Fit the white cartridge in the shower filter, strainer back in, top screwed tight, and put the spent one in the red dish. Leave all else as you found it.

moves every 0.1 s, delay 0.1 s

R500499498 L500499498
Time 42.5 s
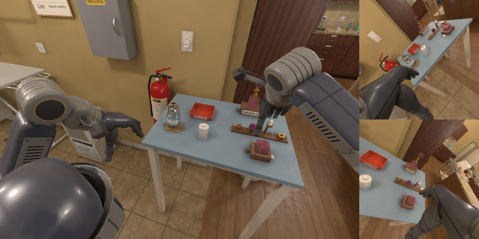C538 R567577350500600500559500581096t515488623i521606624m504606625r487607622l472604602e594557270 L460585335500600500441500419096t515512623i521394624m504394625r487393622l472396602e400592291

R500498498 L500498498
R500493499e499494500 L500493499e500494501
R500487499e500488500 L500487499e501488501
R500482498e500483500 L500482498e501483500
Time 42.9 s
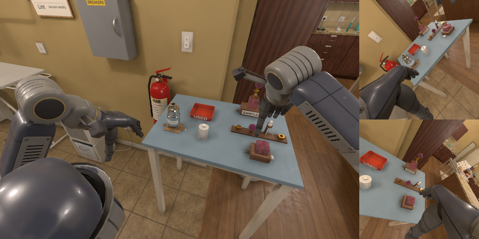C538 R567576350500600500559500581096t515488623i521606624m504606625r487607622l472604602e593557270 L460585335500600500441500419096t515512623i521394624m504394625r487393622l472396602e400592291

R501478498e500480500 L501478498e500479501
R501473498e499476501 L501474498e498474503
R500474498e499477501 L500474498e499476504
R500477498e499478501 L500476499e501480505
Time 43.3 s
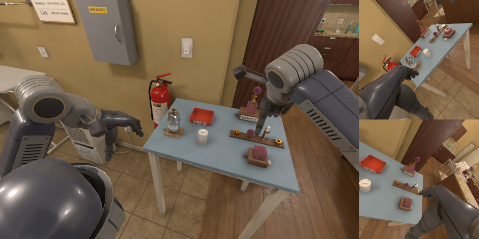C538 R567575350500600500559500581096t515488623i521606624m504606625r487607622l472604602e593556270 L460583335500600500441500420096t515512623i521394624m504394625r487393622l472396602e400591292

R500480499e500480500 L500479499e501480501
R501479499e500479500 L500479498e500480501
R500480498e500480500 L500479498e500480500
R500479498e500480500 L501479498e500480500
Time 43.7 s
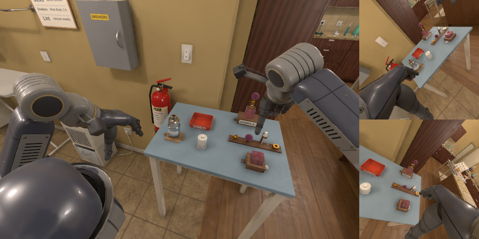C538 R567575350500600500559500581096t515488623i521606624m504606625r487607622l472604602e593556270 L460583335500600500441500420096t515512623i521394624m504394625r487393622l472396602e400591292

R500479498e500480500 L501479498e500479499
R501477498e500479500 L500478498e500479501
R501478498e500480500 L500478499e500480501
R500479498e500479500 L500479499e500479501
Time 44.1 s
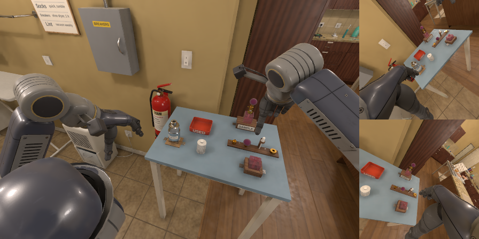C538 R567575350500600500559500581096t515488623i521606624m504606625r487607622l472604602e593556270 L460583335500600500441500420096t515512623i521394624m504394625r487393622l472396602e400591292

R500480498e500480500 L500479498e500480500
R500479498e500480500 L500479498e500480500
R500479498e499480500 L501479498e500480501
R500481498e500481500 L501481498e500480498
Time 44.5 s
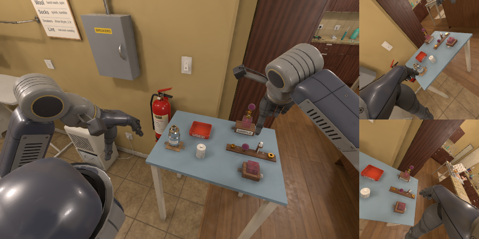C538 R567575350500600500559500581096t515488623i521606624m504606625r487607622l472604602e593556270 L461583335500600500441500420096t515512623i521394624m504394625r487393622l472396602e400591292

R501485498e501484500 L500485498e501485496
R501491498e501490500 L500491498e501492497
hold
R500499499
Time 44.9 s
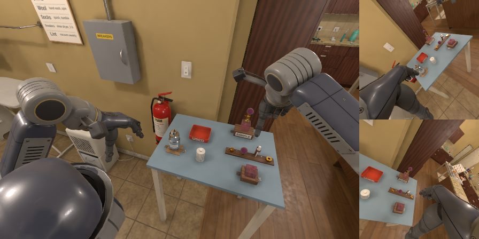C538 R567577350500600500559500581096t515488623i521606624m504606625r487607622l472604602e594557269 L461585335500600500441500419096t515512623i521394624m504394625r487393622l472396602e400593291

hold
hold
L500499498
B501502500
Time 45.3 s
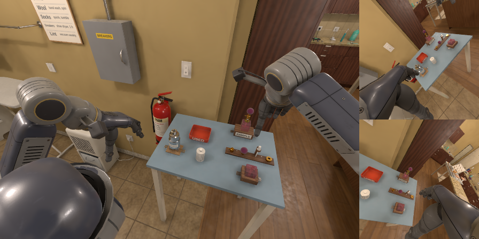C538 R567577350500600500559500581096t515488623i521606624m504606625r487607622l472604602e594557269 L461585335500600500441500420096t515512623i521394624m504394625r487393622l472396602e400592290

B505508498
B511519495
B517530491
B522539489
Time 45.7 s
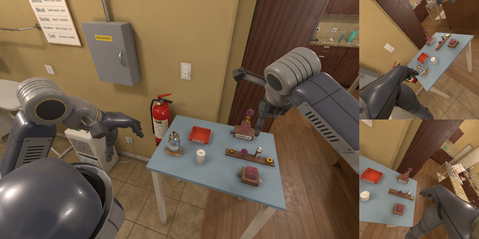C538 R567576351500600500559500581096t515488623i521606624m504606625r487607622l472604602e592557272 L460585336500600500441500419096t515512623i521394624m504394625r487393622l472396602e399592293

B526546488
B529550487
B530552485
B530552485
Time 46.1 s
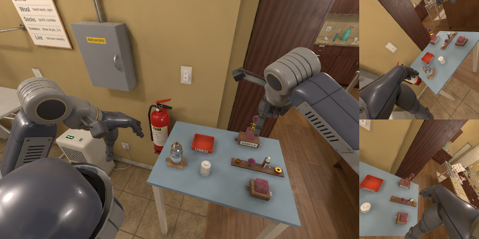C538 R567577350500600499559500581096t515488623i521606624m504606625r487607622l472604602e594557269 L461585335500600499441500420096t515512623i521394624m504394625r487393622l472396602e401592290

B528550486
B526545488
B522538489
B517530492
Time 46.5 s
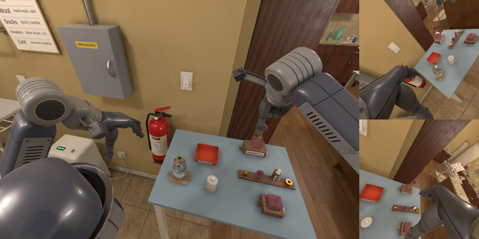C538 R568577349500600499559500581096t515488623i521606624m504606625r487607622l472604602e595557268 L461585334500600499441500420096t515512623i521394624m504394625r487393622l472396602e401592289

B511520495
B505509498
hold
hold
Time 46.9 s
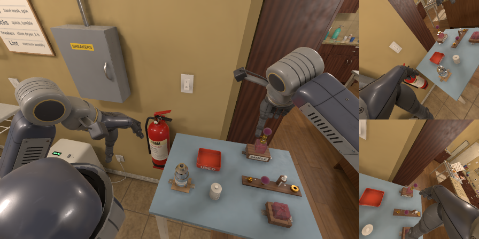C538 R568577349500600500559500581096t515488623i521606624m504606625r487607622l472604602e595557268 L461585334500600499441500420096t515512623i521394624m504394625r487393622l472396602e401592289

hold
hold
hold
hold
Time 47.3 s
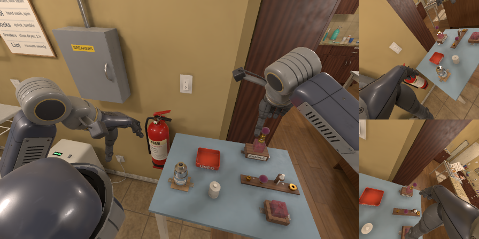C538 R567577350500600500559500581096t515488623i521606624m504606625r487607622l472604602e593557270 L460585335500600500441500419096t515512623i521394624m504394625r487393622l472396602e400592291

hold
hold
hold
hold
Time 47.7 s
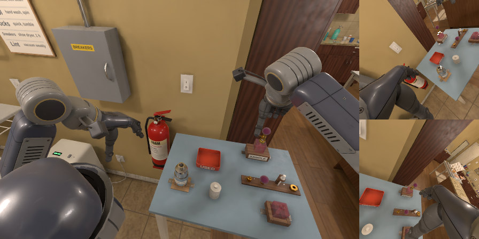C538 R567577350500600500559500581096t515488623i521606624m504606625r487607622l472604602e594557269 L461585335500600500441500420096t515512623i521394624m504394625r487393622l472396602e400592291

hold
Li501500500m501500500r500516501l500505502
Li502500500r500543492l502529507
Li502500500m502500500r502561465l506557491
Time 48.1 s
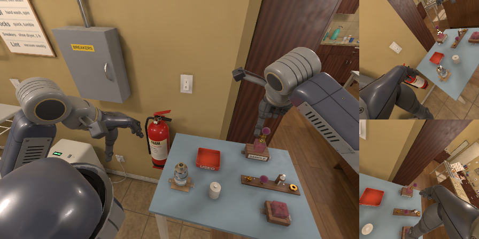C538 R567577350500600500559500581096t515488623i521606624m504606625r487607622l472604602e594557269 L460585335500600500441500420096t515512623i522395624m505394625r487415621l472407607e400592290

Lr503546448l507557463
Ll504530455
Lr501503482l500506469
Ll500500491
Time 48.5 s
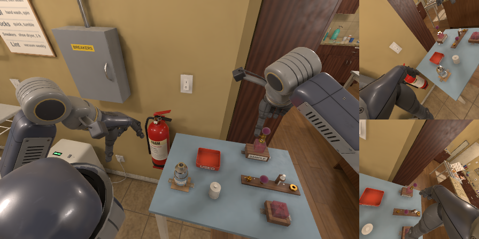C538 R567577350500600500559500581096t515488623i521606624m504606625r487607622l472604602e594557270 L461585335500600500441500420096t515512623i523394624m506394625r490461570l478461564e400592291

Lr500499496l501499496
hold
Ri501500500m501500500r500484501l500495502 Lr500500498l501500498
Ri502500500r500456492l502471507 Lr500500499l500500499
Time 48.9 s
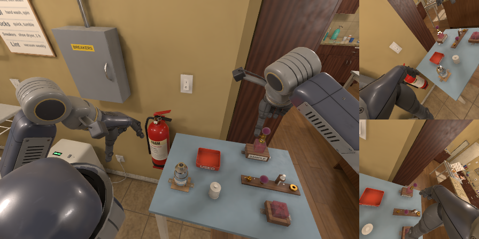C538 R567577350500600500559500581096t515488623i521606624m504606625r487606622l472604602e594557269 L461585335500600500441500420096t515512623i523394624m506394625r490460567l479461560e400592290

Ri502500500m502500500r502439465l506443491
Rr503455448l507443463
Rl504470455
Rl500494469
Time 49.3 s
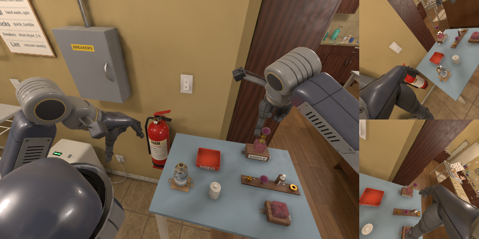C538 R567577350500600500559500581096t515488623i523606624m506606625r490540573l479538572e594557269 L461585335500600500441500420096t515512623i523394624m506394625r490460566l479461559e400592291

Rl500500491
Rr500501496l501501496
L500500498
Rr500500498l501500498 L499502498499500500500
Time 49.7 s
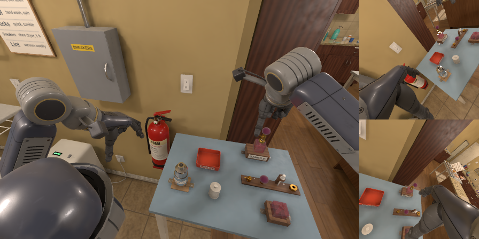C538 R567577350500600500559500581096t515488623i523606624m506606625r490540567l479539560e594557269 L460585335500600500441500420096t515512623i523394624m506394625r490460566l479461559e400592290

Rr500500499l500500499 L499504497498500499500
L498507496497499499500
L496510496495499499500e500505491
L495513495494499499500e500505488
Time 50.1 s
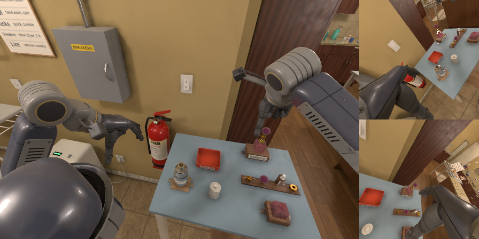C538 R567577350500600500559500581096t515488623i523606624m506606625r490540566l479539559e594557269 L460588334501600496441497419096t515512623i523394624m506394625r490460566l479461559e401594289

L496516493493499498500e502508486
L496519492492499497500e503511484
L496521491492499497500e504512482
L496523489491499496500e506513481
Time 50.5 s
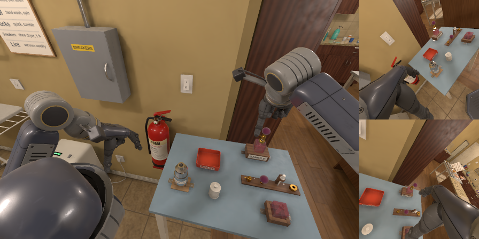C538 R567577350500600500559500581096t515488623i523606624m506606625r490540566l479539559e594557269 L458597331505598482442489419096t515512623i523394624m506394625r490460566l479461559e402599280

L498524487490499495500e507513480
L500526485489500494500e509514479
L502528484489500494500e512515477
L504528483489500492500e515516477
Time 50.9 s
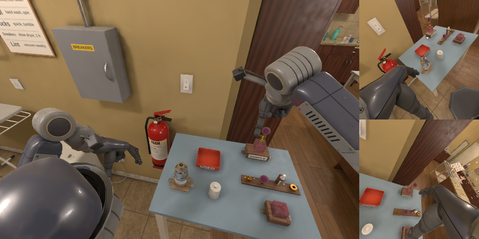C538 R567577350500600500559500581096t515488623i523606624m506606625r490540566l479539559e594557270 L457607325513594468441481421096t515512623i523394624m506394625r490460566l479461559e405604273

L508528481489501491500e517517477
L513528480489502490500e519517477
L517526480490502488500e521517478
L520524481491502487500e524517480
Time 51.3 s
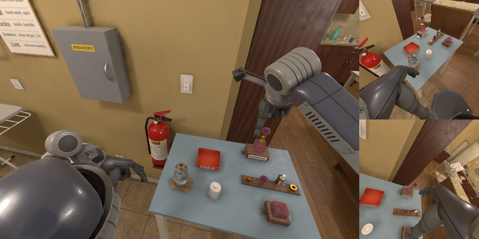C538 R567577350500600500559500581096t515488623i523606624m506606625r490540566l479539559e594557270 L463621316527582450436477427096t515512623i523394624m506394625r490460566l479461559e415614259

L525522481492503486500e527517482
L529519482494504486500e530517485
L533515485496505485500e531517488
L537511488497505484500e533516492
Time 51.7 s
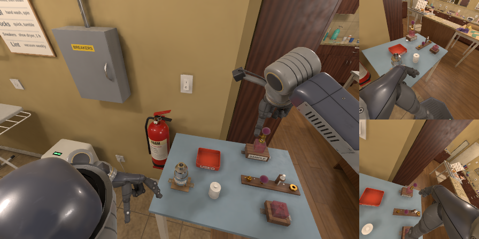C538 R567577350500600500559500581096t515488623i523606624m506606625r490540566l479539559e593557270 L476630308541569440427485433096t515512623i523394624m506394625r490460566l479461559e428621252

L539507491499505483500e535516495
L541503494501506483500e536515499
L542498497504507484500e536514504
L542494501506507484500e535513508
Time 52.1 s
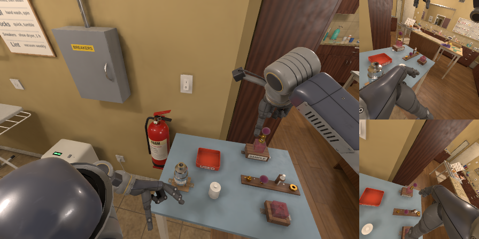C538 R567577350500600500559500581096t515488623i523606624m506606625r490540566l479539559e593557270 L495631305551557436420505440096t515512623i523394624m506394625r490460566l479461559e443628251

L541490505508507485500e534512513
L539486508510507486500e533511517
L536484510511507487500e530509521
L533482512513507488500e526507525
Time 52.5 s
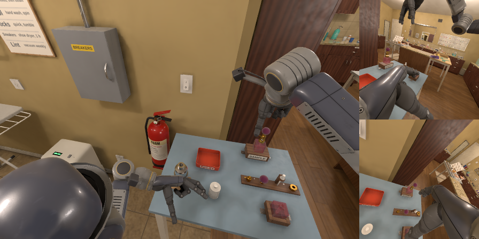C538 R567577350500600500559500581096t515488623i523606624m506606625r490540566l479539559e593557270 L512625309557554438418531452096t515512623i523394624m506394625r490460566l479461559e458632258

L530481514515507490500e522505528
L527481515516508492500e519503531
L523481515517508494500e514501533
L519482516517507496500e509499534
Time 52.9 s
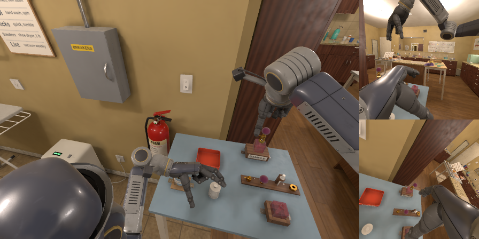C538 R567577350500600500559500581096t515488623i523606624m506606625r490540566l479539559e593557270 L524617316557561445418551472096t515512623i523394624m506394625r490460566l479461559e466634271

L515485517517506498500e505498535
L511487516518507499500e501496535
L508490516518507501500e497495535
L504493516517506504500e493493534
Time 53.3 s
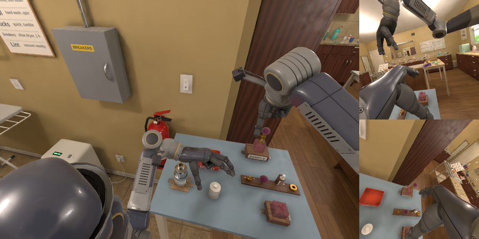C538 R567577350500600500559500581096t515488623i523606624m506606625r490540566l479539559e593557269 L529613324553572455418557493096t515512623i523394624m506394625r490460566l479461559e467633283

L501496516516505505500e489491532
L498499516515505506500e486490530
L494502516515505507500e484489528
L491504516514504509500e482488526
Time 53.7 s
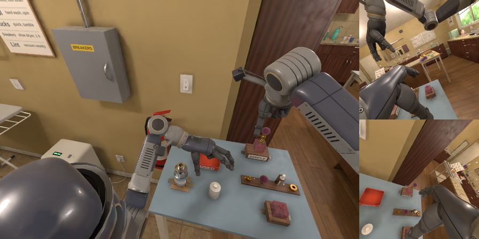C538 R567577350500600500559500581096t515488623i523606624m506606625r490540566l479539559e593557269 L529612332543585470414549513096t515512623i523394624m506394625r490460566l479461559e463629297

L489506515512504509500e481487524
L488508514511504509500e480487521
L486509514509503510500e480487518
L484510513508502510500e480487516
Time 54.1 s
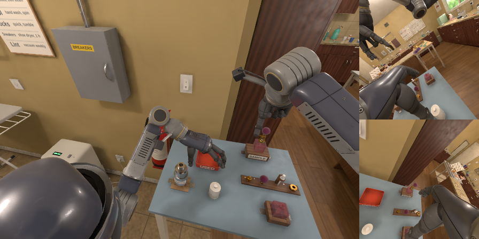C538 R567577350500600500559500581096t515488623i523606624m506606625r490540566l479539559e593557269 L523617341527595485409530527096t515512623i523394624m506394625r490460566l479461559e452623309

L483511511508502510500e480487513
L482510510506502510500e482487511
L482509509505502509500e484488509
L484509507504502508500e485489507
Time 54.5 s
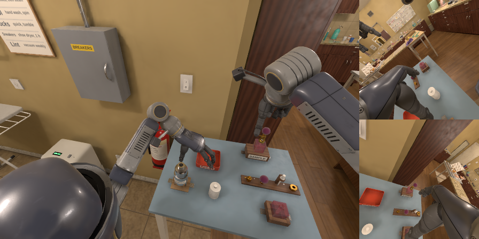C538 R567577350500600500559500581096t515488623i523606624m506606625r490540566l479539559e593557269 L514622347513599494406514532096t515512623i523394624m506394625r490460566l479461559e444617313

L485508506504502507500e486490506
L486507505503501506500e488491505
L488505504502500505500e491493504
L491504502502500504500e493494504
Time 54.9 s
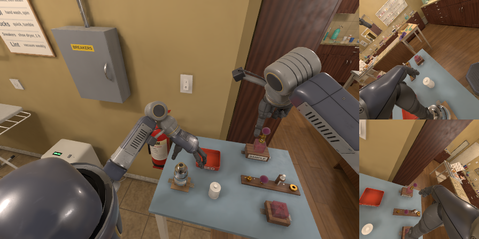C538 R567577350500600500559500581096t515488623i523606624m506606625r490540566l479539559e593557269 L508625350503600499406503534096t515512623i523394624m506394625r490460566l479461559e439614315

L494503501501501503500
L497501500
L499499498500500501500
L500499498
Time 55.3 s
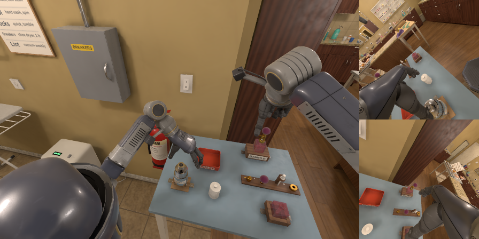C538 R567577350500600500559500581096t515488623i523606624m506606625r490540566l479539559e593557269 L506626351500600499406500535096t515512623i523394624m506394625r490460566l479461559e437613315

hold
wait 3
L500499497
hold
hold
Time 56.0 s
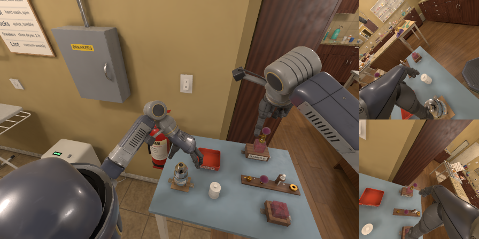C538 R567577350500600500559500581096t515488623i523606624m506606625r490540566l479539559e593557269 L506626351500600500406500535096t515512623i523394624m506394625r490460566l479461559e437613315

hold
L498505505501505500500t500493501i500511501m500508500
L496511513501510500500t500488501i500515501m500512500
L495518517500513500500t500487501i500513500m500512500
L495523517500515500500t500490500i501504500m500510500
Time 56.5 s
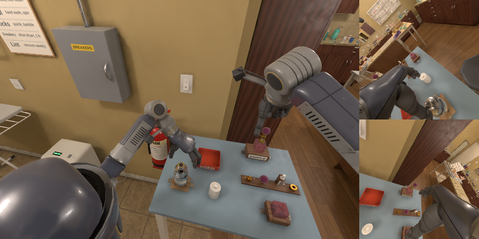C538 R567577350500600500559500581096t515488623i523606624m506606625r490540566l479539559e593557269 L505630355500600500410500544082t515503624i523408625m506404625r490460566l479461559e438611319

L496524512500516500500i501503500m500505500
L497522507500517500500t500497500i500503500m500501500
L498521503501517500500t500489500i499507500m500504500r500499498l500500499
L500522501501517500500t500499500i499500500m500502500r500499500l500500501
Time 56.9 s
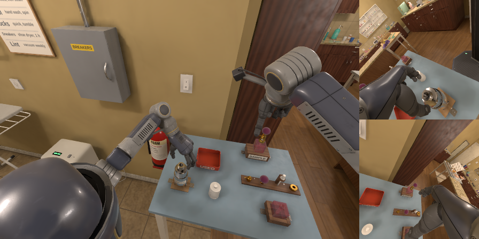C538 R567577350500600500559500581096t515488623i523606624m506606625r490540566l479539559e593557269 L503640360500600499424500565069t515495624i524413625m506410625r490460566l479461559e441608322

L500523500500517500500i500498500r500500501l500500501e509493510
L500523499500517500500e509493510
L500521498501515500500e510495508
L500517498501513500500t500499500i500501500
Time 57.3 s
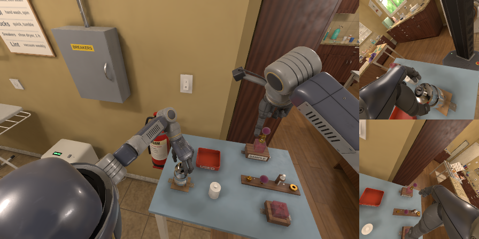C538 R567577350500600500559500581096t515488623i523606624m506606625r490540566l479539559e593557269 L503651361500600499443501582067t515494624i523412625m506412625r490460566l479461560e445606326

L500509498500516500500t500494500i500503500m500503500r500500499l500500499
L501502498500521500500t500499500i501500500m500501500r499500500
L501499499501529500500i500501500m500501500
L501499498500537500500e519474522
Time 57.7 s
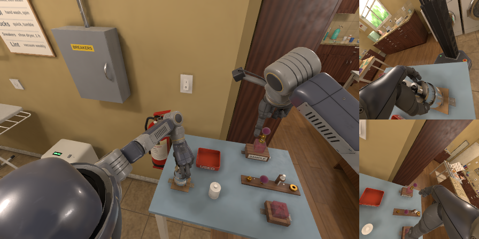C538 R567577350500600500559500581096t515488623i523606624m506606625r490540566l479539559e593557269 L503655361500600500469500595063t515492624i524413625m506414625r490460566l478461559e451602331

L501498498500541500500l501500500e518464526
L500498499501540500500r501500500e518466522
L499499499500534500500e517473515
L499499498500527500500
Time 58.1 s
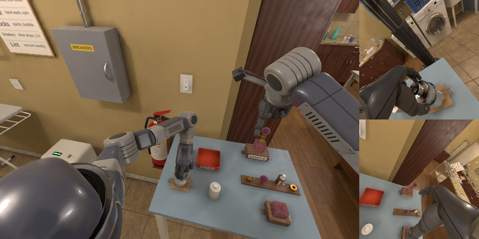C538 R567577350500600500559500581096t515488623i523606624m506606625r490540566l479539559e593557269 L503655361500600500528500596064t515493624i523414625m506414625r490460566l479461559e457589339

L500499498500515500500
hold
hold
L500499498500500500500t500496500i500504500m500504500
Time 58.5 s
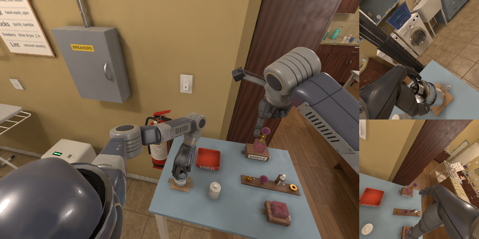C538 R567577350500600500559500581096t515488623i523606624m506606625r490540566l479539559e593557269 L503655361500600500546500589064t515493624i523414625m506414625r490460566l479461559e459587340

Lt500488500i500512500m500512500
Lt500488500i500512500m500512500
Lt500501500i500511500m500512500
L500499498t501484498i499506499m500506498r500500499l500500499
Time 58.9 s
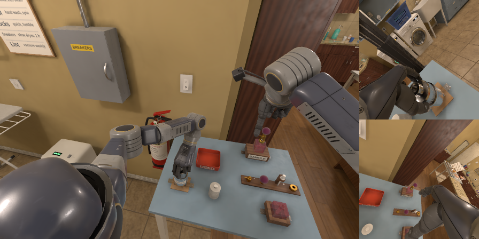C538 R567577350500600500559500581096t515488623i523606624m506606625r490540566l479539559e593557269 L503655360500600500546500589053t515491625i524422626m506422626r490460566l479461559e459587340

Lt502465493i498513497m500512495r500500497l500500497
Lt504451485i498519495m500518493
Lt504453486i498521495r500500497l501500497
Lt504453484i498524494m500522492r500500497
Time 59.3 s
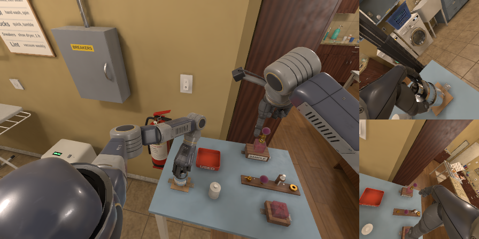C538 R567577350500600500559500581096t515488623i523606624m506606625r490540566l479539559e593557269 L503655361500600500546500589051t515488624i524422625m506422625r491460563l479461556e459587340

Lt504453485l501499498
Lr499500497l500500498
L500499498500499500500
L500499498500495500500r500499497l500500498
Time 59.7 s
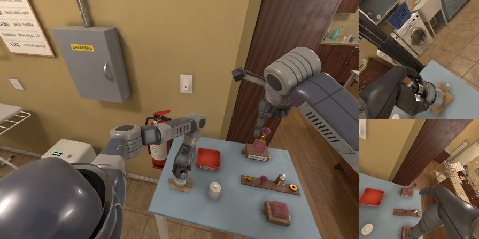C538 R567577350500600500559500581096t515488623i523606624m506606625r490540566l479539559e593557269 L503655361500600500545500589050t516488624i525423625m507422625r490460560l479460554e459587340

L500498498500489500500e499499501
L500498498500481500500
L500498498500473500500t508453484r499499498l500499499
L501498497500465500500
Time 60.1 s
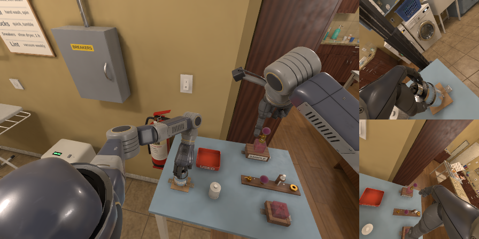C538 R567577350500600500559500581096t515488623i523606624m506606625r490540566l479539559e593557269 L503655361500600500520500598050t508487624i526423625m508421625r490459557l479460552e455589339

L502498497500459500500t514453484m498524492r500499499l500499499e476511490
L501498498500454500500
L500498498500450500500t511453484r500498499l500499499
L499498498500449500500e463520472
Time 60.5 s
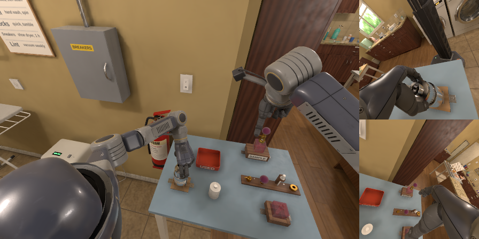C538 R567577350500600500559500581096t515488623i523606624m506606625r490540566l479539559e593557269 L503655361500600500454500589050t516488624i525423625m507422625r490458556l478459551e441596332

L498498498500449500500
L498498497500450500500
L498498497500450500500e472523460
L498498497500449500500
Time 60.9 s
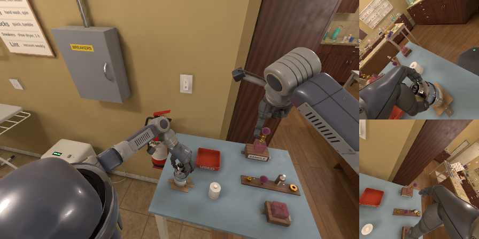C538 R567577349500600500559500581096t515488623i523606624m506606625r490540566l479539559e593557269 L503655361500600500405500531050t516487624i525422625m506422625r490457556l478458550e427606316

L498498497500449500500
L499498496501450500500
L499498496501450501500
L499497496500449500500t507454485i496526494m499524492
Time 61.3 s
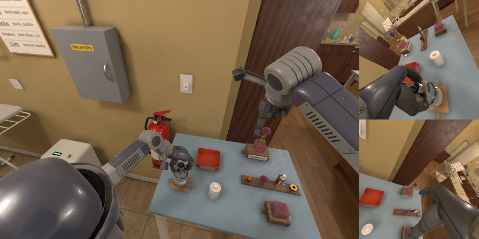C538 R567577349500600500559500581096t515488623i523606624m506606625r490540566l479539559e593557269 L503655361500600500410500456050t516487624i525421625m506421625r490457556l478458550e425616298

L500497496500449500500
L501497496500450501500
L501497496501450501500e540521484
L501497497501449501500t504455485e537514498
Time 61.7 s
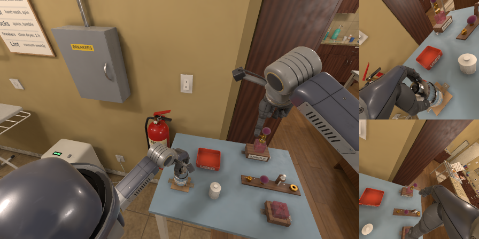C538 R567577350500600500559500581096t515488623i523606624m506606625r490540566l479539559e594557269 L503655361500600499457499410050t518487624i523421626m505422625r490457556l478458550e435626287

L501497497500450501500
L501497497500453501500
L501496497501459501500t501465491i499521496m501518495e517493535
L501496497501474501500t500488499i500507500m500506499
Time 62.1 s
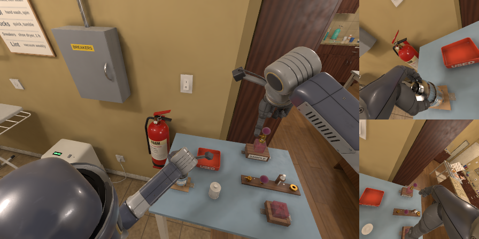C538 R567577350500600500559500581096t515488623i523606624m506606625r490540566l479539559e593557269 L503655361501600500535500406050t518487624i523421626m505422625r490457556l478458550e450629293

L501496497500490501500t500501500i500499500m500499500
Lt501502500i499498500m500498500
L501497498500503500500t501503500i499497500m500498500
L501499498500521500500t501504500i499497500m500497500
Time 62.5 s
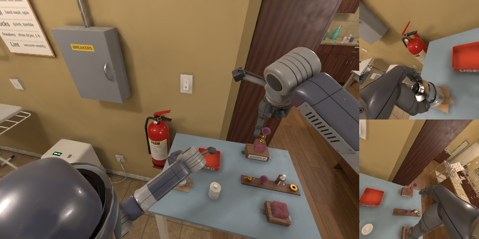C538 R567577350500600500559500581096t515488623i523606624m506606625r490540566l479539559e593557269 L503654361501600500542500409057t518490625i523418626m505418626r490457556l478458550e451628296

L500500498500539501500t499508499i500491499m500491499r500502504l500502504e484506471
L500499498500548500500t498505499i501493499m501491499l500501503
L500499499500551500500t498501500i501497500m501496500r500502507l501502505e474497483
L499500499501552500500t498498500i501503500m501502500r500500504l501501503
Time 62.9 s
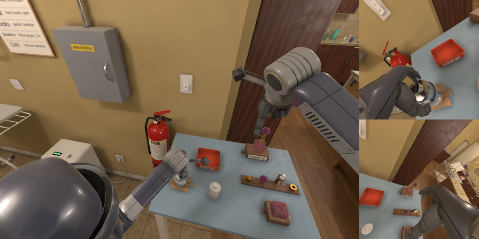C538 R567577350500600500559500581096t515488623i523606624m506606625r490540566l479539559e593557270 L503654361500600499476499403071t516496624i524410625m506410625r490459560l478460554e443629286

L499500499501552500500i500503500r500500504e456478519
L499501499500552500500l500500502
L499501499499552500500r500500502
L499499499499553500500m500501500r500500502l500500502
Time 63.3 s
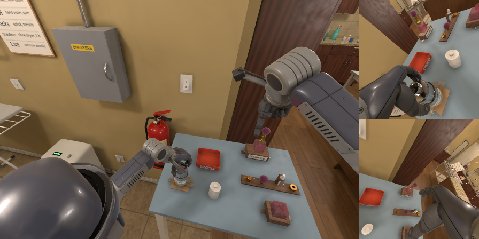C538 R567577350500600500559500581096t515488623i523606624m506606625r490540566l479539559e593557269 L503655361499600500414499449066t515494624i524413625m506412625r490459564l478461557e425618297

L500498499500554500500
L501498499500555499500r500501501l500500501
L501498499499555499500l501500501
L501498499500555499500
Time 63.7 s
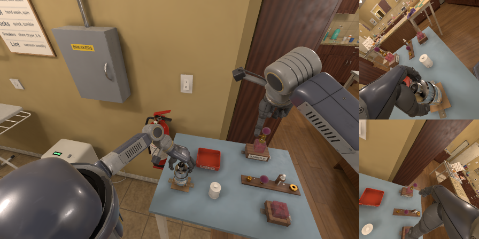C538 R567577350500600500559500581096t515488623i523606624m506606625r490540566l479539559e594557269 L503654361499600500402499519065t515493624i524413625m506413625r490460566l478461559e424608311

L501499499500555499500
L501499498500555500500e539473542
L501499498500555500500
L501499499500555500500
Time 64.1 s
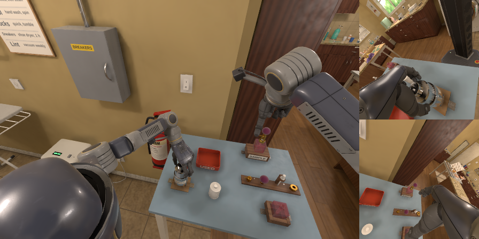C538 R567577350500600500559500581096t515488623i523606624m506606625r490540566l479539559e593557269 L503654361500600500458500591065t515493624i524413625m506413625r490460566l479461559e443594333

L500499498501554500500t500497500i500502500m500502500e543479523
L500499498501552500500t500489500i500511500m500510500
L500500499500549500500t500492500i500509500m500509500
L500500498500534500500t500487499m500505499r500500499l500500499
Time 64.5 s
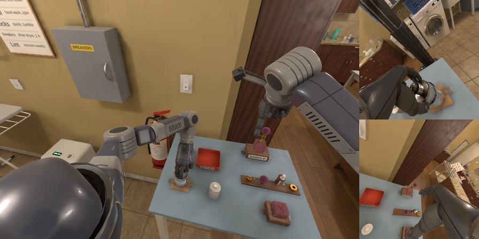C538 R567577350500600500559500581096t515488623i523606624m506606625r490540566l479539559e593557269 L503654361500600500535500594054t516489624i524419625m506420625r490460566l479461559e458587340

L500499498500514500500t501471495i499511499m500509497r500500497l500500498
Lt503456487i498520496m500518494l500500497
L499499498500499500500t503456486i498521496r500500497
L499499497500485500500t503454485i498525495m500522494r500500497l501499498e496500500
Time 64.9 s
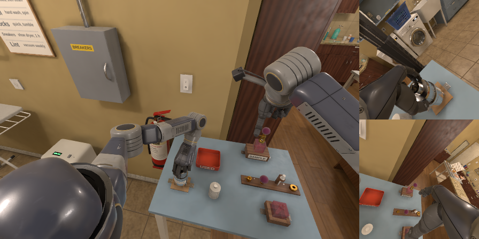C538 R567577350500600500559500581096t515488623i523606624m506606625r490540566l479539559e593557269 L503654361500600500546500589051t516486624i524419625m506420625r490460563l479461557e459587340

L500499497500467500500r500500497l501499498
L500499497500454500500t504456485i497523495r500500497l500499498
L500499497500447500500t505458487i497521496m499519495r500500497l500500498e468516486
L500499498500445500500t505462490i497518497m499517496l500500498
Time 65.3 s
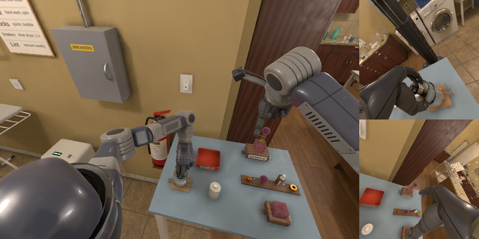C538 R567577350500600500559500581096t515488623i523606624m506606625r490540566l479539559e593557269 L503654361500600500485500599051t514486624i524420625m506421625r490460559l479460554e449591337

L500499498500445500500t504466491i498517497m500515496r500499498l500499498
L500499497500445500500t504468493i498515498m500514497l500499498e460524468
L500499497500445499500t504470493m500513497r499499498
L500499498500444499500i498514498r499499499e467524458
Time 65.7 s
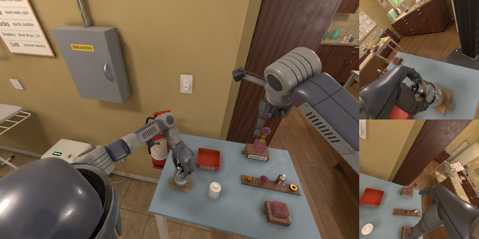C538 R567577350500600500559500581096t515488623i523606624m506606625r490540566l479539559e593557269 L503654361499600500417499555051t514486624i524420625m505420625r490459557l478459551e431602323

R500499498 L500499498500444500500
L500499497500445500500t504467492i498517497m500515496r500498499
L500499497500445500500t505464490i498519496m500517495
L501499497501446500500t505463490
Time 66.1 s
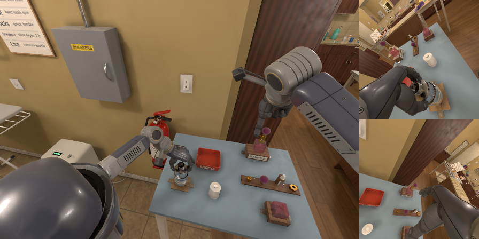C538 R567577350500600500559500581096t515488623i523606624m506606625r490540566l479539559e593557269 L503654361500600499403499475051t514486624i524420625m505420625r490457556l478459551e423612303

L501499497501447500500
L501498498501447500500i498519497
L501498498500447500500
L501497498500447500500
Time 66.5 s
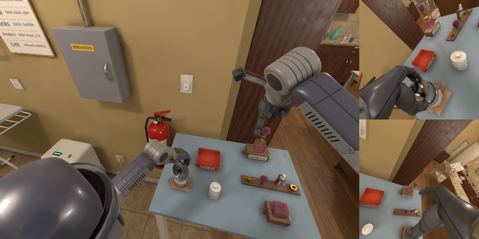C538 R567577350500600500559500581096t515488623i523606624m506606625r490540566l479539559e593557269 L503654361500600499451499413051t515485624i524419625m505420625r490457556l478459551e435625288

L501497498501448501500e539514500
L500497498501449501500
L500497498501451501500e524497532
L500497498501462501500
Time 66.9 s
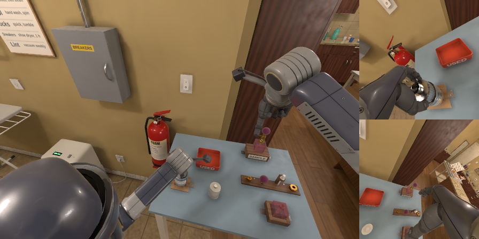C538 R567577350500600500559500581096t515488623i523606624m506606625r490540566l479539559e593557269 L503654361501600499526499403051t516485624i524419625m505420625r490457556l478459551e448629292

L501496499501481501500t504465490m501517496
hold
L500497498
hold
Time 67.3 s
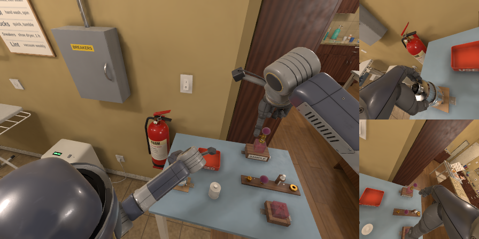C538 R567577350500600500559500581096t515488623i523606624m506606625r490540566l479539559e593557269 L503654361500600500542500409051t516485624i524419625m506420625r490457556l478459551e451628296

hold
L500499498500500500500
hold
hold
hold
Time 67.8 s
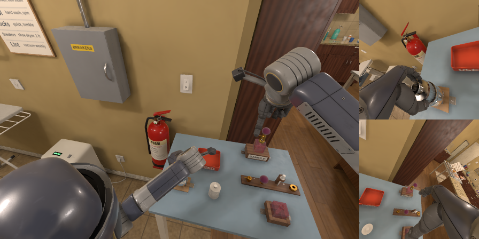C538 R567577350500600500559500581096t515488623i523606624m506606625r490540566l479539559e593557269 L503654361500600500542500409051t516485624i524419625m506420625r490457556l478459551e451628296

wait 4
L500498499500499500500t502473494i498515498m500513497
L500497499500498500500t501491499i499505500m500504499
Lt500501500i500499500m500499500
L500497499501503500500t500502500i500498500m500498500
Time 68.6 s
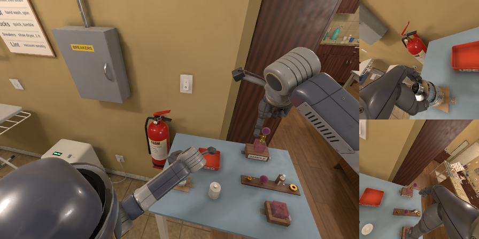C538 R567577350500600500559500581096t515488623i523606624m506606625r490540566l479539559e593557269 L503654361500600499543500410054t516487624i524418626m506419625r490457556l478459551e451628297

L500498499500520500500t500502500i500497500m500497500
L500499498500538500500t500503500i500496500m500496500e483505472
L499499498500548500500t500508500i500494500m500493500r500502504l500500503
L499499498500551500500t499506500i500498500m500497500r500501504l500501503e473496483
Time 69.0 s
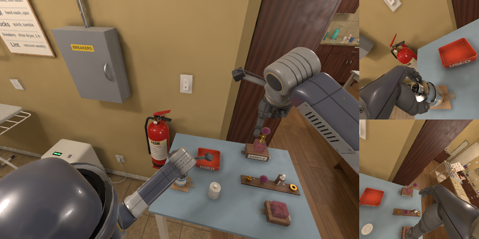C538 R567577350500600500559500581096t515488623i523606624m506606625r490540566l479539559e593557269 L503654361500600499505499400061t516490625i524414626m506415625r490457556l478459551e447629290

L500500499500552499500t499502500r500502507l501502506
L500501499500552499500
L500501499500552500500r500501505l500500503
L499500499500553500500t500499500r500500502l500500502
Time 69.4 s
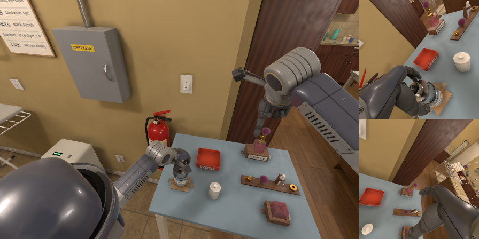C538 R567577350500600500559500581096t515488623i523606624m506606625r490540566l479539559e593557270 L503654361499600500433499426067t515494625i524413626m506413625r490460564l479461557e433625289

L499499499499553499500r500500502
L500499499499554499500
L501498499500555499500l500500501
L501498499500555499500
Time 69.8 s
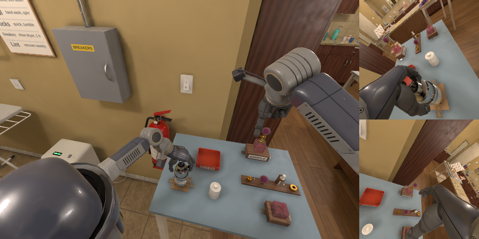C538 R567577350500600500559500581096t515488623i523606624m506606625r490540566l479539559e594557269 L503654361499600500400499498066t515494625i524413626m506413625r490460566l479461559e423611306

L501498499500555499500
L501499499500555500500e533473546
L501499498500554500500
L501499498500554500500
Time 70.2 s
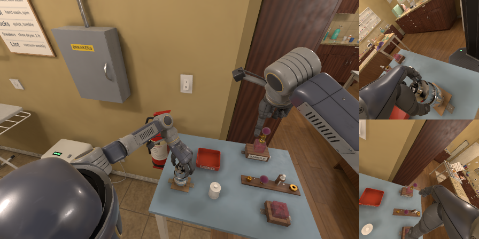C538 R567577350500600500559500580096t515488623i523606624m506606625r490540566l479539559e593557269 L503654361499600500432500573066t515494625i524413626m506413625r490460566l478461560e434599326

L500499498500555500500e544476528
L500499499501555500500t500499500i500501500m501502500
L500499499501552500500t500490500i500510500m501510500
L500500498500549500500t500489500i500512500m500512500e531485511
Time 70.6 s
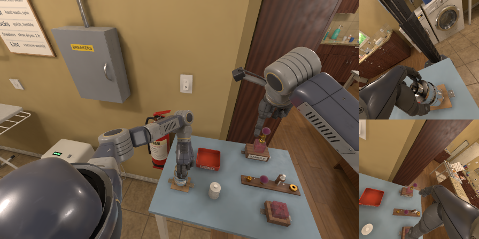C538 R567577350500600500559500581096t515488623i523606624m506606625r490540566l479539559e593557269 L503654361500600500508500600064t515493625i524414626m506414625r490460566l478461560e451590338

L500500498500534500500t500490500i500506500m500505500
L500499499500513500500t500490499i499504499m500504499r500500499
L500499499500502500500t501473495i498513498m500512496r500500497l501500498
Lt503458487i498522495m499521493
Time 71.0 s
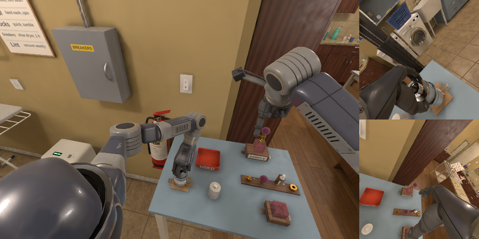C538 R567577350500600500559500581096t515488623i523606624m506606625r490540566l479539559e593557269 L503654361500600500546500589052t515487625i524420625m506420625r490460565l479461559e459586341

L500499498500486500500t503456486i498523495m499522493r500500497l501500497
L500499498500467500500t504455485i498526494m500524492r500500497
L499499498500454500500r500500497l500500498e476512491
L499498498500448500500t504458486i497524495m500523493r500500497l500500498
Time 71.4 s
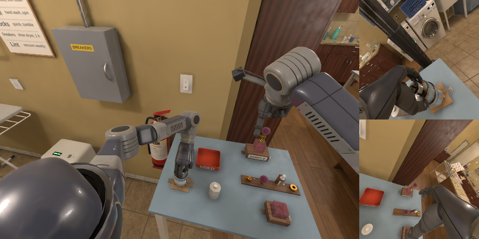C538 R567577350500600500559500581096t515488623i523606624m506606625r490540566l479539559e593557269 L503654361500600500505500600050t514486625i525420625m507420625r490460561l479460556e453589339

L499498498500446500500t504461489i497522496m499521494r500500497l500500498e462518481
L500499498500445500500t505466491i497519497m499518495l500499498
L500498498500445500500t505470493i498517497m499517496r500499498l500499498e459522468
L500498498501445500500t505473494i498516497m499515496r500499498l500499498
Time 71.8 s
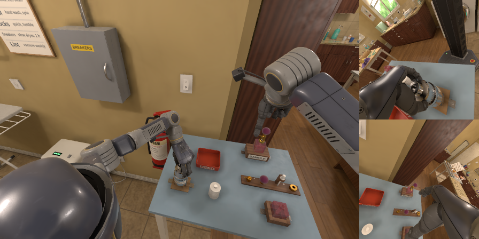C538 R567577350500600500559500581096t515488623i523606624m506606625r490540566l479539559e593557269 L503654361499600500438500578051t514486624i524420625m507420625r490460559l479460553e440596331

L499498498501445500500t504474495i498515498l500499498
L499498498500445500500t504473495r499499499e474523456
L499499498500445500500t504470494i498517497m500516496l500499499
L499499498501445500500t504467492i498519496m500518495r500498499
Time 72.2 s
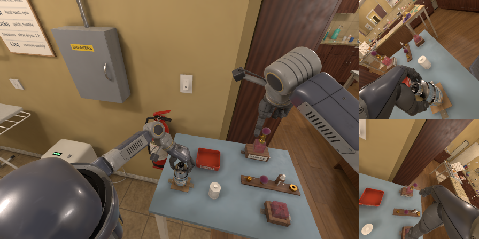C538 R567577350500600500559500581096t515488623i523606624m506606625r490540566l479539559e593557269 L503654361500600499400499495051t515486624i524420625m506420625r490459557l478458551e423609308

L499498498501446500500t504465491i498520496m500519495
L500498498501447501500t505463490i498521496m500520494
L500498498501447501500t505462489i497522496m500521494
L500497498501447500500
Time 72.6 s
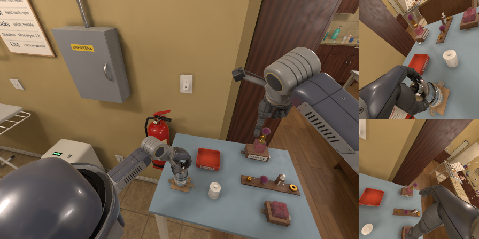C538 R567577350500600500559500581096t515488623i523606624m506606625r490540566l479539559e593557269 L503654361500600499435499424051t515486624i524420625m506420625r490457556l478458551e429622292

L500497498501448501500t504463490m499520494
L500497498500448501500i498521496e540515501
L500497498500448501500t503465491i498520496m500518495
L500497498501451501500t502467492i498519497e525498531
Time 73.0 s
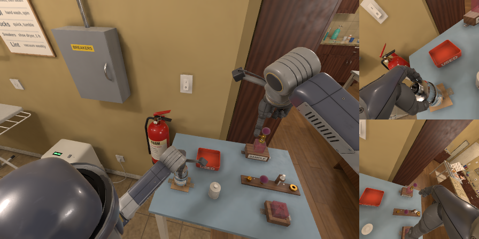C538 R567577350500600500559500581096t515488623i523606624m506606625r490540566l479539559e593557269 L503654361501600499498499400051t516487625i524420625m505421625r490457556l478458551e442629287

L500496498501462501500t501481497i499511499m500510498
L500496498501480501500t500498500i500501500m499501500
L500496498500493501500t500501500i500499500m499499500
Lt501502500i500497500m500498500
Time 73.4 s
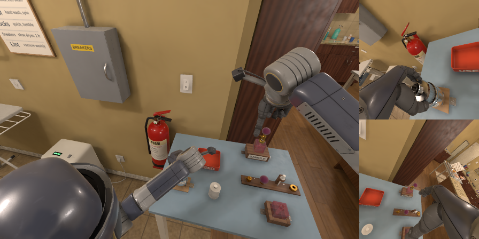C538 R567577350500600500559500581096t515488623i523606624m506606625r490540566l479539559e593557269 L503654361500600500543500410055t515489625i524419626m505420626r490457556l478458551e451628297

L500498498500509500500t501502500i500496500m500496500
L500500498500529500500t500507500i500493500m500493500r500501502l500501501e486504479
L500501498500544500500t499506500r500501504l501502503
L500500499500551500500t499503500i500499500m501498500l501502506e475500475
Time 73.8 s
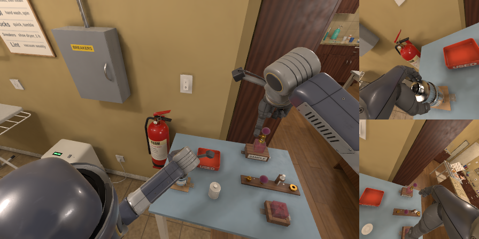C538 R567577350500600500559500581096t515488623i523606624m506606625r490540566l479539559e593557269 L503654361500600499507499400067t516495625i524412626m505413626r490458558l478459552e446629289

L500499499500554500500t500499500r500501506l500500504e465490493
L499499499500554499500t500498500l500501502
L500500498500553499500r500501505l500500502
L500501498500552500500r499500502
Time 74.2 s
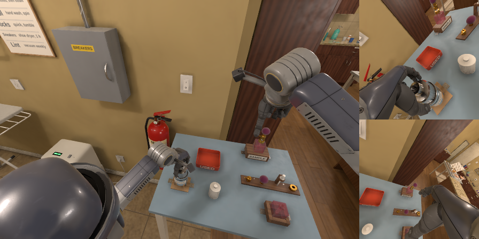C538 R567577350500600500559500581096t515488623i523606624m506606625r490540566l479539559e593557270 L503654361499600500432499426065t515494625i524413626m506413626r491459564l478461557e430622292

L499500499500552500500r500500502l500500502
L500499499499553499500r500500501
L501498499499554499500
L501498499500555499500l501500501
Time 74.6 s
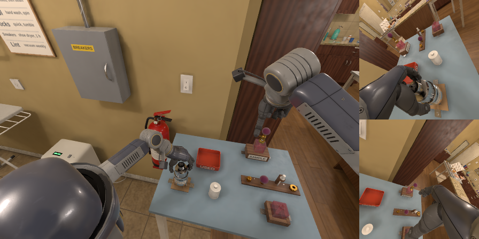C538 R567577350500600500559500581096t515488623i523606624m506606625r490540566l479539559e594557269 L503654361499600500400499498065t515494625i524413626m506413626r490460566l478461559e423608309

L501498499500555499500
L502498499500555499500e530474547
L501499499500555499500
L500499498500555500500
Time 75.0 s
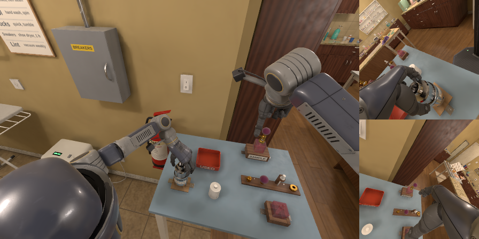C538 R567577350500600500559500580096t515488623i523606624m506606625r490540566l479539559e593557269 L503654361500600500432500573065t515494625i524413626m506413626r490460566l479461559e435597328

L501499498500555500500e545476532
L501499498500555500500
L500499499501553500500t500496500i500505500m500506500
L500500498501551500500t500490500i500511500m500512500e535483513
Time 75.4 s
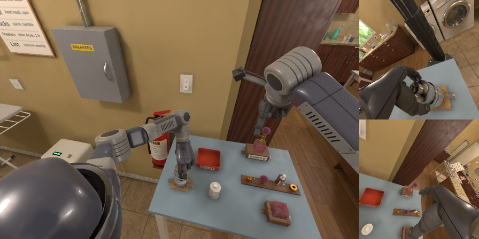C538 R567577350500600500559500581096t515488623i523606624m506606625r490540566l479539559e593557269 L503654361500600500508500600063t516493625i524415626m506415626r490460566l479461559e453589339

L500500498500543500500t499490500i500511500
L500499499500523500500t499502500i500501500m500501500
Lt500489499i499505499m500506498r500500499l500500499
Lt502471494i498514497m500514495r500500497l500500497
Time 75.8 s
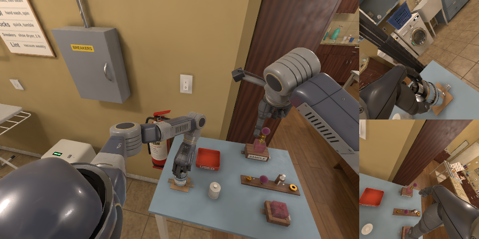C538 R567577350500600500559500581096t515488623i523606624m506606625r490540566l479539559e593557269 L503654361500600500546500589054t515489625i524420626m506420626r490460566l479460559e459585341

L500499499500500500500t504456487i498522495m499522492
L500499499500495500500t504456486i498522495m499522492r500500497l501500497
L499499499500477500500t504455485i498525494m499525492r500500497
L499498498500459500500m500525492r500500497l500500498
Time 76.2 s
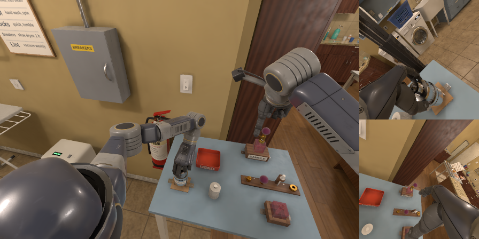C538 R567577350500600500559500581096t515488623i523606624m506606625r490540566l479539559e593557269 L503654361500600500539500592050t515486625i524420625m505421625r490460563l479460556e459586341

L499498498500450500500t504458487i498524495m500524493r500500497l500500498e471512490
L499498499500447500500t504462489i498521496m500521494r500500497l500500498
L499498498500445500500t504467492i498519497m500519495l500499498
L500498498500444500500t504472494i498516498m500517496r500499498l500499498e458521472
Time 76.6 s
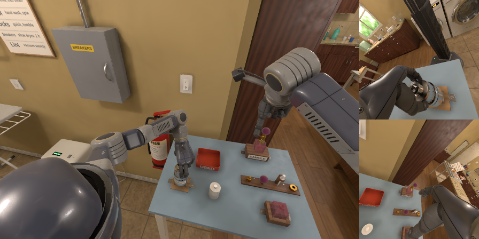C538 R567577350500600500559500581096t515488623i523606624m506606625r490540566l479539559e593557269 L503654361500600500455500590051t514487625i524421625m506421626r491460559l479460553e442594333

L500498499500445500500t504474495i498515498m500515496
L499498498500445500500t504476496i498514498r499499498l500499499
L499498498501444500500r499499499e469524456
L499498498501445500500t503472494i499516497m500517495l500499499
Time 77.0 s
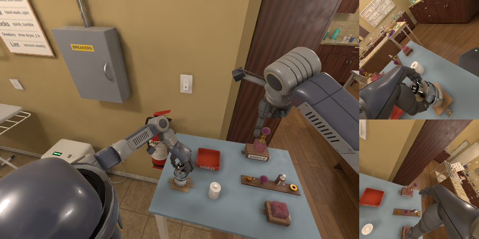C538 R567577350500600500559500581096t515488623i523606624m506606625r490540566l479539559e593557269 L503654361500600500407500537051t515487625i524420626m506421626r490459557l478459551e429602321

L499498498500446500500t504467492i498519497m500519495r500498499
L499498498500447500500t504461489i498522495m500522493
L500498497501448500500t504460488i498523495m499523493
L500498497501448501500
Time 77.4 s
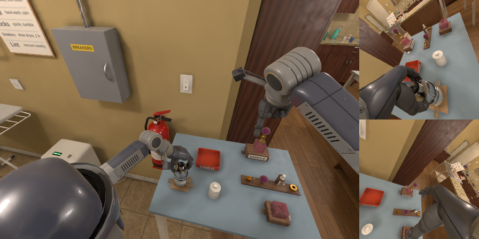C538 R567577350500600500559500581096t515488623i523606624m506606625r490540566l479539559e593557269 L503654361500600499414500449051t515487624i524421625m506421626r490457556l478458551e423615298

L500497498500447501500t504461489m500522493
L500497498500447500500t504465491i498521496m500521494
L500497498501446500500t504467492i498519497m500519495
L500496498501446501500t503470493i498517497m499517495e540513508
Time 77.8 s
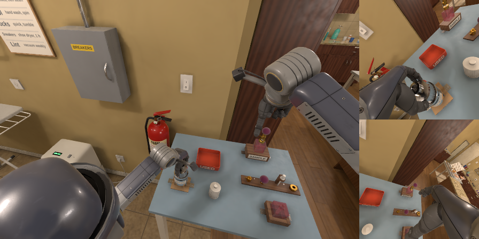C538 R567577350500600500559500581096t515488623i523606624m506606625r490540566l479539559e593557269 L503654362501600499477499403051t516487625i525421625m506422626r490457556l478458551e440628288

L501496497500448501500t502472494i498515497m500515496e530502526
L501496498501453501500t501478496i498512498m500512497e525496534
L501496498501470501500t501492499i499505499m500505499
L501496498501488500500t501500500i500499500m500499500
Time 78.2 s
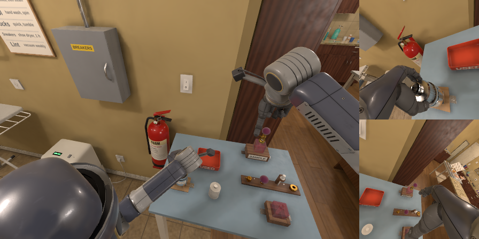C538 R567577350500600500559500581096t515488623i523606624m506606625r490540566l479539559e593557269 L503654361500600500541500409052t515488624i524421625m506421626r490457556l478458551e450628297

L500496498500497500500t501501500i501498500m500498500
L500497498500502500500t501502500i501497500m500497500
L501499498500519501500t501503500i500496500m500496500
L501500498500537501500t500507500i500492500m500492500r500500503l500501501e481504475
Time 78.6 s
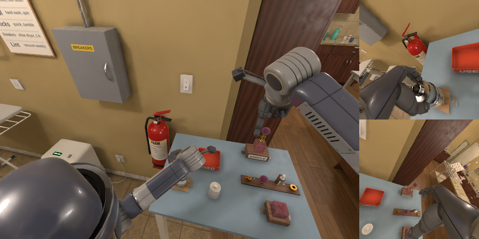C538 R567577350500600500559500581096t515488623i523606624m506606625r490540566l479539559e593557270 L503653362500600500532500405059t516491624i525417625m506418626r490457556l478458551e449628295

L500500498500548500500t499504500i499495500m500495500r500501504l501502505
L499499498500553499500t499501500i499499500r500502507l500502504e468494484
L500499498500554499500t499498500r500501504l501502504
L499500499500553500500i500501500r500500503l500501504
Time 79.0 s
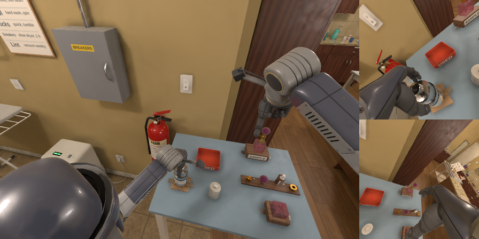C538 R567577350500600500559500581096t515488623i523606624m506606625r490540566l479539559e593557270 L503653362500600500457500410067t515495624i524413625m506413626r490459562l478461555e435626289

L500501499500552500500r500500502
L500501498499552500500l500500503
L500499498499553499500r500501501
L500498499500554499500r500501501
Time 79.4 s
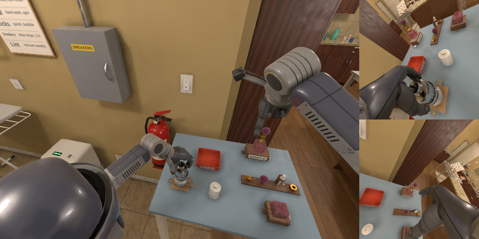C538 R567577350500600500559500581096t515488623i523606624m506606625r490540566l479539559e593557269 L503654361499600500405499468066t515494624i524413625m506413626r490459564l478461559e422611303

L501498500500555499500r500501501
L502498499500555499500r500501501
L502498499500555499500r500500501
L501499499500555500500e535474545
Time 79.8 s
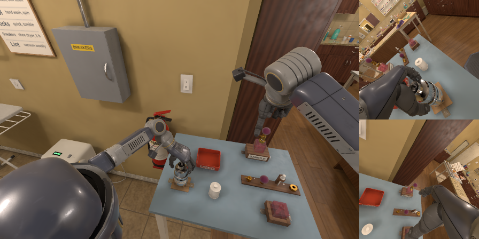C538 R567577350500600500559500581096t515488623i523606624m506606625r490540566l479539559e593557269 L503654361500600500408500539066t515494624i524413625m506413626r490460566l478461560e426603317

L501499499500555500500
L500499498500555500500
L500499498500554500500e545477528
L500499498500554500500t500499500i500502500m500502499
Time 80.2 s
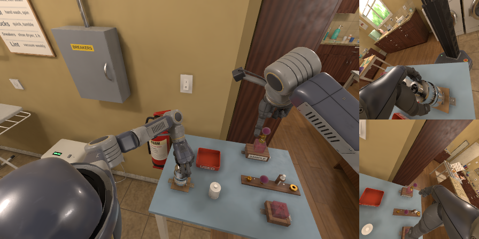C538 R567577350500600500559500581096t515488623i523606624m506606625r490540566l479539559e593557269 L503654361500600500467500595066t515494624i524413625m506413626r490460566l478461560e442593334

L500499499500552500500t500490500i500510500m500510499
L500500498500549500500t500488500i500512500m500512500e533486511
L500499498501534500500t500489500i500512500m500512500
L500499499501514500500t500490499i499505499m500504499r500500499l501500499
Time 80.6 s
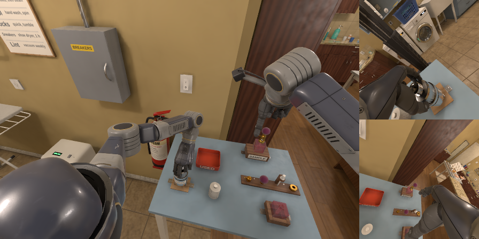C538 R567577350500600500559500581096t515488623i523606624m506606625r490540566l479539559e593557269 L502654361500600500544500590053t516489625i524421626m506421626r490460566l478461560e459585341

Lt501472495i498512498m500511497r500500497l501499498
L500499500500499500500t503456487i498520496m500518494l501500497
L500499499500486500500t503455486i498522495m500520493r500500497l501500497
L500499498500467500500t504454484i498525494m499524492r500500497
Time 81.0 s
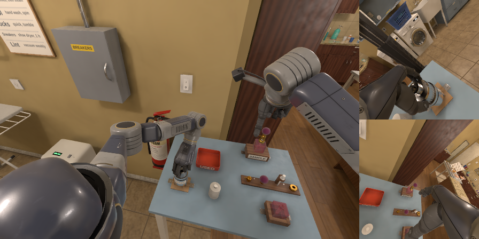C538 R567577350500600500559500581096t515488623i523606624m506606625r490540566l479539559e593557269 L503654361500600500539500592051t514486624i524421625m507420625r490460563l479461557e458585341

L500499498501454500500r500500497l500500498e475511492
L500499498501448500500r500500497l500500498
L500498498500446499500r500500497l500500498
L501498498500445499500e459520475
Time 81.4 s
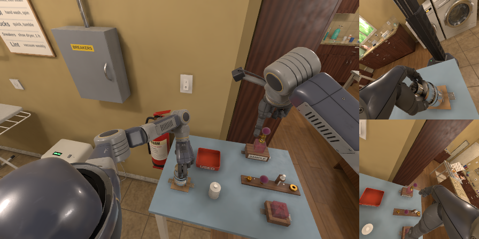C538 R567577350500600500559500581096t515488623i523606624m506606625r490540566l479539559e593557269 L503654361500600500475500597050t514486625i525421625m506420625r490460560l479461554e449590337

L501499498500445500500i497525494r500499498l500499498
L500498499500445500500e462522464
L500498499500445500500
L500499499500445501500r499499499l500499499
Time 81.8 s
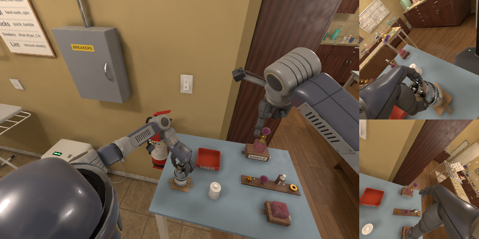C538 R567577350500600500559500581096t515488623i523606624m506606625r490540566l479539559e593557269 L503654361500600500407500536050t515486624i525421625m506420625r491459557l479460552e427602319

L500499499500446501500e480520459
L500498499501447500500
L500498499501448500500t505455484r500499499l500499499
L500498499500448500500
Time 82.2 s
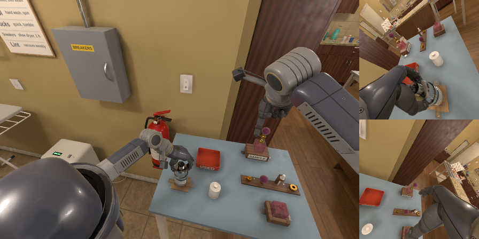C538 R567577350500600500559500581096t515488623i523606624m506606625r490540566l479539559e593557269 L503653361500600500409500457050t515486624i525421625m506420625r490458557l478459551e421612301

L500498499500448500500
L500497499500447500500
L500497500500446501500
L500497500500446501500e545519499
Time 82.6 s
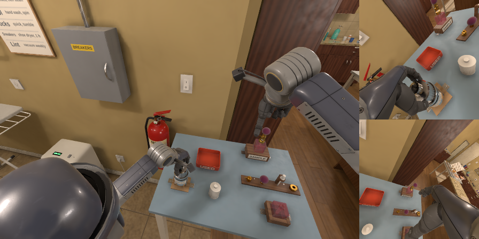C538 R567577350500600500559500581096t515488623i523606624m506606625r490540566l479539559e593557269 L503653361501600499468499405050t515486625i525421625m506421625r490458556l478458551e436626289

L499497499500447501500
L499498498500450501500e530500529
L500500498500462502500
L500499499500481502500
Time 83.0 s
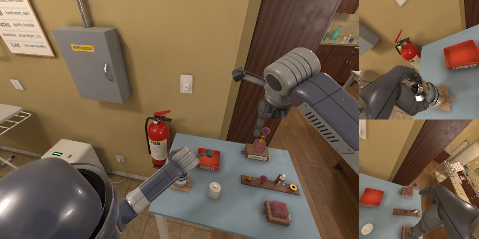C538 R567577350500600500559500581096t515488623i523606624m506606625r490540566l479539559e593557270 L503653362501600500537500407050t515486624i524421625m506421625r490458556l478458551e449628297

hold
L499497498
L499496498500500500500
hold
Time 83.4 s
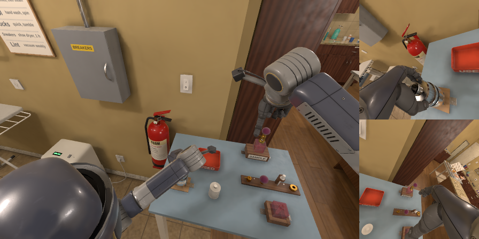C538 R567577350500600500559500581096t515488623i523606624m506606625r490540566l479539559e593557269 L503652361500600500542500409050t515486624i524421625m506421625r490458556l478458551e450627299

hold
hold
L500496498500508500500
L500491498500515500500
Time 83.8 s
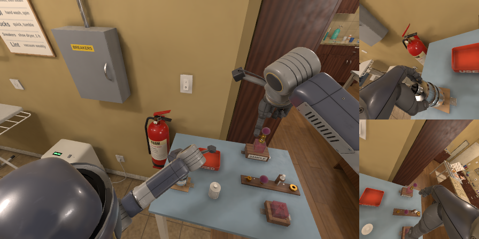C538 R567577350500600500559500581096t515488623i523606624m506606625r490540566l479539559e593557269 L503652361500600500540500408050t515486624i524421625m506421625r490458556l478458551e450627299

L500482498500518500500
L500473498500518500500e488493509
L500468500500518500500
L500469503500519500500
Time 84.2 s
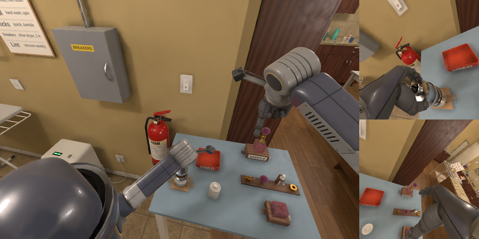C538 R567577350500600500559500581096t515488623i523606624m506606625r490540566l479539559e593557270 L503643361500600500514500401050t515486624i524421625m506421625r490458556l478458551e446626298

L500479514500519500500
L500491525500518500500
L500503532500518500500
L500511535501519499500e488488512
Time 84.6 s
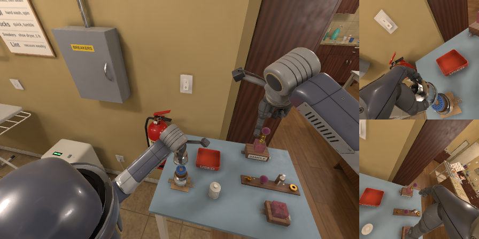C538 R567577350500600500559500581096t515488623i523606624m506606625r490540566l479539559e593557269 L503637372499600499482499402050t515486624i524421625m506421625r490458556l478458551e440620307

L499515535501519499500
L499516534500519500500
L500520531500519500500
L501526527501519499500
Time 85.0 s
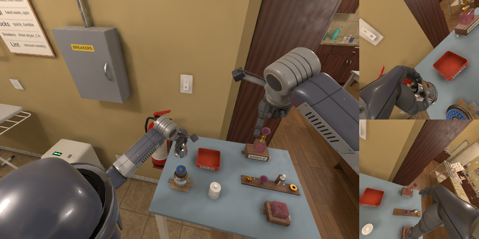C538 R567577350500600500559500581096t515488623i523606624m506606625r490540566l479539559e593557269 L503644387499600499454499411050t515486624i524421625m506421625r490458556l478458551e437615312

L500532519501518499500
L499537510501518499500
L500539503501519500500e501499502
L500539499501519500500e503498504
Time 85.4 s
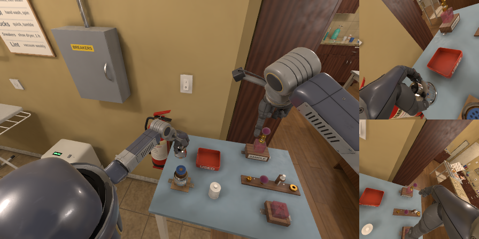C538 R567577350500600500559500581096t515488623i523606624m506606625r490540566l479539559e593557269 L503660393500600499431500428050t515486624i524421625m506421625r490458556l478458551e437614314

L500534499501517500500e506499505
L500529498500513500500e508500505
L500520498500508500500e506501504
L500511498e504501502
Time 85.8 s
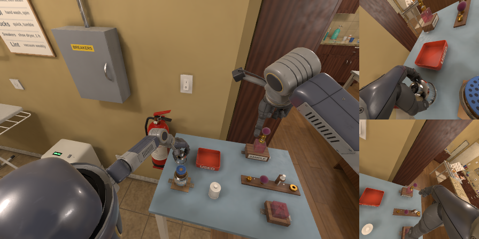C538 R567577350500600500559500581096t515488623i523606624m506606625r490540566l479539559e593557269 L503673393500600500418500443050t515486624i524421625m506421625r490458556l478458551e439614315

L500504498
L500500498
L500499498
hold
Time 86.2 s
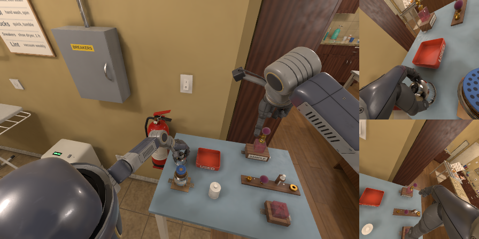C538 R567577350500600500559500581096t515488623i523606624m506606625r490540566l479539559e593557269 L503675393500600500417500443050t515486624i524421625m506421625r490458556l478458551e439614315

Rt500501500m500499500 Lt504465491i497519496m500518495r500499500
Lt501487499i499507500m500506499r500499500
Lt500501500i500499500m500499500r500501500
Lt499502500i501498500m500498500r500501500
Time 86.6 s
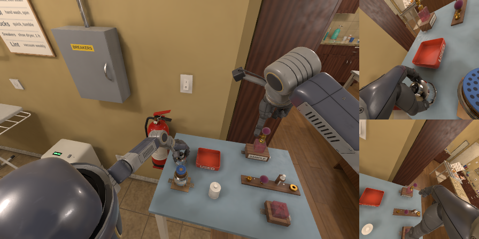C538 R567577350500600500559500581096t515489623i523606624m506606625r490540566l479539559e593557269 L503675393500600500418500443053t515489625i524420626m506420625r490457556l478458551e439614315

Rt501500500 Lt500502500i500497500m500497500
Lt500503499i500496500m500496500
Rt500499500 Lt500508499i500492500m500492500r500501504l500502504
Rt499500500 Lt500505500i500496500m500495500r500501503l500501503
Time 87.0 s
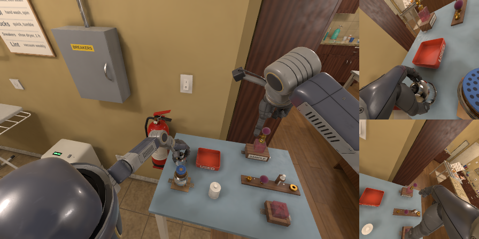C538 R567577350500600500559500581096t516488623i523606624m506606625r490540566l479539559e593557269 L503675393500600500418500443064t515493624i524415626m506414626r490458557l478459552e439614315

Lt500501500m501499500r500501507l501502505
Ll501501503
Lt500498500
Lt500498500m500501500r500500502l500500502
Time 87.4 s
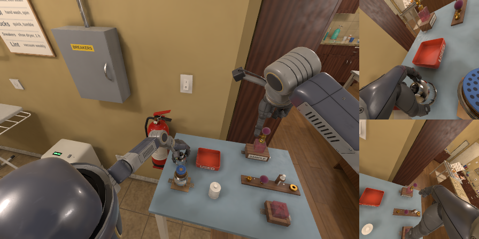C538 R567577350500600500559500581096t515489623i523606624m506606625r490540566l479539559e593557269 L503675393500600500418500443066t515494624i524413626m507413626r490460564l479461556e439614315

R499500498t500508501i500493501m500496500 L500497498r500500502
R492506499500499500500t500516501i500485501m500488500 L500489498500499500500l500500502
R484515501500497500500t500515501i500486501m500488500 L500478499500498500500l500500502
R474524503500496500500t500512500i501489500m500488500 L500464499500496500500
R466531504500495500500t500506500i501496500m500488500 L500455498500495500500t500499501i499499500
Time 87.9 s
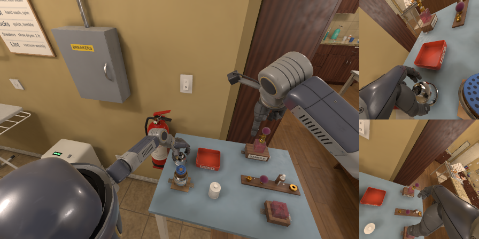C538 R562581351500600499557500582072t515504624i523590626m506594625r490540566l479539559e590561271 L503668393500600500419500442064t515493624i524413626m506413626r490460566l478461559e437613316

R462534504501495500500t500504500i500497500m500495500 L497457495498495498500t500494501i499502500m500503500l501500500e489490504
R462534504501495500500t500502500i500496500m500496500 L494463492496495496500t500499500m500501500
R462534504500494500500t500508500r500500499e481514508 L491469489493495493500
R462535504500494500500t500501500i500498500m500498500r499500500e480512508 L489474488490495489500
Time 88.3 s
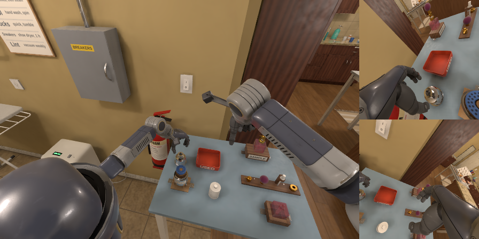C538 R545597354500600500550500586060t515510624i524585626m506585625r490540566l479539559e583568275 L502650391505600496424501435060t515490625i523415626m506415626r490460566l479461559e432610315

R462535504500495500500t500507500i500497500m500496500r500500499 L487477487488496488500
R463535504500495500500t500497500i500499500m500499500r500500501 L486478486488496488500
R463534505501494501500 L486478486489495487500
R462534505501494501500i500501500 L487479485488495487500
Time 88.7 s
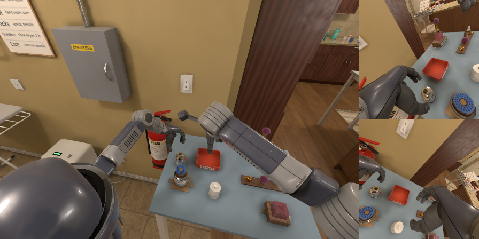C538 R531611356501600499544501590052t515515625i524582626m506582625r490540566l479539559e575573278 L497641386521596482428502430062t515492624i523415626m506415626r490460566l479461559e430610313

R462534504501495500500 L487479484488495488500
R463535504501495500500r500500499 L486479484488495488500
R466536504500494500500e470509502 L486479485488495487500
R470537503500494500500e472509500 L487480486489495488500
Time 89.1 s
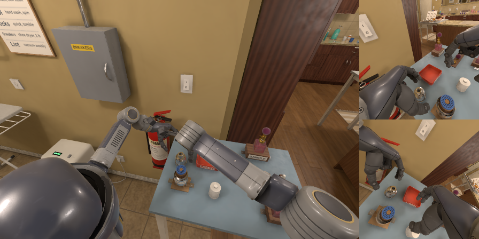C538 R512629360500600499535500594057t515511624i524583626m506583625r490540566l479539559e559580280 L491631379543584466436502424062t515492624i523415626m506415626r490460566l479461559e427613307

R478536502501495501500e478511498 L488482487490496490500
R487534500501495501500 L491485488492497491500
R495528499501496500500 L496491493495498495500
R499521498501497500500
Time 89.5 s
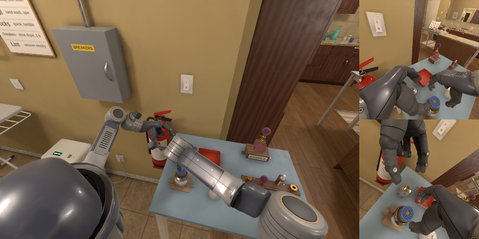C538 R504645361500600499527500596057t515511624i524583626m506583625r490540566l479539559e552585279 L487624374557571458440500420062t515492624i523415626m506415626r490460566l479461559e426614303

R501511498500498500500
R501503499500499500500
hold
hold
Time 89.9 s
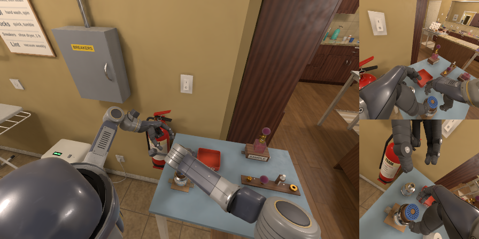C538 R503649361500600500525500597057t515511624i524583626m506583625r490540566l479539559e551587278 L487623374557571458441500420062t515492624i523415626m506415626r490460566l479461559e426614304

hold
L500499498
R501498497
hold
R501498497
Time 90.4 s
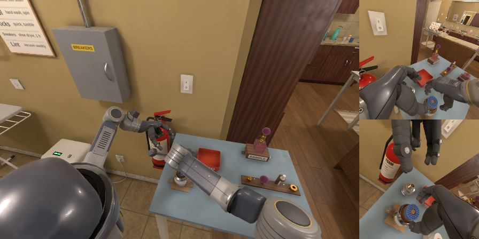C538 R503649361500600500525500597057t515511624i524583626m506583625r490540566l479539559e552587278 L487623374557571458440500420062t515492624i523415626m506415626r490460566l479461559e426614304

hold
hold
hold
R500506499t500501500i500499500m500499500
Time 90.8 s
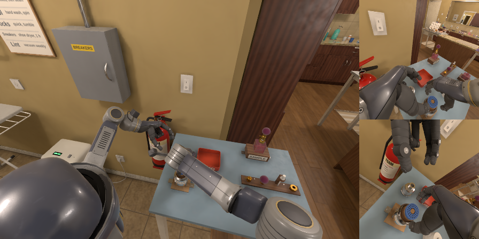C538 R504649361500600500525500597057t515511624i524583626m506583625r490540566l479539559e552587278 L487623374557571458440500420062t515492624i523415626m506415626r490460566l479461559e426614304

R500513500
R501514499
R501511498
R500506498
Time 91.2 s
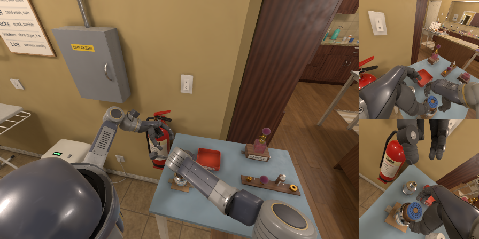C538 R504655361500600500525500597056t515511624i524582626m506582625r490540566l479539559e550589277 L487623374557571458440500420062t515492624i523415626m506415626r490460566l479461559e426614304

hold
hold
Rt500504500i500496500m500496500
Rt500512500i500488500m500488500
Ri500488500m500488500
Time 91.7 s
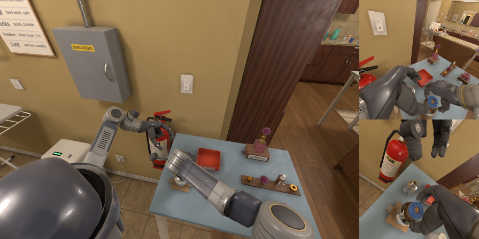C538 R504655361500600500525500597051t515514625i524580626m506580625r490540566l479539559e550589277 L487623374557571458440500420062t515492624i523415626m506415626r490460566l479461559e426614304

Rt500510500i500494500m500495500
Rt500505499i499497499m500498499
Rt502517496i499491498m500493497r500500498l500500498
Rt503528492i498485496m500486495r500500497
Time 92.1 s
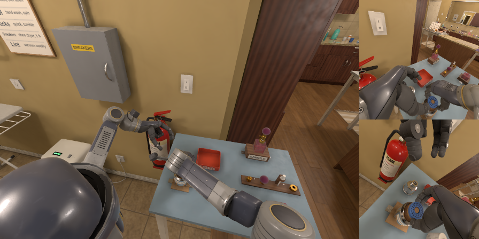C538 R504655361500600500525500597039t515519625i524573626m506573625r490540565l479539559e550589277 L487623374557571458440500420062t515492624i523415626m506415626r490460566l479461559e426614304

Rt503531491i498484496m500485495r500500497l501500497
R500497499t503532490i498482495m500484494r500500497
R500488498t502528492i498483496m500485495r500500497l501501498
R500477498t502522494i498486497m500488496r500500497l501501498
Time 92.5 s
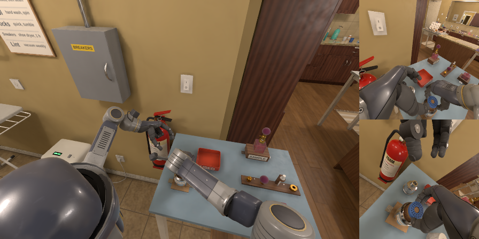C538 R503654361500600500525500597038t515520624i524573626m506573625r490540561l479540556e551589277 L487623374557571458440500420062t515492624i523415626m506415626r490460566l479461559e426614304

R500468499r500500497l500500498
R501465498t502524494l500500498e507485506
R503469496501501502500t502528492i498485496m499487496r500501497l500500498e512488504
R505476495502503505500t503531491i498483496m499485495l500501498e517494500
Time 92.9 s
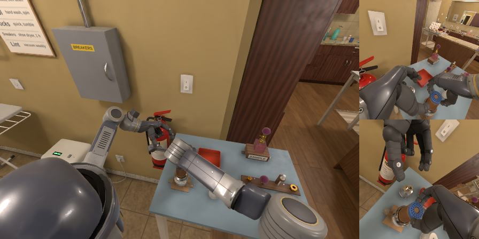C538 R504640361499600501525500597038t515519624i524573625m506572625r490540558l479540553e555584279 L487623374557571458440500420062t515492624i523415626m506415626r490460566l479461559e426614304

R508486493504505510500t503532490
R510494492506506513500r499501499l500501499
R511498491507507515500l500501499
R511498491507508515500
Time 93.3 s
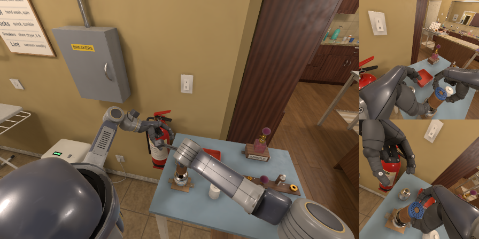C538 R507636358482598510534497594037t515520624i524573626m506572625r490541556l478541551e567588275 L487623374557571458440500420062t515492624i523415626m506415626r490460566l479461559e426614304

R510499491507508515500i498482495r500502499
R510499491507508515500
R510500491507507516500e520520480
R510500491507507515500
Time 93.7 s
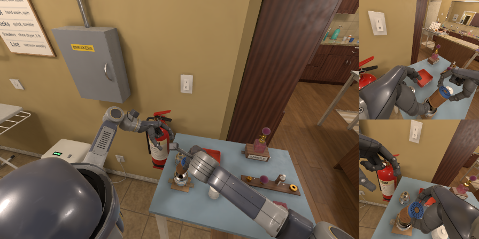C538 R511636356462589524546496589037t515520624i524573625m506572625r490543556l478542551e577598267 L487623374557571458440500420062t515492624i523415626m506415626r490460566l479461559e426614304

R511500491506507515500
R510499491506508515500
R509500491507508514500
R508500492506506512500
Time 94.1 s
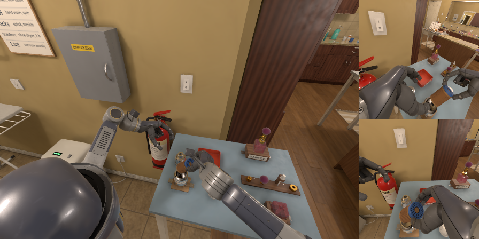C538 R514635353447576538557499582037t515520624i524573626m506572625r490543556l478542551e581608255 L486623374557571458440500420062t515492624i523415626m506415626r490460566l479461559e425614304

R505499495504503508500
hold
hold
hold
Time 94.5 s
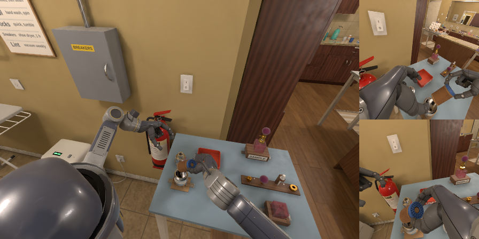C538 R515635352443571542559500581037t515520624i524573626m506572625r490543556l478542551e582611252 L486623374557571458441500420062t515492624i523415626m506415626r490460566l479461559e426614304

hold
hold
R501499498 L507504493500500499500e500503496
L514510488
L522517482499500499500
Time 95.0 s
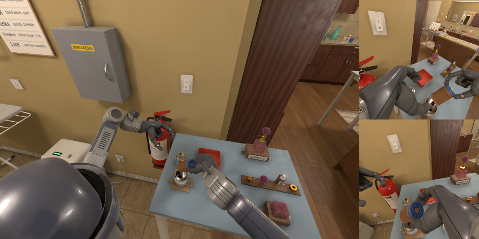C538 R515635352443571542559500581037t515520624i524573626m506572625r490543556l478542551e582611252 L489625372557570458440500420062t515492624i523415626m506415626r490460566l479461559e426616302

L527522479499500498500t500499500m500501500
L527522479499500498500t500495500i500502500m500503500
L524520481499500499500t500499500i500499500m500501500
L520519484i501500500
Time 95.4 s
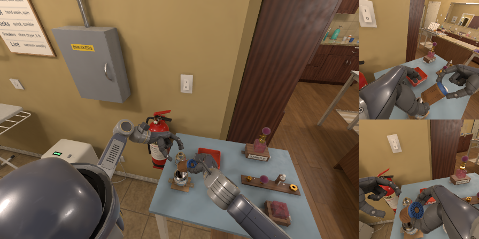C538 R515635352443571542559500581037t515520624i524573626m506572625r490543556l478542551e582611252 L499634364559568456440500420058t515489624i523416626m506416626r490460566l479461559e433623294

Rt502532490 L518518486e510508487
L515516488i500501500e508506489
L511512490
L506506493
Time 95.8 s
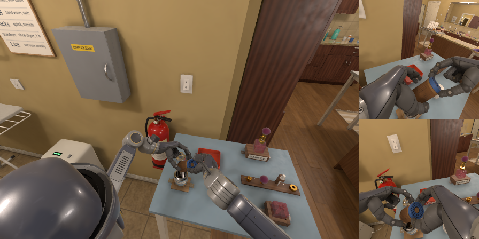C538 R515635352443571542559500581037t514520624i524572625m506572625r490543556l478542551e582611252 L507642359559568456441500420059t515490624i524416626m506416626r490460566l479461559e438627289

L502501497
R500499498
L500499499t500496500i500503500m500504500
Lt500488500i500511500m500512500
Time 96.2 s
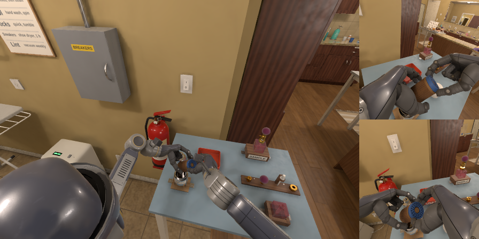C538 R515635352443571542559500581037t514520624i524572625m506572625r490543556l478542551e581611252 L508643358559568456441500420058t515489624i524417626m506417626r490460566l479461559e438627288

Lt500488500i500512500m500512500
Lt500489500i500512500
Lt500497499i500502499m500503499
Lt501486497i499506498m500507497r500500498l500500498
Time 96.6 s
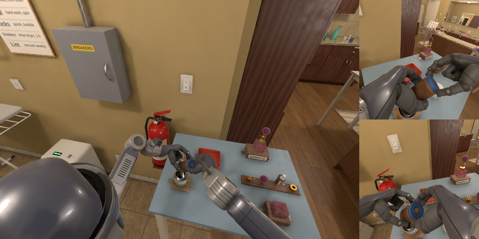C538 R515635352443571542559500581037t514520624i524572625m506572625r490543556l478542551e581611252 L508643358559568456441500420045t515485625i524425626m506425626r490460566l479461559e438627288

Lt502476494i499511497m499511496r500500497
Lt502473494i499513498m499512496l500500497
Lt502473493i499514497m499514496r500500497
Lt502473494r500500497l501499498
Lr500500497l501499498
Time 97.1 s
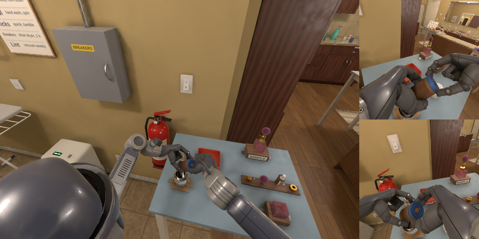C538 R515635352443571542559500581037t514520624i524572625m506572625r490543556l478542551e581611252 L508643358559568456441500420043t515483624i524425625m506425625r490460561l479460555e438627288

Lr500500497l500499498
hold
R501498498 Lt502472493r500499497l500500498
R503496497t504531491i498483496m500486496 Lt502470492i498514497m500514496l500499498
R506492495e506496500 Li498515497
R508489493 Lr499499499l500499499
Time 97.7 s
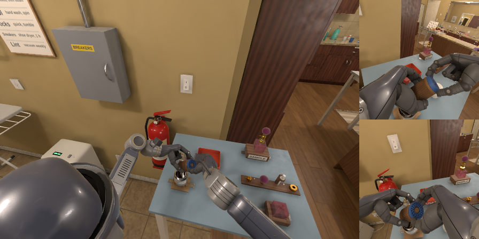C538 R516635352443571542559500581038t514520624i524573626m506572625r490543556l478542551e583611251 L508643358559568456440500420042t515483624i524425625m506426625r491459557l479459552e438627288

R511487491t503530491
R517485484498499497500 Lr499499499
R523486477497498494500e520493490 L501499500
R527493472495497490500e523491489 L508501506502498504500
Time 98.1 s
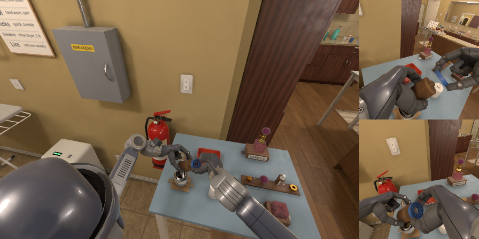C538 R522629347445573540558499581038t515520624i524573626m506572625r490543556l478542551e589609247 L508643358559568456441500420042t514483624i524425625m506425625r490458556l478458551e438627288

R528501470492495487500e522489490 L516503514504496508500
R527504469491494485500e521488490 L525506523506495512500
R527505469492494484500e521487490 L530508531507493514500
R527506469492494484500e520487490 L533509533508493515500
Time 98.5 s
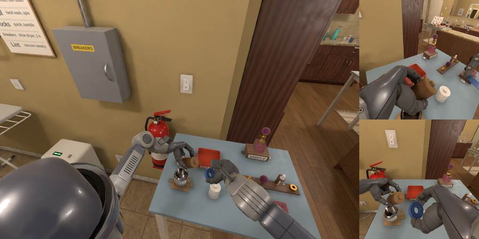C538 R534630334458586528552497585037t515520624i524573626m506572625r490543556l478542551e598605242 L516646367551578464446497416042t514483624i524425625m506425625r490458556l478458551e438623300

R527506468491494484500e519486490 L534509533508492516500
R527505468491495484500e518485490 L534508533508492516500
R527505468491495485500e517485489 L534508533508492516500
R527506468491494485500e516485489 L533511532509492516500
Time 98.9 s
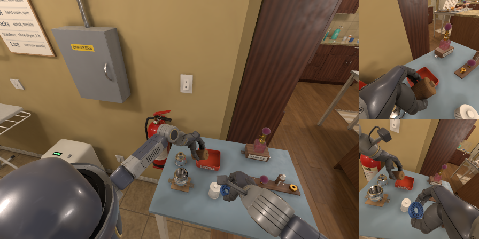C538 R545632321476596516545497589037t515520624i524573626m506572625r490543556l478542551e604600238 L528650380536590477455495411042t514483624i524425625m506425625r490458556l478458551e443617314

R526506469492494485500e515485489 L532514530509492516500
R521505475493496488500 L525520523508493515500
R514503482495497491500 L517524515508493515500
R506502490497498495500 L509525507507493513500
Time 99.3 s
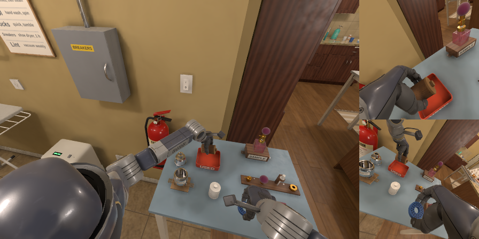C538 R557635307497600502538500593037t515520624i524573626m506572625r490543556l478542551e610594233 L541659395513599492467497406042t514483624i524425625m506425625r490458556l478458551e462607329

R501500496 L503521502506495511500
L500513500504497507500
L499503499
hold
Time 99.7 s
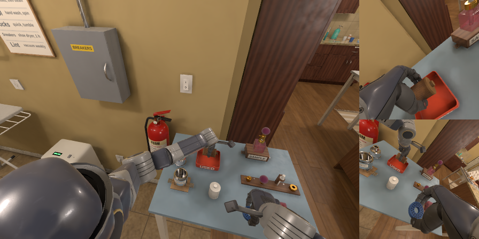C538 R558636306500600500536500593037t515520624i524573626m506572625r490543556l478542551e611594233 L543667397500600500473500404042t514483624i524425625m506425625r490458556l478458551e468606329

hold
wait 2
R500500499t502529492
R499501499
hold
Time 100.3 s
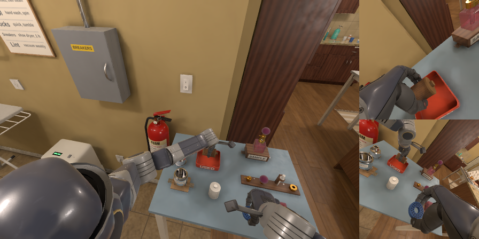C538 R558636306500600500536500593037t515520624i524573626m506572625r490543556l478542551e611594233 L543667397500600500473500404042t514483624i524425625m506425625r490458556l478458551e468607329

hold
hold
L499508499
L499518499
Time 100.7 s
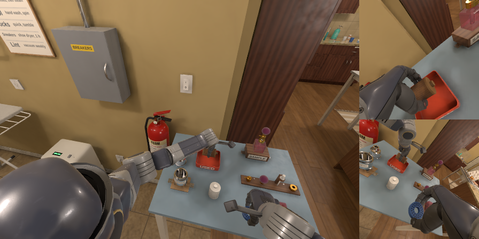C538 R558636306500600500536500593038t515520624i524572626m506572625r490543556l478542551e611594233 L543668397500600500473500404042t514483624i524425625m506425625r490458556l478458551e469607329

L499522499
R500499499 L499520499
L499515498
L500509498t503478495i499511498m500511497r500499500
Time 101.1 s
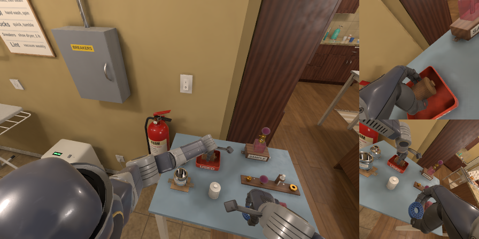C538 R558636306500600500536500593038t515520624i524572626m506572625r490543556l478542551e611594233 L542678397500600500473500404042t514483624i524425625m506425625r490458556l478458551e471609327

L500503499t501492499i500504499m500504499
Lt500501500i500499500m500499500r500501500
Lt500502500i500498500m500498500r500501500
Lt500503500i500497500m500497500
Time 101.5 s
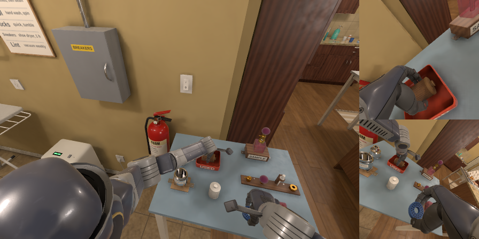C538 R558636306500600500536500593038t515520624i524572626m506572625r490543556l478542551e611594233 L543679397500600500473500404047t515485624i524424625m507423625r490458556l478458551e472609327

Lt500503500i500496500m500496500
Lt500504500i500495500m500495500r500500503l501502502
Lr500501504l500501503
Lt500501500m500497500r500501507l500502506
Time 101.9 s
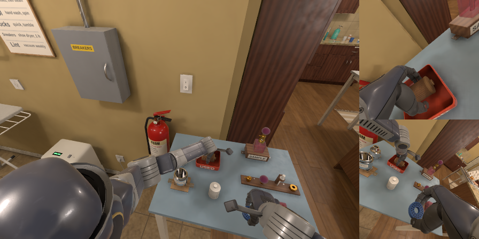C538 R558636306500600500536500593038t515520624i524572626m506572625r490543556l478542551e611594233 L543679397500600500473500404055t515489624i524419625m507419625r490459558l479459553e472609327

hold
Lr500500504l500500503
Lr500500502l501500502
Lr500500502
hold
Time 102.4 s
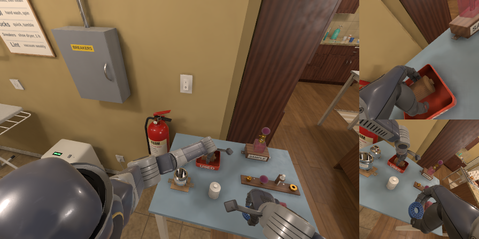C538 R558636306500600500536500593038t515520624i524572626m506572625r490543556l478542551e611594233 L543679397500600500473500404056t514489624i524418625m507417625r490460565l479461559e472609327

Ll500500501
L499497499
L499488499e497496504
L499476499e493494506
L500462498e491492507
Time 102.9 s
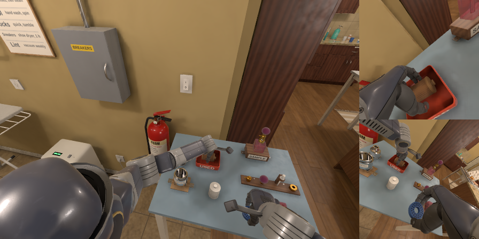C538 R558636306500600500536500593038t515520624i524572626m506572625r490543556l478542551e611594233 L542673397500600500473500404057t514489624i524418625m507417625r490459566l478461560e470607328

L500453495500501500500t501502500i500498500m500498500e489492507
L499456483500505500500e484497503
L499467468500509500500t500501500e479503497
L499481456500514500500
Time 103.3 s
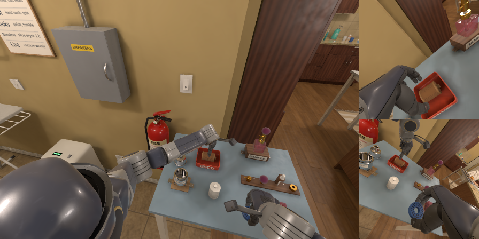C538 R558636306500600500536500593038t515520624i524572626m506572625r490543556l478542551e611594233 L542656390500600501466501406060t515491624i524416625m507416625r490459566l478461560e462607329

L499492450499518500500
L500496449499519500500
L500497449500519501500e481510486
L500497448500519501500e482508487
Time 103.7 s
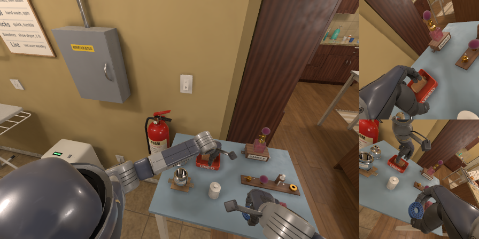C538 R558636306500600500536500593038t515520624i524572626m506572625r490543556l478542551e611594233 L542653368500600501442501419060t515491624i524416625m507415625r490459566l478461560e452613322

L500498449499519500500e484508487
L500504454499518500500e486508486
L500512461499517500500e488506487
L500517476499515500500
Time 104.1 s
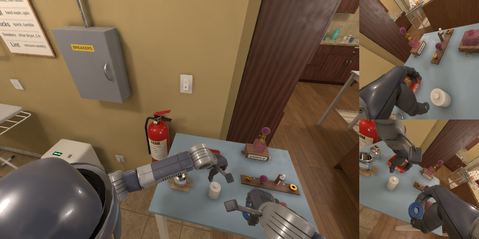C538 R558636306500600500536500593038t515520624i524572626m506572625r490543556l478542551e611594233 L542655349500600501422500437060t515491624i524416625m507415625r490459566l478461560e445616316

L500519490500513500500
L500513497500507500500
hold
hold
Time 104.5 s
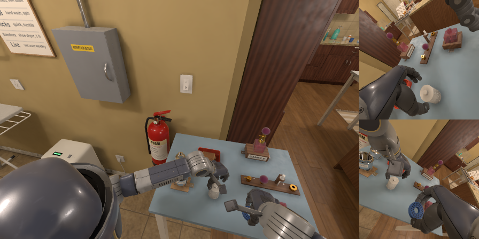C538 R558636306500600500536500593038t515520624i524572626m506572625r490543556l478542551e611594233 L542660346500600500415500447060t515491624i524416625m507415625r490459566l478461560e443617314

hold
L499506498t500499500i500501500m500501500
L499513499
L500515499
Rt503529492i498484496 L500514500
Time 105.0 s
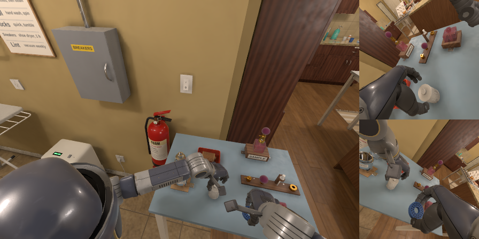C538 R558636306500600500536500593038t515520624i524572626m506572625r490543556l478542551e611594233 L542663346500600500415500447059t515490624i524417625m507416625r490459566l478461560e443617313

L499513499500501500500
L499511499
L499506499
hold
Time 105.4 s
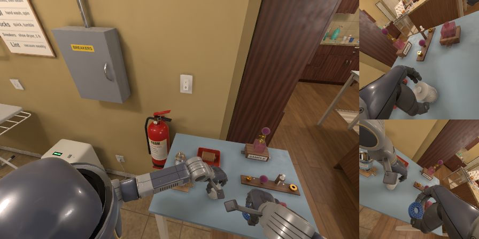C538 R558636306500600500536500593038t515520624i524572626m506572625r490543556l478542551e611594233 L542669346500600500415500448058t515490624i524417625m507416625r490459566l478461560e443619311

L500500499
Lt500496500i500504500m500504500
Lt500488500i500512500m500512500
Lt500488500i500512500m500512500
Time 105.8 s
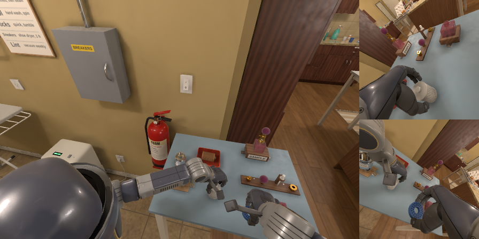C538 R558636306500600500536500593038t515520624i524572626m506572625r490543556l478542551e611594233 L542670346500600500415500448048t515485624i524422625m507421626r490459566l478461560e444619311

Lt500489500i500512500m500512500
Lt501494499i499502500m500503499
Lt502477495i498508498m499509496r500500498l501500498
Lt504463488i498514495m499515493r500500497
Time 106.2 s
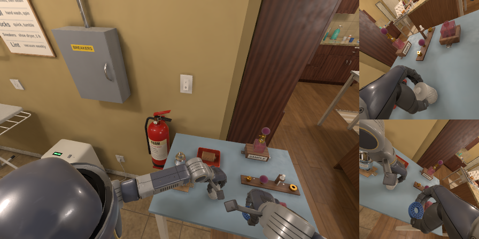C538 R558636306500600500536500593038t515520624i524572626m506572625r490543556l478542551e611594233 L542670346500600500415500448042t515483625i524426626m506425626r490459565l479461559e444619311

Lt503461487i498518495m499518493r500500497l501500497
Lt503460486i498521495m500521493r500500497
Lt503461486i498522495r500500497l501500497
Lr500500497
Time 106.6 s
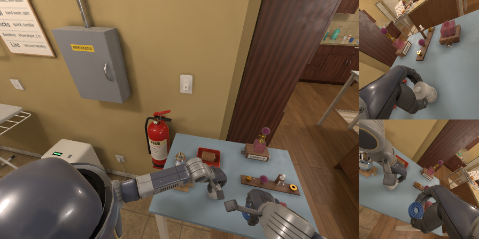C538 R558636306500600500536500593038t515520624i524572626m506572625r490543556l478542551e611594233 L542670346500600500415500448040t515481624i524426626m507425625r490460561l479461556e444619311

Lr500500497l500500498
Li497521494r500499497l500500498
L499497499
L499488499500499500500r500499498l500499498
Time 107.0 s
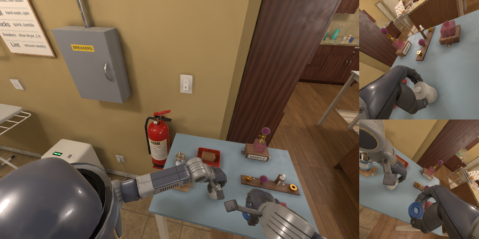C538 R558636306500600500536500593038t515520624i524572626m506572625r490543556l478542551e611594233 L542669346500600500415500448040t515481624i524426626m507425625r490459558l479461553e443619311

L500476499500498500500
L499463500500497500500e500491513
L495453501500496500500r499499499l500499499e498488516
L484453505500496500500e491488512
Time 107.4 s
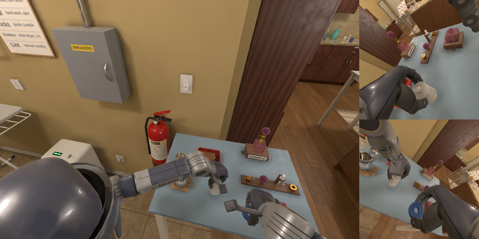C538 R558636306500600500536500593038t515520624i524572626m506572625r490543556l478542551e611594233 L541654347500600500417500444040t515481624i524426626m507425625r490458557l478459552e443616315

L472460509500496500500e483488505
L460474514500496500500e474491495
L453485516500497500500
L450491517500497501500
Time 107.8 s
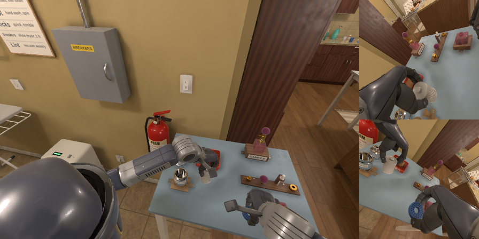C538 R558636306500600500536500593038t515520624i524572626m506572625r490543556l478542551e611594233 L525642353501600500421501439040t515481624i524426626m507425625r490458556l478459551e432612313

L451494517500496501500
L456497515500496500500e476494482
L463501513500497500500
L477508508500497500500
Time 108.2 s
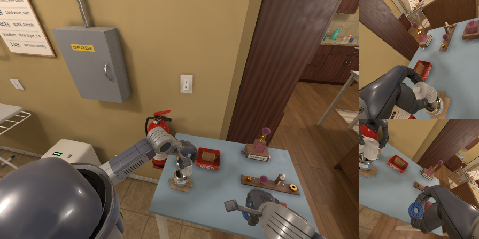C538 R558636306500600500536500593038t515520624i524572626m506572625r490543556l478542551e611594233 L507641360500600500424500435040t515481624i524426626m507425625r490458556l478459551e423611306

L490512503500497500500
L497508499
hold
hold
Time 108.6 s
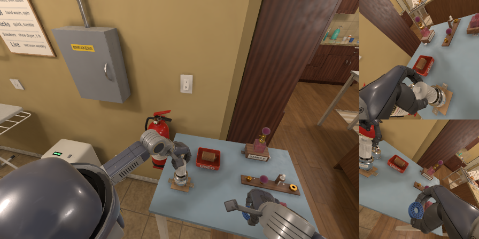C538 R558636306500600500536500593038t515520624i524572626m506572625r490543556l478542551e611594233 L503645361500600500426500433040t515481624i524426626m507425625r490458556l478459551e420612301

L500499499
L500500499
L501503499
L501506499
L501509499
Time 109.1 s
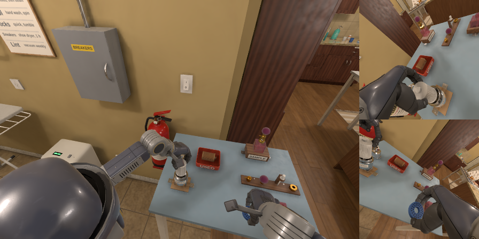C538 R558636306500600500536500593038t515520624i524572626m506572625r490543556l478542551e611594233 L503646362500600500426500433040t515481624i524426626m507425625r490458556l478459551e421612301

L500512498
L500516498
L499523499
L499525500
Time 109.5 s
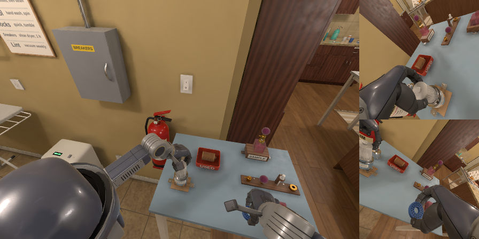C538 R558636306500600500536500593038t515520624i524572626m506572625r490543556l478542551e611594234 L504650362501600501426501433040t515481624i524427625m507426625r490458556l478459551e422614300

L499524500
L499521500
L498518500
L498514499
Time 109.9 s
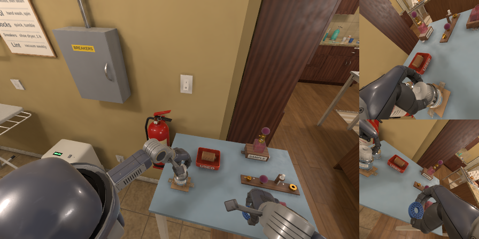C538 R559636307500600500536500593038t515520624i524572626m506572625r490543556l478542551e611594234 L504656362501600501426501433040t515482624i524427625m507426625r490458556l478459551e423616298

hold
hold
L498509499499505501500
L498509499499509501500e493491508
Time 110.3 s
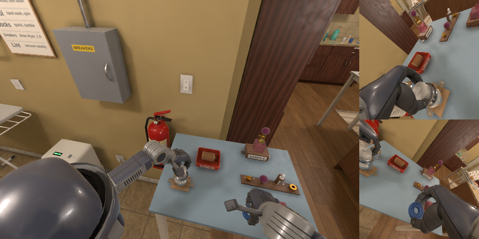C538 R559636307500600500536500593038t515520624i524572626m506572625r490543556l478542551e611594234 L504657362501600501425501434040t515482624i524427625m507426625r490458556l478459551e422616298

L498508500499511501500
L499508499499512500500
L499508499500512500500
L499507498500512501500
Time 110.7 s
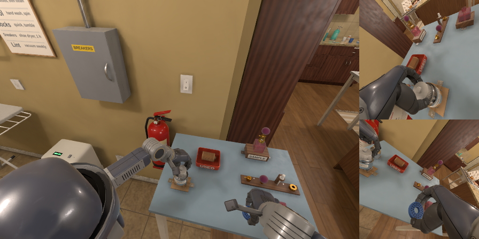C538 R559636307500600500536500593038t515520624i524572626m506572625r490543556l478542551e611594234 L504658362501600500415501447040t520482624i523427625m506428625r490458556l478459551e420611302

hold
L499506499499503500500t496459486m500517494r500499499l500499500
hold
Lt494459485
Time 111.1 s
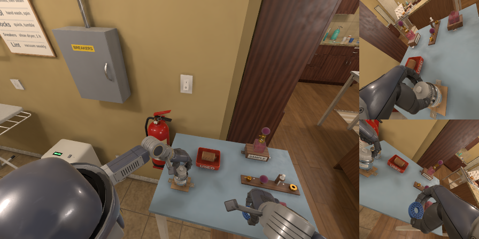C538 R559636307500600500536500593038t515520624i524572626m506572625r490543556l478542551e611594234 L503658362500600500412500453040t522482624i523427625m506428625r490458556l478459551e419610303

hold
hold
L499506498500506500500
L499506498500510500500t493459486
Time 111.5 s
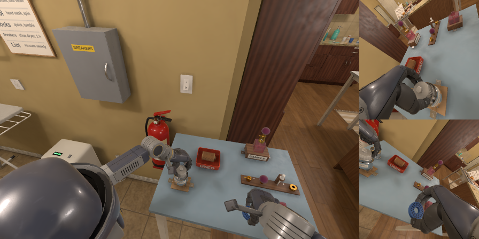C538 R559636307500600500536500593038t515520624i524572626m506572625r490543556l478542551e611594234 L503658362501600500411501454040t521482624i523427625m506428625r490457556l478458551e419610304

L499505499500508501500
hold
hold
L499504498499507500500t492459485i499520495
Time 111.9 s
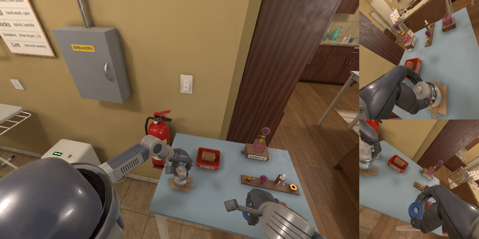C538 R559636306500600500536500593038t515520624i524572626m506572625r490543556l478542551e611594233 L503658362500600501408500461040t520482624i523427625m506428625r490457556l478458551e419609305

L499504499499511500500
L500502499500508500500
Lt503461486i497518495m499521492
Lt505461486
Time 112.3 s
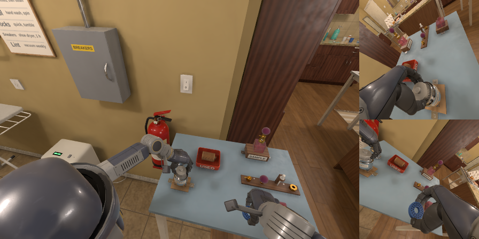C538 R559636306500600500536500593038t515520624i524572626m506572625r490543556l478542551e611594233 L503659361500600500404500470040t510481624i525428625m507425625r490457556l478458551e419608306

hold
Lt506460487
hold
L499500500t505469492i498514497m499516495
Lt501489498i499505499m499506498
Lt500501500i500499500m500499500
Lt499502500i500498500m500498500
Lt500503500i500497500m500497500
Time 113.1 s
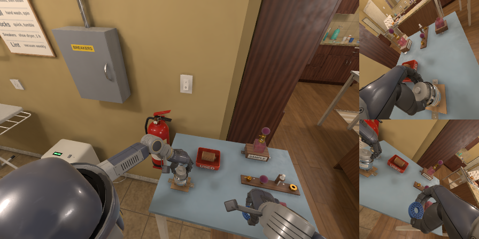C538 R558636306500600500536500593038t515520624i524572626m506572625r490543556l478542551e611594233 L503659362500600500404500471044t510484624i525426625m507423625r490457556l478458551e419608306

Lt500503500i500496500m500496500
L500500499t502507500i499491500m500492500r500502504l501502503
Lt503505500i499493500m499496500r500501504l500501503
Lt504502500i499496500r500502507l500501504
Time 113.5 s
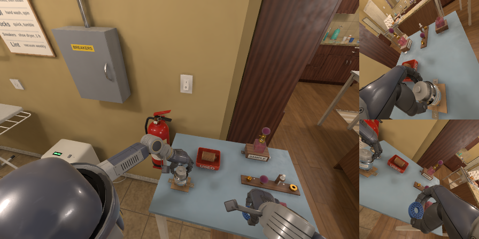C538 R558636306500600500536500593038t515520624i524572626m506572625r490543556l478542551e611594233 L503660362500600500404500471058t512490624i525418625m507417625r490459559l478459553e419608306

hold
R499500500 Lr500500504l501502504
R492500506500499500500 Lr500500502
R484501514500497500500 L500497499r500500502l501501503
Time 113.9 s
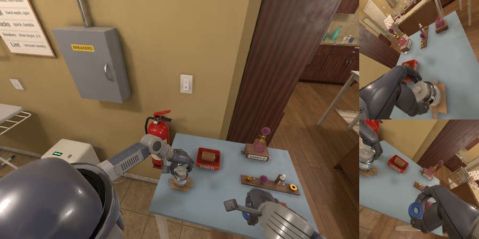C538 R557636308500600500536500593038t515520624i524572626m506572625r490543556l478542551e610594235 L503660362500600500404500471058t514490624i524417625m506417625r490459564l478461558e419608306

R474502524500496500500e485498532 L500489499500498500500r500500502
R466503532501495500500e478496540 L499478500500496500500t500503500i500496500m500496500
R462502535501494500500t501521495i499488497m500490496e474496540 L497469504500495500500t500506500i500494500m500494500
R462502535501494500500t501524494i499487497m500489496e471496537 L495465511500494500500
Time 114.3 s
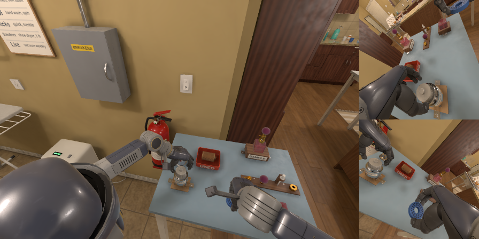C538 R546637319500600500530500595038t515519624i524572626m506572625r490543556l478542551e604593246 L503653362500600500406500467061t514491624i524415626m506415626r490459566l479461559e418606307

R462502535501494500500t501527493i499485496m500487495e469494535 L491475526500494500500m500497500
R463502535500493500500t502530492i498484496m500486495e468493532 L488488541500494500500
R463502536500493500500e466493530 L486496549500494500500
R463503536501494500500e464492527 L485498550500494500500
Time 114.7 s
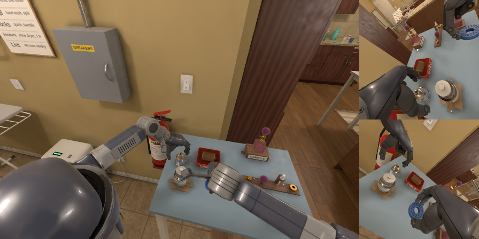C538 R527639338500600499519501598037t514519624i524572625m506572625r490543556l478542551e587590266 L498644379500600499410500457069t514496624i524411625m506411625r490459566l479461559e419599316

R463502536501494500500e462491524 L485499548501493500500
R463502535501494500500e459491522 L486502545501493500500
R464503533501494500500e458491518 L489513534501494500500
R468506530501494500500e458493514 L493523522501494500500
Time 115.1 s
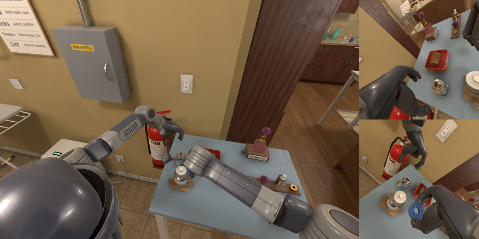C538 R513640352501600499511501599038t514519624i524572625m506572625r490543556l478542551e574586274 L493645397500600499414500449070t514496624i524411625m506411625r490459566l479461559e424596322

R477513523502494500500e467498507 L497525510501495500500
R486520513502494500500 L499521502501496501500
R495521505501495501500 L501512498
R500519501501496501500
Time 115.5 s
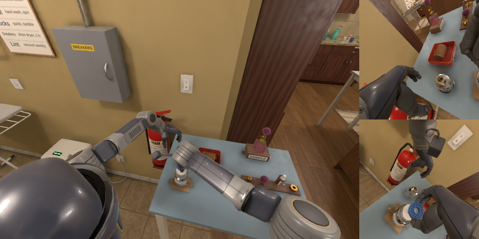C538 R503648361500600500501500600038t514519624i524572625m506572625r490543556l478542551e558586278 L492656402500600500417500444070t514496624i524411625m506411625r490459566l479461559e429599323

R501511499t504527493i498486497m500488496
Rt503521495i499489497m500490497
hold
hold
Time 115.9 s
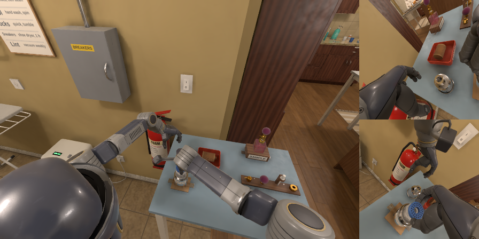C538 R503651361500600500499500600038t515519624i524572625m506572625r490543556l478542551e558588277 L492656402499600500417500444070t514496624i524411625m506411625r490459566l479461559e429599323

hold
hold
R502498498
hold
hold
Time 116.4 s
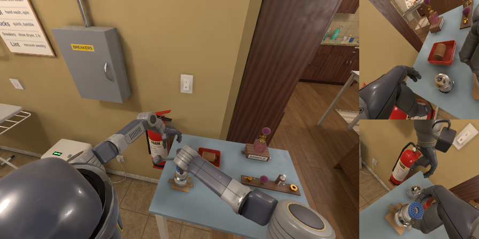C538 R503651361500600501499499600038t515519624i524572625m506572625r490543556l478542551e558588277 L492656402499600500417500444070t514496624i524411625m506411625r490459566l479461559e429599323

hold
R501503498t502525494i498487497m500489496
R501507498
R500509498
R500508498500499500500
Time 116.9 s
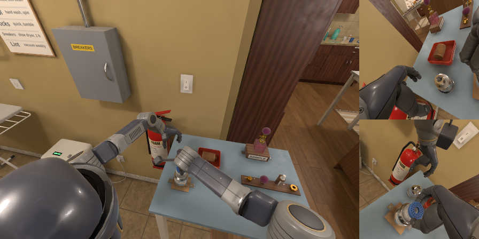C538 R504653361500600500500500600038t515519624i524572625m506572625r490543556l478542551e557589277 L492656402499600500417500444070t514496624i524411625m506411625r490459566l479461559e429599323

R500509498
R500509498t502527493i498485497m499488496
R500507497t502531491i498484496m499487496
Rt503534490i498483496m500486496
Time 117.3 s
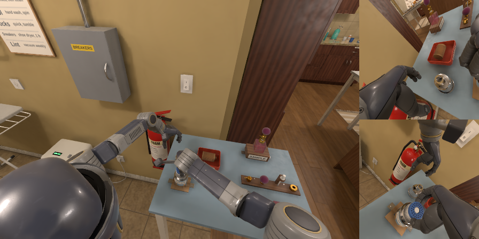C538 R503655362500600501499499600038t515519624i524572625m506571624r490543556l478542551e556590277 L492656402499600500417500444070t514496624i524411625m506411625r490459566l479461559e429599323

Rt504535489i498482495m500484495 L500500500
hold
hold
hold
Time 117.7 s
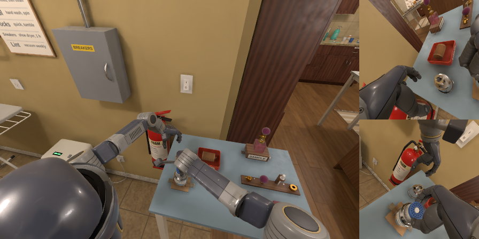C538 R503656362500600501498499600037t515519624i524572625m506571624r490543556l478542551e556590277 L492656402500600500417500444070t514496624i524411625m506411625r490459566l479461559e429599324

R500499499500500500500
hold
hold
hold
hold
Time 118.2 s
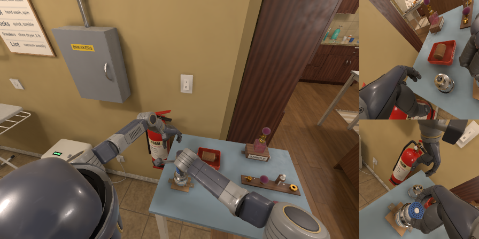C538 R503655362500600501498499600037t515519624i524571625m506571625r490543556l478542551e556590277 L492656402499600500417500444070t514496624i524411625m506411625r490459566l479461559e429599323

R500499498
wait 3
Rt503529492i498486497m500488496
Rt501511498i499494499m500495499
Rt500499500i500501500m500501500
Rt500498500i500502500m500502500
Rt500498500i500503500m500503500
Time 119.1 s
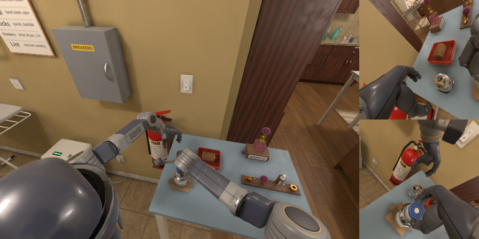C538 R503655362500600501498499600041t515517624i524573625m506573625r490543556l478542551e556590277 L492656402499600500417500444070t514496624i524411625m506411625r490459566l479461559e429599323

Rt500497500i500504500m500504500
Rt500493500i500507500m500508500r500499502l500499501
Rt500495500r500498506l501498505
Rt500498500i499504500r500499504l500498504
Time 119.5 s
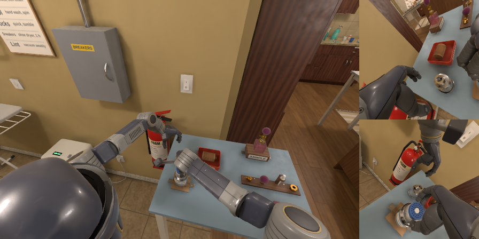C538 R503655362500600501498499600053t514512624i524579625m506579625r490542557l478541552e556590277 L492656402500600500417500444070t514496624i524411625m506411625r490459566l479461559e429599323

Rr500497504l501498504
R501498498r500498504l501499504
R501494497499502500500
R501486496499503500500l500500503
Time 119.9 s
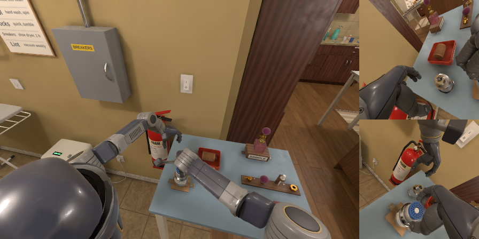C538 R504654362500600500500500600056t514511624i523582625m506582625r490539564l479539558e557589277 L492656402499600500417500444070t514496624i524411625m506411625r490459566l479461559e429599323

R502472494500505500500r500501502
R506461491500507500500 L501499498
R515466480500507500500 L506501494
R526479469500507500500e536499493 L513503489
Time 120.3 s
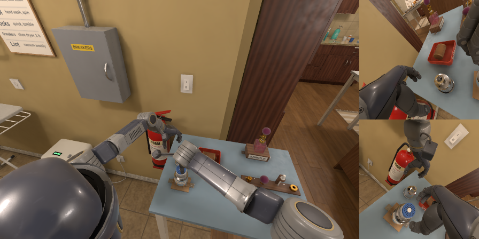C538 R507641357500600500509500600056t514511624i523582625m506582625r490540566l478539560e564586277 L493657401500600500417500444070t514496624i524411625m506411625r490459566l479461559e429599323

R532489462500507500500e540503488 L520506484
R534493460499507500500 L525508481
R533496459499507500500 L522506483
R532497460499507500500e532509479 L515504487
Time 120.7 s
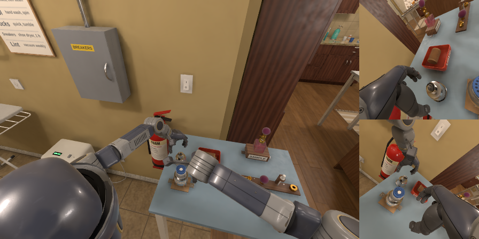C538 R520637341500600501520499598056t514511624i523582625m506582625r490540566l478539560e581590269 L501660395499600500417499444070t514496624i524411625m506411625r490459566l479461559e430602322

R532497460499508499500e531507478 L508502493
R532496460499508499500e529507476 L502500497
R532497461499507500500e528508473
R530497463499506500500e525507473
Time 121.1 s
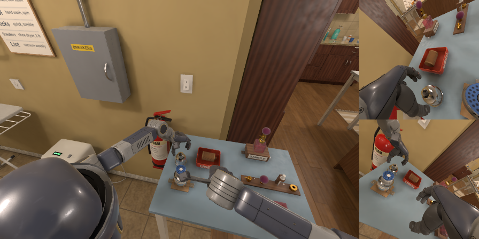C538 R534635324500600501531499595056t514511624i523582625m506582625r490540566l478539560e594593258 L503660393499600500417500444070t514496624i524411625m506411625r490459566l479461559e431603321

R524498470499505500500e519505478
R516499479499504500500
R508499489
hold
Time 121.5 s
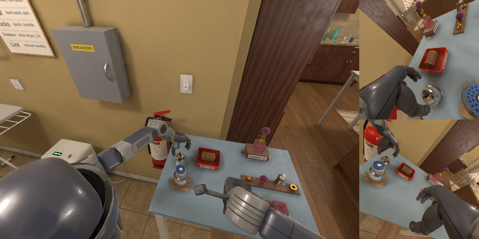C538 R541634315500600500536500593056t514511624i523582625m506582625r490540566l478539560e600595251 L503660393499600500417500444070t514496624i524411625m506411625r490459566l479461559e430603322

R500500498
hold
hold
hold
L501499498
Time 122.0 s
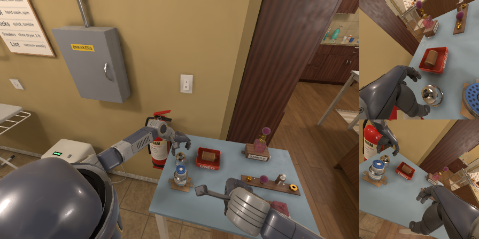C538 R542634315500600500536500593056t514511624i523582625m506582625r490540566l478539560e600595251 L503660393499600500417500444070t514496624i524411625m506411625r490459566l479461559e430603322

R500501499
hold
R500500498 L500499498
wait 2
L500509498t501499500m500501500
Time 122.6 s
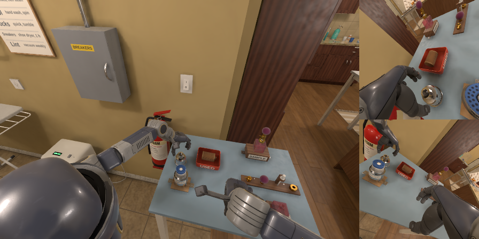C538 R542635315500600500536500593056t514511624i523582625m506582625r490540566l478539560e600595251 L503660393499600500417500444070t514496624i524411625m506411625r490459566l479461559e430603321

L500519498
L500524499
L500525499e508506499
L500523498e507505500
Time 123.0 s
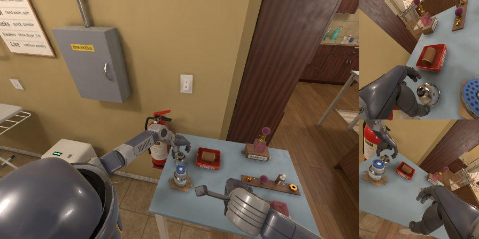C538 R542635315500600500536500593056t514511624i523582625m506582625r490540566l478539560e600595251 L503669393500600500417500444068t515495624i524411625m506412626r490459566l479461559e433606320

L500518498
L500510498
hold
L500499499
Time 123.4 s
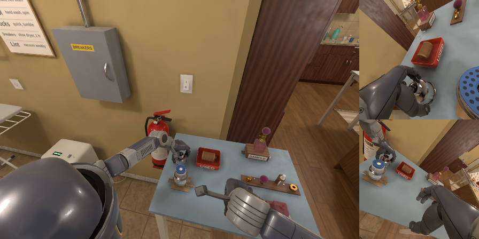C538 R542635315500600500536500593056t514511624i523582625m506582625r490540566l478539560e600595251 L503676393500600500417500444068t515495624i524411625m506412626r490459566l479461559e435608320

Lt500494501i500504500m500504500
Lt500486501i500512500m500512500
Lt500488500i500512500m500512500
Lt500496500i500512500m500512500
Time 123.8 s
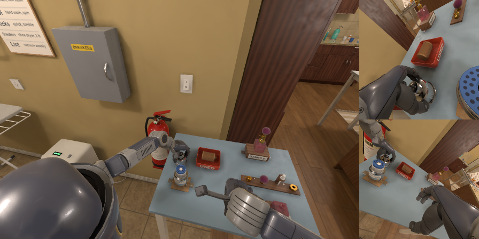C538 R542635315500600500536500593056t514511624i523582625m506582625r490540566l478539560e600595251 L503676393500600500417500444054t515488625i524419626m506418626r490459566l479461559e435608320

Lt500494499i499503500m500504499
Lt502474495i498508498m499510496r500500497l500499498
Lt504456488i498515497m499516494l501500497
Lt504455485i498520495m499520493r500500497l501500497
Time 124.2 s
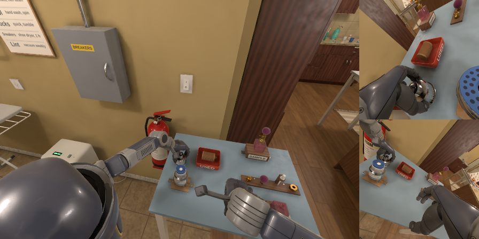C538 R542635315500600500536500593056t514511624i523582625m506582625r490540566l478539560e600595251 L503676393499600500417500444051t516486624i524421625m506420625r490459564l479461557e435608320

Lt503454484i498525494m500525492r500500497l501499498
Lr500500497l501500498
Lr500500497l500500498
Lr500500497l500500498
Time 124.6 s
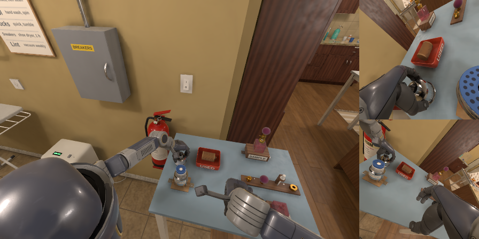C538 R542635315500600500536500593056t514511624i523582625m506582625r490540566l478539560e600595251 L503676393499600500417500444050t515486624i524421625m506420625r490460561l479461555e435608320

hold
L500497499500499500500r500499497l500499498
L500489499500494499500
L500480498500489500500
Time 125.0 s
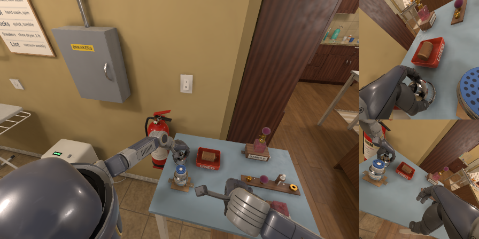C538 R542635314500600500536500593056t514511624i523582625m506582625r490540566l478539560e600595251 L503674393500600500420500440050t515486624i524421625m506420625r490459557l479460552e434607319

L500473498500486500500t505455484r500499499l500499499
L500470499500483500500
L501469499500482500500
L501469499500483500500r499499499e497495502
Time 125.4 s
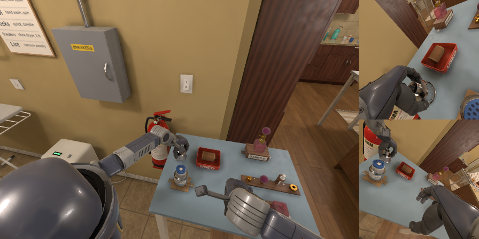C538 R542635315500600500536500593056t514511624i523582625m506582625r490540566l478539560e600595251 L503664393500600500434500425050t515486624i524421625m506420625r490458557l478459551e431606319

L500469497500483500500e498495503
L500470495500482500500e500497503
L501471491500482500500
L501473486500483500500
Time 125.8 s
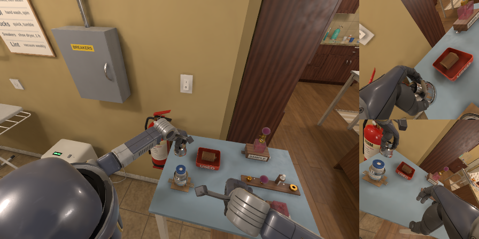C538 R542635315500600500536500593056t514511624i523582625m506582625r490540566l478539560e600595251 L503649392500600500459500409050t515486624i524421625m506420625r489457556l478458551e430605319

L501477481500483500500
L501481476500483500500
L501485473500483500500
L501490471499483500500e507506498
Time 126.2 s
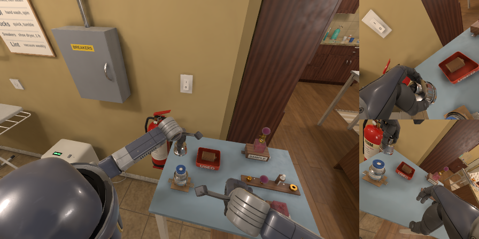C538 R542635315500600500536500593056t514511624i523582625m506582625r490540566l478539560e600595251 L503641382500600501484501401050t515486624i524421625m506420625r489457556l478458551e432608317

L501494469499483500500e508507498
L501495469499483500500e510508498
L501496469500483501500
L501497469500483501500
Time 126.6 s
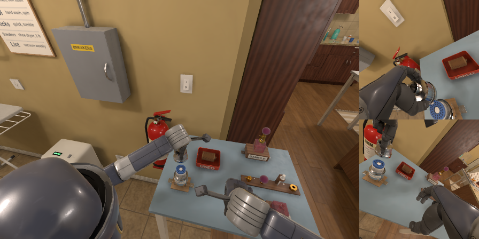C538 R542635315500600500536500593056t514511624i523582625m506582625r490540566l478539560e600595251 L503638370501600501511501401050t515486624i524421625m506420625r489457556l478458551e436612316

L501502474499483500500
L501507481499484500500
L501511489499485501500
L500511495499487501500
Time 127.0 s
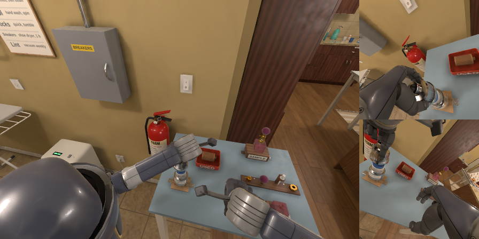C538 R542635315500600500536500593056t514511624i523582625m506582625r490540566l478539560e600595251 L503640362501600500533500405050t515486624i524421625m506420625r489457556l478458551e440616314

L500507498500492500500e506501502
L500502498
hold
hold
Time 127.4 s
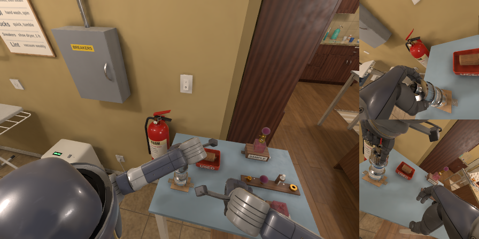C538 R542635315500600500536500593056t514511624i523582625m506582625r490540566l478539560e600595251 L503643361500600500542500409050t515486624i524421625m506420625r489457556l478458551e443617314

hold
hold
L500499500
hold
hold
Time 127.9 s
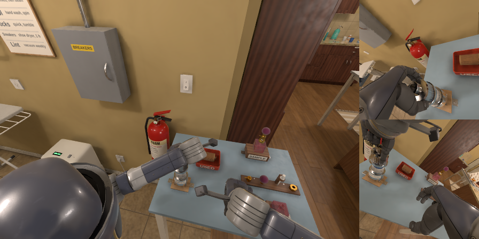C538 R542635315500600500536500593056t514511624i523582625m506582625r490540566l478539560e600595251 L503643362500600500542500409050t515486624i524421625m506420625r489457556l478458551e443617314

hold
L500504499
L501510499
L501516498
L501519498
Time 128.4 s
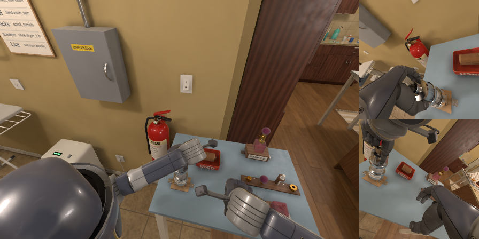C538 R542635315500600500536500593056t514511624i523582625m506582625r490540566l478539560e600595251 L503646362500600500542500409050t515486624i524421625m507420625r489457556l478458551e443618312

L500517499500500500500
L500513498
L500509498
L500507499e499500500
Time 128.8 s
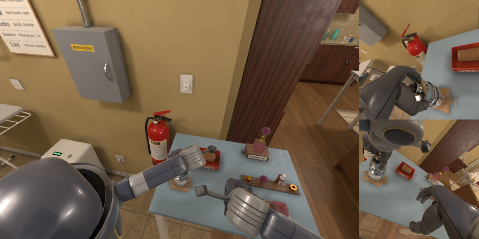C538 R542635315500600500536500593056t514511624i523582625m506582625r490540566l478539560e600595251 L503653362500600500542500409050t515486624i524421625m506420625r489457556l478458551e443620310

L500504499
hold
hold
L500501499500509500500
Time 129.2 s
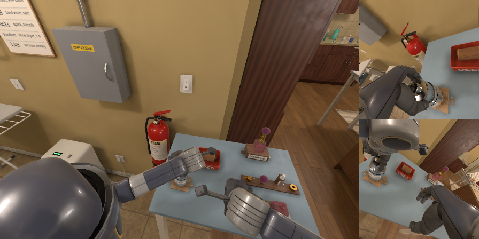C538 R542635315500600500536500593056t514511624i523582625m506582625r490540566l478539560e600595251 L503655362500600500542500409050t515486624i524421625m507420625r489457556l478458551e442620310

L500501499500520500500
L499501499500530500500e470491493
L499501499500538500500
L500501499500545500500e456474496
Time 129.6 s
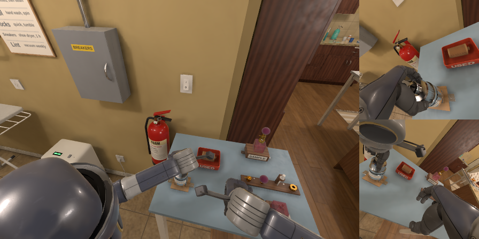C538 R542635315500600500536500593056t514511624i523582625m506582625r490540566l478539560e600595251 L503655362500600500509500400050t516486624i524422625m506421625r489457556l478458551e430616307

L500501499500550500500
L500501499500551500500
L500502498500549500500e468447521
L499501498500543499500
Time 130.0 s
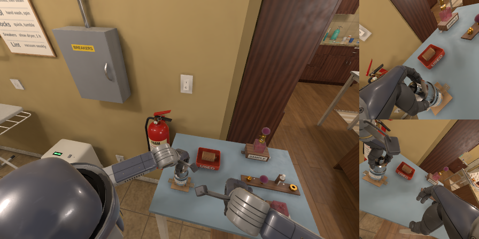C538 R542635315500600500536500593056t514511624i523582625m506582625r490540566l478539560e600595251 L504655362500600499447499415050t516487624i524422625m506421625r489457556l478458551e417604309

L499501499500536499500
L499501499500533500500
L499501500501533500500
L499501500501533500500
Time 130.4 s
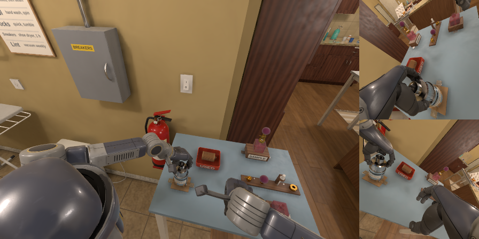C538 R542635315500600500536500593056t514511624i523582625m506582625r490540566l478539560e600595251 L503655362500600500407499463050t517486624i524422625m506421625r489457556l478458551e412582320

L500501500500534500500e514516506
L500501500500538500500e520522508
L499501500500546499500
L500501500500552500500t501454485m499523493
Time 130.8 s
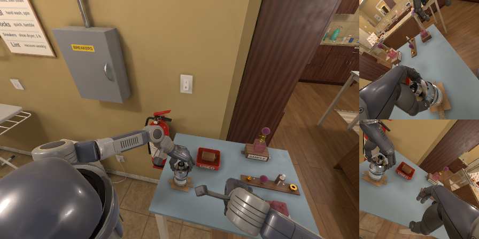C538 R542635315500600500536500593056t514511624i523582625m506582625r490540566l478539560e600595251 L503655362500600500402500517050t517486624i524421625m506421625r489457556l478458551e421588325

L500501500500554500500e544493533
L500501500500554500500
L500501500500554500500e550487528
L500501499500554500500e551483525
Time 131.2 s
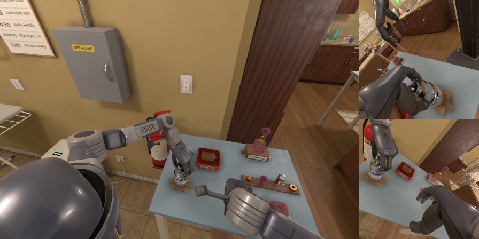C538 R542635315500600500536500593056t514511624i523582625m506582625r490540566l478539560e600595251 L503655362500600500436500577050t517486624i524421625m506421625r489457556l478458551e435586335

L501501499500554500500
L501500499500553500500e546488513
L501500499500549500500
L501501499500540500500t500471494i498514498m500515497
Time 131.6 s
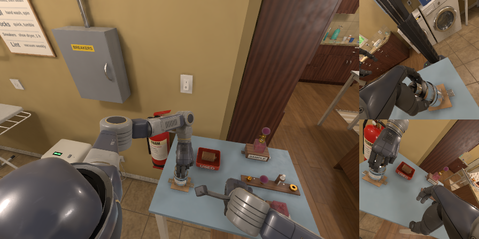C538 R542635315500600500536500593056t514511624i523582625m506582625r490540566l478539560e600595251 L503655362500600500511500599050t516486624i524422625m506421625r489457556l478458551e454579343

L501500499500522500500t500495500i500503500m500503500e516495503
L501500498500508500500t500501500i500499500m500499500
L501501499t500502500i500498500m500498500
L501501499500494500500t500502500i500497500m500497500
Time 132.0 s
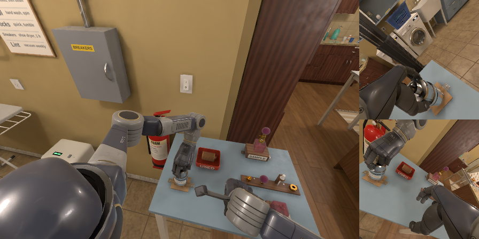C538 R542635315500600500536500593056t514511624i523582625m506582625r490540566l478539560e600595251 L503655362500600500547500588054t516489624i524420625m506419626r489457556l478458551e461577344

L501500498500474500500t500507499i500494500m500495500r500501501l500501501
L500498498500457500500t499507500i500491500m500491500r501503503l501502503e475507495
L499499498500450500500t499504500i500494500m500494500r500502506l501502505
L499499498500447499500t499500500i499500500m500500499e458510488
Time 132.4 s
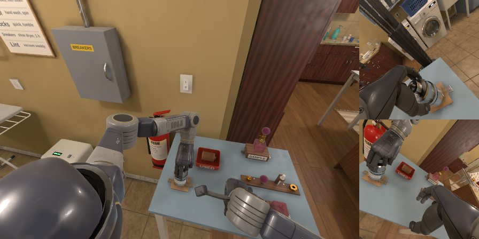C538 R541635314500600500536500593056t514511624i523582625m506582625r490540566l478539560e599595251 L503655361500600500503500600069t516495624i524411625m506411626r490460558l478460553e450580342

L499498498500445499500t500498500m500503500r500500503
L500498498500445500500t500498500i500502500r500500502l500500502
L501499499500446500500r500500502e454511472
L501499499500446500500r500500502l500500502
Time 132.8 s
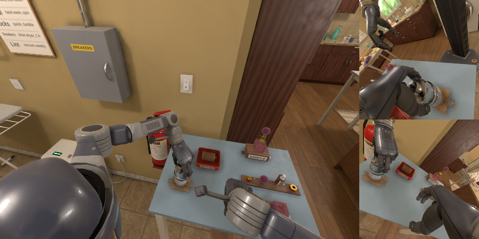C538 R542635314500600500536500593056t514511624i523582625m506582625r490540566l478539560e600595250 L503655361500600500428500569066t515494624i524413625m506413626r490460563l478461557e429585332

L500499498500446500500r500500502e460502470
L500499498500449500500r500500502l501500502
L500498498500456500500e477490484
R501499499 L501499498500463499500
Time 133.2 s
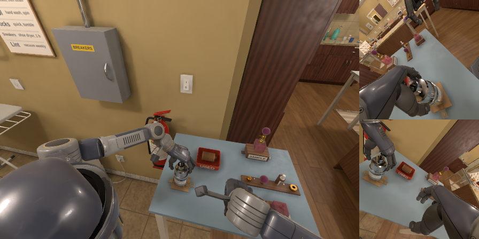C538 R542635315500600500536500593056t514511624i523582625m506582625r490540566l478539560e600595251 L503655362499600500400499498066t515494624i524413625m506413626r490460566l479461559e415584321

L501500498500466499500e490504487
L501499498500466500500e496527479
L501498499500466500500
L500499499500465500500
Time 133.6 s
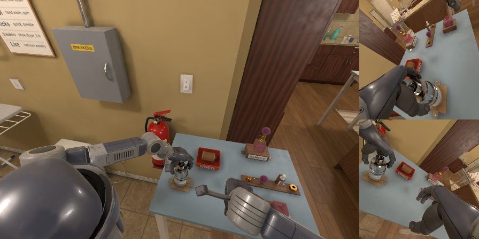C538 R542635315500600500536500593056t514511624i523582625m506582625r490540566l478539560e600595251 L503655361500600499415500448065t515494624i524413625m506413626r490460566l479461560e412591313

L500500499501460501500
L500499500501453501500
L500498501501448500500
L500499500500446501500t500498500i500502500m500502500
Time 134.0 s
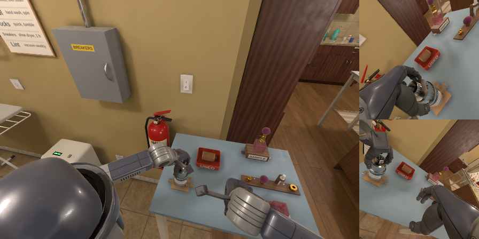C538 R542635315500600500536500593056t514511624i523582625m506582625r490540566l478539560e600595251 L503655362501600500463500407065t515494624i524413625m506413626r490460566l479461560e423612304

L500500499500447501500t500489500i500510500m500510500e552529506
L500501498500451501500t500488500i500512500m500512500
L499501498500466501500t500492500i499503500m500503499l500500499
L499501497499486501500t503477497i499507499m500507497r500500498l500500498
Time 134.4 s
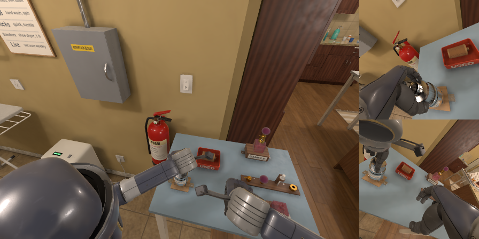C538 R542635315500600500536500593056t514511624i523582625m506582625r490540566l478539560e600595251 L503654362501600501536500407054t514489624i524420626m506420626r490460566l479461560e442622306

Lt504461490i498516497m500516495r500500497l500500497
L499500499t505457486i498521496m500520494r500500497l501500497
L499500500500514501500t504455485i498525495m500524493r500500497e487496499
L500500500500533501500r500500497l501499498e468491493
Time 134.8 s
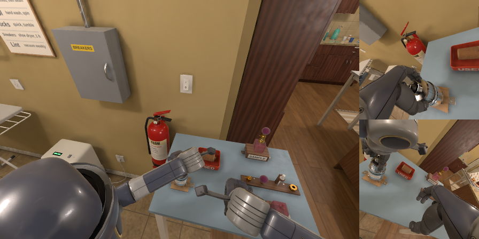C538 R542635315500600500536500593056t514511624i523582625m506582625r490540566l478539560e600595251 L503655362501600500539499408051t515485624i524419625m506420625r490460563l479461556e441621306

L500500500500546500500t504456485r500500497l501499498e455483491
L500500500500553500500t504458487i497522496m499521494r500500497l500500498
L500501499501554500500t504462489i498519496m499519495r500499497l500500498e452463503
L500501498500552499500t504466491i498517497m499516496l500500498
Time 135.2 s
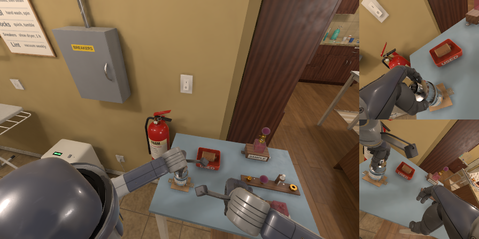C538 R542635315500600500536500593056t514511624i523582625m506582625r490540566l478539560e600595251 L503655362500600499480499402051t514486625i524420625m506421625r490460560l479460554e426614305

L500501498500547499500t503470493i498515498m500515497r500499498l500499498
L500501498500540499500t502472494m500514497r500499498
L500501498500536500500i499515498l500499499
L500501499500535500500t502469492i499517497m500516496r499499499l500499499
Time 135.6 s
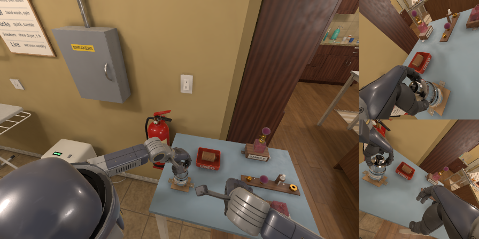C538 R542635315500600500536500593056t514511624i523582625m506582625r490540566l478539560e600595251 L503655361500600499418500443051t515486624i523419625m505420625r490459557l478459551e412590315

L500501499500534500500t502466491i499519497m500517495r499498499
L500501499501534500500t502463490i498520497m500519495
L500501499500537500500t502461488i498521496m500520494
L500501499500544500500
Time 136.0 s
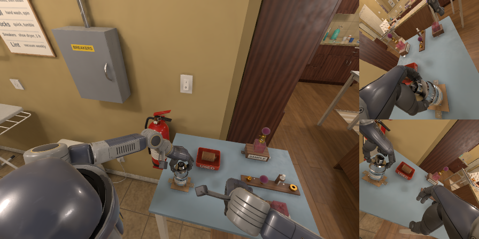C538 R542635315500600500536500593056t514511624i523582625m506582625r490540566l478539560e600595251 L503655362499600500400499491051t516486624i524420625m505420625r490457556l478458551e415587321

L500501499500550499500e533502528
L500501499500554500500t502462489m500520495
L500501499500556500500
L500501498500556500500t502464490i498520496m500519495e552489532
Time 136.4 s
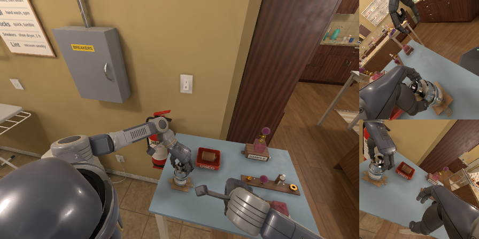C538 R542635315500600500536500593056t514511624i523582625m506582625r490540566l478539560e600595251 L503655362500600501422500562051t515485624i524419625m505420625r490457556l478458551e432586333

L500501498500555501500t502466491i498519497m500518495
L500501498500556501500e554487522
L500501498500555501500t502467492i499518497m500517496
L500501498500552501500
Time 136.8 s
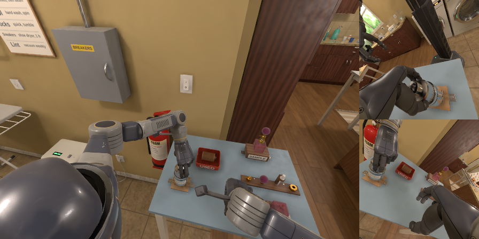C538 R542635315500600500536500593056t514511624i523582625m506582625r490540566l478539560e600595251 L503655362501600500483500599051t515486624i524420625m505420625r490457556l478458551e448581341

L500501498500546501500e534490507
L500500498500528501500
Lt501468492m501516496
hold
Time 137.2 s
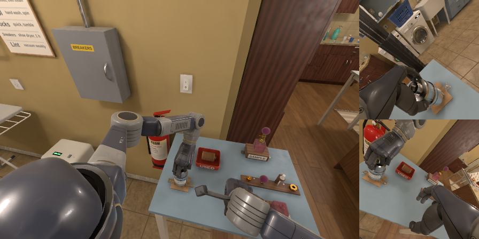C538 R541635315500600500536500593056t514511624i523582625m506582625r490540566l478539560e599595251 L503655362500600500545500589051t515486624i524420625m505420625r490457556l478458551e460577344

hold
L500500499500501500500t501475495i498513498m500512497
L500500499500502500500t501491499i499504499m500504499
L500500498500502500500t501501500i500499500m500499500
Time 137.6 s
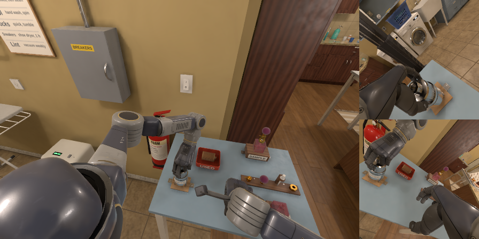C538 R542634315500600500536500593056t514511624i523582625m506582625r490540566l478539560e600595251 L503655362500600500546500589052t514486624i524420625m506420625r490457556l478458551e461577344

L500500498500498500500t501502500i500498500m500498500
L500500499500480500500t500503500i500497500m500497500
L500500499500461500500t500503500i500496500m500496500e480509495
L499500498500451500500t500507500i500493500m500493500r500502504l500501504
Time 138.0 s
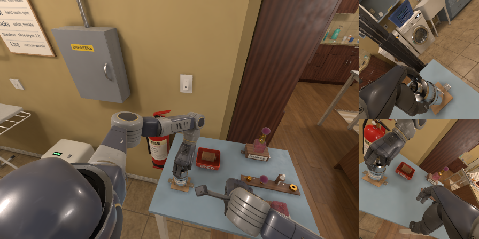C538 R542635315500600500536500593056t514511624i523582625m506582625r490540566l478539560e600595251 L503655362500600500535500594057t514489624i524417625m506417625r490457556l478458551e459578343

L499499498500447500500t500504500i500496500m500496500r500501504l500501503e460511488
L500499498500446499500i499500500m500499500r500502507l501502506
L500499498500446499500t501499500r500500504l501501503e452512478
L500499498500445500500m500501500r500500503l500500503
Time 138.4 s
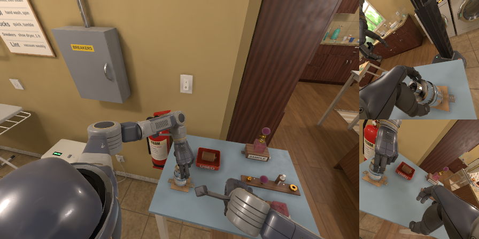C538 R542635314500600500536500593056t514511624i523582625m506582625r490540566l478539560e600595250 L503656361500600500450500586067t514494624i524413625m506412625r490459562l478460556e436585335

L500499498500445500500r500500502l500500502e455510470
L501499498500446500500r500500502
L500499499500447500500r500500502l501500501e465500471
L501499498500453500500l501500501
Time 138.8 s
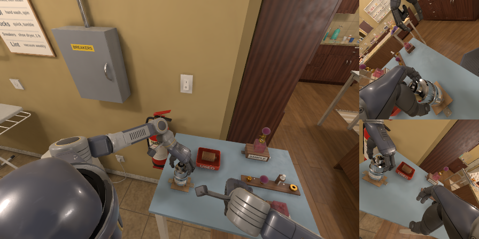C538 R542635315500600500536500593056t514511624i523582625m506582625r490540566l478539560e600595251 L503655362499600500402499521065t515494624i523413625m506413625r490459564l478461558e418587322

L501499498500460500500r500501501
L501499498500463499500e489506484
L501499498500464499500e495529475
L501499498500464500500e503538474
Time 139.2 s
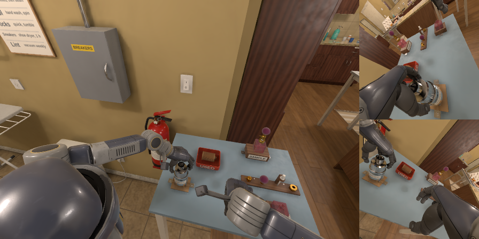C538 R542635315500600500536500593056t514511624i523582625m506582625r490540566l478539560e600595251 L503656361500600499408500461065t515494624i523413625m506413625r490460566l479461559e412591314

L500499499500462501500
L500499500501458501500
L500499500501452501500
L499499501500448500500
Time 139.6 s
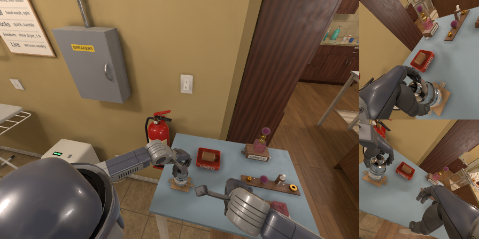C538 R542635315500600500536500593056t514511624i523582625m506582625r490540566l478539560e600595251 L504655361501600500447500415065t515494624i523413625m506413625r490460566l479461559e421610303

L500500500500446501500t500497500i500503500m500503500e550536498
L499501499500447501500t500488500i500511500m500511500
L499501498500451501500t500488500i500512500m500512500e548515515
L499501497499468502500t500492500i500503500m500502499
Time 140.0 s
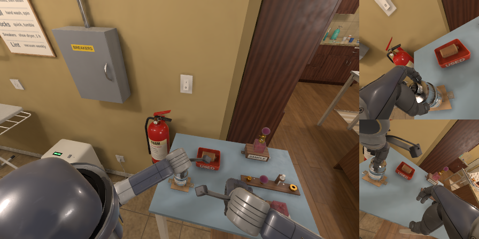C538 R542635315500600500536500593056t514511624i523582625m506582625r490540566l478539560e600595251 L503655362502600500515500401058t515490624i523418625m506417625r490460566l479461559e436621302

L500501497499488502500t503476497i499508499m500506498r500500498l500500498
L500500498500498501500t505461490i498517497m499516495r500500497
L499500499500501500500t505457487i498521496m499519494r500500497l501500497
L499500499500516500500t505455485i498525495m499523493r500500497
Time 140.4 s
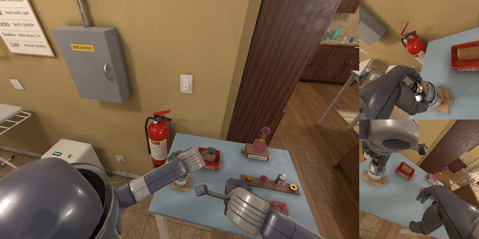C538 R542635315500600500536500593056t514511624i523582625m506582625r490540566l478539560e600595251 L503655362501600500542500409051t514486624i524420625m506419625r490460564l478461558e444622306

L499500500500534501500i498526494m500523493r500500497l501499498e469494488
L499500500500547501500i498525495r500500497l500500498e456484490
L500500500500553500500t504458486i497523495m500520494r500500497l500500498
L500501499500554500500t504462489i497520496m500518495r500499497l500500498e451464505
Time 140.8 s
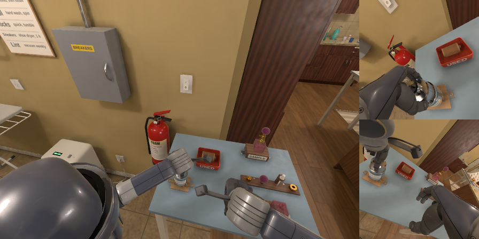C538 R542635315500600500536500593056t514511624i523582625m506582625r490540566l478539560e600595251 L503655362500600499489499401050t515486625i525421625m506420625r490460560l479460554e427617302

L500501499500552500500t503466491i498518497m500516496l500499498
L500501499500547500500t502469493i498517497m501514497r500499498l500499498
L500501499500541499500t501470493i498516497r500499498
L499501499500538499500t501471493m501513497l500499499
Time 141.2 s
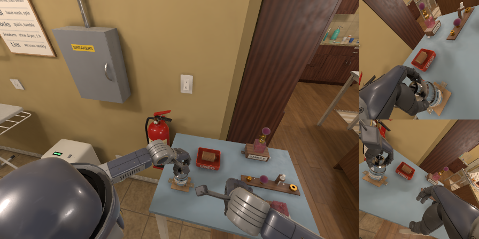C538 R542635315500600500536500593056t514511624i523582625m506582625r490540566l478539560e600595251 L503655362499600500425499434051t515487624i524421625m506420625r490459557l478459552e413597311

L499501499500537500500t501471494i498515498r500499499
L499501499500537500500t502468492i498517497m500515496r499498499
L500501500500537500500t502463490i498520496m500518495
L500501500500542500500t502462489i498521496m500519495
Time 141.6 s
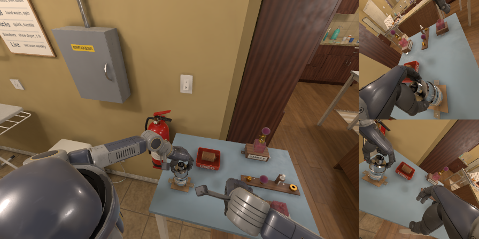C538 R542635315500600500536500593056t514511624i523582625m506582625r490540566l478539560e600595251 L503655362500600500401500484051t515486624i524420625m506420625r490457556l478458551e415589319

L500501499500549500500t502461489i498522496
L500501499500554500500e538495534
L500501499500556500500
L500501499500556500500t503462489i497521496e550487535
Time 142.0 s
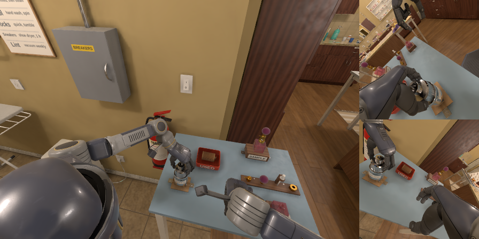C538 R542635315500600500536500593056t514511624i523582625m506582625r490540566l478539560e600595251 L503655362500600500417500555051t515486624i525421625m506420625r489457556l478458551e430588331

L500501499500556500500t503464490i497520496m500518495
L500501499500556500500e554486525
L501500499500556501500
L501500499500554501500t503465491i498519497m500517496
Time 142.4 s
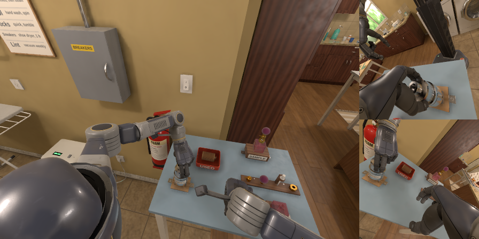C538 R542635315500600500536500593056t514511624i523582625m506582625r490540566l478539560e600595251 L503655362501600500485500599051t515486624i524421625m506420625r489457556l478458551e451582341

L501501499500549500500t502466492i498518497m500516496e538489509
L500500499500535500500t501483498i499509499m500508499
L500500499500518501500t500501500i499500500m500501500
Lt500501500i500498500m500499500
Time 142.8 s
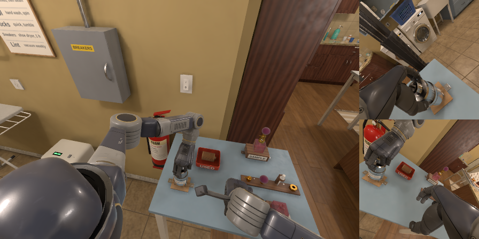C538 R542635315500600500536500593056t514511624i523582625m506582625r490540566l478539560e600595251 L503655362501600500545500589052t514487624i524420625m506420625r489457556l478458551e460578344

L501500499500501500500t500502500i500497500m500497500
L501500499500488500500t500503500i500497500m500496500
L500500498500468500500t500508500i500493500m500492500r500502502l500501502
L500499498500454500500t500505500m500495500r500501504l501502503e472510493
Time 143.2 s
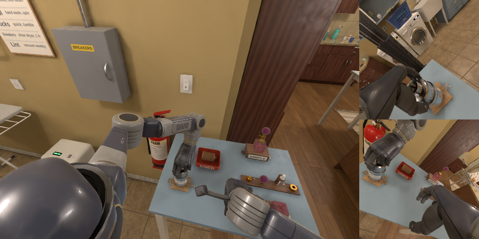C538 R542635315500600500536500593056t514511624i523582625m506582625r490540566l478539560e600595251 L503656362500600500534500594060t515491624i524416625m506416625r489457556l478458551e457580343

L500499498500448500500i500498500m500499500r501503504l501503504
L500499498500446499500t500499500r500501505l501501505e457511486
L499498499500446499500r500500504
L500498498500446500500r500500504l500499503
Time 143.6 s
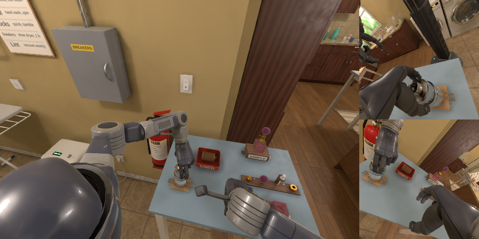C538 R542635314500600500536500593056t514511624i523582625m506582625r490540566l478539560e600595250 L503656362500600500457500590067t514494624i524412625m506413625r490460562l479461557e438585336

L501499498500445500500r500500502l500500502e454513470
L500499498500445500500r500500502
L500499498500446500500r500500502e463505468
L500499498500450500500
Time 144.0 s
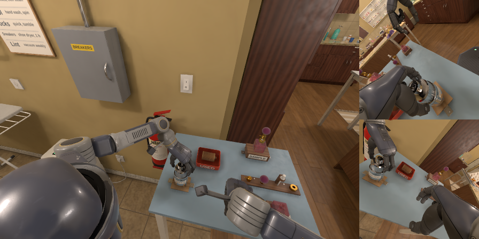C538 R542634315500600500536500593056t514511624i523582625m506582625r490540566l478539560e600595251 L503655362500600500407500538066t514494624i524413625m506413625r490460565l478461559e423589326

L500499498500456500500
L501500498500460499500e487506482
L502500498500462499500e496526475
L501499498500462500500e505538472
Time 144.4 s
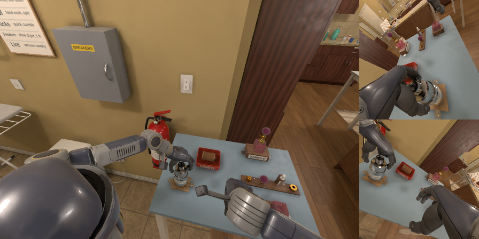C538 R542635315500600500536500593056t514511624i523582625m506582625r490540566l478539560e600595251 L503656361500600500407500463066t514494624i524413625m506413625r490460566l478461559e413594312

L500498499500461501500
L500499500500457501500
L500500500501453501500
L500499500501449501500
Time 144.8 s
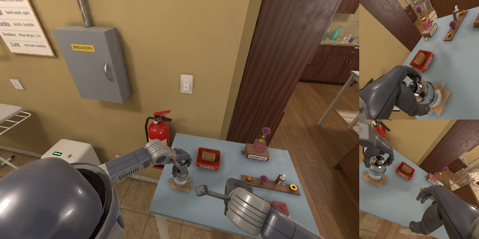C538 R542635315500600500536500593056t514511624i523582625m506582625r490540566l478539560e600595251 L503655361501600499446500416066t514494624i524413625m506413625r490460566l478461559e421612301

L500499500500446501500t501498500i500502500m500502500e551535495
L499501499500447501500t501490500i500511500m500510500
L499502498500450501500t500488500i500512500m500512500e546513515
L499501497499466501500t500498500i499500500m501500500
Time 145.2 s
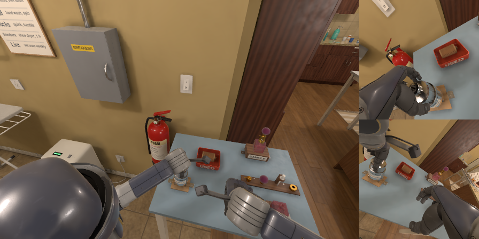C538 R542635315500600500536500593056t514511624i523582625m506582625r490540566l478539560e600595251 L503655362501600500522500402055t515489624i524420625m506419625r490460566l478461559e442624302

L499500498499486501500t501485499i499503500m500504499r500500498l501500499
L499500498500497501500t503469493i498512498m499513496r500500497l501500497
Lt505457487i498520496m499520494r500500497
L499500499i498520496m499520494r500500497l501500497
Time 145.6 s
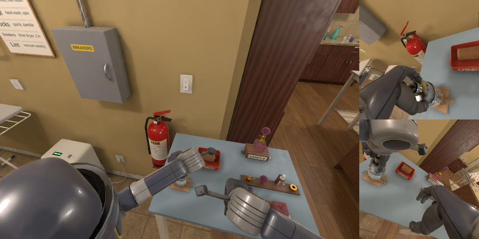C538 R542635315500600500536500593056t514511624i523582625m506582625r490540566l478539560e600595251 L503655361501600500542500409051t515486624i524420625m506419625r490460564l479461557e445624303

L499500500500514501500t504456485i498525495m500525493r500500497
L499500500500533500500r500500497l500499498e472497487
L499500500500546500500t503457486i498524495m500524493r500500497l500500498
L499500499500553500500t503460488i498521496m499521494l500500498e452478494
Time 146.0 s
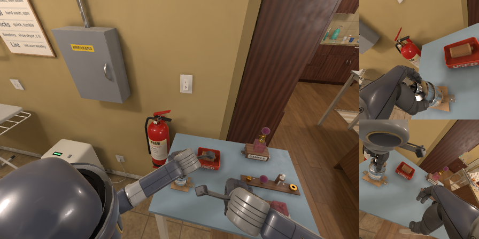C538 R542635315500600500536500593056t514511624i523582625m506582625r490540566l478539560e599595251 L503655362500600500520500402050t516486625i524421625m506420625r490460561l479460555e439623301

L499500499500554500500t502463490i498518497m499518495r500499497l500499498
L500501499500552500500t501468492i499516497m500516496
L500501499501549500500t500471494i499515498m500515497l500499499e463453524
L499501499500544499500t499472494i499514498m500514497r500499499l500499499
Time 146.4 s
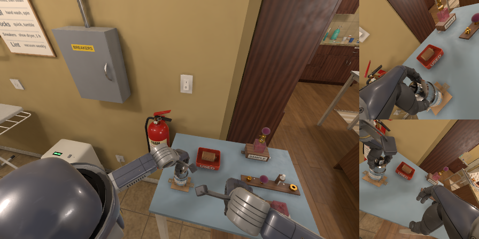C538 R542635315500600500536500593056t514511624i523582625m506582625r490540566l478539560e600595251 L503655362499600499437499422051t516487625i524421625m506420625r490459557l479459552e417605306

L499501499500540499500t499473494i499513498
L499501499500539500500t500471494i499514498r499499499
L499501500500540500500t500466491i499517497m500517495r499499499
L499501500500541500500t501461489i498520496m500520494
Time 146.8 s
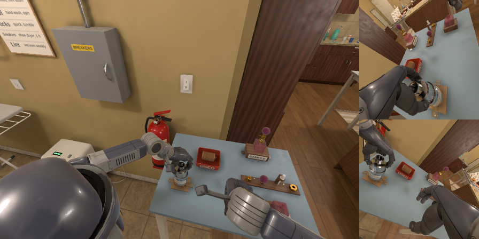C538 R542635315500600500536500593056t514511624i523582625m506582625r490540566l478539560e600595251 L503655362499600500404499472051t516486624i524421625m506420625r490458556l478458551e414592316

L499501500500546499500r500499499
L500501500500552499500
L500501500500555500500e540491536
L500501500500556500500
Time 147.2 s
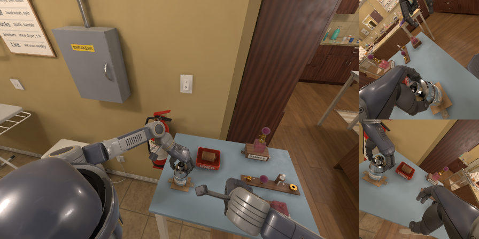C538 R542635315500600500536500593056t514511624i523582625m506582625r490540566l478539560e600595251 L503655362500600500410500543051t516486624i524421625m507420625r490457556l478458551e427590328

L500501500500556500500t501463490i498519497m499519495e550485534
L501500499500555500500t501464491i498518497
L501501499500555500500e552485523
L501501499500555500500t500465491m500518495
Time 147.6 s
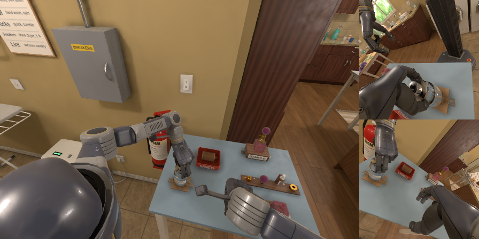C538 R542634315500600500536500593056t514511624i523582625m506582625r490540566l478539560e600595251 L503655362500600500471500596051t516486624i524421625m506420625r490457556l478458551e448584340

L501500499500553500500
L501500499500547500500t500473494i499514498m500514497e534489508
L501500499500530500500t500489499i500505500m500506499
L501500499500513500500t501501500i500499500m499500500
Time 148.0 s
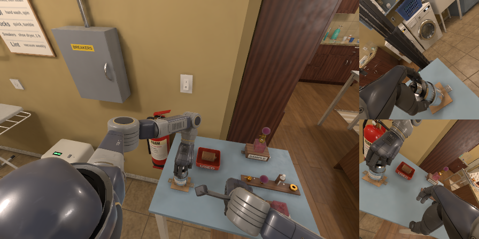C538 R542634315500600500536500593056t514511624i523582625m506582625r490540566l478539560e600595251 L503655362500600500541500591051t515486624i524421625m506419625r490457556l478458551e460580343

Lt501502500i500498500m500498500
L501500498500499500500t500503500i500497500m500497500
L501500498500482500500t500504500i500497500m500497500
L500500498500463500500t499507500i499493500m500493500r500501502l500500502
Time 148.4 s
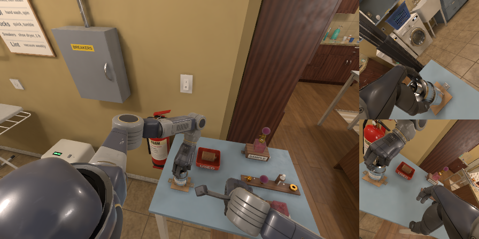C538 R542634315500600500536500593056t514511624i523582625m506582625r490540566l478539560e600595251 L503656361500600500543500590058t516490624i524417626m506416625r490457556l478458551e459581343

L499499499500452500500t499504500m500497500r500502506l500501504e470510492
L499499498500447500500i500499500r500501505l501502506
L500499498500446500500t500499500l500501504e456512483
L500499498500446500500r500502503
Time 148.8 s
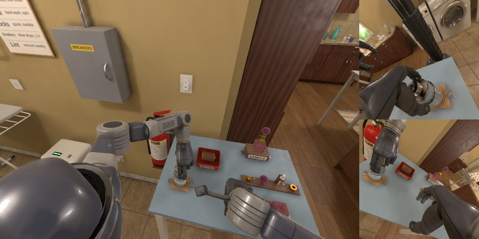C538 R542635314500600500536500593056t514511624i523582625m506582625r490540566l478539560e600595250 L503656361500600500480500598067t515494625i524412626m506412625r490459561l478460555e447585339

L500499498500445500500r500502504l500500502e453514472
L500499498500445500500
L500499498500446500500e459511465
L501499498500446500500r500499501
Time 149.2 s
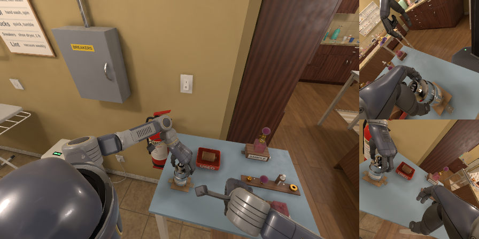C538 R542635315500600500536500593056t514511624i523582625m506582625r490540566l478539560e600595250 L503656362499600500409500542065t515494624i524413626m506413625r490461565l478460558e422592324

L501499499501450500500r500499501l501501501e473502473
L501499498500456499500e482509474
L501499498500458499500e494528469
L501500498500459500500e504536468
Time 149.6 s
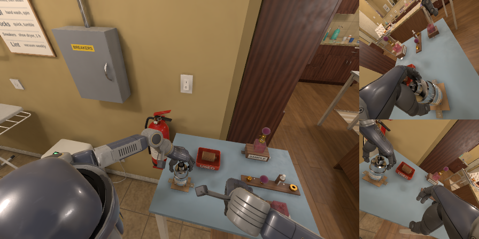C538 R542635315500600500536500593056t514511624i523582625m506582625r490540566l478539560e600595251 L503656362500600500402500479065t515493624i524413626m506413625r490460566l479461559e414594315

L500499499500459500500
L500499499500457500500
L500499500500453501500
L500499500500449501500
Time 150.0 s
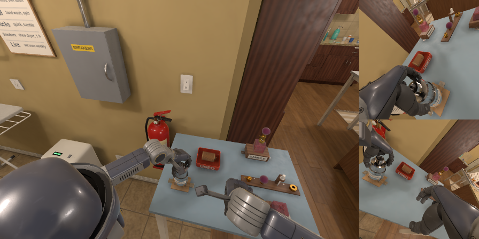C538 R542635315500600500536500593056t514511624i523582625m506582625r490540566l478539560e600595251 L503656361501600499441500419065t515493624i524413626m506413625r490460566l479461559e422615299

L500500499500447501500
L499501499500447501500t500493500i500507500m500508500e550524504
L499502498499449502500t500488500i500511500m500512500
L499501497499460502500t500489500i500511500m500512500
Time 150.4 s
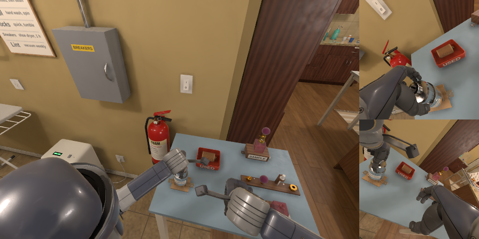C538 R542635315500600500536500593056t514511624i523582625m506582625r490540566l478539560e600595251 L503655362502600500507500400062t515492625i524415626m506415626r490460566l479461559e438625296

L500501498500480501500t501496500i500503500m500503500
Lt502479497i498509499m500510497r500500498l500500498
Lt504461490i498517496m500518494r500500497
Lt505455486i498521495m500521492r500500497l501500497
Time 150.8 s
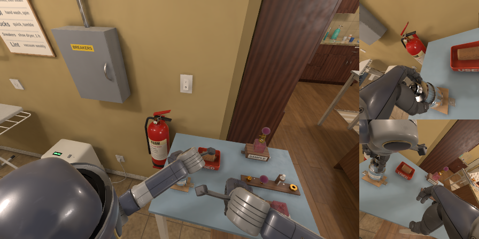C538 R542635315500600500536500593056t514511624i523582625m506582625r490540566l478539560e600595251 L503655362501600501542500409052t514489625i524421626m506421626r490460566l479461559e447626300

L499500498m499522493r500500497
L499500498500502501500t504455485i497525494m499525492r500500497l501499498
L499500499500516501500r500500497l500500498e487498494
L499500499500533500500r500500497l500500498e473497486
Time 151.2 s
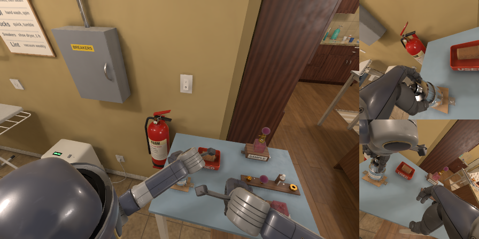C538 R542635315500600500536500593056t514511624i523582625m506582625r490540566l478539560e600595251 L503655362500600500538500407050t515486625i524422625m506421625r490460561l479460555e445626299

L499500499500544500500e463493485
L499500499500550500500t504454484i498524494r500499497l500499498
L499501499500552500500e453472504
L499501499500551500500
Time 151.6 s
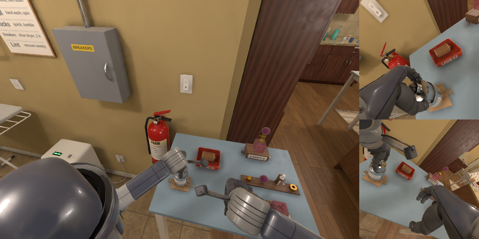C538 R542635315500600500536500593056t514511624i523582625m506582625r490540566l478539560e600595251 L503655362500600499471499404050t516487625i524422625m506421625r490460558l479460553e427619297

L499501498500549500500t503454484r500499499l500499499
L499501498500547499500
L499501499500545499500
L499501499500543500500t502455485r499499499l500499499
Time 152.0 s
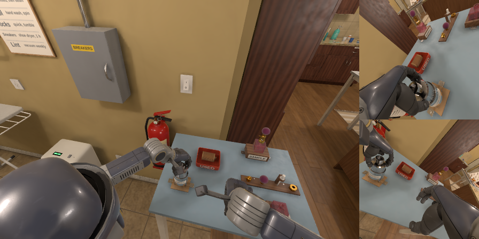C538 R542635315500600500536500593056t514511624i523582625m506582625r490540566l478539560e600595251 L503656361500600499415500448050t516486624i524422625m506421625r490459557l478459552e415601309

L499501500500543500500
L499501500500546499500
L499501500501549499500
L500501500501551500500
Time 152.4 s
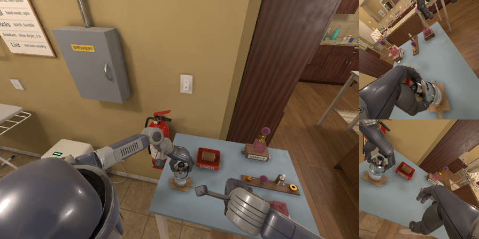C538 R542635315500600500536500593056t514511624i523582625m506582625r490540566l478539560e600595251 L503656362500600499400500503050t516486624i524422625m506421625r490458556l478458551e418596317

L500501500500550500500e537487537
L500501500500544500500
L500500500500535500500
L501500500500523500500
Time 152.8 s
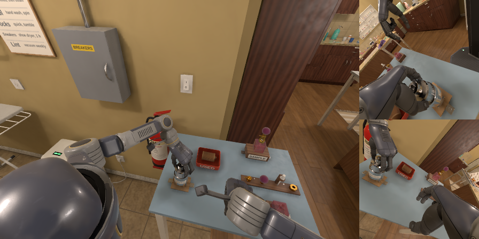C538 R542635315500600500536500593056t514511624i523582625m506582625r490540566l478539560e600595251 L503656361500600500427500569050t516487624i524422625m506421625r490458556l478458551e432591331

L501500500500512500500
L501500500500508500500
L501500500500507500500
L501500500500507500500e508495505
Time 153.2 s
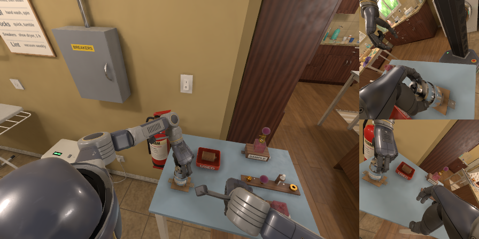C538 R542634315500600500536500593056t514511624i523582625m506582625r490540566l478539560e600595251 L503656362500600500447500585050t516487624i524422625m506421625r490458556l478458551e439589335

L501500500500508499500
L501500500500513499500
L501500500500517500500
L501500500500515500500
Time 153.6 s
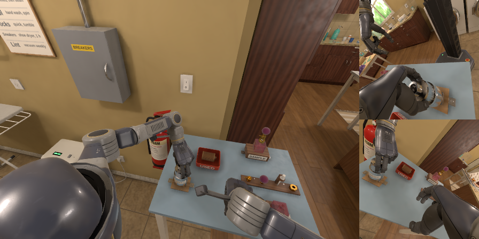C538 R542635315500600500536500593056t514511624i523582625m506582625r490540566l478539560e600595251 L503656362500600500461500592050t516486624i524422625m506421625r490458556l478458551e444588338

L501500500500510500500
L501500500500508500500
L501500499500507500500t499455484r500499500
L501500499500507500500
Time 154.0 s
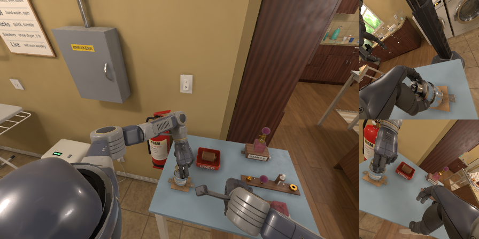C538 R542635315500600500536500593056t514511624i523582625m506582625r490540566l478539560e600595251 L503656362500600500475500597050t517487625i524421625m505421625r490458556l478458551e447587339

L501500500500508500500
L501500500500508500500
L501500499500508500500e509495504
L501500499500508500500
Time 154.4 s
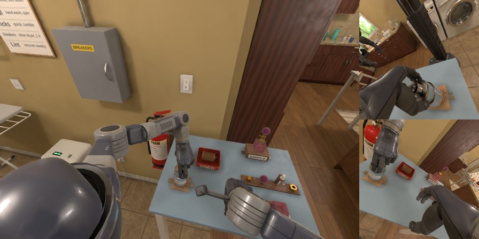C538 R542635315500600500536500593056t514511624i523582625m506582625r490540566l478539560e600595251 L503656362500600500485500599050t517486624i524421625m505421625r490457556l478458551e449586340

L501500499500508499500
L501500499500508499500t498455485
L501500499500510500500
L501500499500515500500
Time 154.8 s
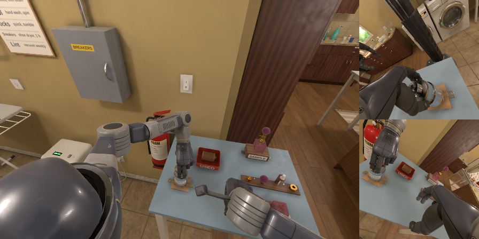C538 R542634315500600500536500593056t514511624i523582625m506582625r490540566l478539560e600595251 L503656362501600500496500600050t517486624i524421625m505421625r490457556l478458551e452585341

L501500499501519500500
L501500499501521500500t496455485m501524492
L500499499500498500500
Lt489454484i499526494
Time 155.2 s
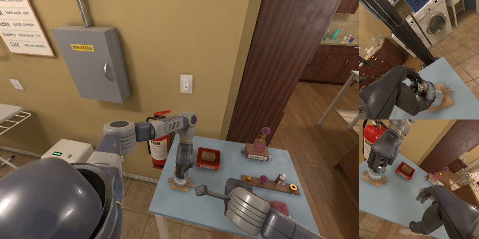C538 R542634315500600500536500593056t514511624i523582625m506582625r490540566l478539560e600595251 L503656361500600500517500599050t523487624i523421625m505423625r490457556l478458551e454584341

hold
hold
Lt492455484i499525494
Lt493461489i499521496m500520494
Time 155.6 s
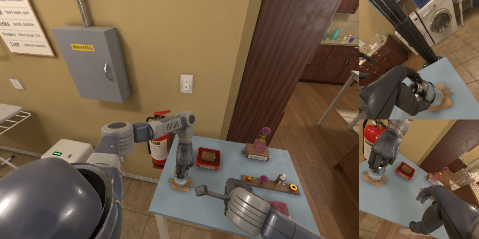C538 R542634315500600500536500593056t514511624i523582625m506582625r490540566l478539560e600595251 L503656361501600500507500600050t519486624i523421625m506422625r490457556l478458551e453585341

L500499499500493500500t495483497i499509499m500509498
L500499499500482500500t500501500i499500500m500499500e489502497
L500499499500485500500t501502500i499498500m500499500
L501499499500494500500t504502500i499497500m500498500
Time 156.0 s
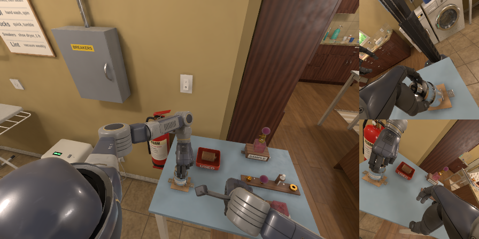C538 R542634315500600500536500593056t514511624i523582625m506582625r490540566l478539560e600595251 L503656361500600500490500600054t516488624i524420625m506419626r490457556l478458551e450585340

Lt502503500i500496500m500498500
Lt500509500i500490500m500491500r500501504l501502502
Lt498508500i500490500m500490500l500501503
Lt497504500i500496500m500495500r500503504l501502506
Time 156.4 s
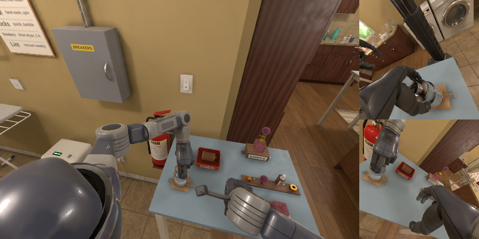C538 R542635315500600500536500593056t514511624i523582625m506582625r490540566l478539560e600595251 L503656361500600500488500599063t518493624i524414626m506415626r490458557l478459551e449586340

L499491498500497500500i500501500m500500499r500501505l500501504
L500481498500494500500r500501505l500500502
L500468498500490500500t499499500m500501500r500499503l500500502
L499458499500487500500r500500502e483486500
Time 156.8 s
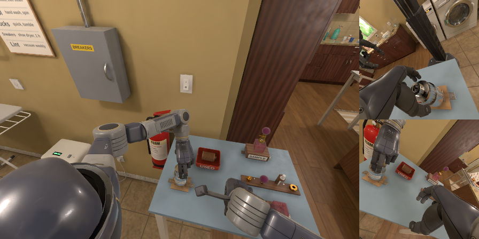C538 R542634315500600500536500593056t514511624i523582625m506582625r490540566l478539560e600595251 L503650361500600500482500598071t516497624i523410626m506410625r490460564l478460557e445584339

L491456500500485500500e477483498
L480459501500484500500l501500501e471484494
L467471503500484500500r500500501
L457484505500485500500
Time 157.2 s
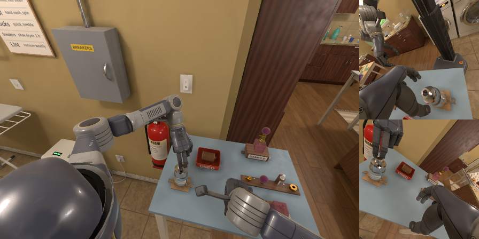C538 R542635315500600500536500593056t514511624i523582625m506582625r490540566l478539560e600595251 L498634362500600500462500593071t515496624i523411626m506410625r490460565l478460558e436578338

L453490505500485500500l500501501
L455492505500486500500e471497481
L465494504500488500500e479495486
L476495502500492501500
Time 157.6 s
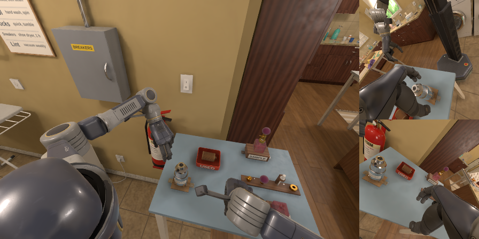C538 R542634315500600500536500593056t514511624i523582625m506582625r490540566l478539560e600595251 L477628366501600500440500580071t515496624i523411626m506410625r490460566l479461560e419577328

L487497500500496501500
hold
hold
hold
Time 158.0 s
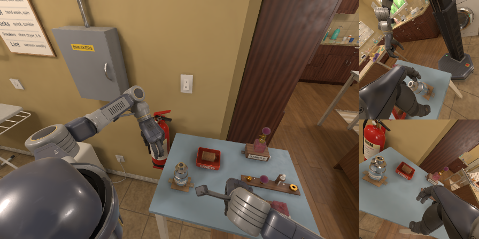C538 R542635315500600500536500593056t514511624i523582625m506582625r490540566l478539560e600595251 L472627366500600500436500577071t515496624i523411626m506410625r490460566l478461560e417576326

L500499498500500500500
L500499498
hold
hold
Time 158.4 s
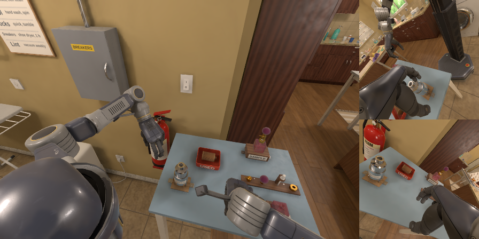C538 R542634315500600500536500593056t514511624i523582625m506582625r490540566l478539560e600595251 L472627366500600500436500577071t515496624i523411626m506410625r490460566l478461560e417576326

hold
hold
hold
hold
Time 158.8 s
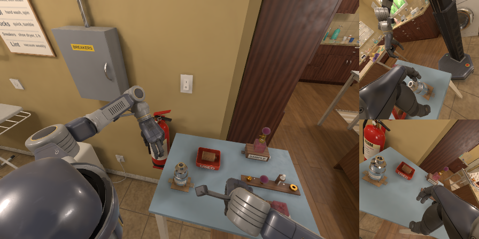C538 R542635315500600500536500593056t514511624i523582625m506582625r490540566l478539560e600595251 L472627366500600500436500577071t515496624i523411626m506410625r490460566l478461560e417576326

done
